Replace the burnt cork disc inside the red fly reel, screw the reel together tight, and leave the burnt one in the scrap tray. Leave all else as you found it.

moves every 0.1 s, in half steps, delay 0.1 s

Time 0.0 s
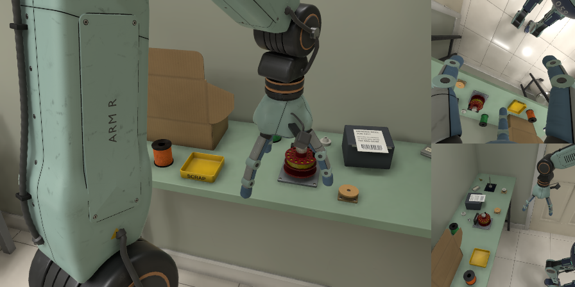C532 R524604394500600499406500534142t500418647i571541647m429541647e475495340

hold
B505499500
B518496500
B532493500
B540491500
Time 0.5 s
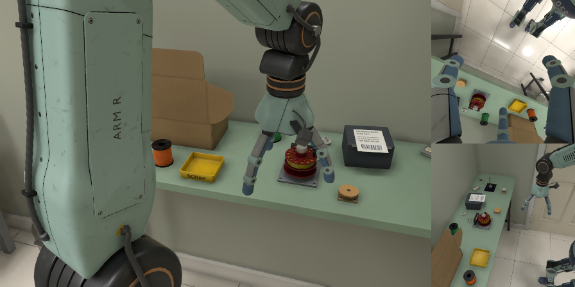C532 R526603397500600500406500534142t500418647i571541647m429541647e477495342

B537492500
B524495500
hold
hold
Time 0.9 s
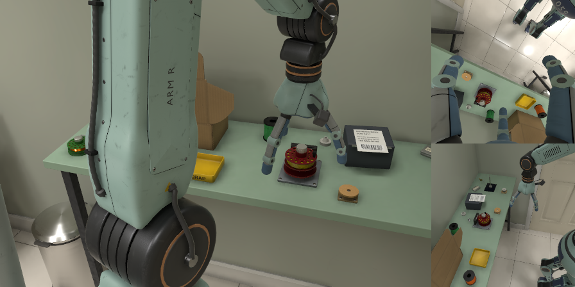C532 R534604411500600499406500534142t500418647i571541647m429541647e485495355

hold
hold
hold
hold
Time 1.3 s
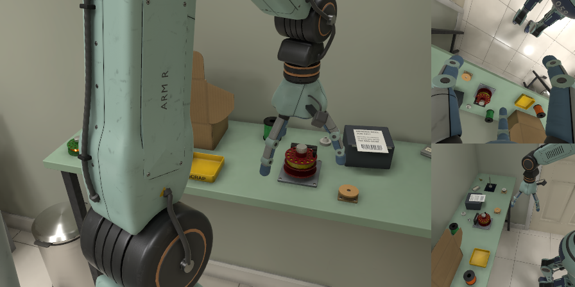C532 R534604409500600499406500534142t500418647i571541647m429541647e485495355

hold
R501500504500510500500t500504500i496498500m504498500
R504500512500526500500t500512500i490494500m510494500
R508500529500556500500i490494500m510494500
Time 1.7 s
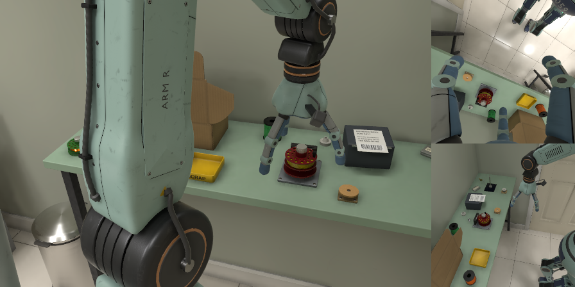C532 R534604410500600499408500540142t500420647i569540647m431540647e485495355

R512500541500584500500t500510499i491495499m509495499
R513500550501602502500t500507500i491495500m509495500
R515500553501608502500t500506500i490495500m510495500
R515500553500610500500t500505500i490494500m510494500
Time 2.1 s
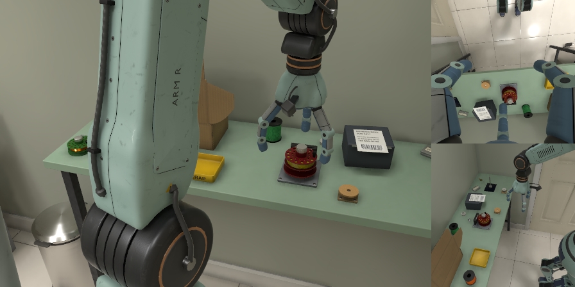C532 R536604419499600499450500587115t500433647i556533647m444532647e489496360

R514500551500612500500t500506500i490494500m510494500
R512500552503612500500t500507500i490494500m510494500
R513500554503610500500t500508500i490494500m510494500
R515500553500610500500t500508500i490494500m510494500
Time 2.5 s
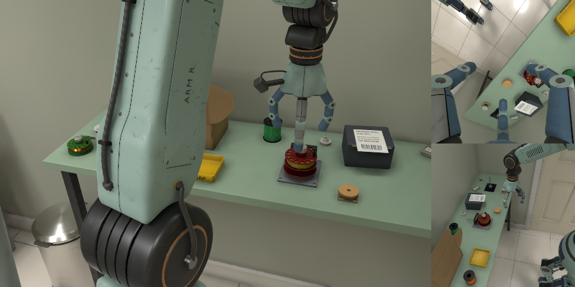C532 R539604430499600500530500595092t500441647i545526647m455526647e494499368

R515500553500612500500t500509500i490494500m510494500
R514502551501612502500t500509500i490494500m510494500
R514502551501610502500t500508500i489494500m511494500
R514512551502610499500t500512500i489494500m511494500
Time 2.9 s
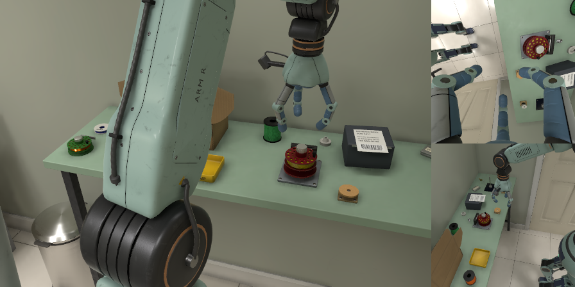C532 R543604442499600500591501541067t500452647i533519647m467519647e498503376

R512526552500612500500t500512500i494496500m506497500
R513544554500612500500t500512500i495497500m505497500
R515556553500612500500t500512500i497498500m504498500
R515562553502612499500t500503499i495497498m505497498
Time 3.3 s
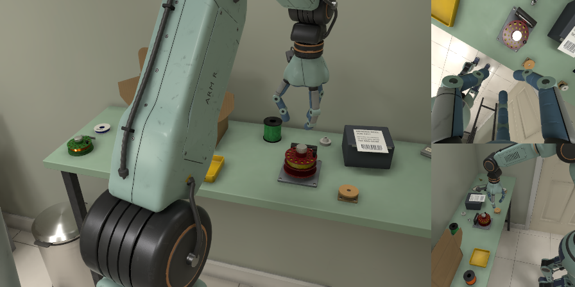C532 R546611453500600499592500461046t500465647i525514647m475514647e503510386

R514564551502610499500t500512496i482490492m518489492
R512564552503610500500t500504499i496498498m504497498
R512560552503610500500t500514496i487493494m513492494
R513550550500604500500t500499502i509505504m491505504
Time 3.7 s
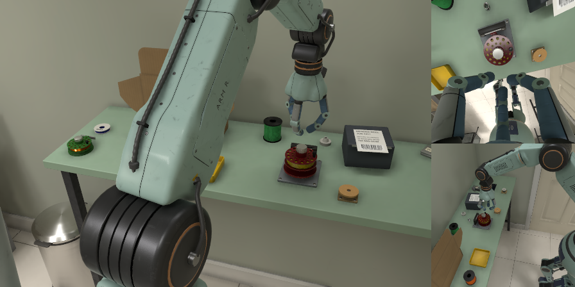C532 R549624465500600500533500406023t500475645i514508643m486508643e509521397

R513538542500590500500t500498502m492505504
R508524529502562499500
R503512515502534499500
R501506504500514500500
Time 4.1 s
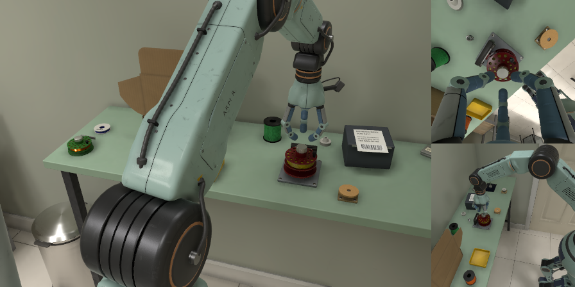C532 R551632473500600500477500403034t500474646i522512646m479512646e512531405

R500506500500504500500
hold
hold
hold
R499510498
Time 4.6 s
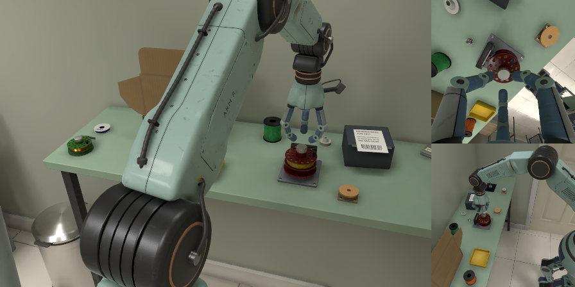C532 R551633473500600500474500404035t500474647i522513646m478512647e512532405

R498520497
R499534498
R500540500t500505500i496498500m505497500
R500532500
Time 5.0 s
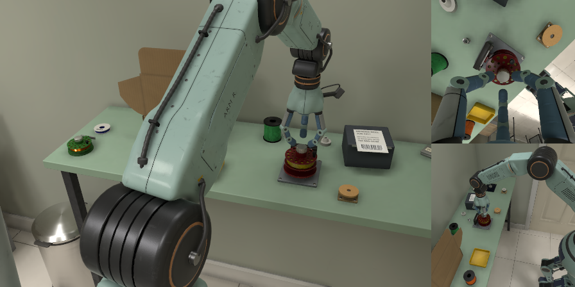C532 R551638472500600500474500404035t500474647i522513646m478512647e513534407

R500518500t500505500i496498500
R500508500t500505500i496498500m505497500
Rt500505500i496498500m501500500
Rt500500499i496498500
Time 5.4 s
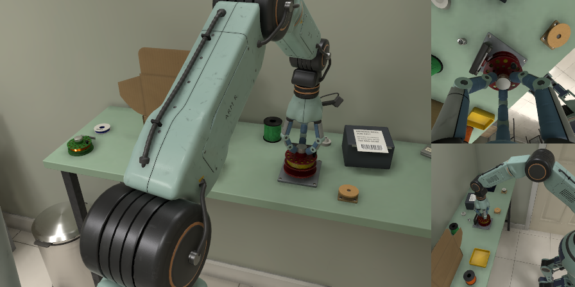C532 R551641472500600500474500404026t500479647i518511646m482510647e513535407

Rt500504498i495497498m507496497
R500500500500496500500t500511495i487492493m516491492
R500500500500476500500t500516493i483490489m521488488
R500500500500450500500i483490490m519489489
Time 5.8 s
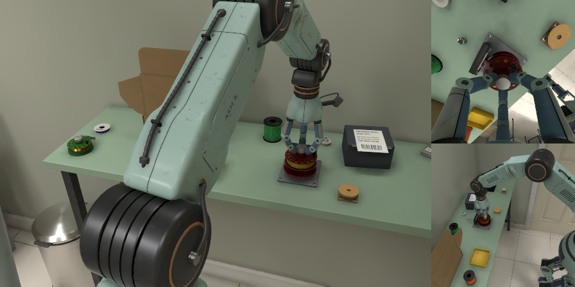C532 R551641472500600500477500403022t500481646i516510646m484509647e513535407

R500500500500418500500
R500500500500392500500
R500500500500382500500t500515493i483488490m520489488
R500498500502380499500t500517492i481487488m523488487
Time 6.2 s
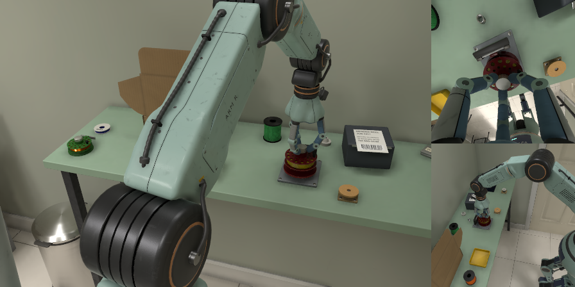C532 R551642472500600500541500409021t500481646i516510646m484509647e513535407

R500498500502380499500t500519490i479486485m525487484
R500500500500382500500t500520490i477485485m526486484
R501500502499380498500
R501498502499380498500
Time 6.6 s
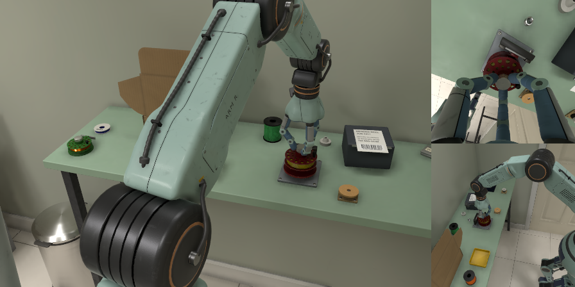C532 R551642472500600500597500475021t500482646i516510646m484509646e513535407

R500498500500380500500
R500500500500380500500
R500498500502380499500
R500498500502380499500
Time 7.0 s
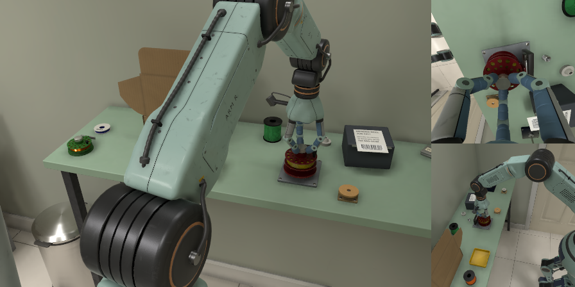C532 R551641472500600500580500560021t500482646i516510646m485509646e513535407

R500500500500380500500
R500498500500380500500
R500498500500380500500
R500498500499380498500
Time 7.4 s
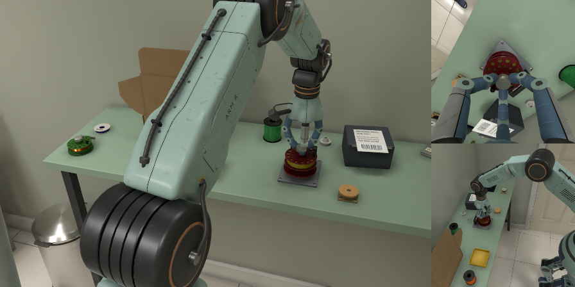C532 R551641472500600500503500600021t500482646i516510646m485509647e513535407

R500498500500380497500
R500498500502380499500
R500498500500378500500
R500498500499380498500
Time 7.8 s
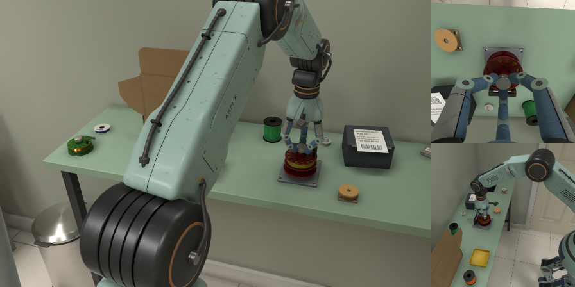C532 R551641472500600500424500565021t500482646i516510646m485509647e513535407

R500498500499380498500
R500498500500380500500
R500498500500380500500
R500498500502384499500t500519490i477485484m524485483
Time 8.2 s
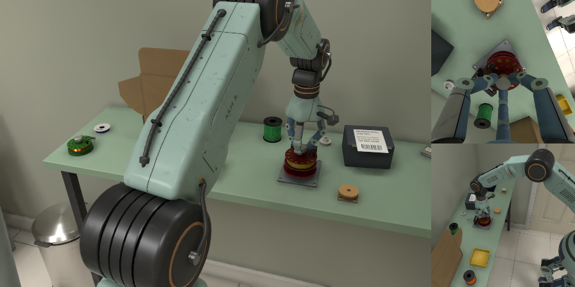C532 R551641473500600500402500482021t500482646i516510646m485509647e513535407

R500498500502404499500
R502498499500430500500t500515493i482488489m519488488
R502496499500462500500t500505498i494496497m507496497
R500494500t500499500i501500500m500501500
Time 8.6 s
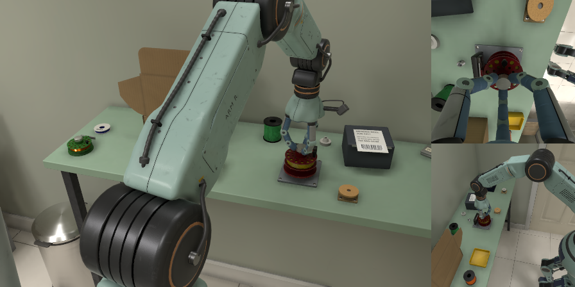C532 R551641472500600500432500427021t500482646i516510646m484509647e513535407

Rt500497500i503501500m498502500
Rt500496500i504502500m497502500
hold
Ri501501500
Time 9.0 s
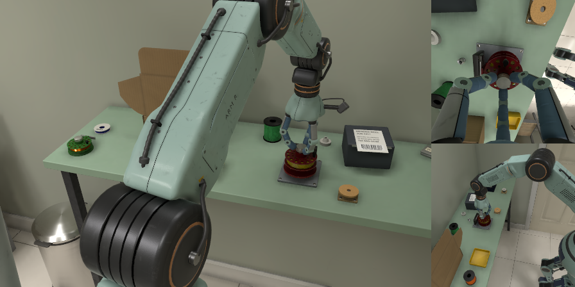C532 R551640473500600500433500426028t500478646i519512646m481511647e513535407

R500500500500504500500t500499500i501500500m498501500
R500500500500524500500t500499500
R500500500500552500500
R500500500500582500500t500499500
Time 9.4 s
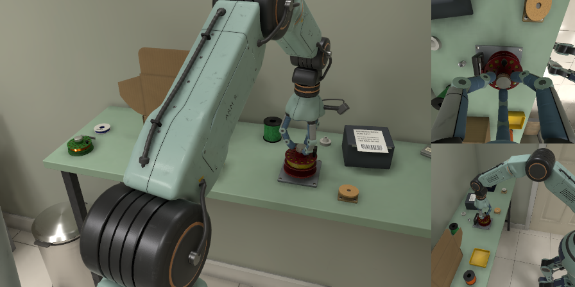C532 R551640473500600500424500435031t500476647i521512646m480512647e513535407

R499500498498606501500
R499500498498618501500
R500500500500620500500
R500500500501620502500
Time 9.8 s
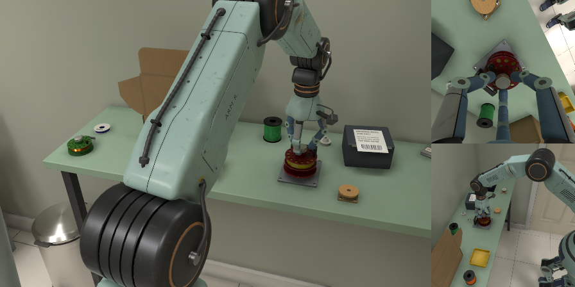C532 R551640472500600500400500508032t500476647i521512646m479512647e513535407

R500500500501618502500
R502500499500620500500
R500500500498620501500
R500500500500620503500
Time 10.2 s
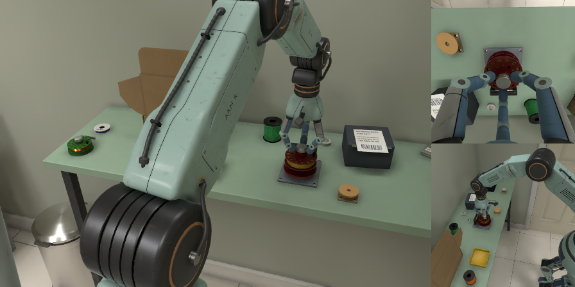C532 R551640472500600500444500583032t500476647i521512646m479512647e513534407

R500500500501620502500
R500500500500620500500
R500500500500618500500
R500500500500620500500
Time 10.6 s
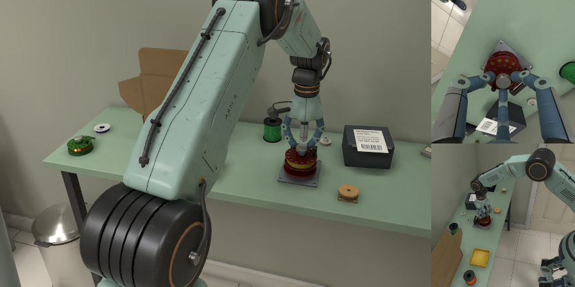C532 R551640472500600500529500596032t500476647i521512646m479512647e513534407

R500500500501620502500
R500500500501620502500
R500500500500620503500
R500500500498618501500
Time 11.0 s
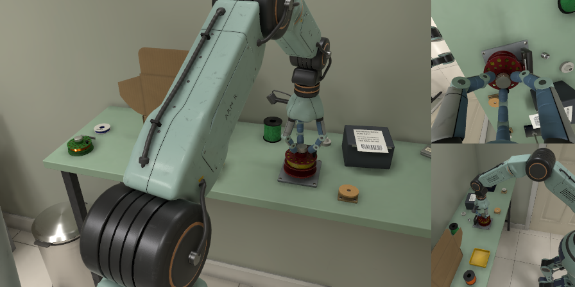C532 R551640472500600500593500537032t500476647i521512646m479512647e513534407

R500500500500620500500
R500500500500620500500
R500500500500620500500
R500500500500620500500
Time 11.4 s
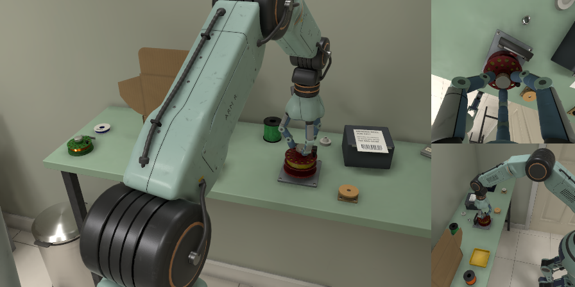C532 R551640472500600500587500451032t500476647i521512646m479512647e513535407

R500500500500620500500
R500500500501620502500
R500500500501616502500t500505500i496498500m505497499
R500502500500596500500
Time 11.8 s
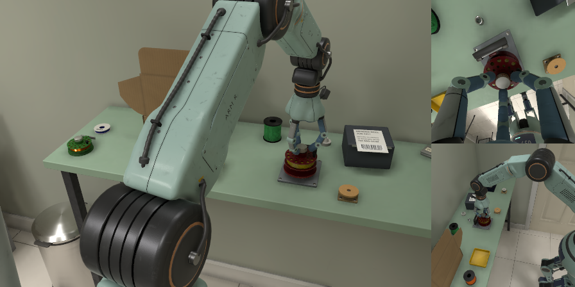C532 R551641472500600500516500401032t500476647i521512646m479512647e513535407

R500506500500568500500t500505500i496498500m505497499
R500506500500536500500t500501500i496497500m502499500
Rt500501500i499499500m501499500
R500502500500502500500t500508496i490494495m510493495
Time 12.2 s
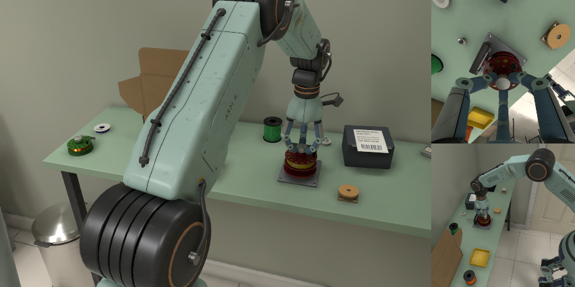C532 R551641472500600500474500403025t500479647i517510647m483511647e513535407

Rt500516492i482490489m520488488
Rt500518491i479489487m522487486
R500500500500496500500t500514494i483491491m517489490
R500500500500474500500
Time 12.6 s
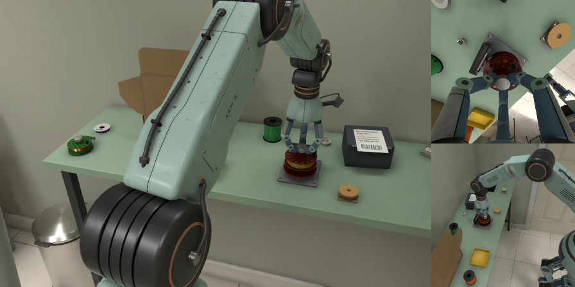C532 R551641472500600500474500403021t500481646i516509646m484510646e513535407

R500500500500448500500
R500500500499418498500
R500500500499394498500
R500500500500382500500t500515493i483491490m519489489
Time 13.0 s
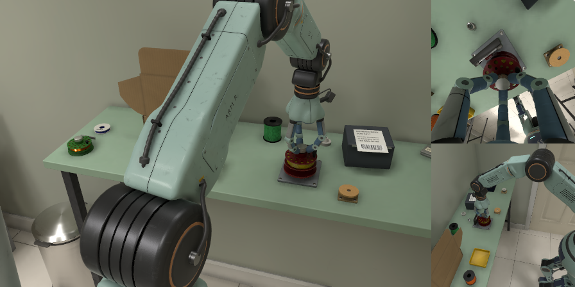C532 R551641472500600500521500402021t500481646i516509646m484509646e513535407

R500500500500380500500t500517492i480489488m521488488
R500500500500380500500t500519490i478488486m523487485
R499500498500380500500t500520490i477487486m524486485
R499500498502380499500t500519490i477487485
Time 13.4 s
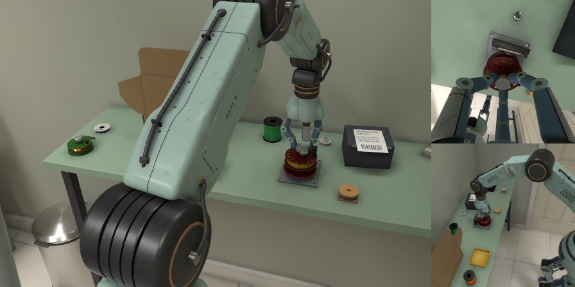C532 R551641472500600500589500455021t500481646i516509646m484510646e513535407

R499500498502382499500
R500498500499380498500
R500498500499378498500
R500500500500380500500
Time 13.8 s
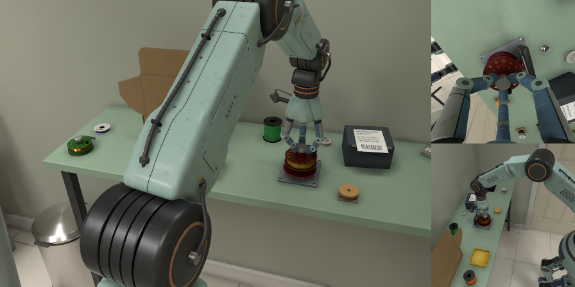C532 R551641472500600500591500541021t500482646i516509646m484510646e513535407

R502500499500382500500
R502498499500380500500
R502498499500380497500
R500500500502378499500
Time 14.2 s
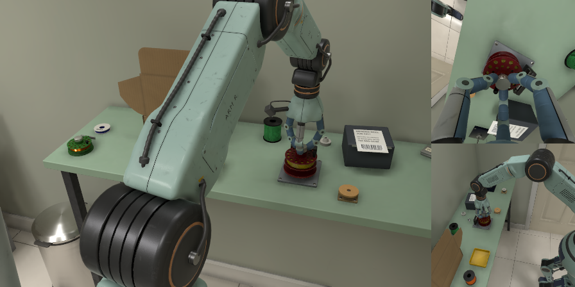C532 R551641472500600500525500597021t500482646i516509646m484510646e513535407

R500498500500380500500
R502498499499380498500
R500500500500380497500
R500498500500380500500
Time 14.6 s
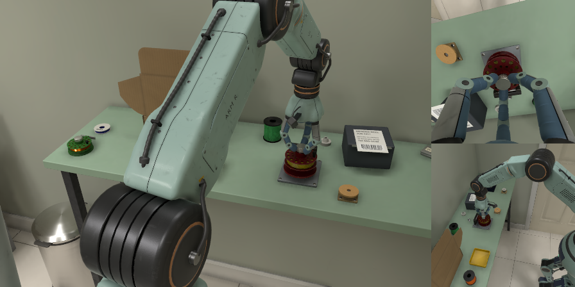C532 R551641472500600500432500573021t500482646i516509646m484510646e513535407

R500498500500378500500
R500500500500380500500i477487485m524484484
R500498500502382499500
R500498500500380497500
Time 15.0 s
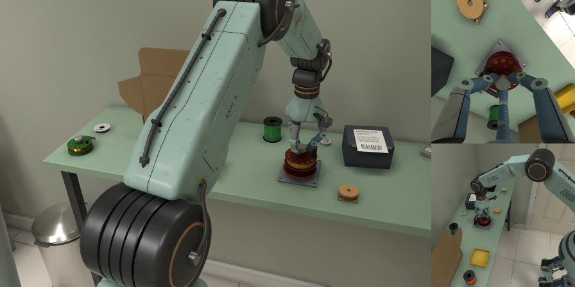C532 R551641472499600500400499504021t500482646i515509646m484510646e513535407

R500498500500382497500
R500498500500404500500
R500498500500432500500t500514493i482490490m519489489
R500496500500464500500t500505498i494496497m507496497
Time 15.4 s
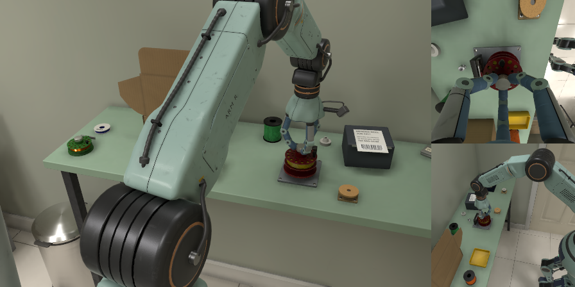C532 R551641472500600500426500433021t500482646i515510646m484510646e513535407

Rt500499500i501500500m499500500
R500496500500498500500t500497500i503502500m497501500
Rt500497500m497501500
hold
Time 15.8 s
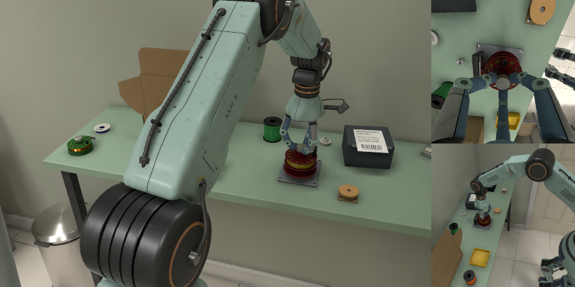C532 R551641472500600500434500425026t500479646i517511646m481511647e513535407

Ri502501500m499501500
R500500500500504500500t500499500m499501500
R500500500500526500500t500498500i502501500
R500500500500552500500
R500500500500582500500
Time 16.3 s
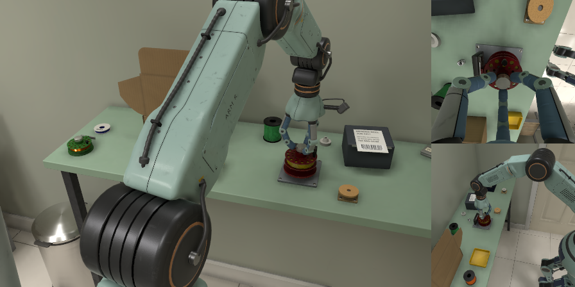C532 R551640472500600500428500431030t500477646i519512646m480512647e513534407

R500500500500606500500
R500500500500616500500i501500501
R500500500500622503500
R498500501500620503500
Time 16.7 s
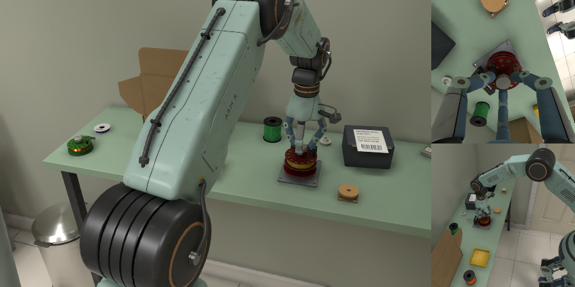C532 R551640472500600500400500496032t500476646i520513646m479512647e513534407

R500500500500620500500
R500500500500620500500
R500500500501618502500
R500500500501620502500
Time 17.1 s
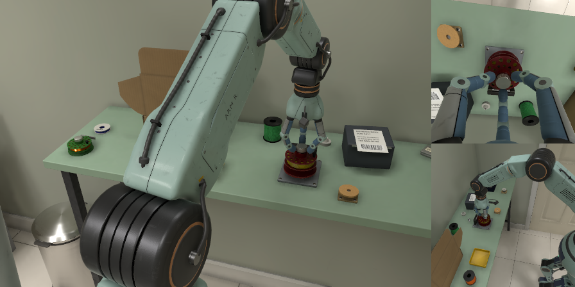C532 R551640472500600500435500576033t500476646i521513647m479512647e513534407

R500500500498620501500
R500500500498620501500
R500500500500620500500
R500500500501618502500
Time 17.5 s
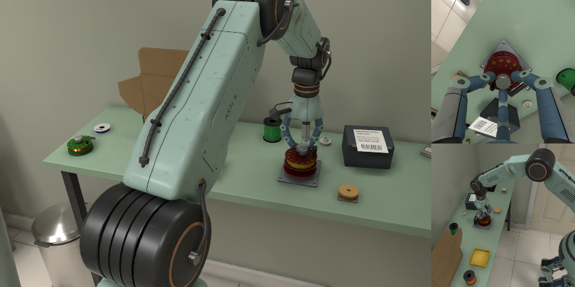C532 R551640472500600500519500598033t500476646i521513647m479512647e513535407

R500500500501620502500
R500500500500620500500
R500500500500620500500
R500500500501620502500
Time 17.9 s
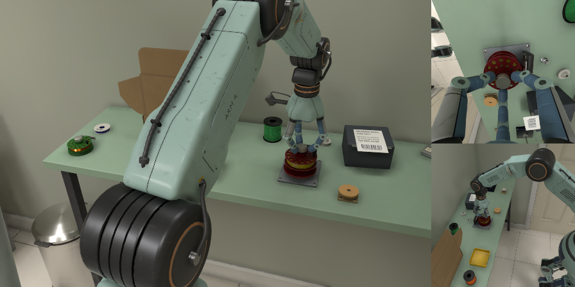C532 R551640472500600500588500547033t500476646i521513647m479512647e513534407

R500500500501620502500
R500500500500620500500
R500500500498618501500
R500500500501620502500
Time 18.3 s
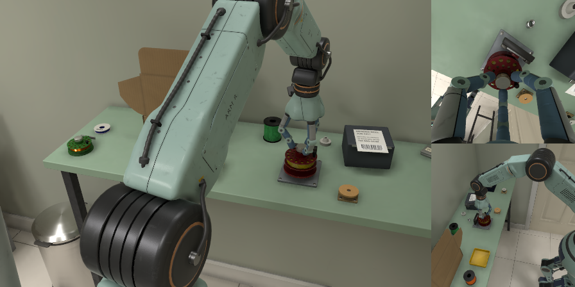C532 R551640472500600500592500460033t500476646i521513647m479512647e513534407

R500500500500620500500
R500498500500620500500
R500500500500616500500t500504500i495497500m504498500
R500502500500596500500
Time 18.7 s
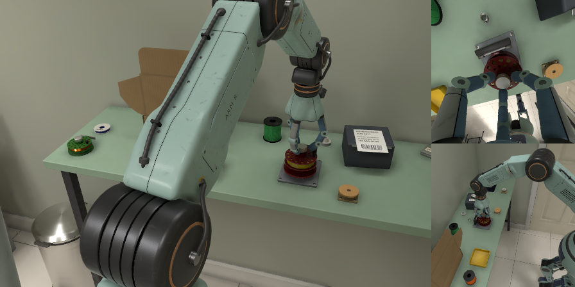C532 R551640472500600500516500401032t500476646i521513647m479512647e513534407

R500506500500568500500t500504500m504498500
R500504500500536500500t500504500i495497499m504497500
Rt500502499i495497498m504497498
Rt500510496i486492493m514491493
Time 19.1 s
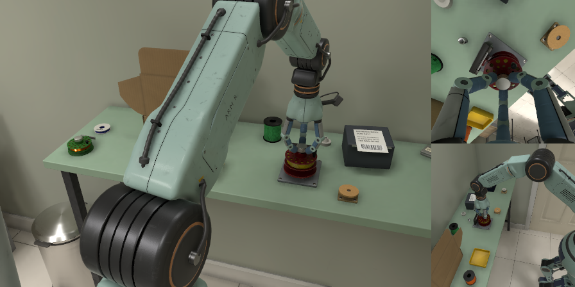C532 R551641472500600500474500403025t500479646i517510647m483511647e513535407

Rt500517491i477487486m522487486
R500500500500496500500t500519490i475486484m524485484
R498500501500476500500t500513494i482491490m517489490
R498500501500450500500i483491490
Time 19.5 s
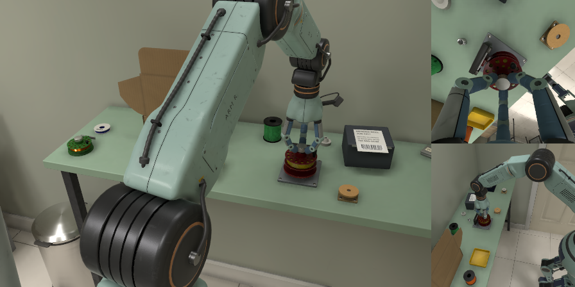C532 R551641472500600500475500403021t500481646i515509646m484510646e513535407

R498500501500416500500
R498500501500392500500t500514493i481489488m519488488
R500500500500382500500t500516492i478488486m521487486
R500500500500382500500t500518490i476487484m523485484
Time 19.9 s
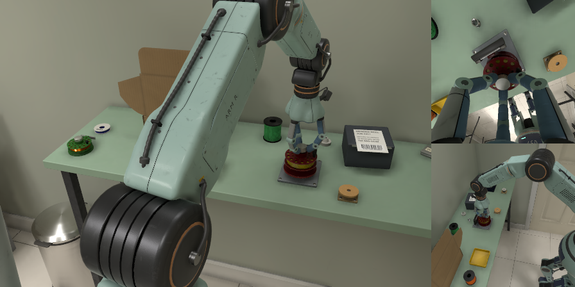C532 R551641472500600500531500405021t500481646i515509646m484510646e513535407

R497500500500380500500
R497498500500380500500
R499498498500380500500t500518491
R499498498500380500500
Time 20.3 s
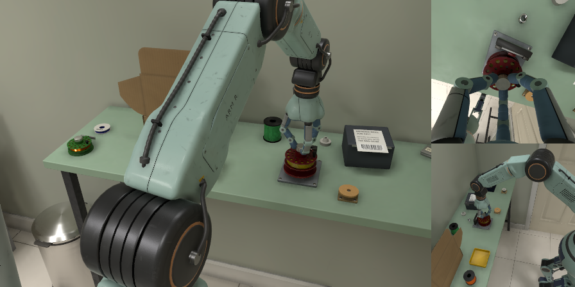C532 R551641472500600500593500464021t500481645i515509646m484510646e513535407

R499498498500380500500
R499498498500380500500
R499498498502380499500
R499498498502380499500
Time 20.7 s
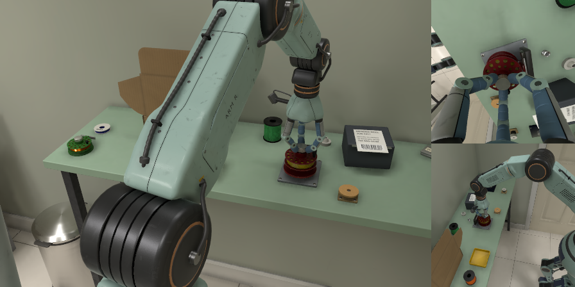C532 R551641473500600500586500550021t500481645i515509646m484510646e513535407

R499498498499378498500
R502498499499380498500
R502498499500380500500
R502498499500382500500
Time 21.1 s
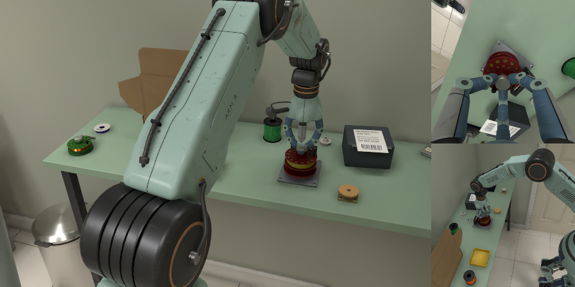C532 R551641472500600500503500600021t500481645i515509646m484509646e513535407

R502498499499382498500
R500498500500380497500
R500498500502380499500
R502498499500380500500
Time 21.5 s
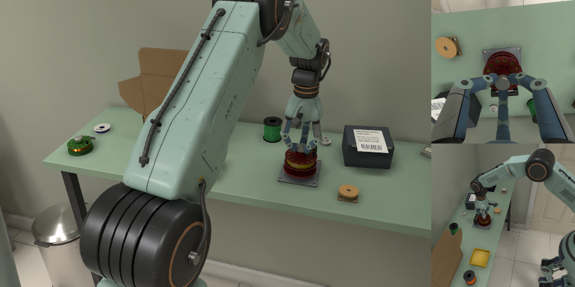C532 R551641472500600500432500573021t500481645i515509646m484509646e513535407

R500498500499380498500
R500498500499382498500
R501498502500380500500
R501498502500384500500
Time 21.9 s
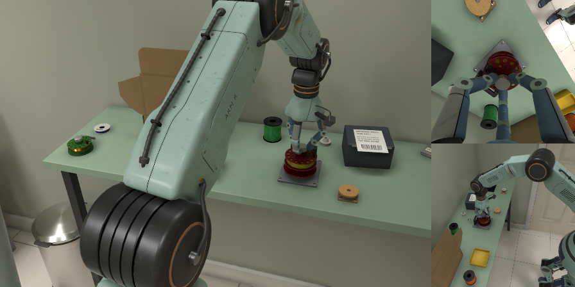C532 R551641472500600500400500493021t500481646i515509646m484509646e513535407

R500498500502404499500
R500498500502430499500t500514493i482489489m518489489
R498496501500462500500t500505498i494496497m507496497
R498494501t500499500i501501500m499500500
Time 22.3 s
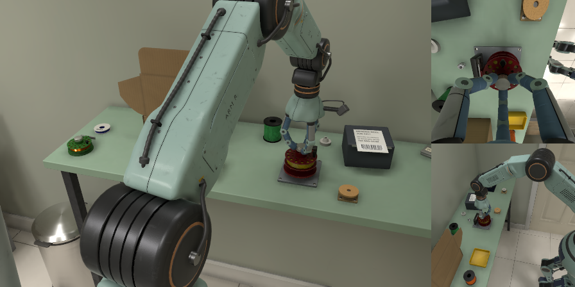C532 R551641472500600500429500429021t500481646i515509646m484509646e513535407

Rt500497500i502502500m497501500
Rt500497500i502502500m497501500
R500498500
Rt500500499m499501500
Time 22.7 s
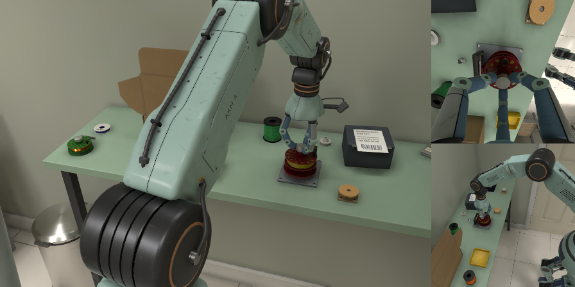C532 R551640472500600500433500426028t500478646i518511647m481511646e513534407

R500502500500504500500t500501500
R500502500500524500500t500499500i502501500m499501500
R500502500500550500500i503501500
R500500500500582500500t500498501
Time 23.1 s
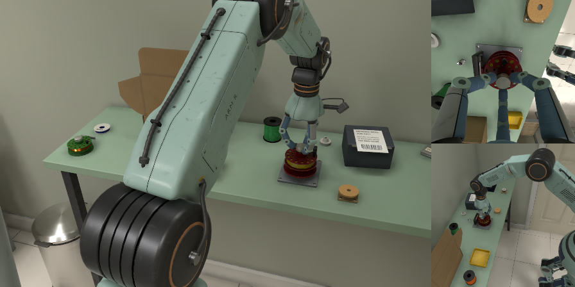C532 R551640472500600500428500431028t500478646i518511647m480511646e513534407

R500500500500606500500m499501500
R500500500501618502500
R500500500501620502500
R500500500498620501500
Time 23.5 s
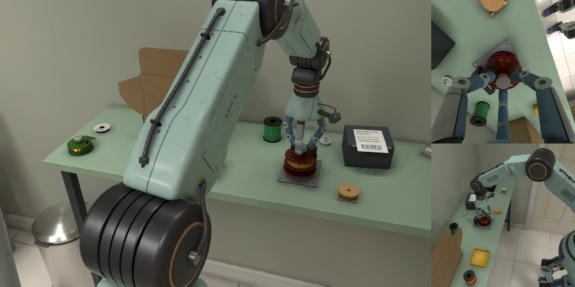C532 R551640472500600500400500497032t500476647i521512647m479512646e513534407

R500500500498620501500
R500500500500618500500
R500500500501620502500
R500500500501620502500
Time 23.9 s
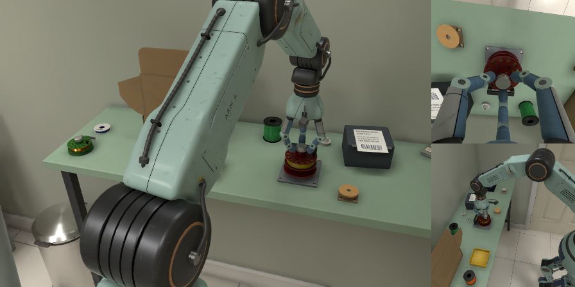C532 R551640472500600500444500583033t500476647i521512647m479512646e513534407

R500500500500620500500
R500500500500620500500
R500500500501618502500
R500500500501620502500
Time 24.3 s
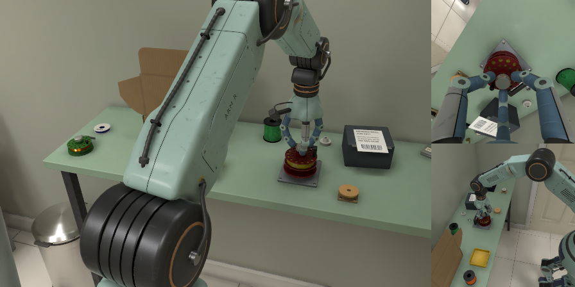C532 R551640472501600500529500596033t500476647i521512647m479512646e513534407

R500500500500620503500
R500500500500620503500
R500500500500618500500
R500500500500620500500
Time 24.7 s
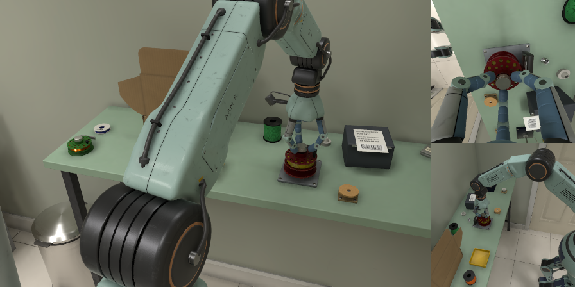C532 R551640472500600500588500547033t500476647i521512647m479512646e513535407

R500500500500622500500
R500500500500622500500
R500500500501620502500
R500500500501618502500
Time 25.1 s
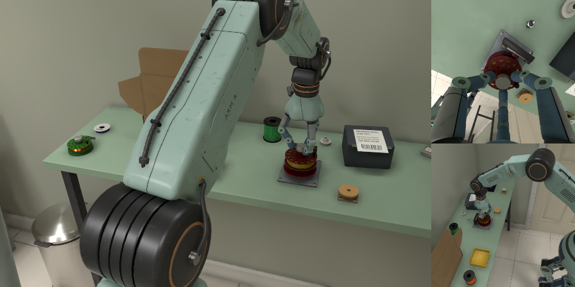C532 R551640472500600500592500460033t500476647i521512647m479512646e513534407

R500500500500620500500
R500500500498620501500
R500500500500616500500t500505500i496497500m504498500
R500502500500596500500
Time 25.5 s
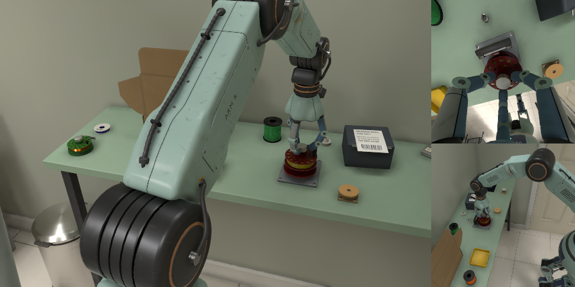C532 R551640472500600500527500404033t500476647i521512647m479512646e513535407

R500502500500568500500t500505500i496497500m504497500
R500502500500536500500t500505500i495497500m504497500
R500502500500512500500t500500499i499500500m504497500
Rt500507497i490495496m509495496
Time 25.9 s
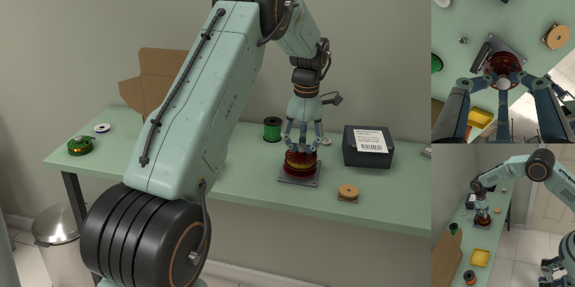C532 R551641472500600500474500403025t500480647i518510647m482510647e513535407

Rt500515492i481490488m518490489
R500502500500496500500t500516493i480489489m518490489
R500500500500476500500i482490489m516490490
R500500500500450500500
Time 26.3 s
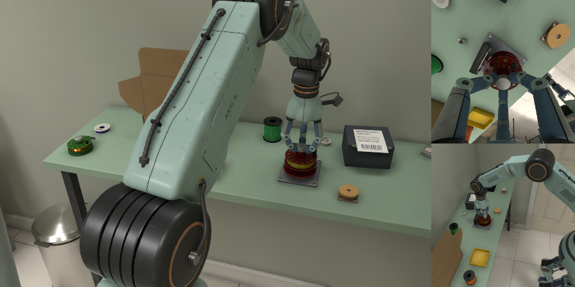C532 R551641472500600500477500403021t500481646i516509646m484509646e513535407

R500500500500418500500i482489489m517491490
R500500500500394500500t500515493
R500500500500382500500t500516492i481488488m520490488
R500500500500380500500t500518491i478486486m522488486
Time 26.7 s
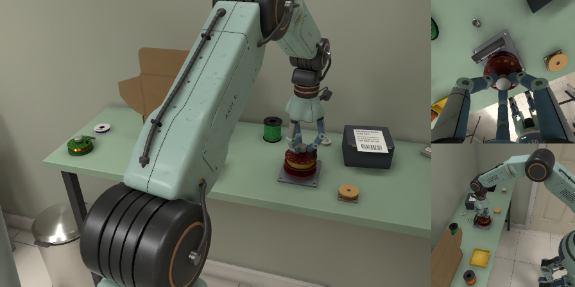C532 R551641472500600500530500405021t500482646i516509646m484509646e513535407

R500500500502378499500t500520490i476485485m524487485
R500500500502378499500i476485484
R500498500499380498500
R500500500499382498500
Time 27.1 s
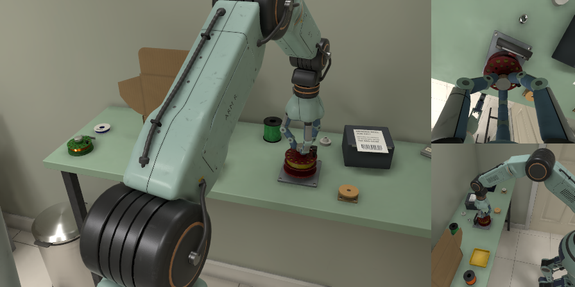C532 R551641472500600500594500465021t500482646i516509646m484509646e513535407

R500500500500380500500
R500498500500380500500
R500500500500382500500
R500500500500382500500
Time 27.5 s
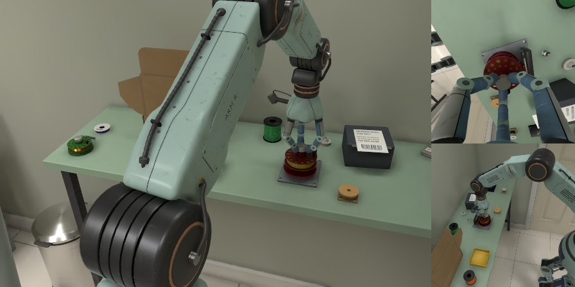C532 R551641472500600500586500551021t500482646i516509646m484509646e513535407

R500498500500378500500
R500498500500380497500
R500500500500380497500
R500498500500380500500
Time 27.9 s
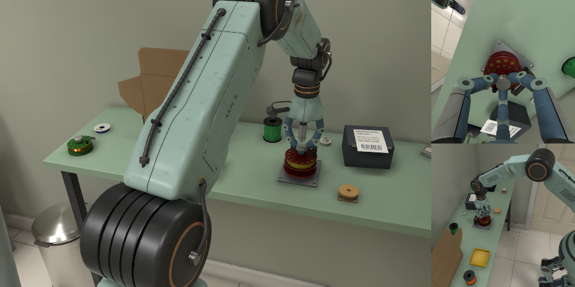C532 R551641472500600500514500599021t500482646i517509646m484509646e513534407

R500498500500378500500
R500500500500380500500
R498498501499380498500
R498498501500380497500
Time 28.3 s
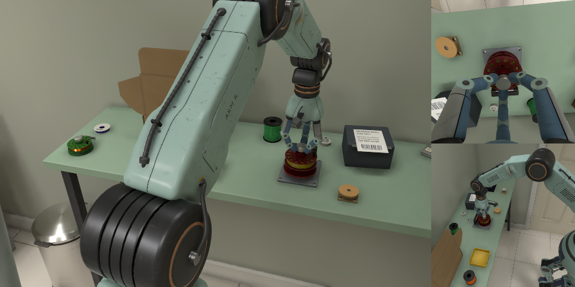C532 R551641472500600500424500565021t500482646i516509646m484509646e513535407

R500500500502380499500
R500498500500380500500
R500498500500380500500
R500500500500384500500t500519490m524488484
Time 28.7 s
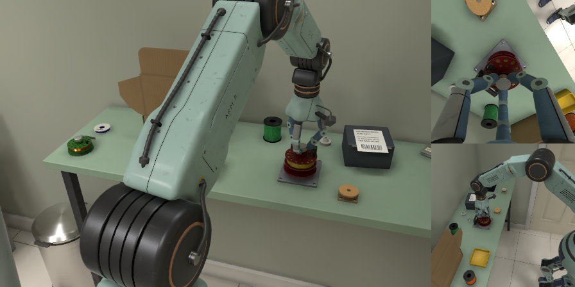C532 R551641472500600500400500493021t500482646i517509646m484509646e513535407

R500498500500406500500
R499498498500432500500t500514493i482489489m519491489
R499496498502462499500t500505498i493496497m507496497
R500494500t500499500i501501500m499500500
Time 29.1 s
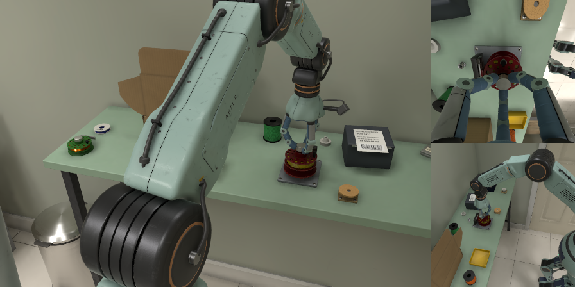C532 R551641472499600500429499429021t500482646i517509646m484509646e513535407

Rt500497500i503502500m497501500
Rt500496500i503502500m497502500
hold
Rt500498500m498501500
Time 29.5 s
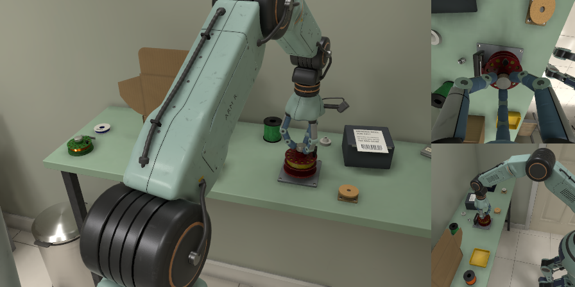C532 R551640473500600500433500426027t500479646i519511646m481510646e513534407

R499500498500504500500t500499500i501501500
R499500498500522500500t500499500m499501500
R500500500498546501500m499501500
R500500500498574501500
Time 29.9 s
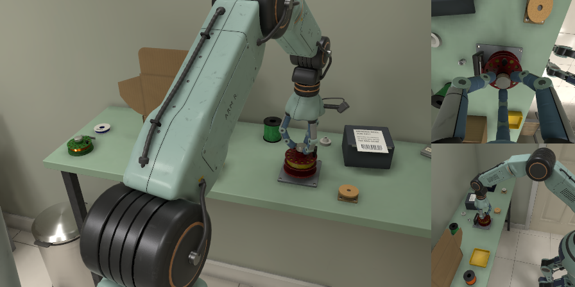C532 R551640472500600500428500431031t500477646i521512647m480512646e513534407

R500500500500594500500
R500500500500604500500
R500500500500606500500
R500500500500608500500
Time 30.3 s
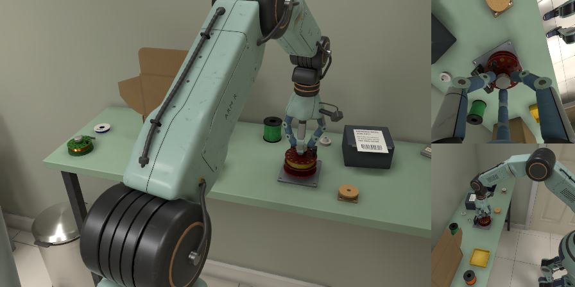C532 R551640472500600500401500488032t500476647i521512647m479512646e513534407

R500500500501606502500
R500500500501606502500
R500500500498608501500
R500500500498608501500
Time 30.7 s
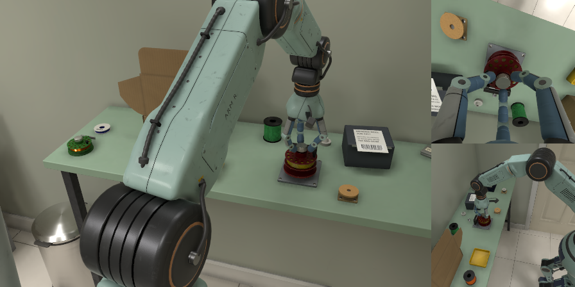C532 R551640472500600501422500563032t500476647i521512647m479512646e513534407

R500500500501608502500
R500500500501606502500
R500500500500602500500t500505500i496498500m504498500
R500502500500586500500
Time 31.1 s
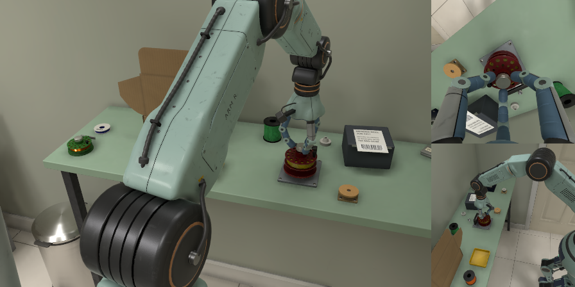C532 R551640472500600500491500600032t500476647i521512647m479512646e513534407

R500504500500562500500t500505500i496498500m504498500
R500504500500532500500t500505500i496497500m504497500
R500502500500510500500t500499500i499500500m504497500
Rt500505498i494497497m505496497
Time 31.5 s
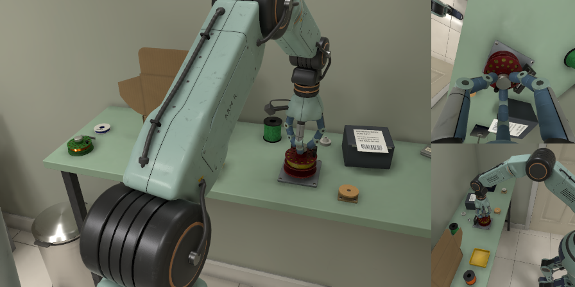C532 R551640472500600500538500593025t500480647i518510647m483511647e513534407

Rt500512494i484491491m514491492
R500500500500496500500t500516492i481489489m517490489
R500500500500478500500t500515493
R500500500500454500500
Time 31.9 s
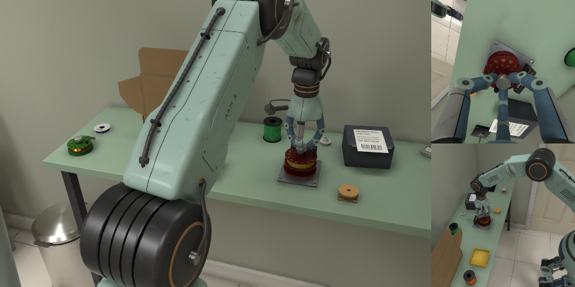C532 R551640472500600500537500593022t500482646i517510646m484509646e513534407

R500498500500426500500t500514494m516491491
R500498500500404500500
R498498501500396500500t500514493i482488489m518490490
R498498501500394500500t500517491i479487487m520489488
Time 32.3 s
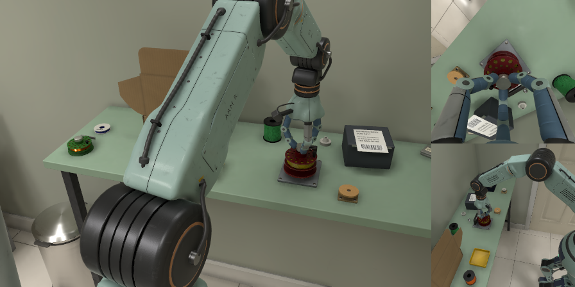C532 R551640472500600500487500599021t500482646i516510646m484509646e513534407

R500500500499392498500t500519490i477485485m522488486
R500498500500392497500m524487485
R498498501502392499500i477484484
R499498498500392500500t500519490
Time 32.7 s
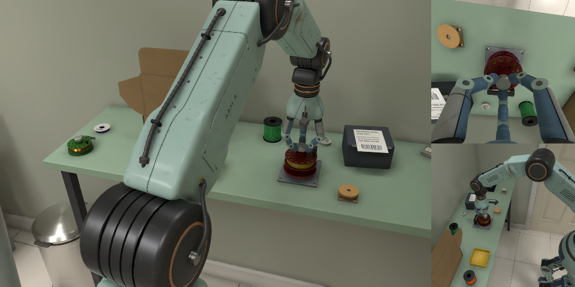C532 R551640472500600500420500560021t500482646i516510646m484509646e513534407

R499498498500394500500
R499498498500392500500
R499498498499394498500
R499498498500396497500
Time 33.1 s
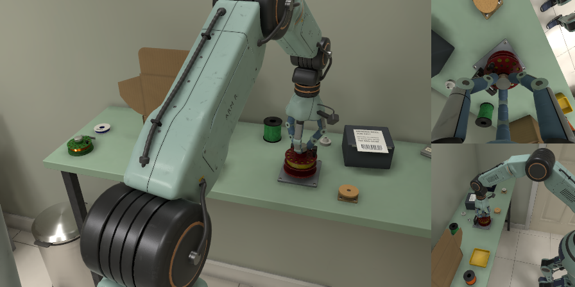C532 R551640472499600500401500484021t500482646i516509646m484509646e513534407

R500496500500414500500
R500492500500438500500
R500494500500468500500
R500496500500490500500
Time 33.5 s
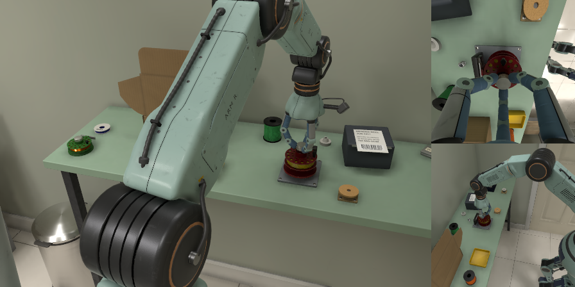C532 R551639472500600500430500429021t500482646i517509646m485509646e513534407

R500500500500498500500
hold
hold
R500492500
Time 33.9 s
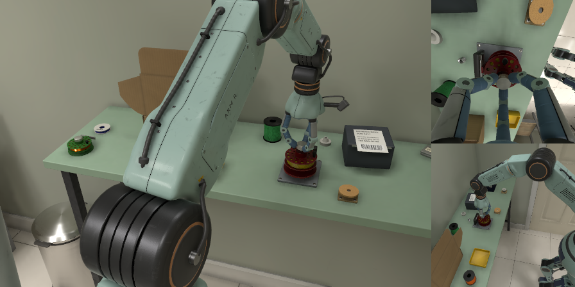C532 R551639472500600500433500425021t500482646i517509646m485509646e513534407

R503482500500504500500
R513472498500518500500
R531470495500538500500
R556490493500566500500i477484485m521488486
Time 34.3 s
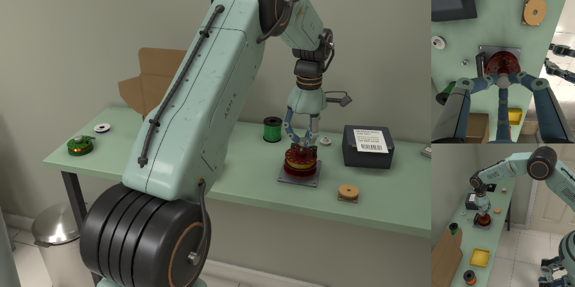C532 R553635472500600500427500432020t500482646i516510646m485509645e513533406

R576522490500590500500
R579556491501598502500
R573576493501590502500
R551584493500564500500
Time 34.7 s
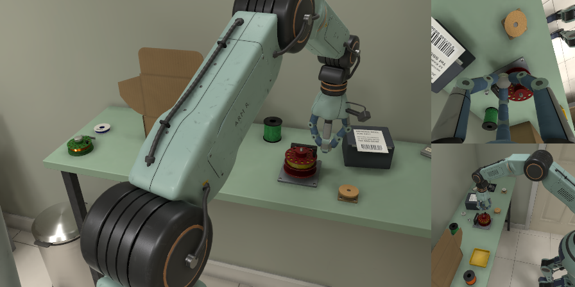C532 R568641470499600500400499490020t500482646i517509646m486509645e521539406

R528580498499534498500
R510568498499514498500
R503554500
R500532500502500499500
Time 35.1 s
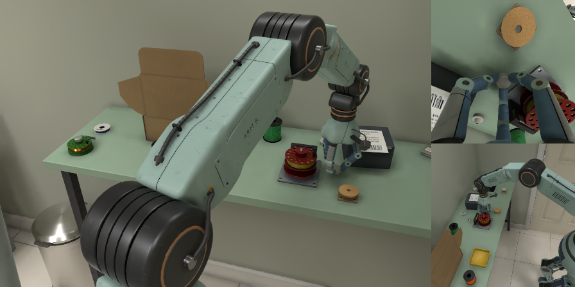C532 R574658469500600499401500514020t500482646i517509646m486509645e527552409

R500516500t500515493i482487489m516491491
Rt500505498i493495497m506497497
R499502498500502500500t500499500i501501500m499500500
Rt500497500i503502500m497502500
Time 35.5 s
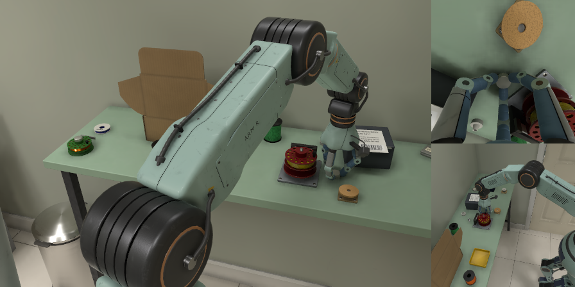C532 R574660470500600500401500514022t500481647i517510646m485509645e528554410

Rt500496500i504503500m496502500
Rt500495499i505503500m494503500
Rt500495500m495503501
R500498503t500497500i502501500
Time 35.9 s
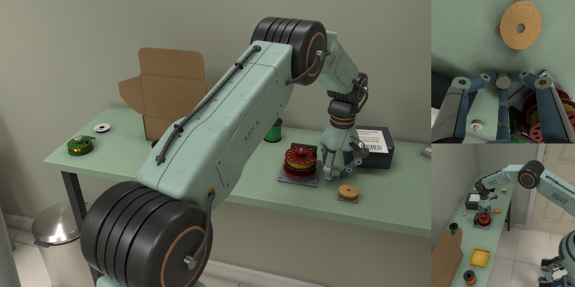C532 R574661469500600500401500515032t500476646i522512646m480512646e528554410

R501490502m498501501
R500480500
R499456498
R493432500500496500500t500498500i501501500m498501500
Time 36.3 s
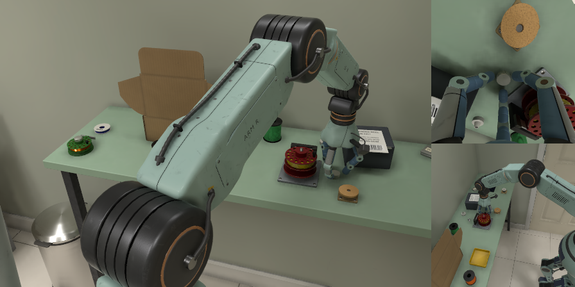C532 R574658469500600500401500515036t500474646i523513646m478513647e527553410

R472418505500482500500
R446418506500464500500
R421424509500446500500
R408438511498438501500i501500500
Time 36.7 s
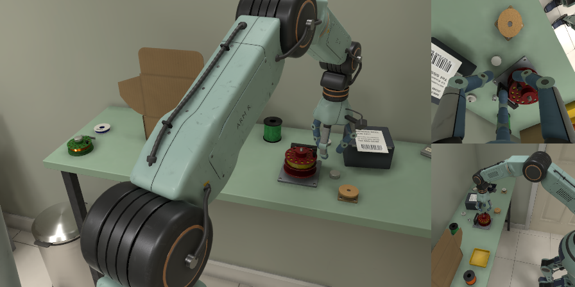C532 R566640471500600501400500496039t500472646i524514646m476514647e522542407

R424478510498448501500
R449518507500464500500
R475542503500482500500
R493546500t500505500i496498500m504497500
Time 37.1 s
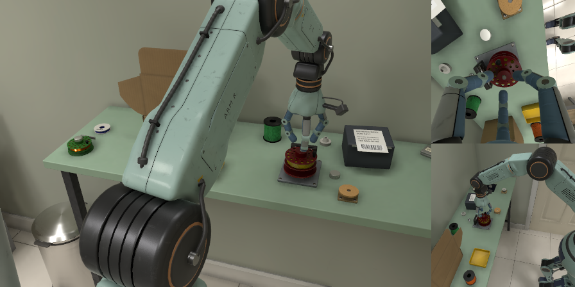C532 R551639472500600500407500462040t500472646i524514646m476514647e513534407

R500534500
R500518500i496498500
R500508500t500505500i496498500m504498500
Rt500504500i496498500m504498500
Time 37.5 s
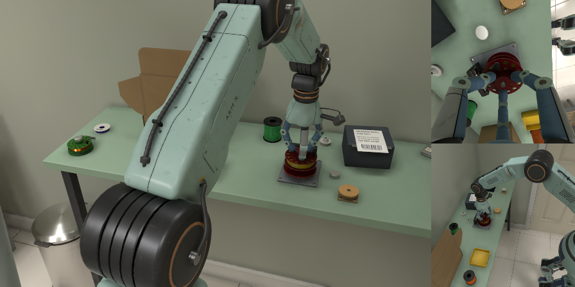C532 R551644472500600500408500462031t500477646i521512646m480511647e514536408

Rt500505500i496498500m504498500
Rt500499500i498499500m500500499
Rt500507497i491495496m509494496
R500494500t500514493i483490490m518489490
R500484500t500520490i477486485m525486485
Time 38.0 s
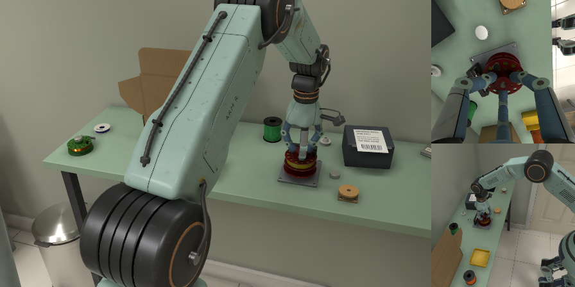C532 R551644472500600500407500462027t500479647i518511647m481511647e514536408

R500462500
R500446500i478487487
R500434500m523486486
R497434500
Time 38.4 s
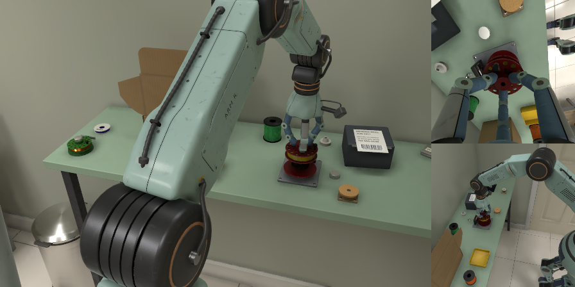C532 R551637472500600500407500462024t500480646i517510646m483510646e513533406

R490446502
R476468504
R447504508
R419536510
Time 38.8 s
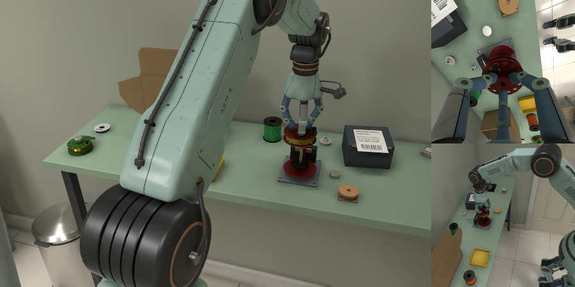C532 R548626473500600500407500462024t500480646i517510646m483510646e510528403

R404560513
R403574515
R420580512
R441578507
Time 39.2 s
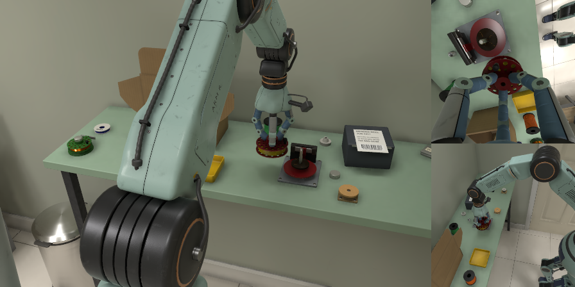C532 R529638476501600500407501462024t500480646i517510646m483510646e502528407

R468564503
R488548501
R498530501
R500516500t500514493i483491491m517489490
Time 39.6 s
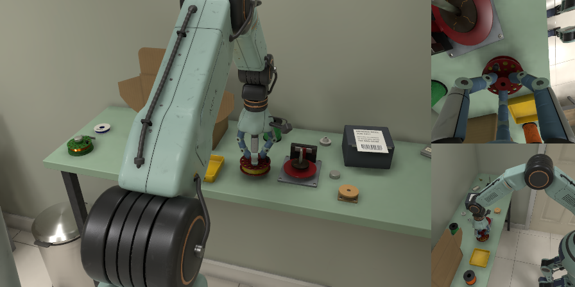C532 R521652477500600500407500462024t500480646i517510646m483510646e500534412

Rt500505498i494497497m506496497
R502500499500502500500t500499500i501500500m499501500
Rt500497500i503501500m498502500
R500500500t500495500i504502500m496502500
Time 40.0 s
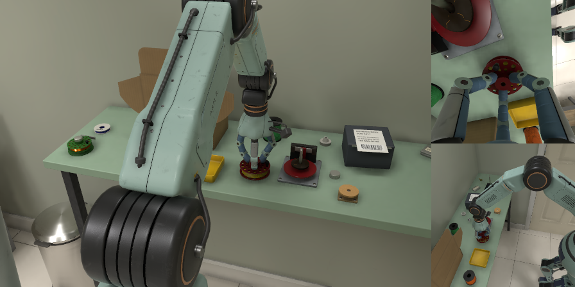C532 R521654477500600500407500463026t500479646i518510646m482511646e500535413

Rt500493500i506503500m495503500
Rt500495500
Ri503502500
R500498500
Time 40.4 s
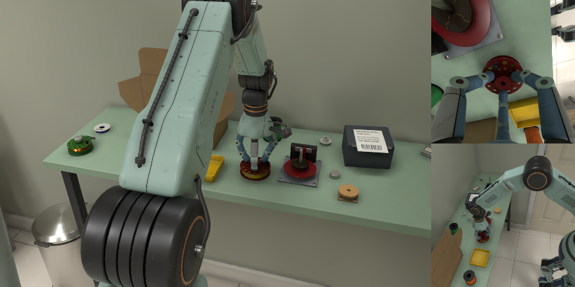C532 R521654477500600500407500463038t500473646i523513646m477513647e500535413

R500492500
R500478500
R502452499
R506430498t500493501i506504501m494503500
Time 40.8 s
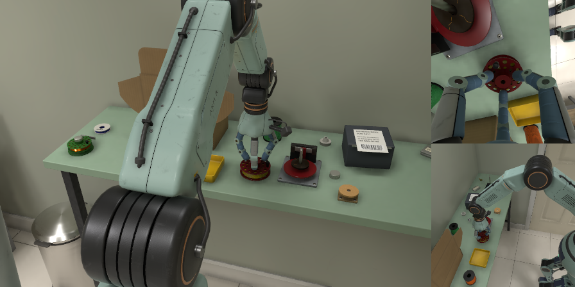C532 R521651477500600500407500463040t500472646i524514646m476514647e500532411

R531422495t500490501i508505501m492505500
R559426493498502501500t500491500
R588452490
R606486484500502500500m498501500
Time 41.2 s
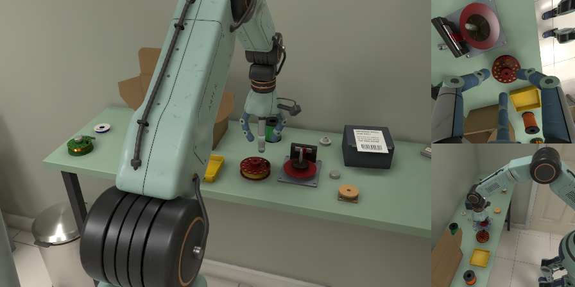C532 R527636476500600500407500463055t500464647i530518647m470518647e502528407

R602524485500502500500
R581552490500502500500
R550560494
R520554498
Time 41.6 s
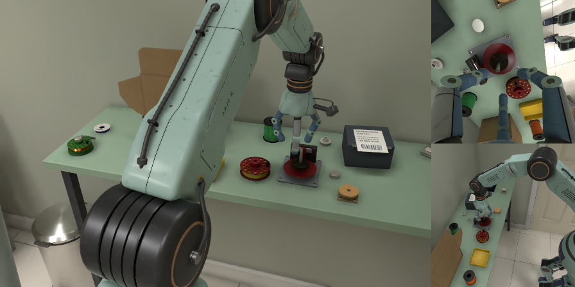C532 R548639473499600500406499465059t500462646i532519647m468519647e512533407

R504536499
R500518500
R500508500
R500506500
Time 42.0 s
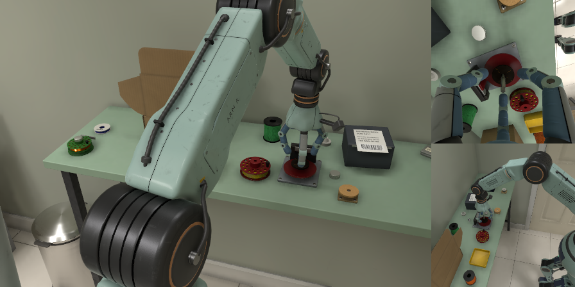C532 R551648472499600500406499465059t500462646i532519647m468519647e514538409

hold
hold
hold
R500506500
R498514501
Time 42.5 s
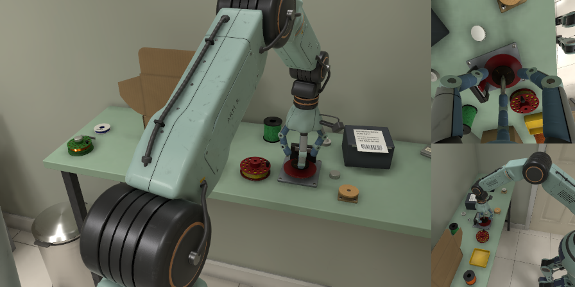C532 R551648472500600500406500465059t500462646i532519647m468519647e514538409

R498522501
R500526500t500505500i495497500m504497500
R500522500
R500514500m504497500
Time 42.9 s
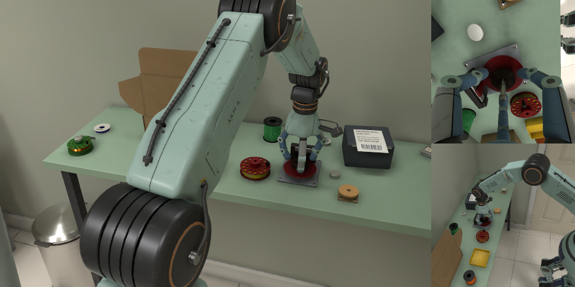C532 R551653472500600500406500465058t500463646i531518647m468519647e515541410

Rt500505500i495497500m505497500
Ri495497500m505498500
Rt500504500i495497500m505498500
Rt500501500i497498499m502499499
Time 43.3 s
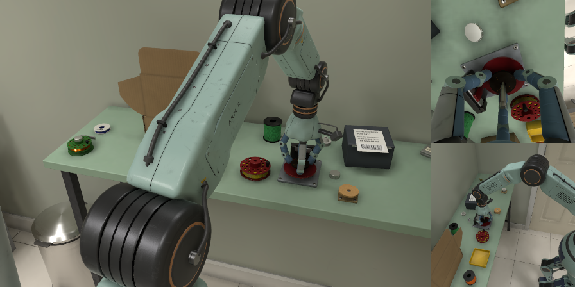C532 R551654472500600500406500465045t500469647i526515647m474515647e515542411

R500500500t500505498i492495496m507495497
R500494500t500510497i487492494m512492495
R500482500t500512496i485492493m514492494
R500458500t500511496i486492494
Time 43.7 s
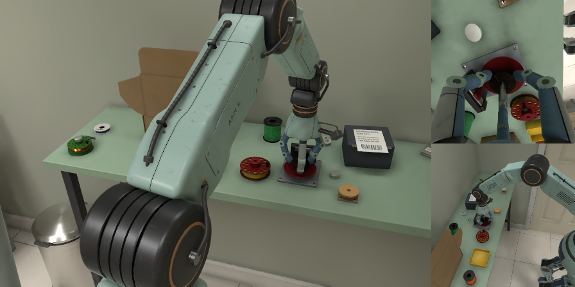C532 R551653472500600500406500465043t500470646i525514646m474514646e515541411

R500438500
R500428500
R496430501i487492495
R481446504
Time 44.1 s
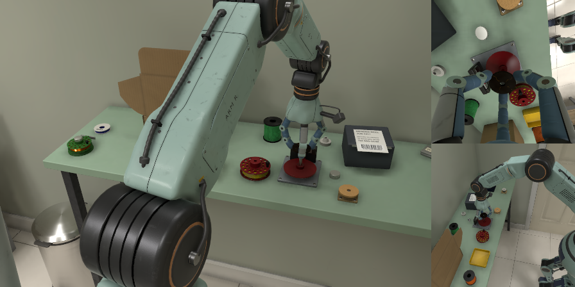C532 R551640472500600500406500465042t500470646i524514646m475514646e513535407

R460466506500498500500
R426484510500496500500
R398494515500496500500
R385500517498494501500
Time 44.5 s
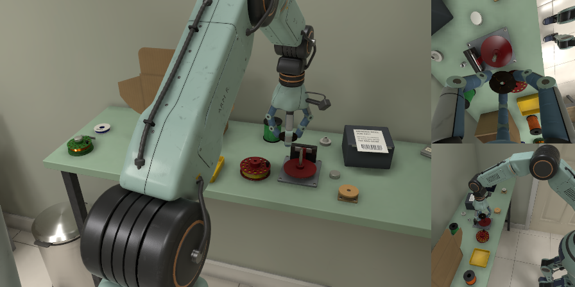C532 R539634474500600501407500463042t500470646i524514646m475514646e508529405

R381504518498494501500
R381514518500494500500
R382528517500494500500
R383552518500494503500
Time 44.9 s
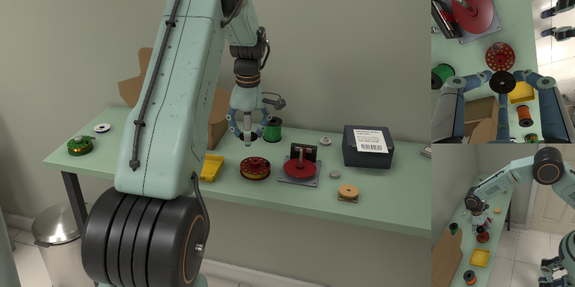C532 R513636478501600500409500459042t500470646i524514646m475514646e496526407

R385572517500494503500
R403572515
R425556511500496500500
R457534505
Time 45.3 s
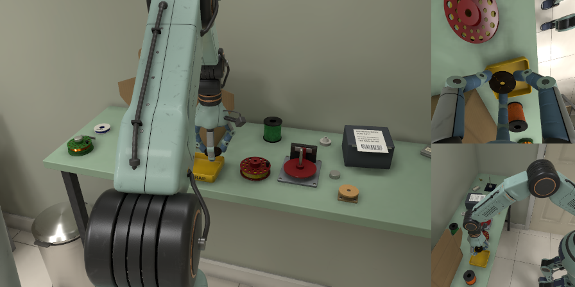C532 R491650482500600499410500456042t500470646i524514646m475514646e486532414

R484516501m513491495
R497508500
R500506500
hold
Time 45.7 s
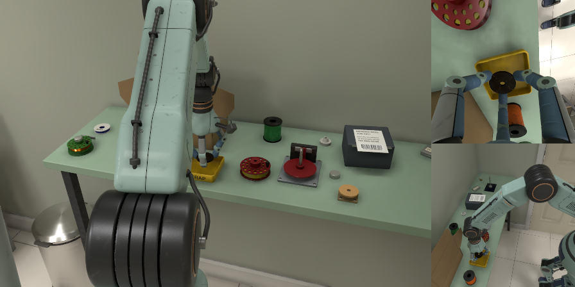C532 R487653482500600499411500455042t500470646i524514646m475514646e484534416

hold
hold
R501506502
R502514503
R502524503
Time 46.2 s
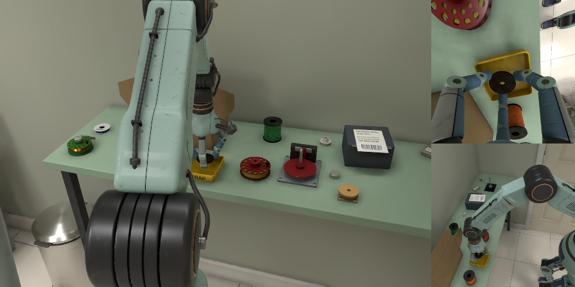C532 R487655482500600499411500455042t500470646i524514646m475514646e484535416

R501528502
R500522500
R500514500t500508497i490494496m510494496
R500506500502502499500t500503499i497498499m503498499
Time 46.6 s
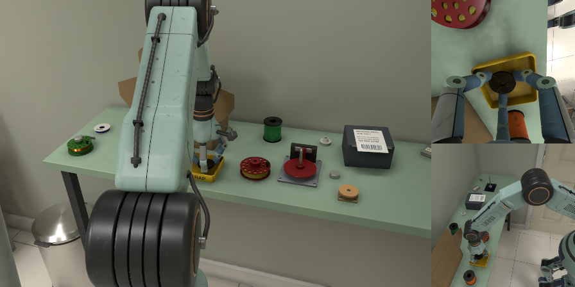C532 R487659483500600499411500455042t500470646i524514646m475514646e484538418

R500502500t500499500i501501500m499501500
Rt500497500i503502500m497502500
Rm498501500
hold
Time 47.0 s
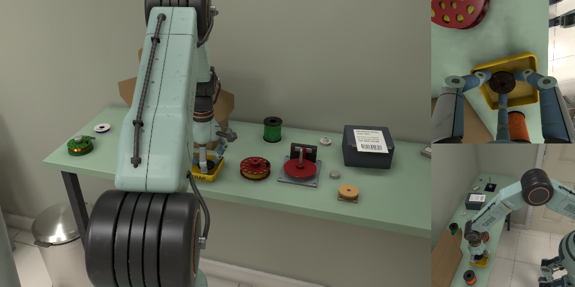C532 R487660483500600500410500456047t500467646i526515646m472515646e484538419

Rt500501500
R500498500t500501500
R500492500
R500480500i502501500m499501500
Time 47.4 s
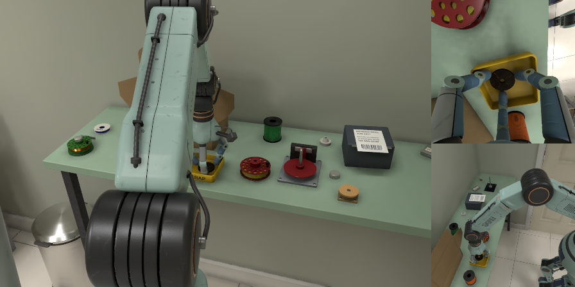C532 R487660483500600500410500456048t500467646i527516646m472515646e484538419

R500454500t500499500
R503430498t500495500i505503500m496503500
R520424491
R545432483498502501500
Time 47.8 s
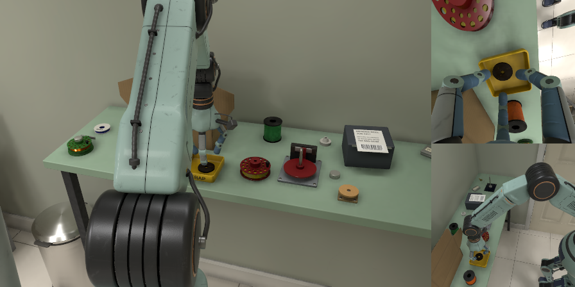C532 R488648482500600500410501456053t500465646i530517646m470517646e484533415

R576458473
R598484463500502500500
R611498459
R614500457500502500500
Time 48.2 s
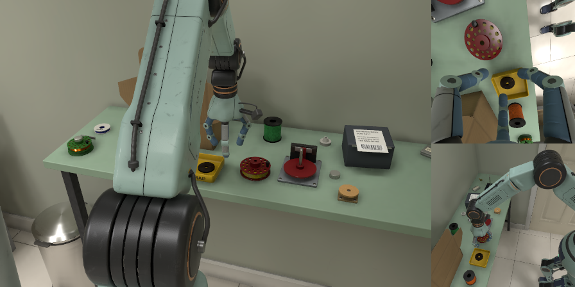C532 R505641476500600500410500457058t500463646i532519646m468518646e490526408

R614500457
R612500458499504498500
R611500459
R612500458499502498500
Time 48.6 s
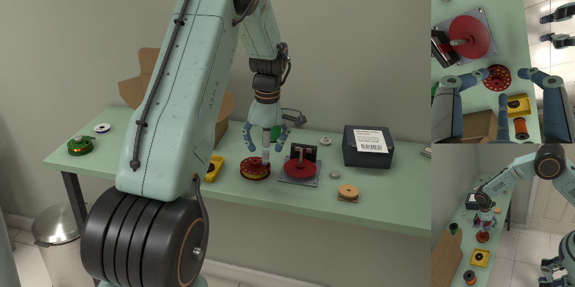C532 R529641466500600500409500459059t500463646i532519646m468518646e502524404

R614502457
R611504456500502500500
R611520456500504500500
R611540459
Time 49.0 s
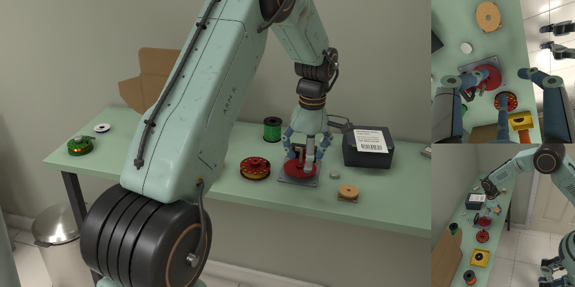C532 R554642457499600500408499460059t500463646i532519646m468518646e513526400

R603552462500502497500
R591552466
R562536476
R532520487
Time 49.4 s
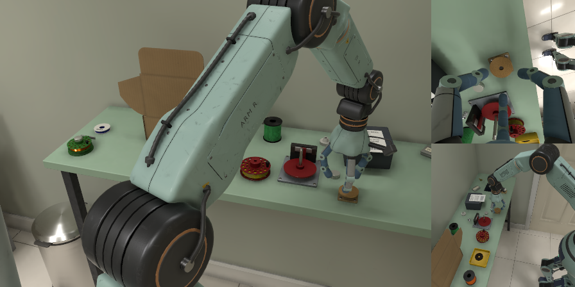C532 R575652448499600500408499462059t500463646i532519646m468518646e526535399

R512508496
R502504499
R500502500
R500502500500502500500
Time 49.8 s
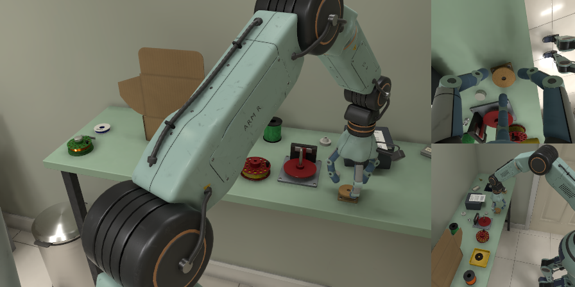C532 R577654448500600500408500461059t500463646i532519646m468518646e529538399

hold
hold
R496504501
R494512502
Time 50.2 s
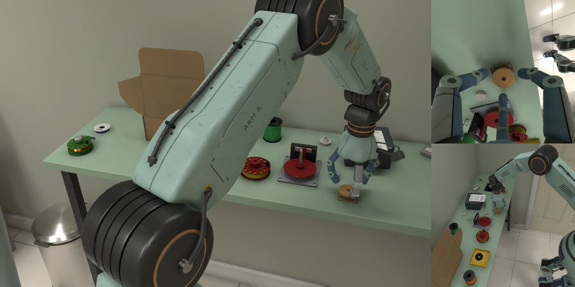C532 R577654448500600500407500462059t500463646i532519646m468518646e529538399

R496520501
R498522501t500504500i496498500m504498500
R498518501
R500510500
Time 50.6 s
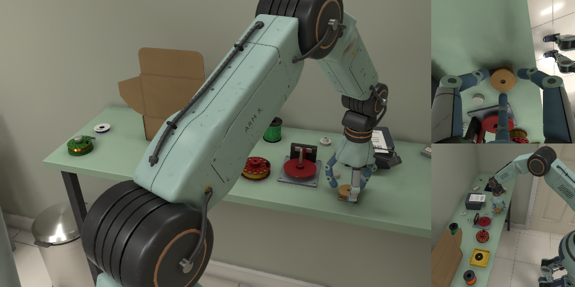C532 R576658448500600500407500462055t500464646i531518646m469518646e529540400

R500504500t500504500i497498500m504498500
Rt500504500i497498500m504498500
Ri497498500m504498500
Rt500504500i497498500m504498500
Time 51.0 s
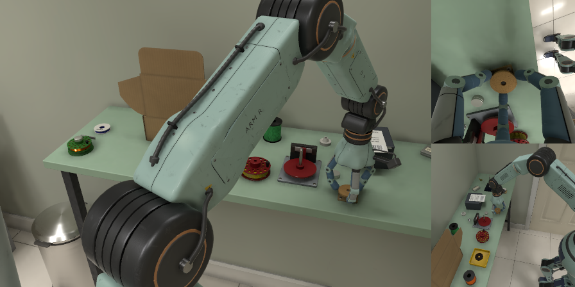C532 R576659448500600500407500462046t500469646i527516646m474515646e529541400

Rt500501500i498499500m502499500
Rt500505498i493496497m507496497
R500500500500502500500t500509497i488493495m512492495
R500494500t500510496i487492494m513492494
R500482500500498500500t500510497i488493496
R500458500
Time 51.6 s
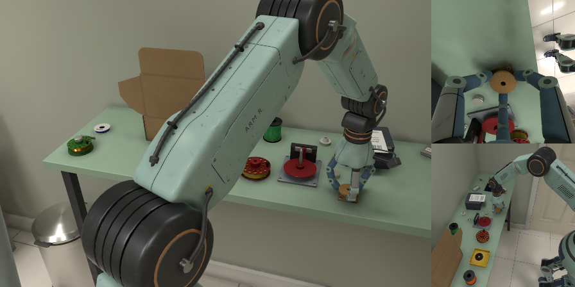C532 R576658448500600500407500463042t500470646i525515645m475514646e529540400

R495436503
R479422519
R460420538
R441424556498502501500
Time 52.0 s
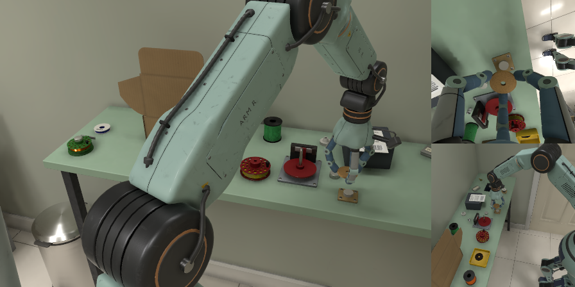C532 R573644451500600501407500462042t500470646i526515646m475514646e526533398

R428434568498504501500
R424464573
R427494571500502500500
R440522557
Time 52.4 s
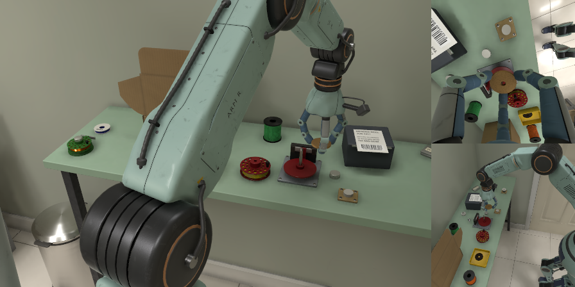C532 R558633465500600500407500464042t500470646i526515646m475514646e516529401

R455534541501502502500
R476532522
R493518507
R498508501
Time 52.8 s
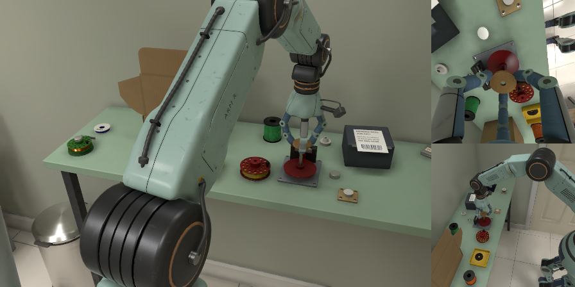C532 R551639473500600500406500465042t500470646i526515646m475514646e513534407

R500504500
hold
R500502500
hold
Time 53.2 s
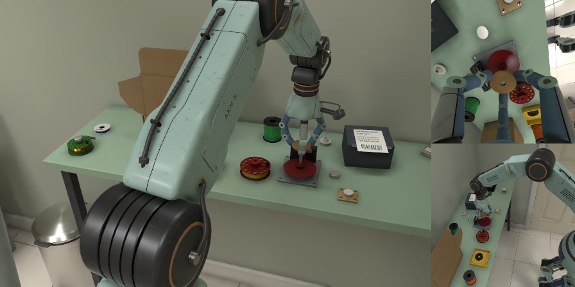C532 R550640473500600500406500465042t500470646i526515646m475514646e513534407

R500500500
Rm511492496
R502502499
R502504499
R500510500
R500518500
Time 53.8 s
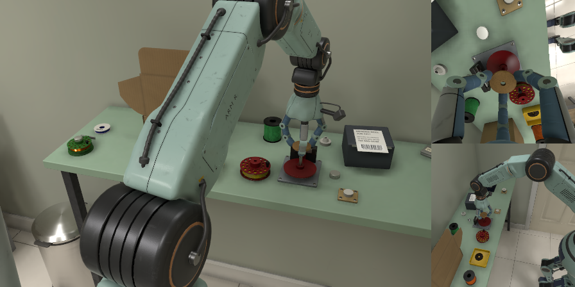C532 R551641473500600500406500465042t500470646i525515646m475514646e513535407

R500534500
R500546500
R500550500
R500544500
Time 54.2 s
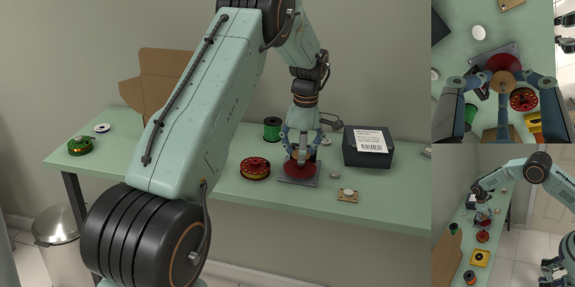C532 R551648473500600500406500465042t500470646i525515646m475514646e514538409

R500532500
R500518500t500508497i492495497m509494496
R500506500500502500500t500503499i497498499m503498499
Rt500499500i501501500m499501500
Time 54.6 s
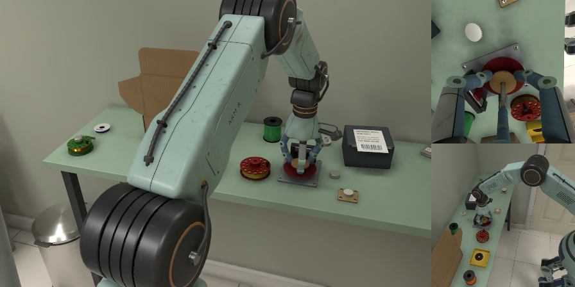C532 R551654473500600500406500465043t500470646i525515646m475514646e515542411

Rt500497500i503502500m497502500
Rt500495500i504502500m496502500
Rt500493500i506503500m494504500
Rt500495500m495503500
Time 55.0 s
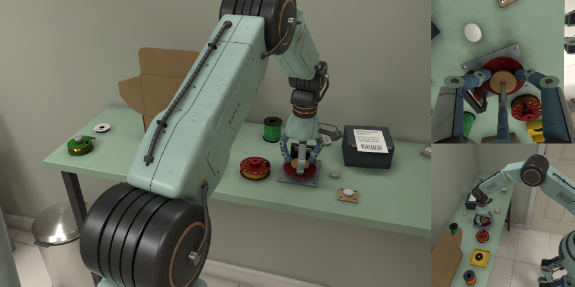C532 R551654473500600500406499466050t500466646i528517646m471516646e515542411

Rt500504501i497498501m504498501
R500492500i497498500m504498500
R500480500t500504500
R500456500t500505500i496497500m504498500
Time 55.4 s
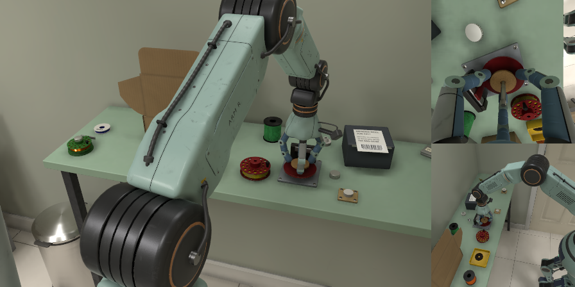C532 R551653473500600500406500465049t500468647i529517646m472516647e515541411

R496436501
R477426502i496498500m503498500
R453436506t500503499i496498499m504497499
R424482510500498500500t500501500i499500500m501499500
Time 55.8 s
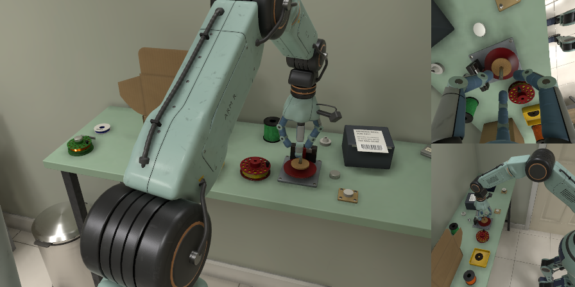C532 R547640473500600500406500465041t500472647i525514646m475514647e512534407

R402528513
R400548514500498500500
R412548513500498500500
R438534509
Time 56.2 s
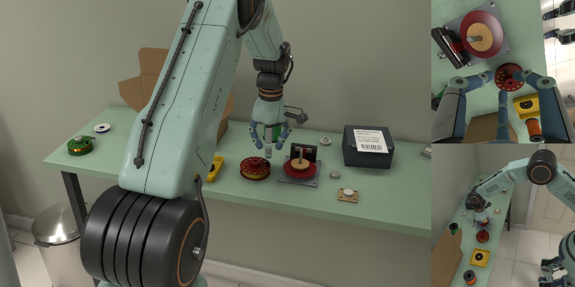C532 R527645476500600500407500464039t500472647i524514646m476513647e504531409

R466518504
R487508499
R497506500
hold
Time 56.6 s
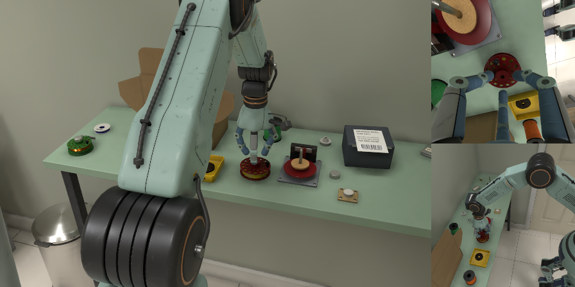C532 R521649476500600500407500464039t500472647i524514646m476513647e500532411

R501500502500498500500
hold
hold
R500506500
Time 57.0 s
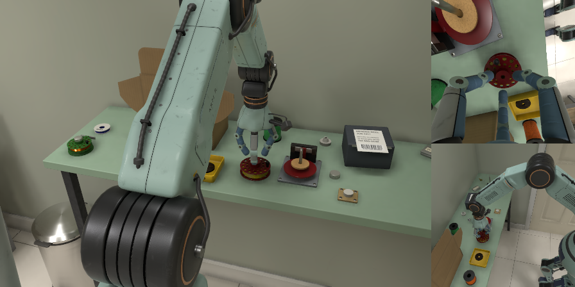C532 R521649477500600500407500463039t500472647i524514646m476513647e500533411

R501512502
R501520502
R500524500t500505500i496498500m505498500
R500520500
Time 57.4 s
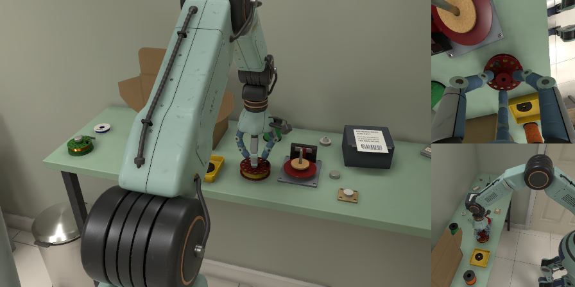C532 R521652477500600500407500463039t500472647i524514646m476513647e500534412

R500510500t500505500i496498500m505498500
R500504500t500505500i496498500m505497500
Rt500505500i496498500m504497500
Rt500506500i496497500m505497500
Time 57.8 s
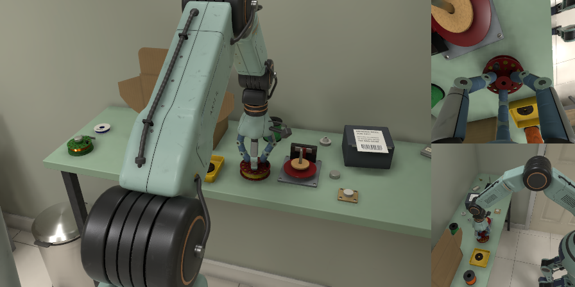C532 R521654477500600500407500463028t500478647i520512646m482511647e501536413

Rt500504498i496497498m505497497
R500500500t500511494i487492493m514492492
R500494500t500518490i478487486m522487485
R500482500t500520490i476486486m523486485
R507456500i477487486
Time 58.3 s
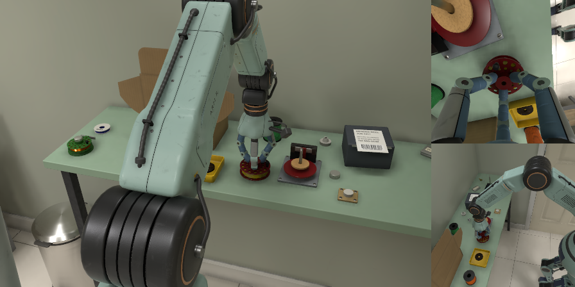C532 R521653477500600500407500463024t500481646i518510646m484510646e500535413

R520434498
R549422493t500518491
R578418489
R596420487
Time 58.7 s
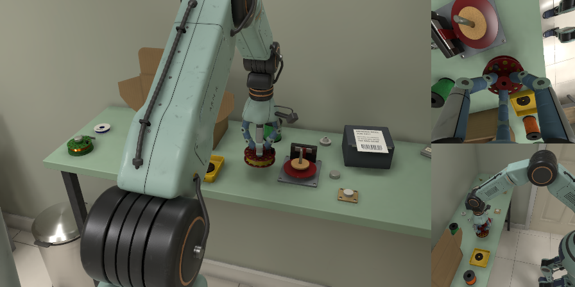C532 R526641476500600500407500463024t500481646i518510646m484510646e501530409

R600432486
R587466488
R565502491
R535518495
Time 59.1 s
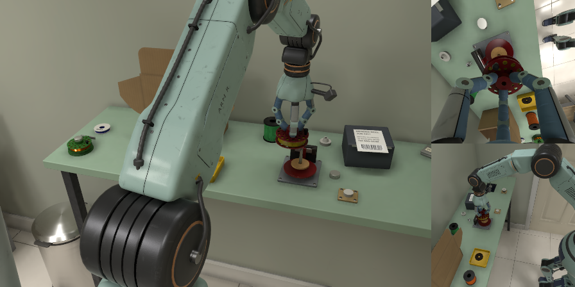C532 R546628473500600500407500463024t500481646i518510646m484510646e509528404

R513516498
R503508500
R500506500
hold
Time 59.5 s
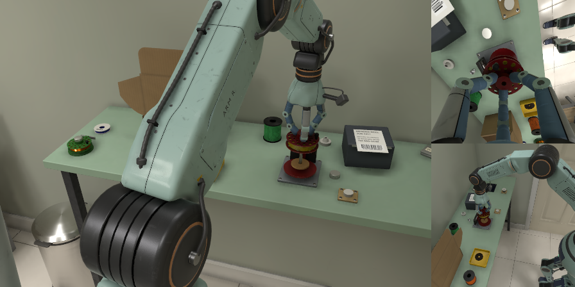C532 R551631473500600500407500463024t500481646i518510646m484510646e512531405

hold
hold
R497502500
R497504500i476488486
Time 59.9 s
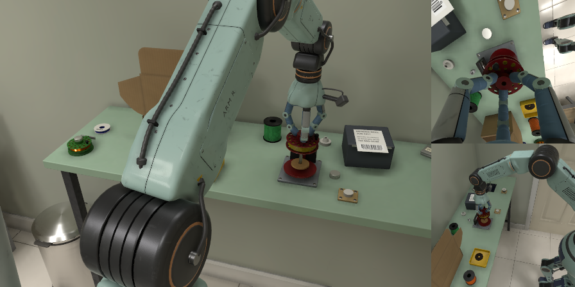C532 R551631473500600500407500463024t500481646i518510646m484510646e512531405

R498508501
R500516500
R500530500
R500542500
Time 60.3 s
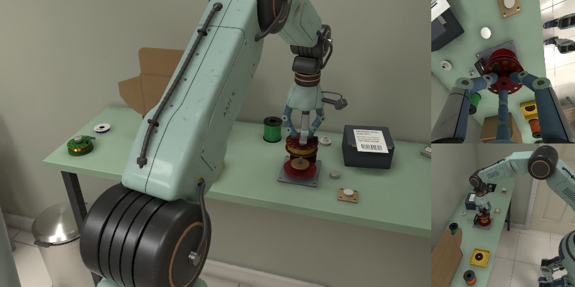C532 R551634473500600500407500463024t500481646i518511646m483510646e512532405

R500544500
R500540500
R500528500
R500514500t500514493i482491490m517490490
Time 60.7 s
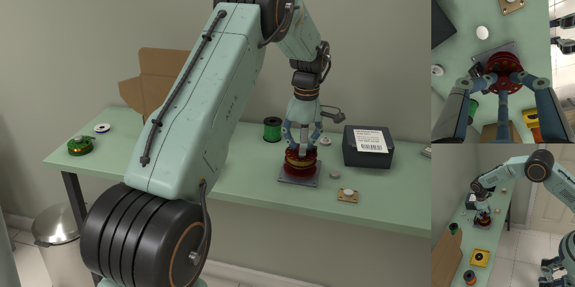C532 R551643473500600500407500463024t500481646i518511646m483510646e514536408

R500506500500502500500t500505498i493497497m506496497
Rt500499500i501500500m499500500
R500500500500502500500t500497500i503501500m498501500
Rt500495500i504502500m496502500
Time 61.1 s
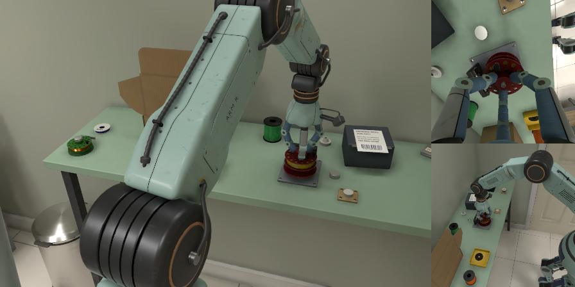C532 R551645473500600500407500464027t500479646i519512646m482511646e514537408

R500500500t500493500i506503500m494503500
Rt500494500
Ri502501500
R500498500t500501500m501500500
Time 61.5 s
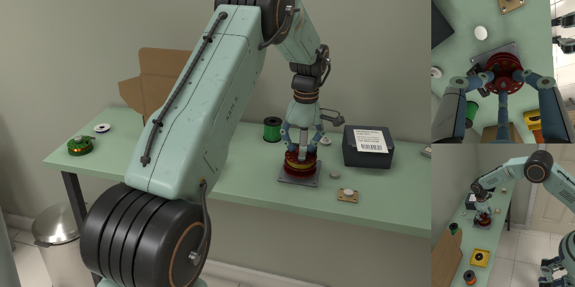C532 R551645473500600500407500464039t500472646i525514646m477513646e514537408

R500492500t500506499i494496498m507496498
R500484500t500502500i498499500m501499500
R500466500t500506498i492495497m508495497
R504454499500504500500t500498501i501501501m498501501
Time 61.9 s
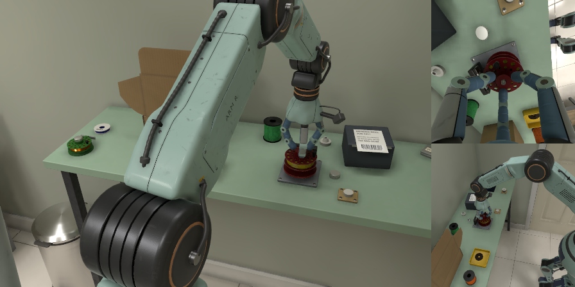C532 R551642473500600500407500464032t500476646i522512645m480512646e514536408

R524462496500514500500
R544488493500528500500
R567524492498542501500i502501501
R582552491500552500500
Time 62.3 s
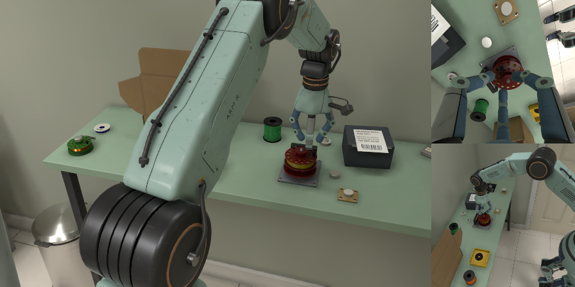C532 R557636472500600500402500479035t500474647i522513646m479512646e515534406

R579566491500550500500
R563564492500540500500
R538556495500524500500
R518544497502510499500
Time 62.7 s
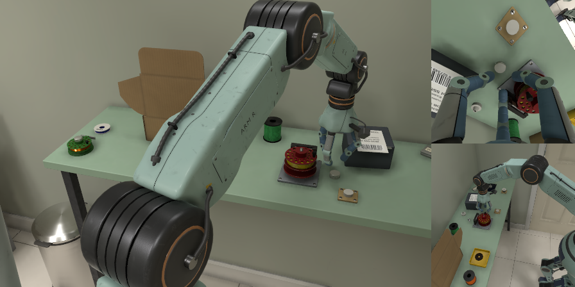C532 R573650470499600499401499512035t500474647i522513646m478512646e525547408

R504528499
R500514500
R497506500
R499504498
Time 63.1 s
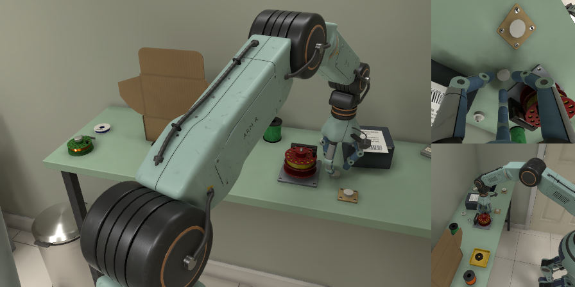C532 R574655470500600500401500514035t500474647i522513646m478512646e527551409

R500502500
hold
hold
R502506499
R500512497
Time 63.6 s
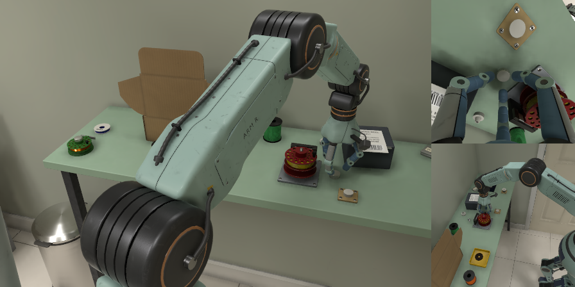C532 R574656470500600500401500514035t500474647i522513646m478512646e527551409

R500520497
R500524500t500506500i496498500m504498500
R500520500
R500510500t500506500i496498500m504498500
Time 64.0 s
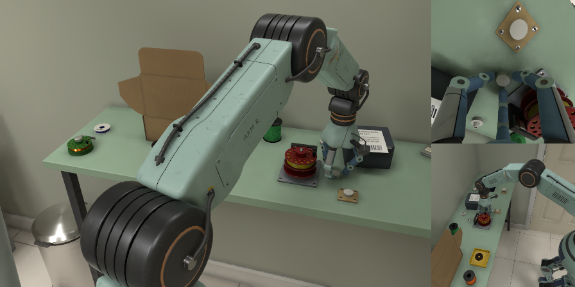C532 R574659469500600500401500514034t500475647i522513646m479512646e527553410

R500504500t500506500i496498500m504498500
Rt500506500i496498500m504498500
Rt500501500i500499500m501500500
Rt500507496i490494495m510494495
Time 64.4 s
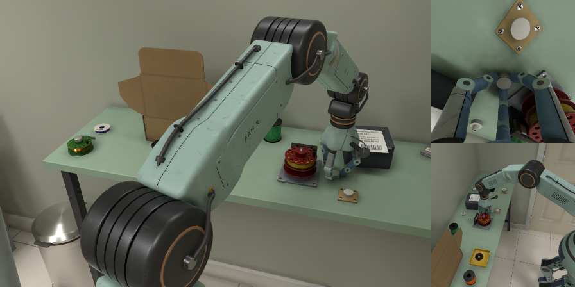C532 R574661469500600500401500514024t500482647i518511647m482510647e528554410

Rt500515492i481488489m519488489
R500494500t500521488i475485483m525485483
R500480500t500520489i476485484m524486484
R500454500m523487485
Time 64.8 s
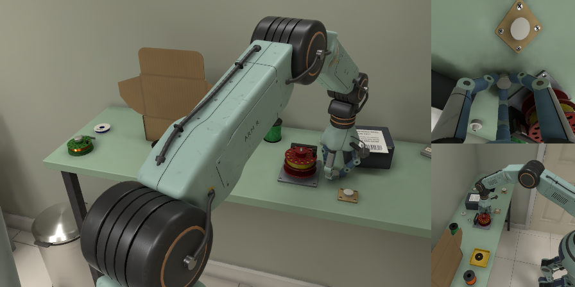C532 R574660469500600500401500514021t500483646i517510646m484509646e528554410

R497432500500496500500i477486485
R485418503500482500500
R467416506500462500500
R444418510499430498500
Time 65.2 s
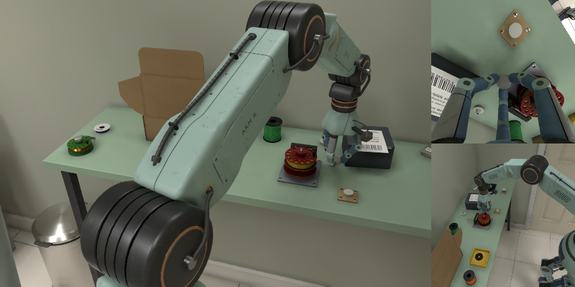C532 R572647469500600500400500508020t500483646i517510646m485509646e525546407

R425432511499408498500
R420470512498402501500
R429506511498410501500
R452520509500438500500
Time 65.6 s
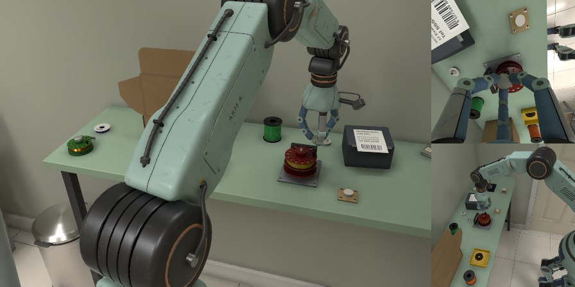C532 R558634472500600500413500450020t500483646i517510646m485509646e516534405

R473516504500468500500
R490510500500486500500
R497506500
hold
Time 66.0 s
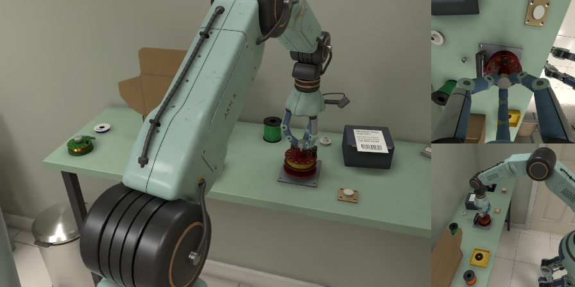C532 R551638473500600500433500425020t500483646i517510646m485509646e513533406

hold
hold
R498502501
R498506501
R498508501
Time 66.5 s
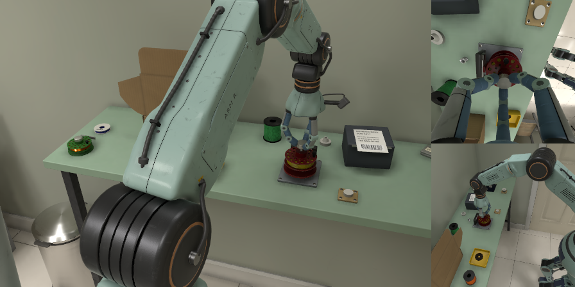C532 R551638473500600500433500425020t500483646i517510646m485509646e513534407

R500508500
R500508500
R500506500500504500500
R500504500500524500500
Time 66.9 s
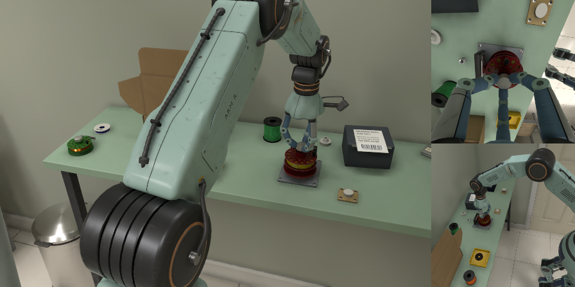C532 R551640473500600500433500425020t500483646i517510646m485509646e513534407

R500502500501548502500
R500500500501576502500
R500502500498600501500
R500502500498610501500
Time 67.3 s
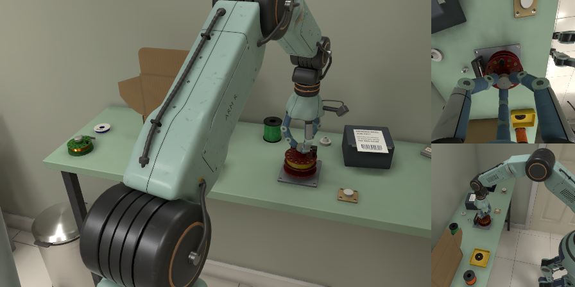C532 R551640473500600500412500452020t500483646i517510646m485510646e513535407

R500502500500610500500m521485485
R502502499500612500500
R500502500501612502500
R500502500501612502500
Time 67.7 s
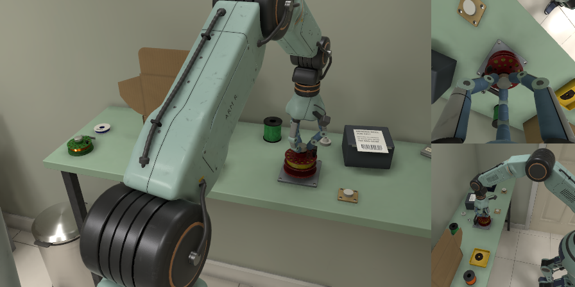C532 R551640473500600500405500532020t500483646i517510646m485509645e513535407

R500502500500612500500
R499502498498610501500
R499502498501612502500
R500502500501612502500
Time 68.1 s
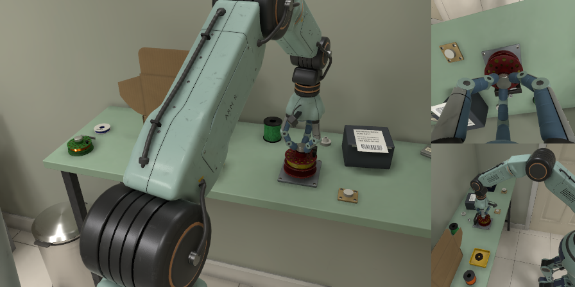C532 R551640472500600500460500592020t500483646i517510646m485509645e513534407

R499502498498612501500
R500502500498610501500
R498502501500612500500
R497502500500612500500
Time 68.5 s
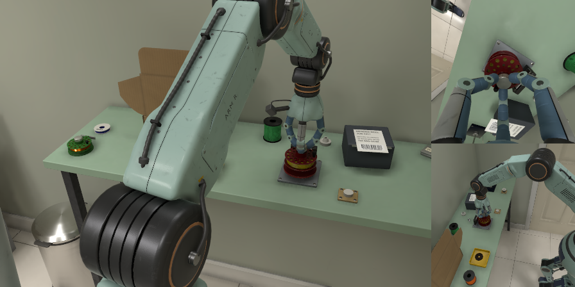C532 R551640472500600500541500591020t500483646i517510646m485509645e513534407

R498502501501610502500
R498502501501610502500
R498502501500612500500
R498502501500612500500
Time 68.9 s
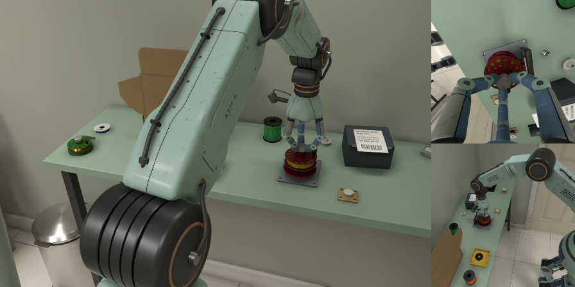C532 R551640472500600500595500532020t500483646i517510646m485509645e513534407

R498502501501612502500
R498502501501612502500
R500502503498610501500
R500502503498610501500
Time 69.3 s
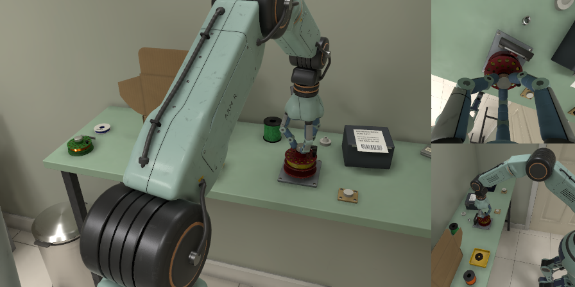C532 R550640472500600500587500451020t500483646i517510646m485509645e513534407

R500502503500612500500
R501502502500612500500
R501502502500608500500
R501502502500588500500
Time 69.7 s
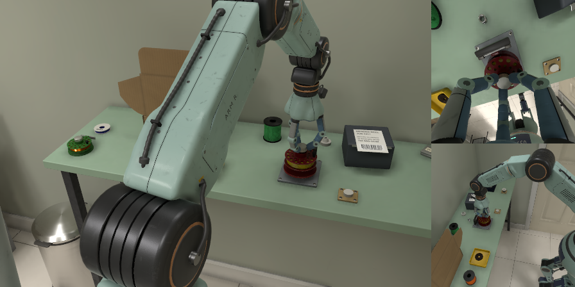C532 R551640473500600499522499403020t500483646i517510646m485509645e513535407

R501502502500564500500
R500502500500534500500
R500502500502512499500
Rm521487486
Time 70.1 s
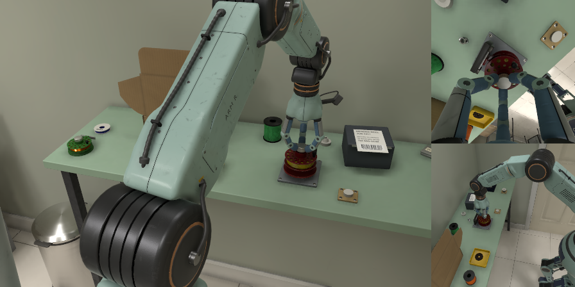C532 R551640473500600499474499403020t500483646i517510646m485509645e513535407

hold
Rt500515493i482489490m516490491
R500500500t500505498i494496497m506496497
R500498500500494500500t500499500i501500500m499500500
R500498500500474500500t500497500i503502500m497501500
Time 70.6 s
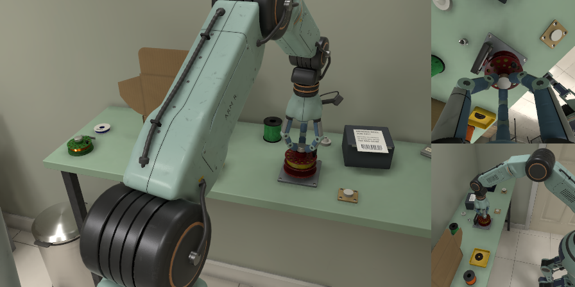C532 R551640473500600500472500404021t500482646i517510646m484509646e513534407

R500500500500448500500t500496500i503502500m497502500
R500502500500416500500
R500502500500394500500i501500500
R500500500500382500500t500498499m499501500
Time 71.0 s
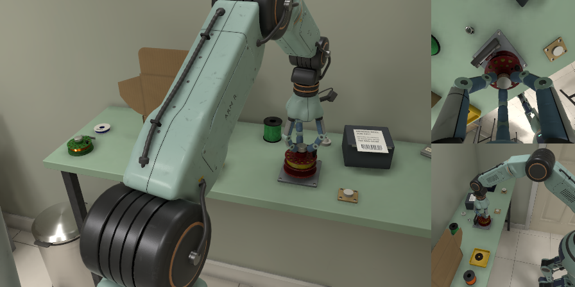C532 R551640473500600500510500400029t500478647i520512646m481511646e513535407

R502500499500380500500t500498500m498501501
R502500499500382500500
R500500500502380499500i500500501
R500500500502380499500
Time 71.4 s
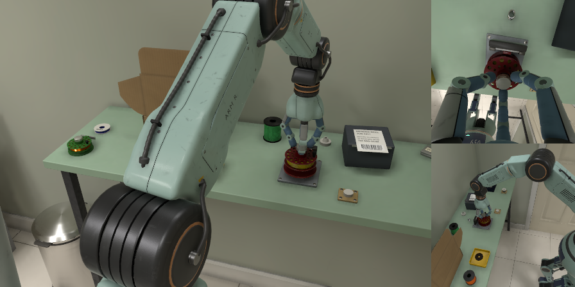C532 R551640472500600500583500444031t500476646i521512646m480512646e513535407

R500500500499380498500
R500500500499382498500
R500500500500380500500
R502500499500380500500
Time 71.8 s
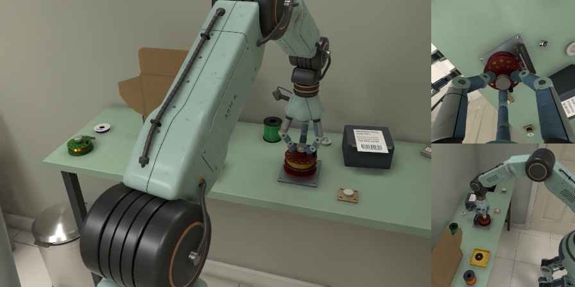C532 R551640473500600500595500530032t500476647i521512647m479512647e513534407

R500500500500380500500
R500500500500380500500
R500500500499380498500
R500500500500380497500
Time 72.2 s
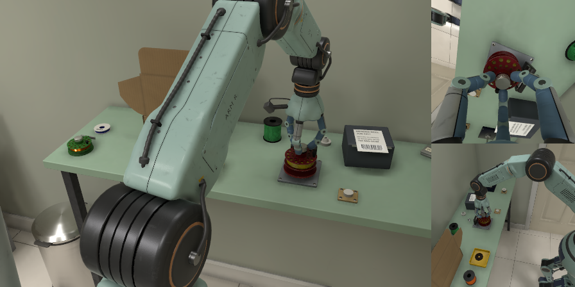C532 R551640472500600500536500593032t500476647i521512647m479512647e513534407

R500500500500380500500
R500500500500382500500
R500500500500382500500
R500500500499380498500
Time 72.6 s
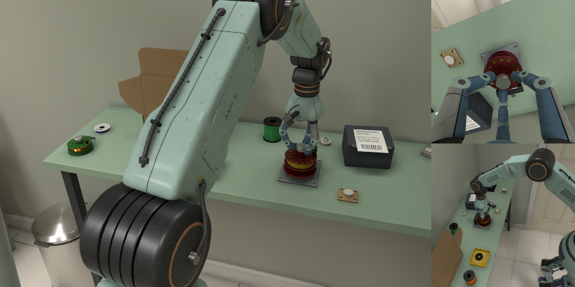C532 R551640472500600500450500587032t500476647i521512647m479512647e513535407

R500500500500380497500
R498500501502378499500
R500500500500380500500
R500500500499380498500
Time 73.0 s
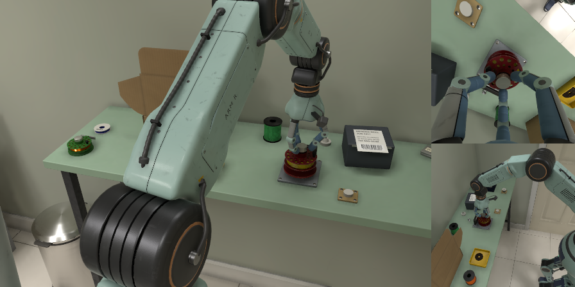C532 R551640473500600500401500515032t500476647i521512647m479512647e513534407

R500500500499384498500t500505500i495497500m504497500
R500502500500404500500
R500504500500432500500t500505500i495497500m505497500
R500502500500464500500i499500500m505498500
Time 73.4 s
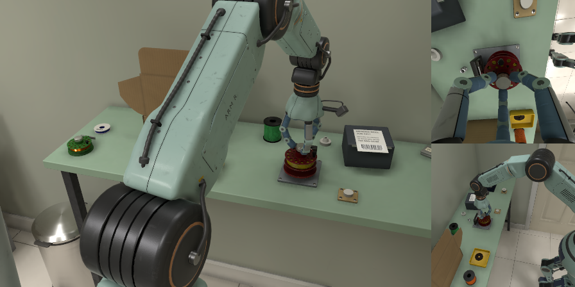C532 R551641472500600500422500438026t500479647i518510647m482510647e513535407

Rt500504498i494496497m506497497
R500502500t500512494i484490491m515492492
Rt500518491i476486485m522488486
R500500500500504500500
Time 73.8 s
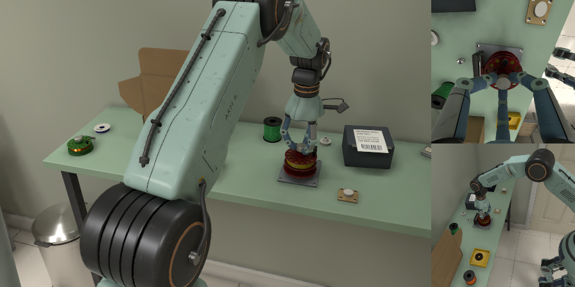C532 R551641472500600500433499426022t500481646i517510647m483509647e513535407

R500500500500524500500
R500500500500552500500t500517491m522489486
R500500500500582500500t500518491i476487485m523488486
R500500500500606500500
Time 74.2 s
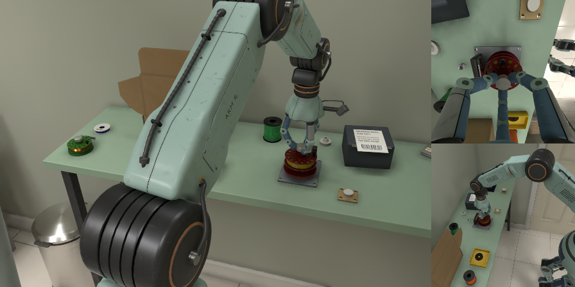C532 R551641472500600500420500440021t500482646i516509646m484509646e513535407

R500500500500618500500t500519490i474486483m524487484
R500500500501620502500
R500500500501620502500
R500500500500620500500
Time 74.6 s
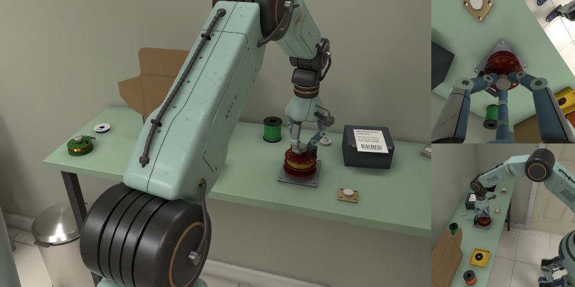C532 R551641473500600500402500519021t500482646i517509646m484509646e513535407

R500500500500620500500
R500500500501620502500
R500500500501620502500
R498500501498620501500
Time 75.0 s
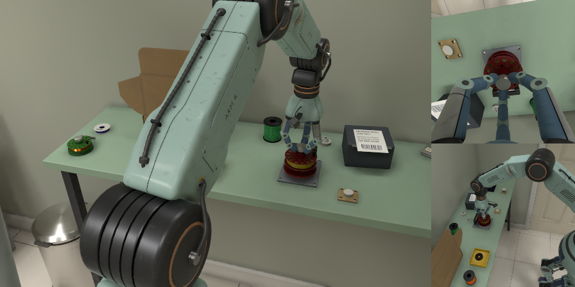C532 R551641472500600500454500589021t500482646i517509646m484509646e513535407

R498500501498620501500
R498500501501620502500
R500500500501618502500
R500500500500620500500
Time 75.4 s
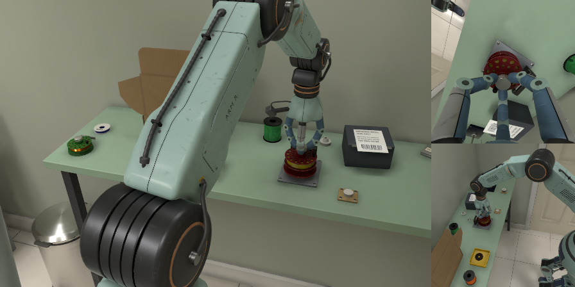C532 R551641472500600500540500592021t500482646i516509646m484509646e513535407

R498500501500620500500
R498500501500622500500
R500500500501620502500
R500500500501620502500
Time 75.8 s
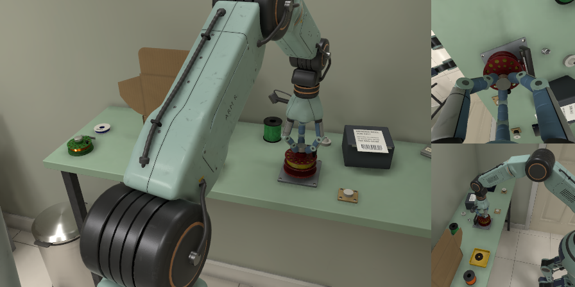C532 R551641472500600500599500514021t500482646i516509646m484509646e513535407

R500500500500620500500
R500500500500620500500
R500500500500620500500
R500500500501620502500
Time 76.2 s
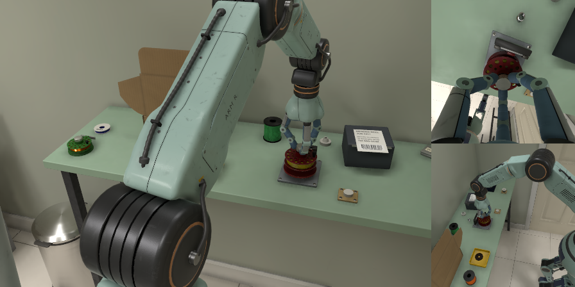C532 R551641472500600500581500441021t500482646i516509646m484509646e513535407

R500500500501620502500i474487484m524487485
R500500500498616501500
R500500500498596501500
R500500500500570500500t500514493i480490488m519490489
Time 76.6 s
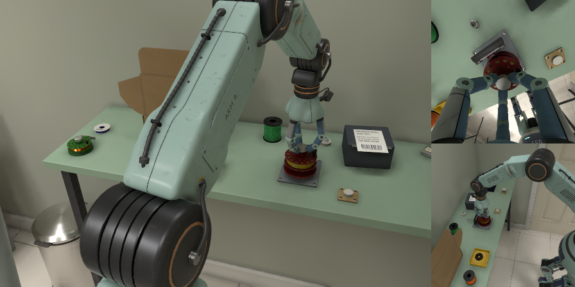C532 R551641472500600500506500400021t500482646i516509646m484509646e513535407

R500498500500538500500t500505498i493496497m507496497
R500496500t500499500i501500500m499500500
R500496500t500497500i503501500m497502500
Rt500496500i503502500m497502500
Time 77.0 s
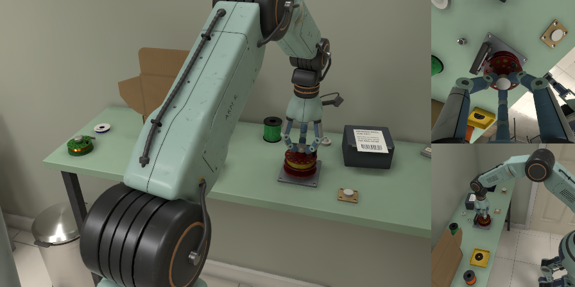C532 R551641472500600500473500404023t500481646i518509647m483509646e513535407

hold
Rt500499500m498501500
R500500500500496500500t500499500i501501500
R500500500500476500500i501501500m499501500
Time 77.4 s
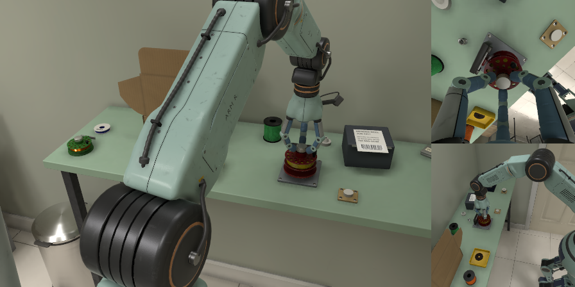C532 R551641472500600500473500404030t500477646i520511647m480511646e513535407

R500498500500448500500t500499500m499501500
R500498500502416499500
R500500500502394499500
R500500500500384500500
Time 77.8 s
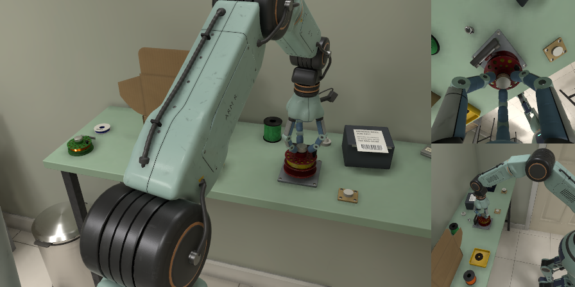C532 R551640472500600500510500401032t500476646i521512647m479512646e513534407

R500500500499380498500
R500500500499380498500
R500500500500380500500
R500500500500380500500
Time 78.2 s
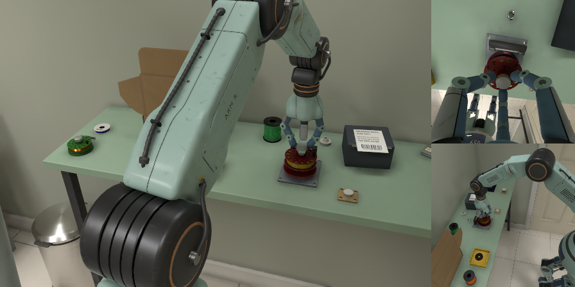C532 R551640472500600500583499445032t500476646i521512647m479512646e513534407

R500500500500382500500
R500500500500380500500
R500500500500380500500
R500500500502380499500
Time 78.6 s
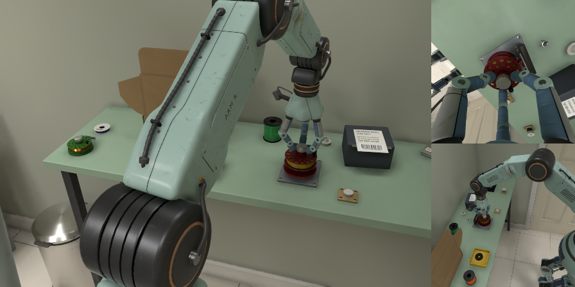C532 R551640472500600500595500530032t500476646i521512647m479512646e513534407

R500500500502380499500
R500500500499380498500
R500500500499380498500
R500500500500380500500
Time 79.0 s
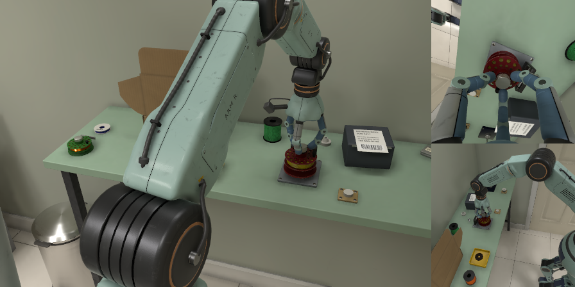C532 R551640472500600500536500593032t500476646i521512647m479512646e513534407

R500500500500382500500
R500500500499380498500
R500500500499380498500
R500500500500380500500
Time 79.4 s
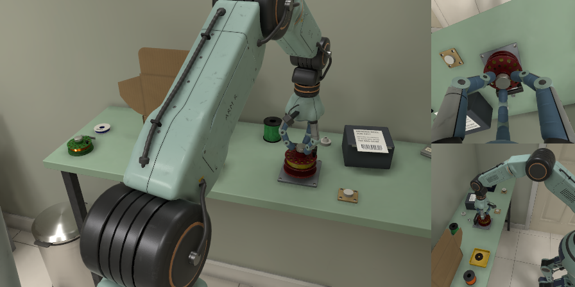C532 R551640472500600500450500586032t500476646i521512647m479512646e513534407

R500500500502380499500
R500500500502380499500
R500500500499380498500
R500500500499380498500
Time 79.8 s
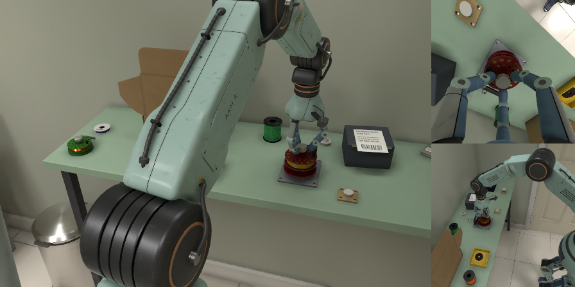C532 R551640472500600500401500515032t500476646i521512647m479512646e513534407

R500500500500384500500t500504500i495498500m504498500
R500502500500406500500
R500506500502432499500t500504500i495498500
R500504500502464499500i495497499m504498500
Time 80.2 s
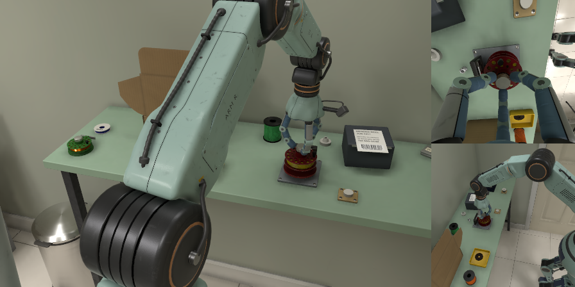C532 R551641472500600500422499438027t500479646i518511647m481511646e513535407

R500500500500488500500t500499500i499499499m504498500
Rt500503499i495496497m505498498
Rt500512495i485491492m514492492
R500502500500504500500t500515493i481488489m518490489
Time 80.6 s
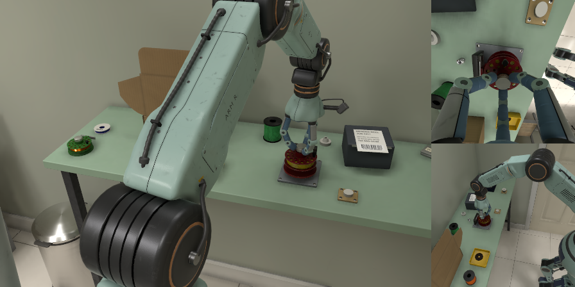C532 R551641472500600500433500426025t500479646i517511647m483510647e513535407

R500500500500524500500
R500500500500552500500t500513494
R500500500500584500500m516491491
R500500500500606500500
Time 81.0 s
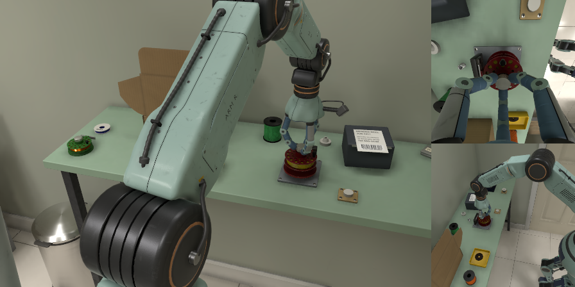C532 R551641472500600500420500440021t500481646i516510646m484509646e513535407

R500500500501616502500t500514494i480488489m517490490
R500500500501618502500t500516492i478487486m519489488
R500500500500620503500t500518491i476486484m521487486
R500500500498620501500t500519490i475485483m523487485
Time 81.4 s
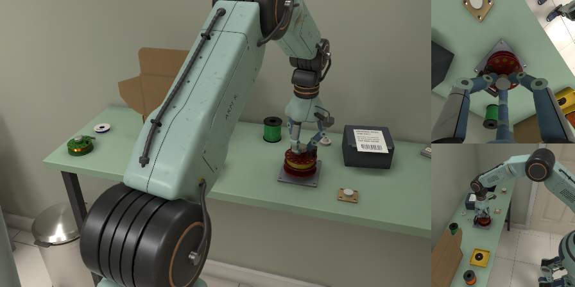C532 R551641472500600500402500519021t500481646i516510646m484509646e513535407

R500500500500622500500i475485484
R500500500500620500500
R500500500501620502500
R500500500501622502500
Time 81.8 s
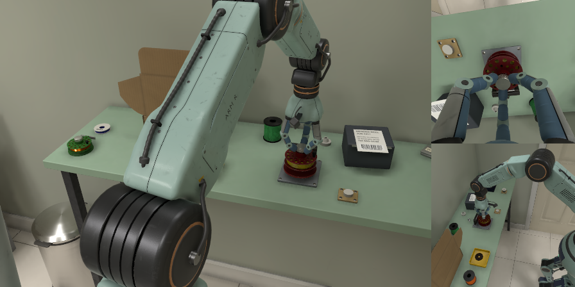C532 R551641473500600500453500588021t500481646i515510646m484509646e513535407

R500500500501620502500
R500500500501620502500
R500500500500620500500
R500500500498620501500
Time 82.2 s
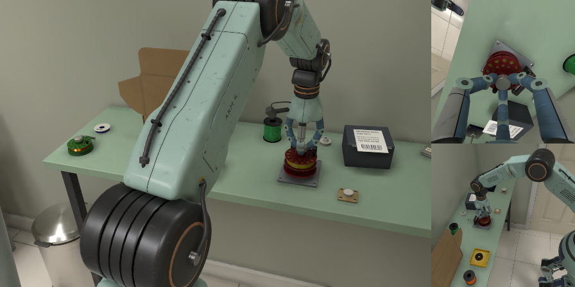C532 R551641472500600500540500592021t500481646i515510646m484509646e513535407

R498500501501618502500
R498500501501620502500
R498500501500620500500
R498500501500622500500
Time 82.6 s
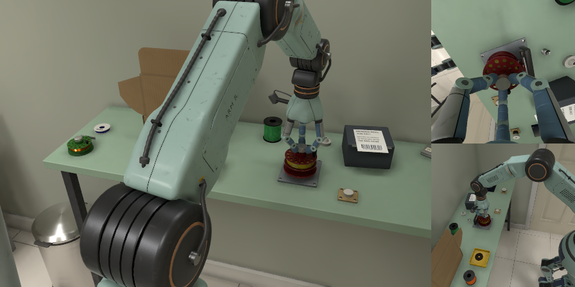C532 R551641472500600500596500527021t500481646i515510646m484509646e513535407

R500500500500620500500
R500500500501620502500
R498500501501620502500
R498500501500620500500
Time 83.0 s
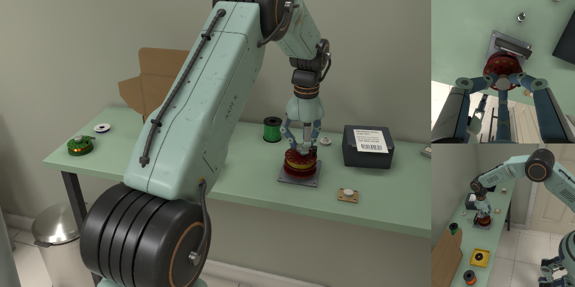C532 R551641472500600500581500441021t500482646i515510646m484509646e513535407

R498500501500620500500
R500500500500616500500
R500500500501596502500
R500500500501570502500t500514493i481488488m518491490
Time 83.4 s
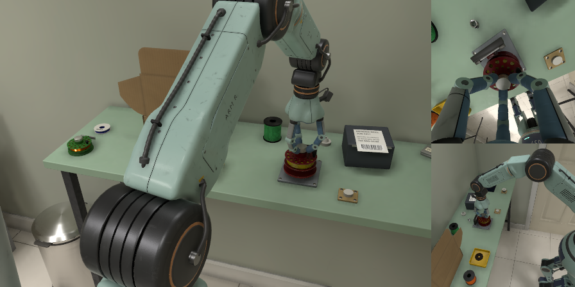C532 R551641472500600500506500400021t500481646i515510646m484509646e513535407

R500496500500538500500t500505498i493496497m506497497
Rt500499500i501501500m499501500
R501496502t500497500i503502500m497502500
R500496500t500497500
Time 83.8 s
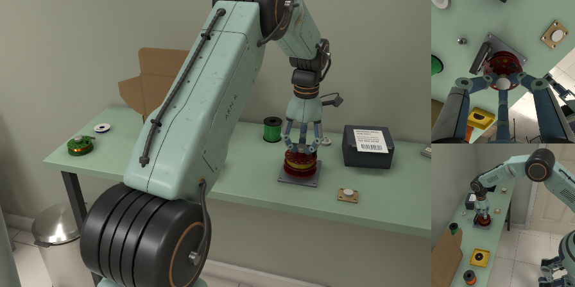C532 R551641472500600500473500404023t500480646i517511647m484510646e513535407

hold
Rt500499500i502501500m499500500
R500500500500496500500t500499500m498501500
R500500500500476500500i502500500
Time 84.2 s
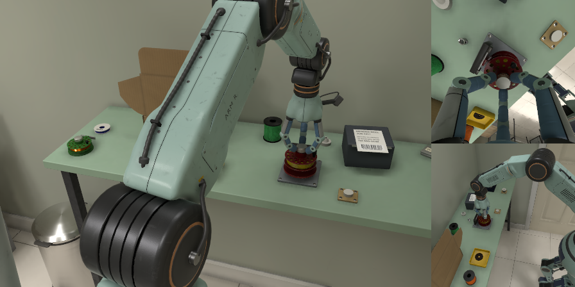C532 R551641472500600500474500404028t500478646i519512646m481511646e513534407

R500498500500450500500t500498501m498501501
R500498500500418500500
R500498500500392500500i501500500
R500500500499382498500
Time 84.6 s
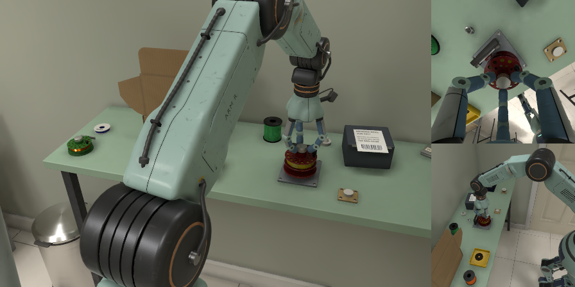C532 R551640472500600500510500401032t500476647i520512646m479512647e513534407

R500500500499382498500
R500500500500380500500
R500500500500380500500
R500500500500380500500
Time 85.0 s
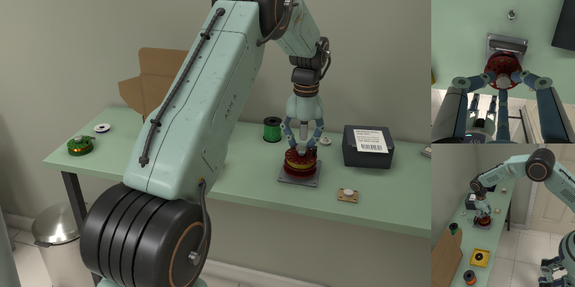C532 R551640472500600500583500445033t500476647i521512646m479512647e513534407

R500500500500380500500
R500500500500380500500
R500500500502380499500
R500500500502382499500
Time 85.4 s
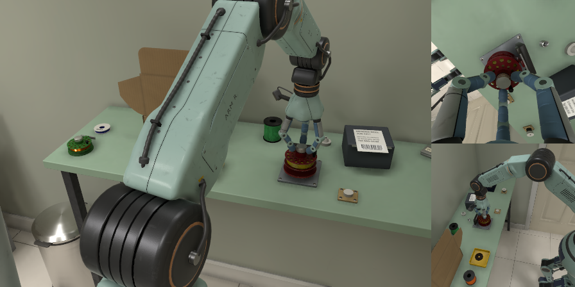C532 R551640472500600500595500531033t500476647i521512646m479512647e513534407

R500500500499380498500
R500500500499380498500
R500500500500380500500
R500500500500380500500
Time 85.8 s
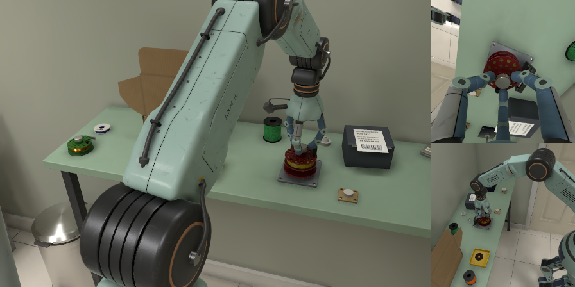C532 R551640472500600500536500593033t500476647i521512646m479512647e513534407

R500500500499380498500
R500500500499380498500
R500500500500380500500
R500500500500380500500
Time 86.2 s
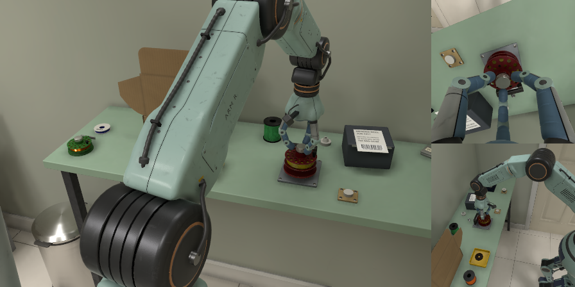C532 R551640472500600500450500586033t500476647i521512646m479512647e513534407

R500500500502380499500
R500500500502378499500
R500500500499380498500
R500500500499380498500
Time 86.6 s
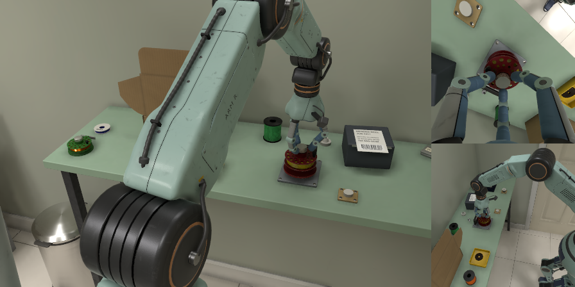C532 R551640472500600500401500514033t500476647i521512646m479512647e513534407

R500502500500384500500t500506500i496497500m505497500
R500504500502406499500
R500506500502432499500m505497500
R500504500500464500500t500501500i496498500m505497500
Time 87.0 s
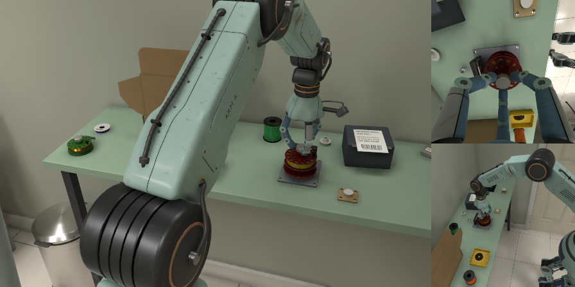C532 R551641472500600500422500437026t500479647i519511647m482511647e513535407

R500502500t500502499i499499499m502499499
R500502500500498500500t500510496i490494495m511494494
Rt500518491i481489488m520489487
Rt500522489i475485484m526486483
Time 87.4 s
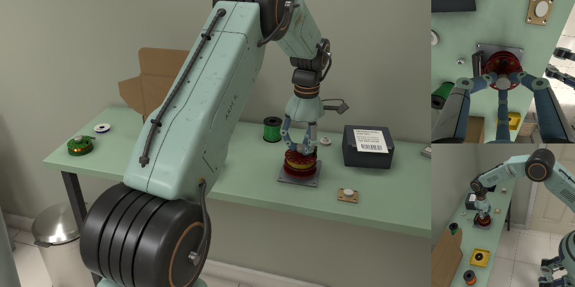C532 R551641472500600500433500425023t500480647i517510646m483509647e513535407

R500500500500506500500i476486485
R500500500500526500500m524486484
R500500500500552500500
R500498500500582500500
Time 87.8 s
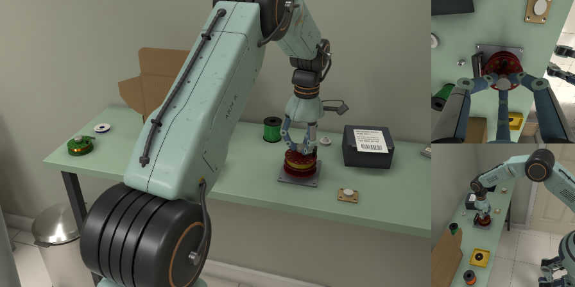C532 R551641473500600500428500431021t500482646i516510646m485509646e513535407

R500500500498606501500
R499500498500618503500
R499500498501622502500
R500500500500620500500
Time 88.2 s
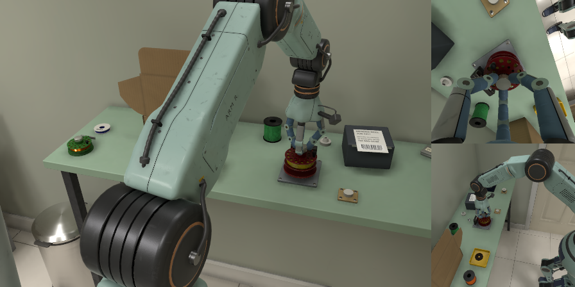C532 R551641473500600500400500496021t500482646i516510646m484509646e513535407

R498500501498620501500
R498500501498620501500
R500500500501620502500i477485485
R498500501501620502500
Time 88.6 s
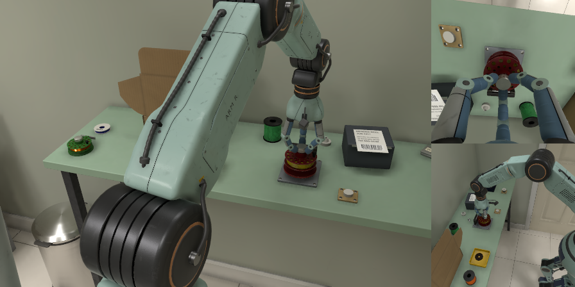C532 R551641472500600500435500576021t500482646i516510646m484509646e513535407

R498500501500620500500
R498500501500620500500
R498500501501620502500
R498500501501620502500
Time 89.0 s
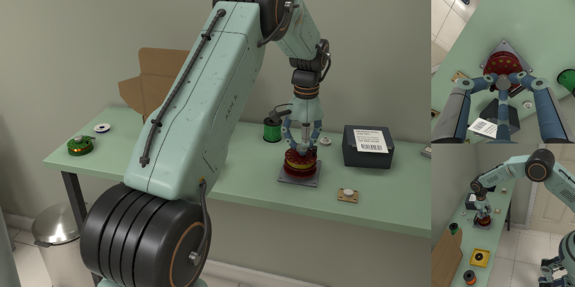C532 R551641472501600500518500598021t500482646i516509646m484509646e513535407

R500500500501622502500
R498500501500620500500
R498500501500620500500
R501500502501620502500m523483484
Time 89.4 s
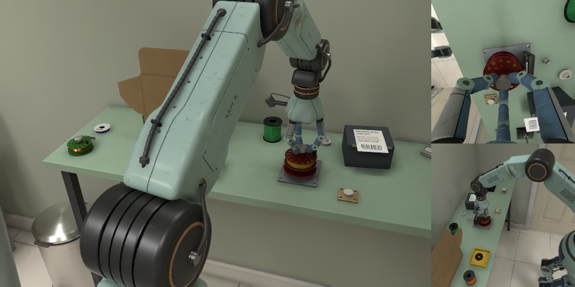C532 R551642472500600500588500547021t500482646i517509646m485510646e513535407

R501500502501620502500
R500500500500618500500
R500500500500620500500
R500500500500622500500
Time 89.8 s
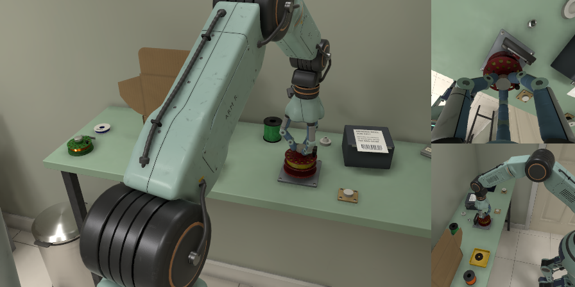C532 R551642472500600500592500461021t500482646i517509646m485510646e513535407

R500500500500620500500
R500500500500620500500
R500500500500616500500
R500500500500596500500i476488485m522483484
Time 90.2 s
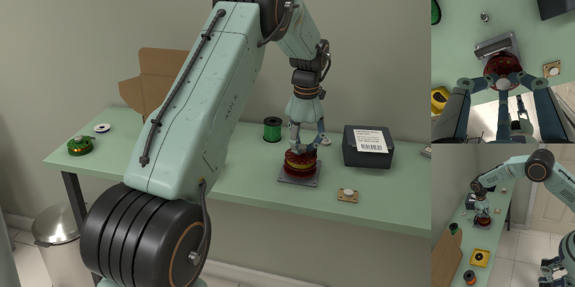C532 R551642472500600500527500404021t500482646i517509646m485510646e513535407

R500500500500568500500t500516492i482490490m517487489
R500498500500538500500t500505498i494496497m506495497
R500496500t500499500i501500500m500501500
R500496500t500497500i503501500m498502500
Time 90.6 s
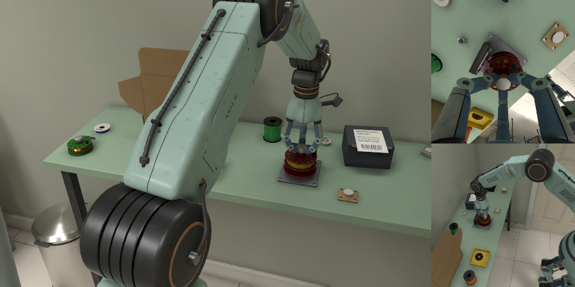C532 R551642472500600500474500403021t500481646i517510646m484509646e513535407

R500496500t500496500i504501500m497503500
hold
Ri501500500
R500500500500496500500t500499500i500501500m498500500
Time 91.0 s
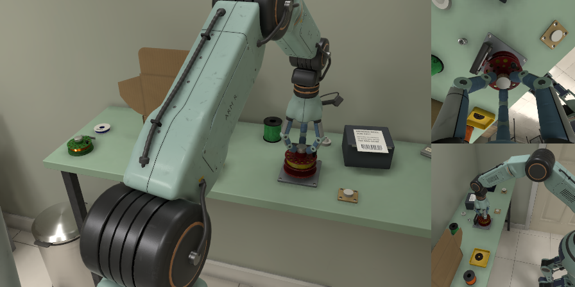C532 R551641472500600500473500404029t500477647i520510646m481512646e513535407

R500498500500476500500t500499500i500501500
R500496500500452500500
R500498500500422500500m499500500
R500500500500400500500i501501501
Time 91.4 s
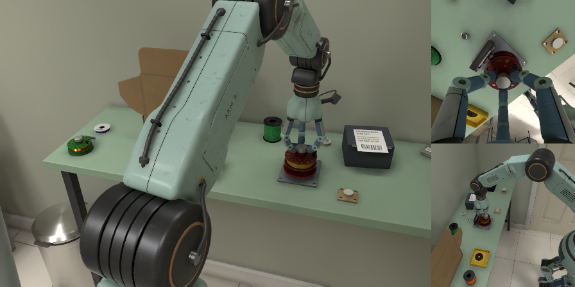C532 R551640472500600500491500400031t500476647i521511646m480512646e513535407

R500500500500390500500
R500500500500386500500
R500500500500386500500
R500500500502388499500
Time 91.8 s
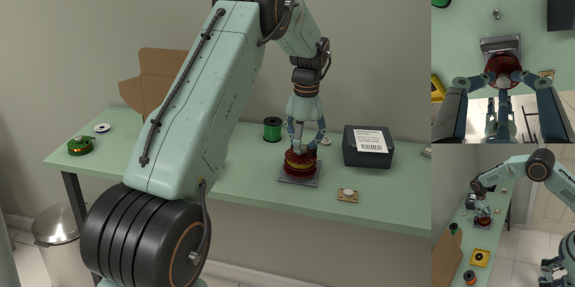C532 R551640472500600500565500424033t500476647i522512647m479512646e513535407

R500500500502388499500
R500500500499386498500
R500500500499386498500
R500500500500386500500
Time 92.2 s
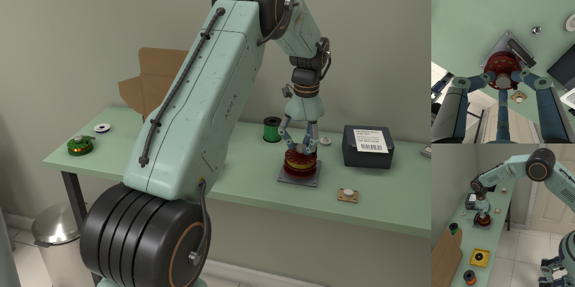C532 R551640472500600500600500497033t500476647i522512647m479512646e513534407

R502500499500388500500
R502500499500388500500
R500500500500388500500
R498500501499388498500
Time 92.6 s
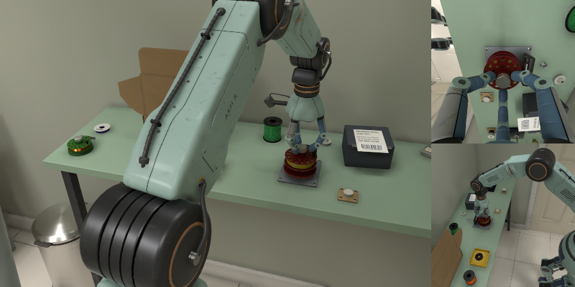C532 R551640472500600500568500573033t500476647i522512647m479512646e513534407

R500500500499386498500
R500500500500390500500t500506500i495497500m504498500
R500504500500410500500
R500508500500436500500i495497500m504498500
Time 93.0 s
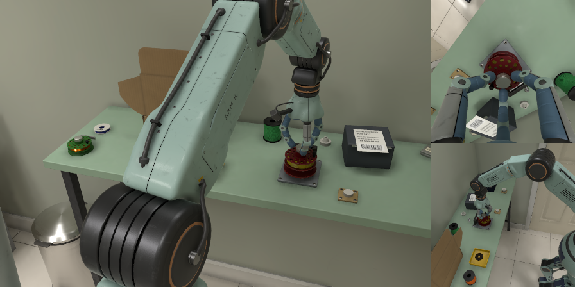C532 R551640472500600500492500600032t500477647i521512647m479512646e513534407

R500506500500466500500t500501500i494497500m504497500
R500502500500488500500t500505498i494497497m504497498
Rt500512495i485492492m514492493
R500502500t500520490i477487485m523488486
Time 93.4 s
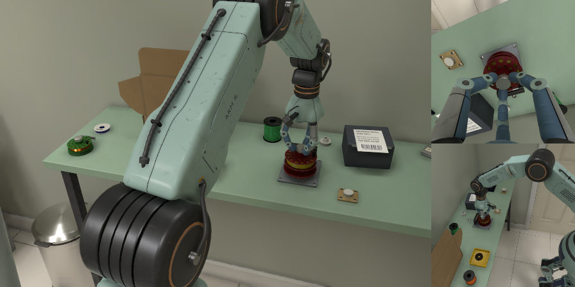C532 R551641472500600500462500592024t500480647i517510648m482510647e513535407

Rt500521489i476485484m525487484
Ri476485484
R501500502500514500500
R501500502500536500500
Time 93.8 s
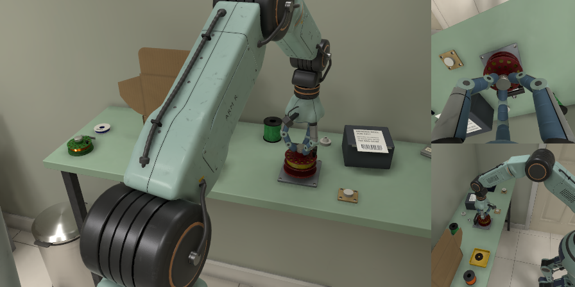C532 R551642472500600500462500592021t500482646i516509646m483509646e513535407

R498500501500564500500
R498500501500590500500
R500500500500606500500
R500500500500612500500i475487483
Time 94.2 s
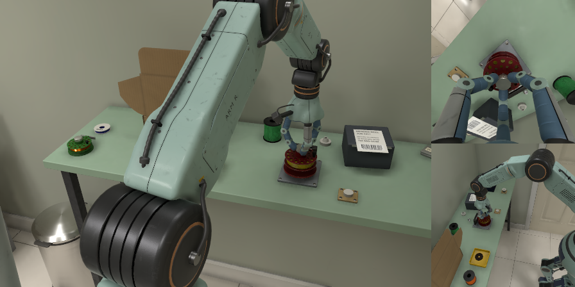C532 R551642472500600500506500600021t500482646i517508646m484510646e513535407

R500500500500614500500
R501500502501614502500
R501500502501612502500
R500500500500614500500
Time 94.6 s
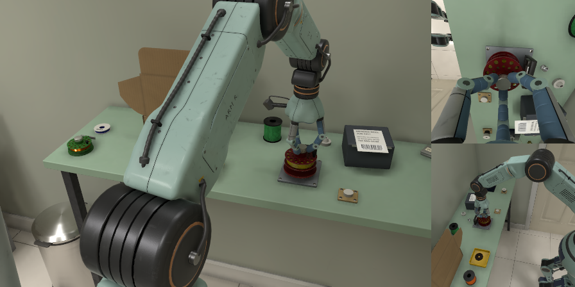C532 R551642472500600500578500562021t500482646i516508646m484509646e513535407

R500500500500614500500
R500500500500612500500
R500500500500612500500i475488484m523486485
R500500500500614500500
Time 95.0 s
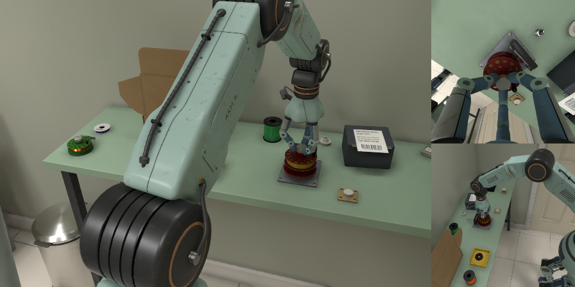C532 R551642472500600500599500483021t500482646i516508646m484510646e513535407

R502500499500610500500
R502500499500604500500
R500500500501594502500
R500500500501588502500
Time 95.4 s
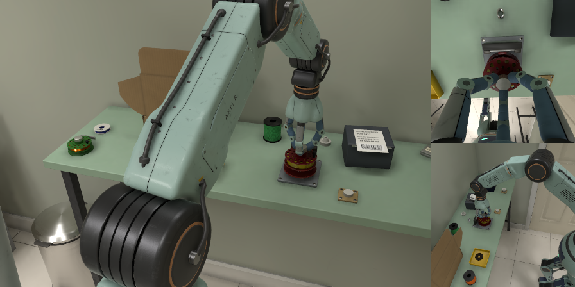C532 R551642473500600500556500417021t500482646i517508646m484510646e513535408

R502500499500578500500i473490484m521484486
R502500499500568500500
R502500499500556500500i471492484m519482486
R502500499498542501500
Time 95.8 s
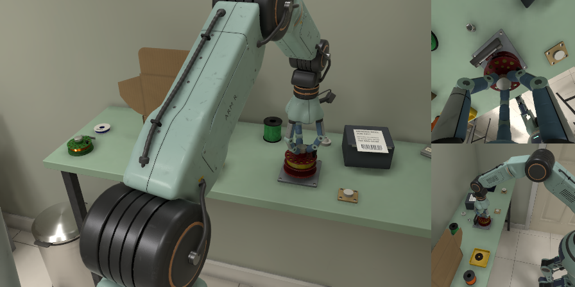C532 R551642473500600500500500400021t500482646i518505646m487513645e513535407

R499500498498528501500i471495484m518478485
R499500498500514500500
Ri470497484m516476485
hold
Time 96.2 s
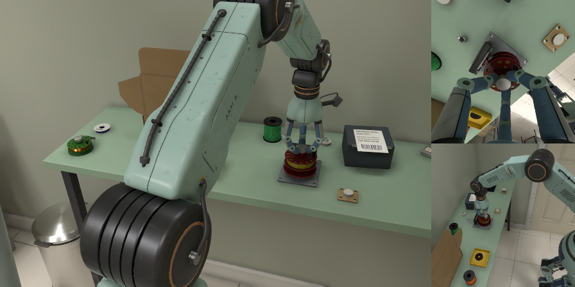C532 R551642473500600500478500402021t500482646i518504646m487514645e513535407

Ri470498484m515475485
hold
R499498498t500513494i480497491m512484491
R497496500t500503499i495499499m504496499
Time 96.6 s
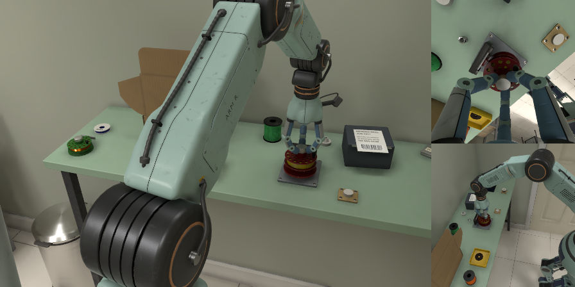C532 R551642472500600500478500402020t500482646i517505646m486513645e513535407

R497494500t500499500i502500500m500501500
R500492500t500497500i503502500m497502500
R500488500t500506498i490501497m503492498
R500482500t500514494i481495492m512487493
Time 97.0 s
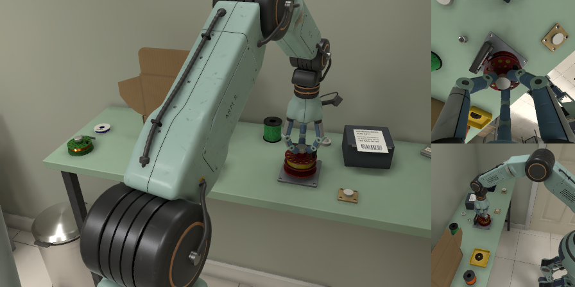C532 R551641472500600500478500402025t500480647i520505647m485514646e513535407

R500476500t500519492i476491488m519485489
R500472500t500512495i485492493m513492494
R498470501t500502498i492496495m506496496
R500472500t500490502i505504501m493503502
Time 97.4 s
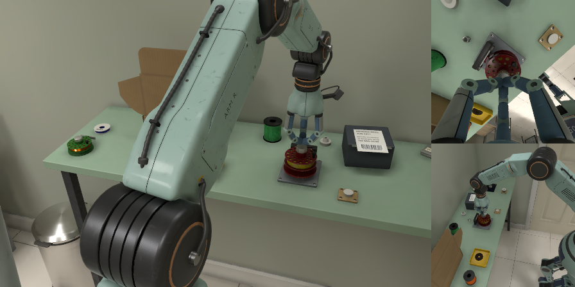C532 R551635472500600500478500402000t500492642i507503642m494504641e512532405

R500472500t500475504i521513504m478512505
R500472500t500472504i530519505m470517505
R498472497t500474503m474515504
R495472493
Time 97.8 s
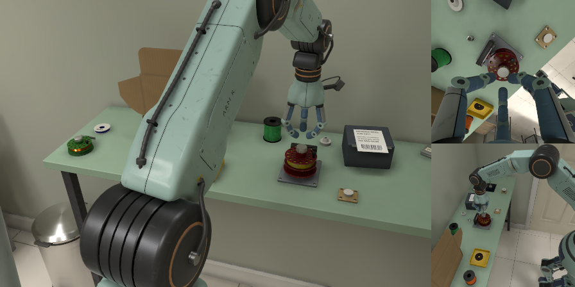C532 R551630472500600500478500402036t500472646i521512645m478512646e512530404

R494470487
R491472484
R489472481
R488472479
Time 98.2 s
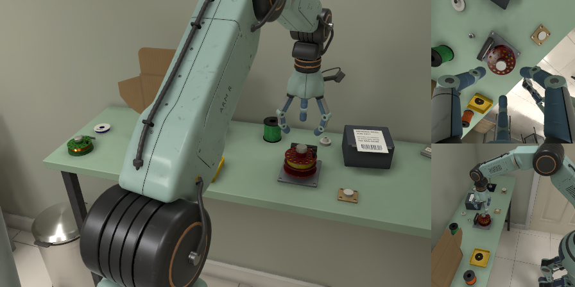C532 R549624470500600500478500402069t500457647i536521647m463521647e510526401

R489470481
R491470484
R492472486
R496472491
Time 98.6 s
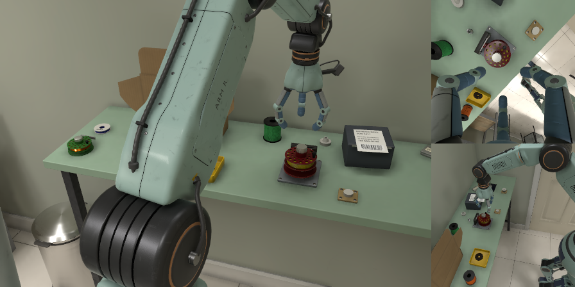C532 R547617466500600500478500402069t500457647i537521647m463521647e507520397

R498476497
R500480500
R500488500
hold
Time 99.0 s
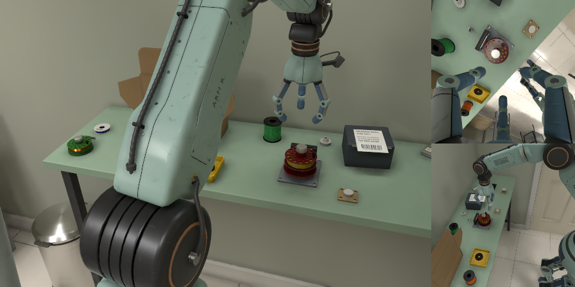C532 R546612465500600500478500402069t500457647i537521647m463521647e506518394

hold
hold
hold
hold
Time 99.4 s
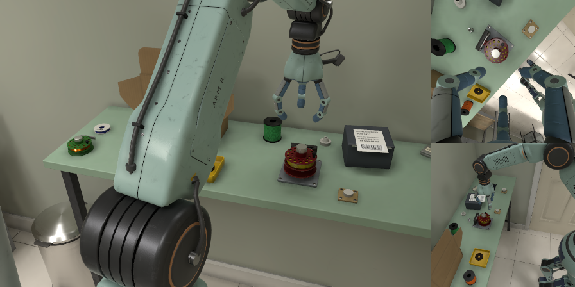C532 R546611465500600500478500402069t500457647i537521647m463521647e506518394

hold
hold
hold
hold
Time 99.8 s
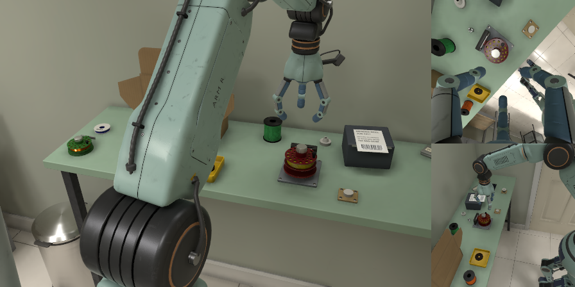C532 R546612465500600500478500402069t500457647i537521647m463521647e506518394

done
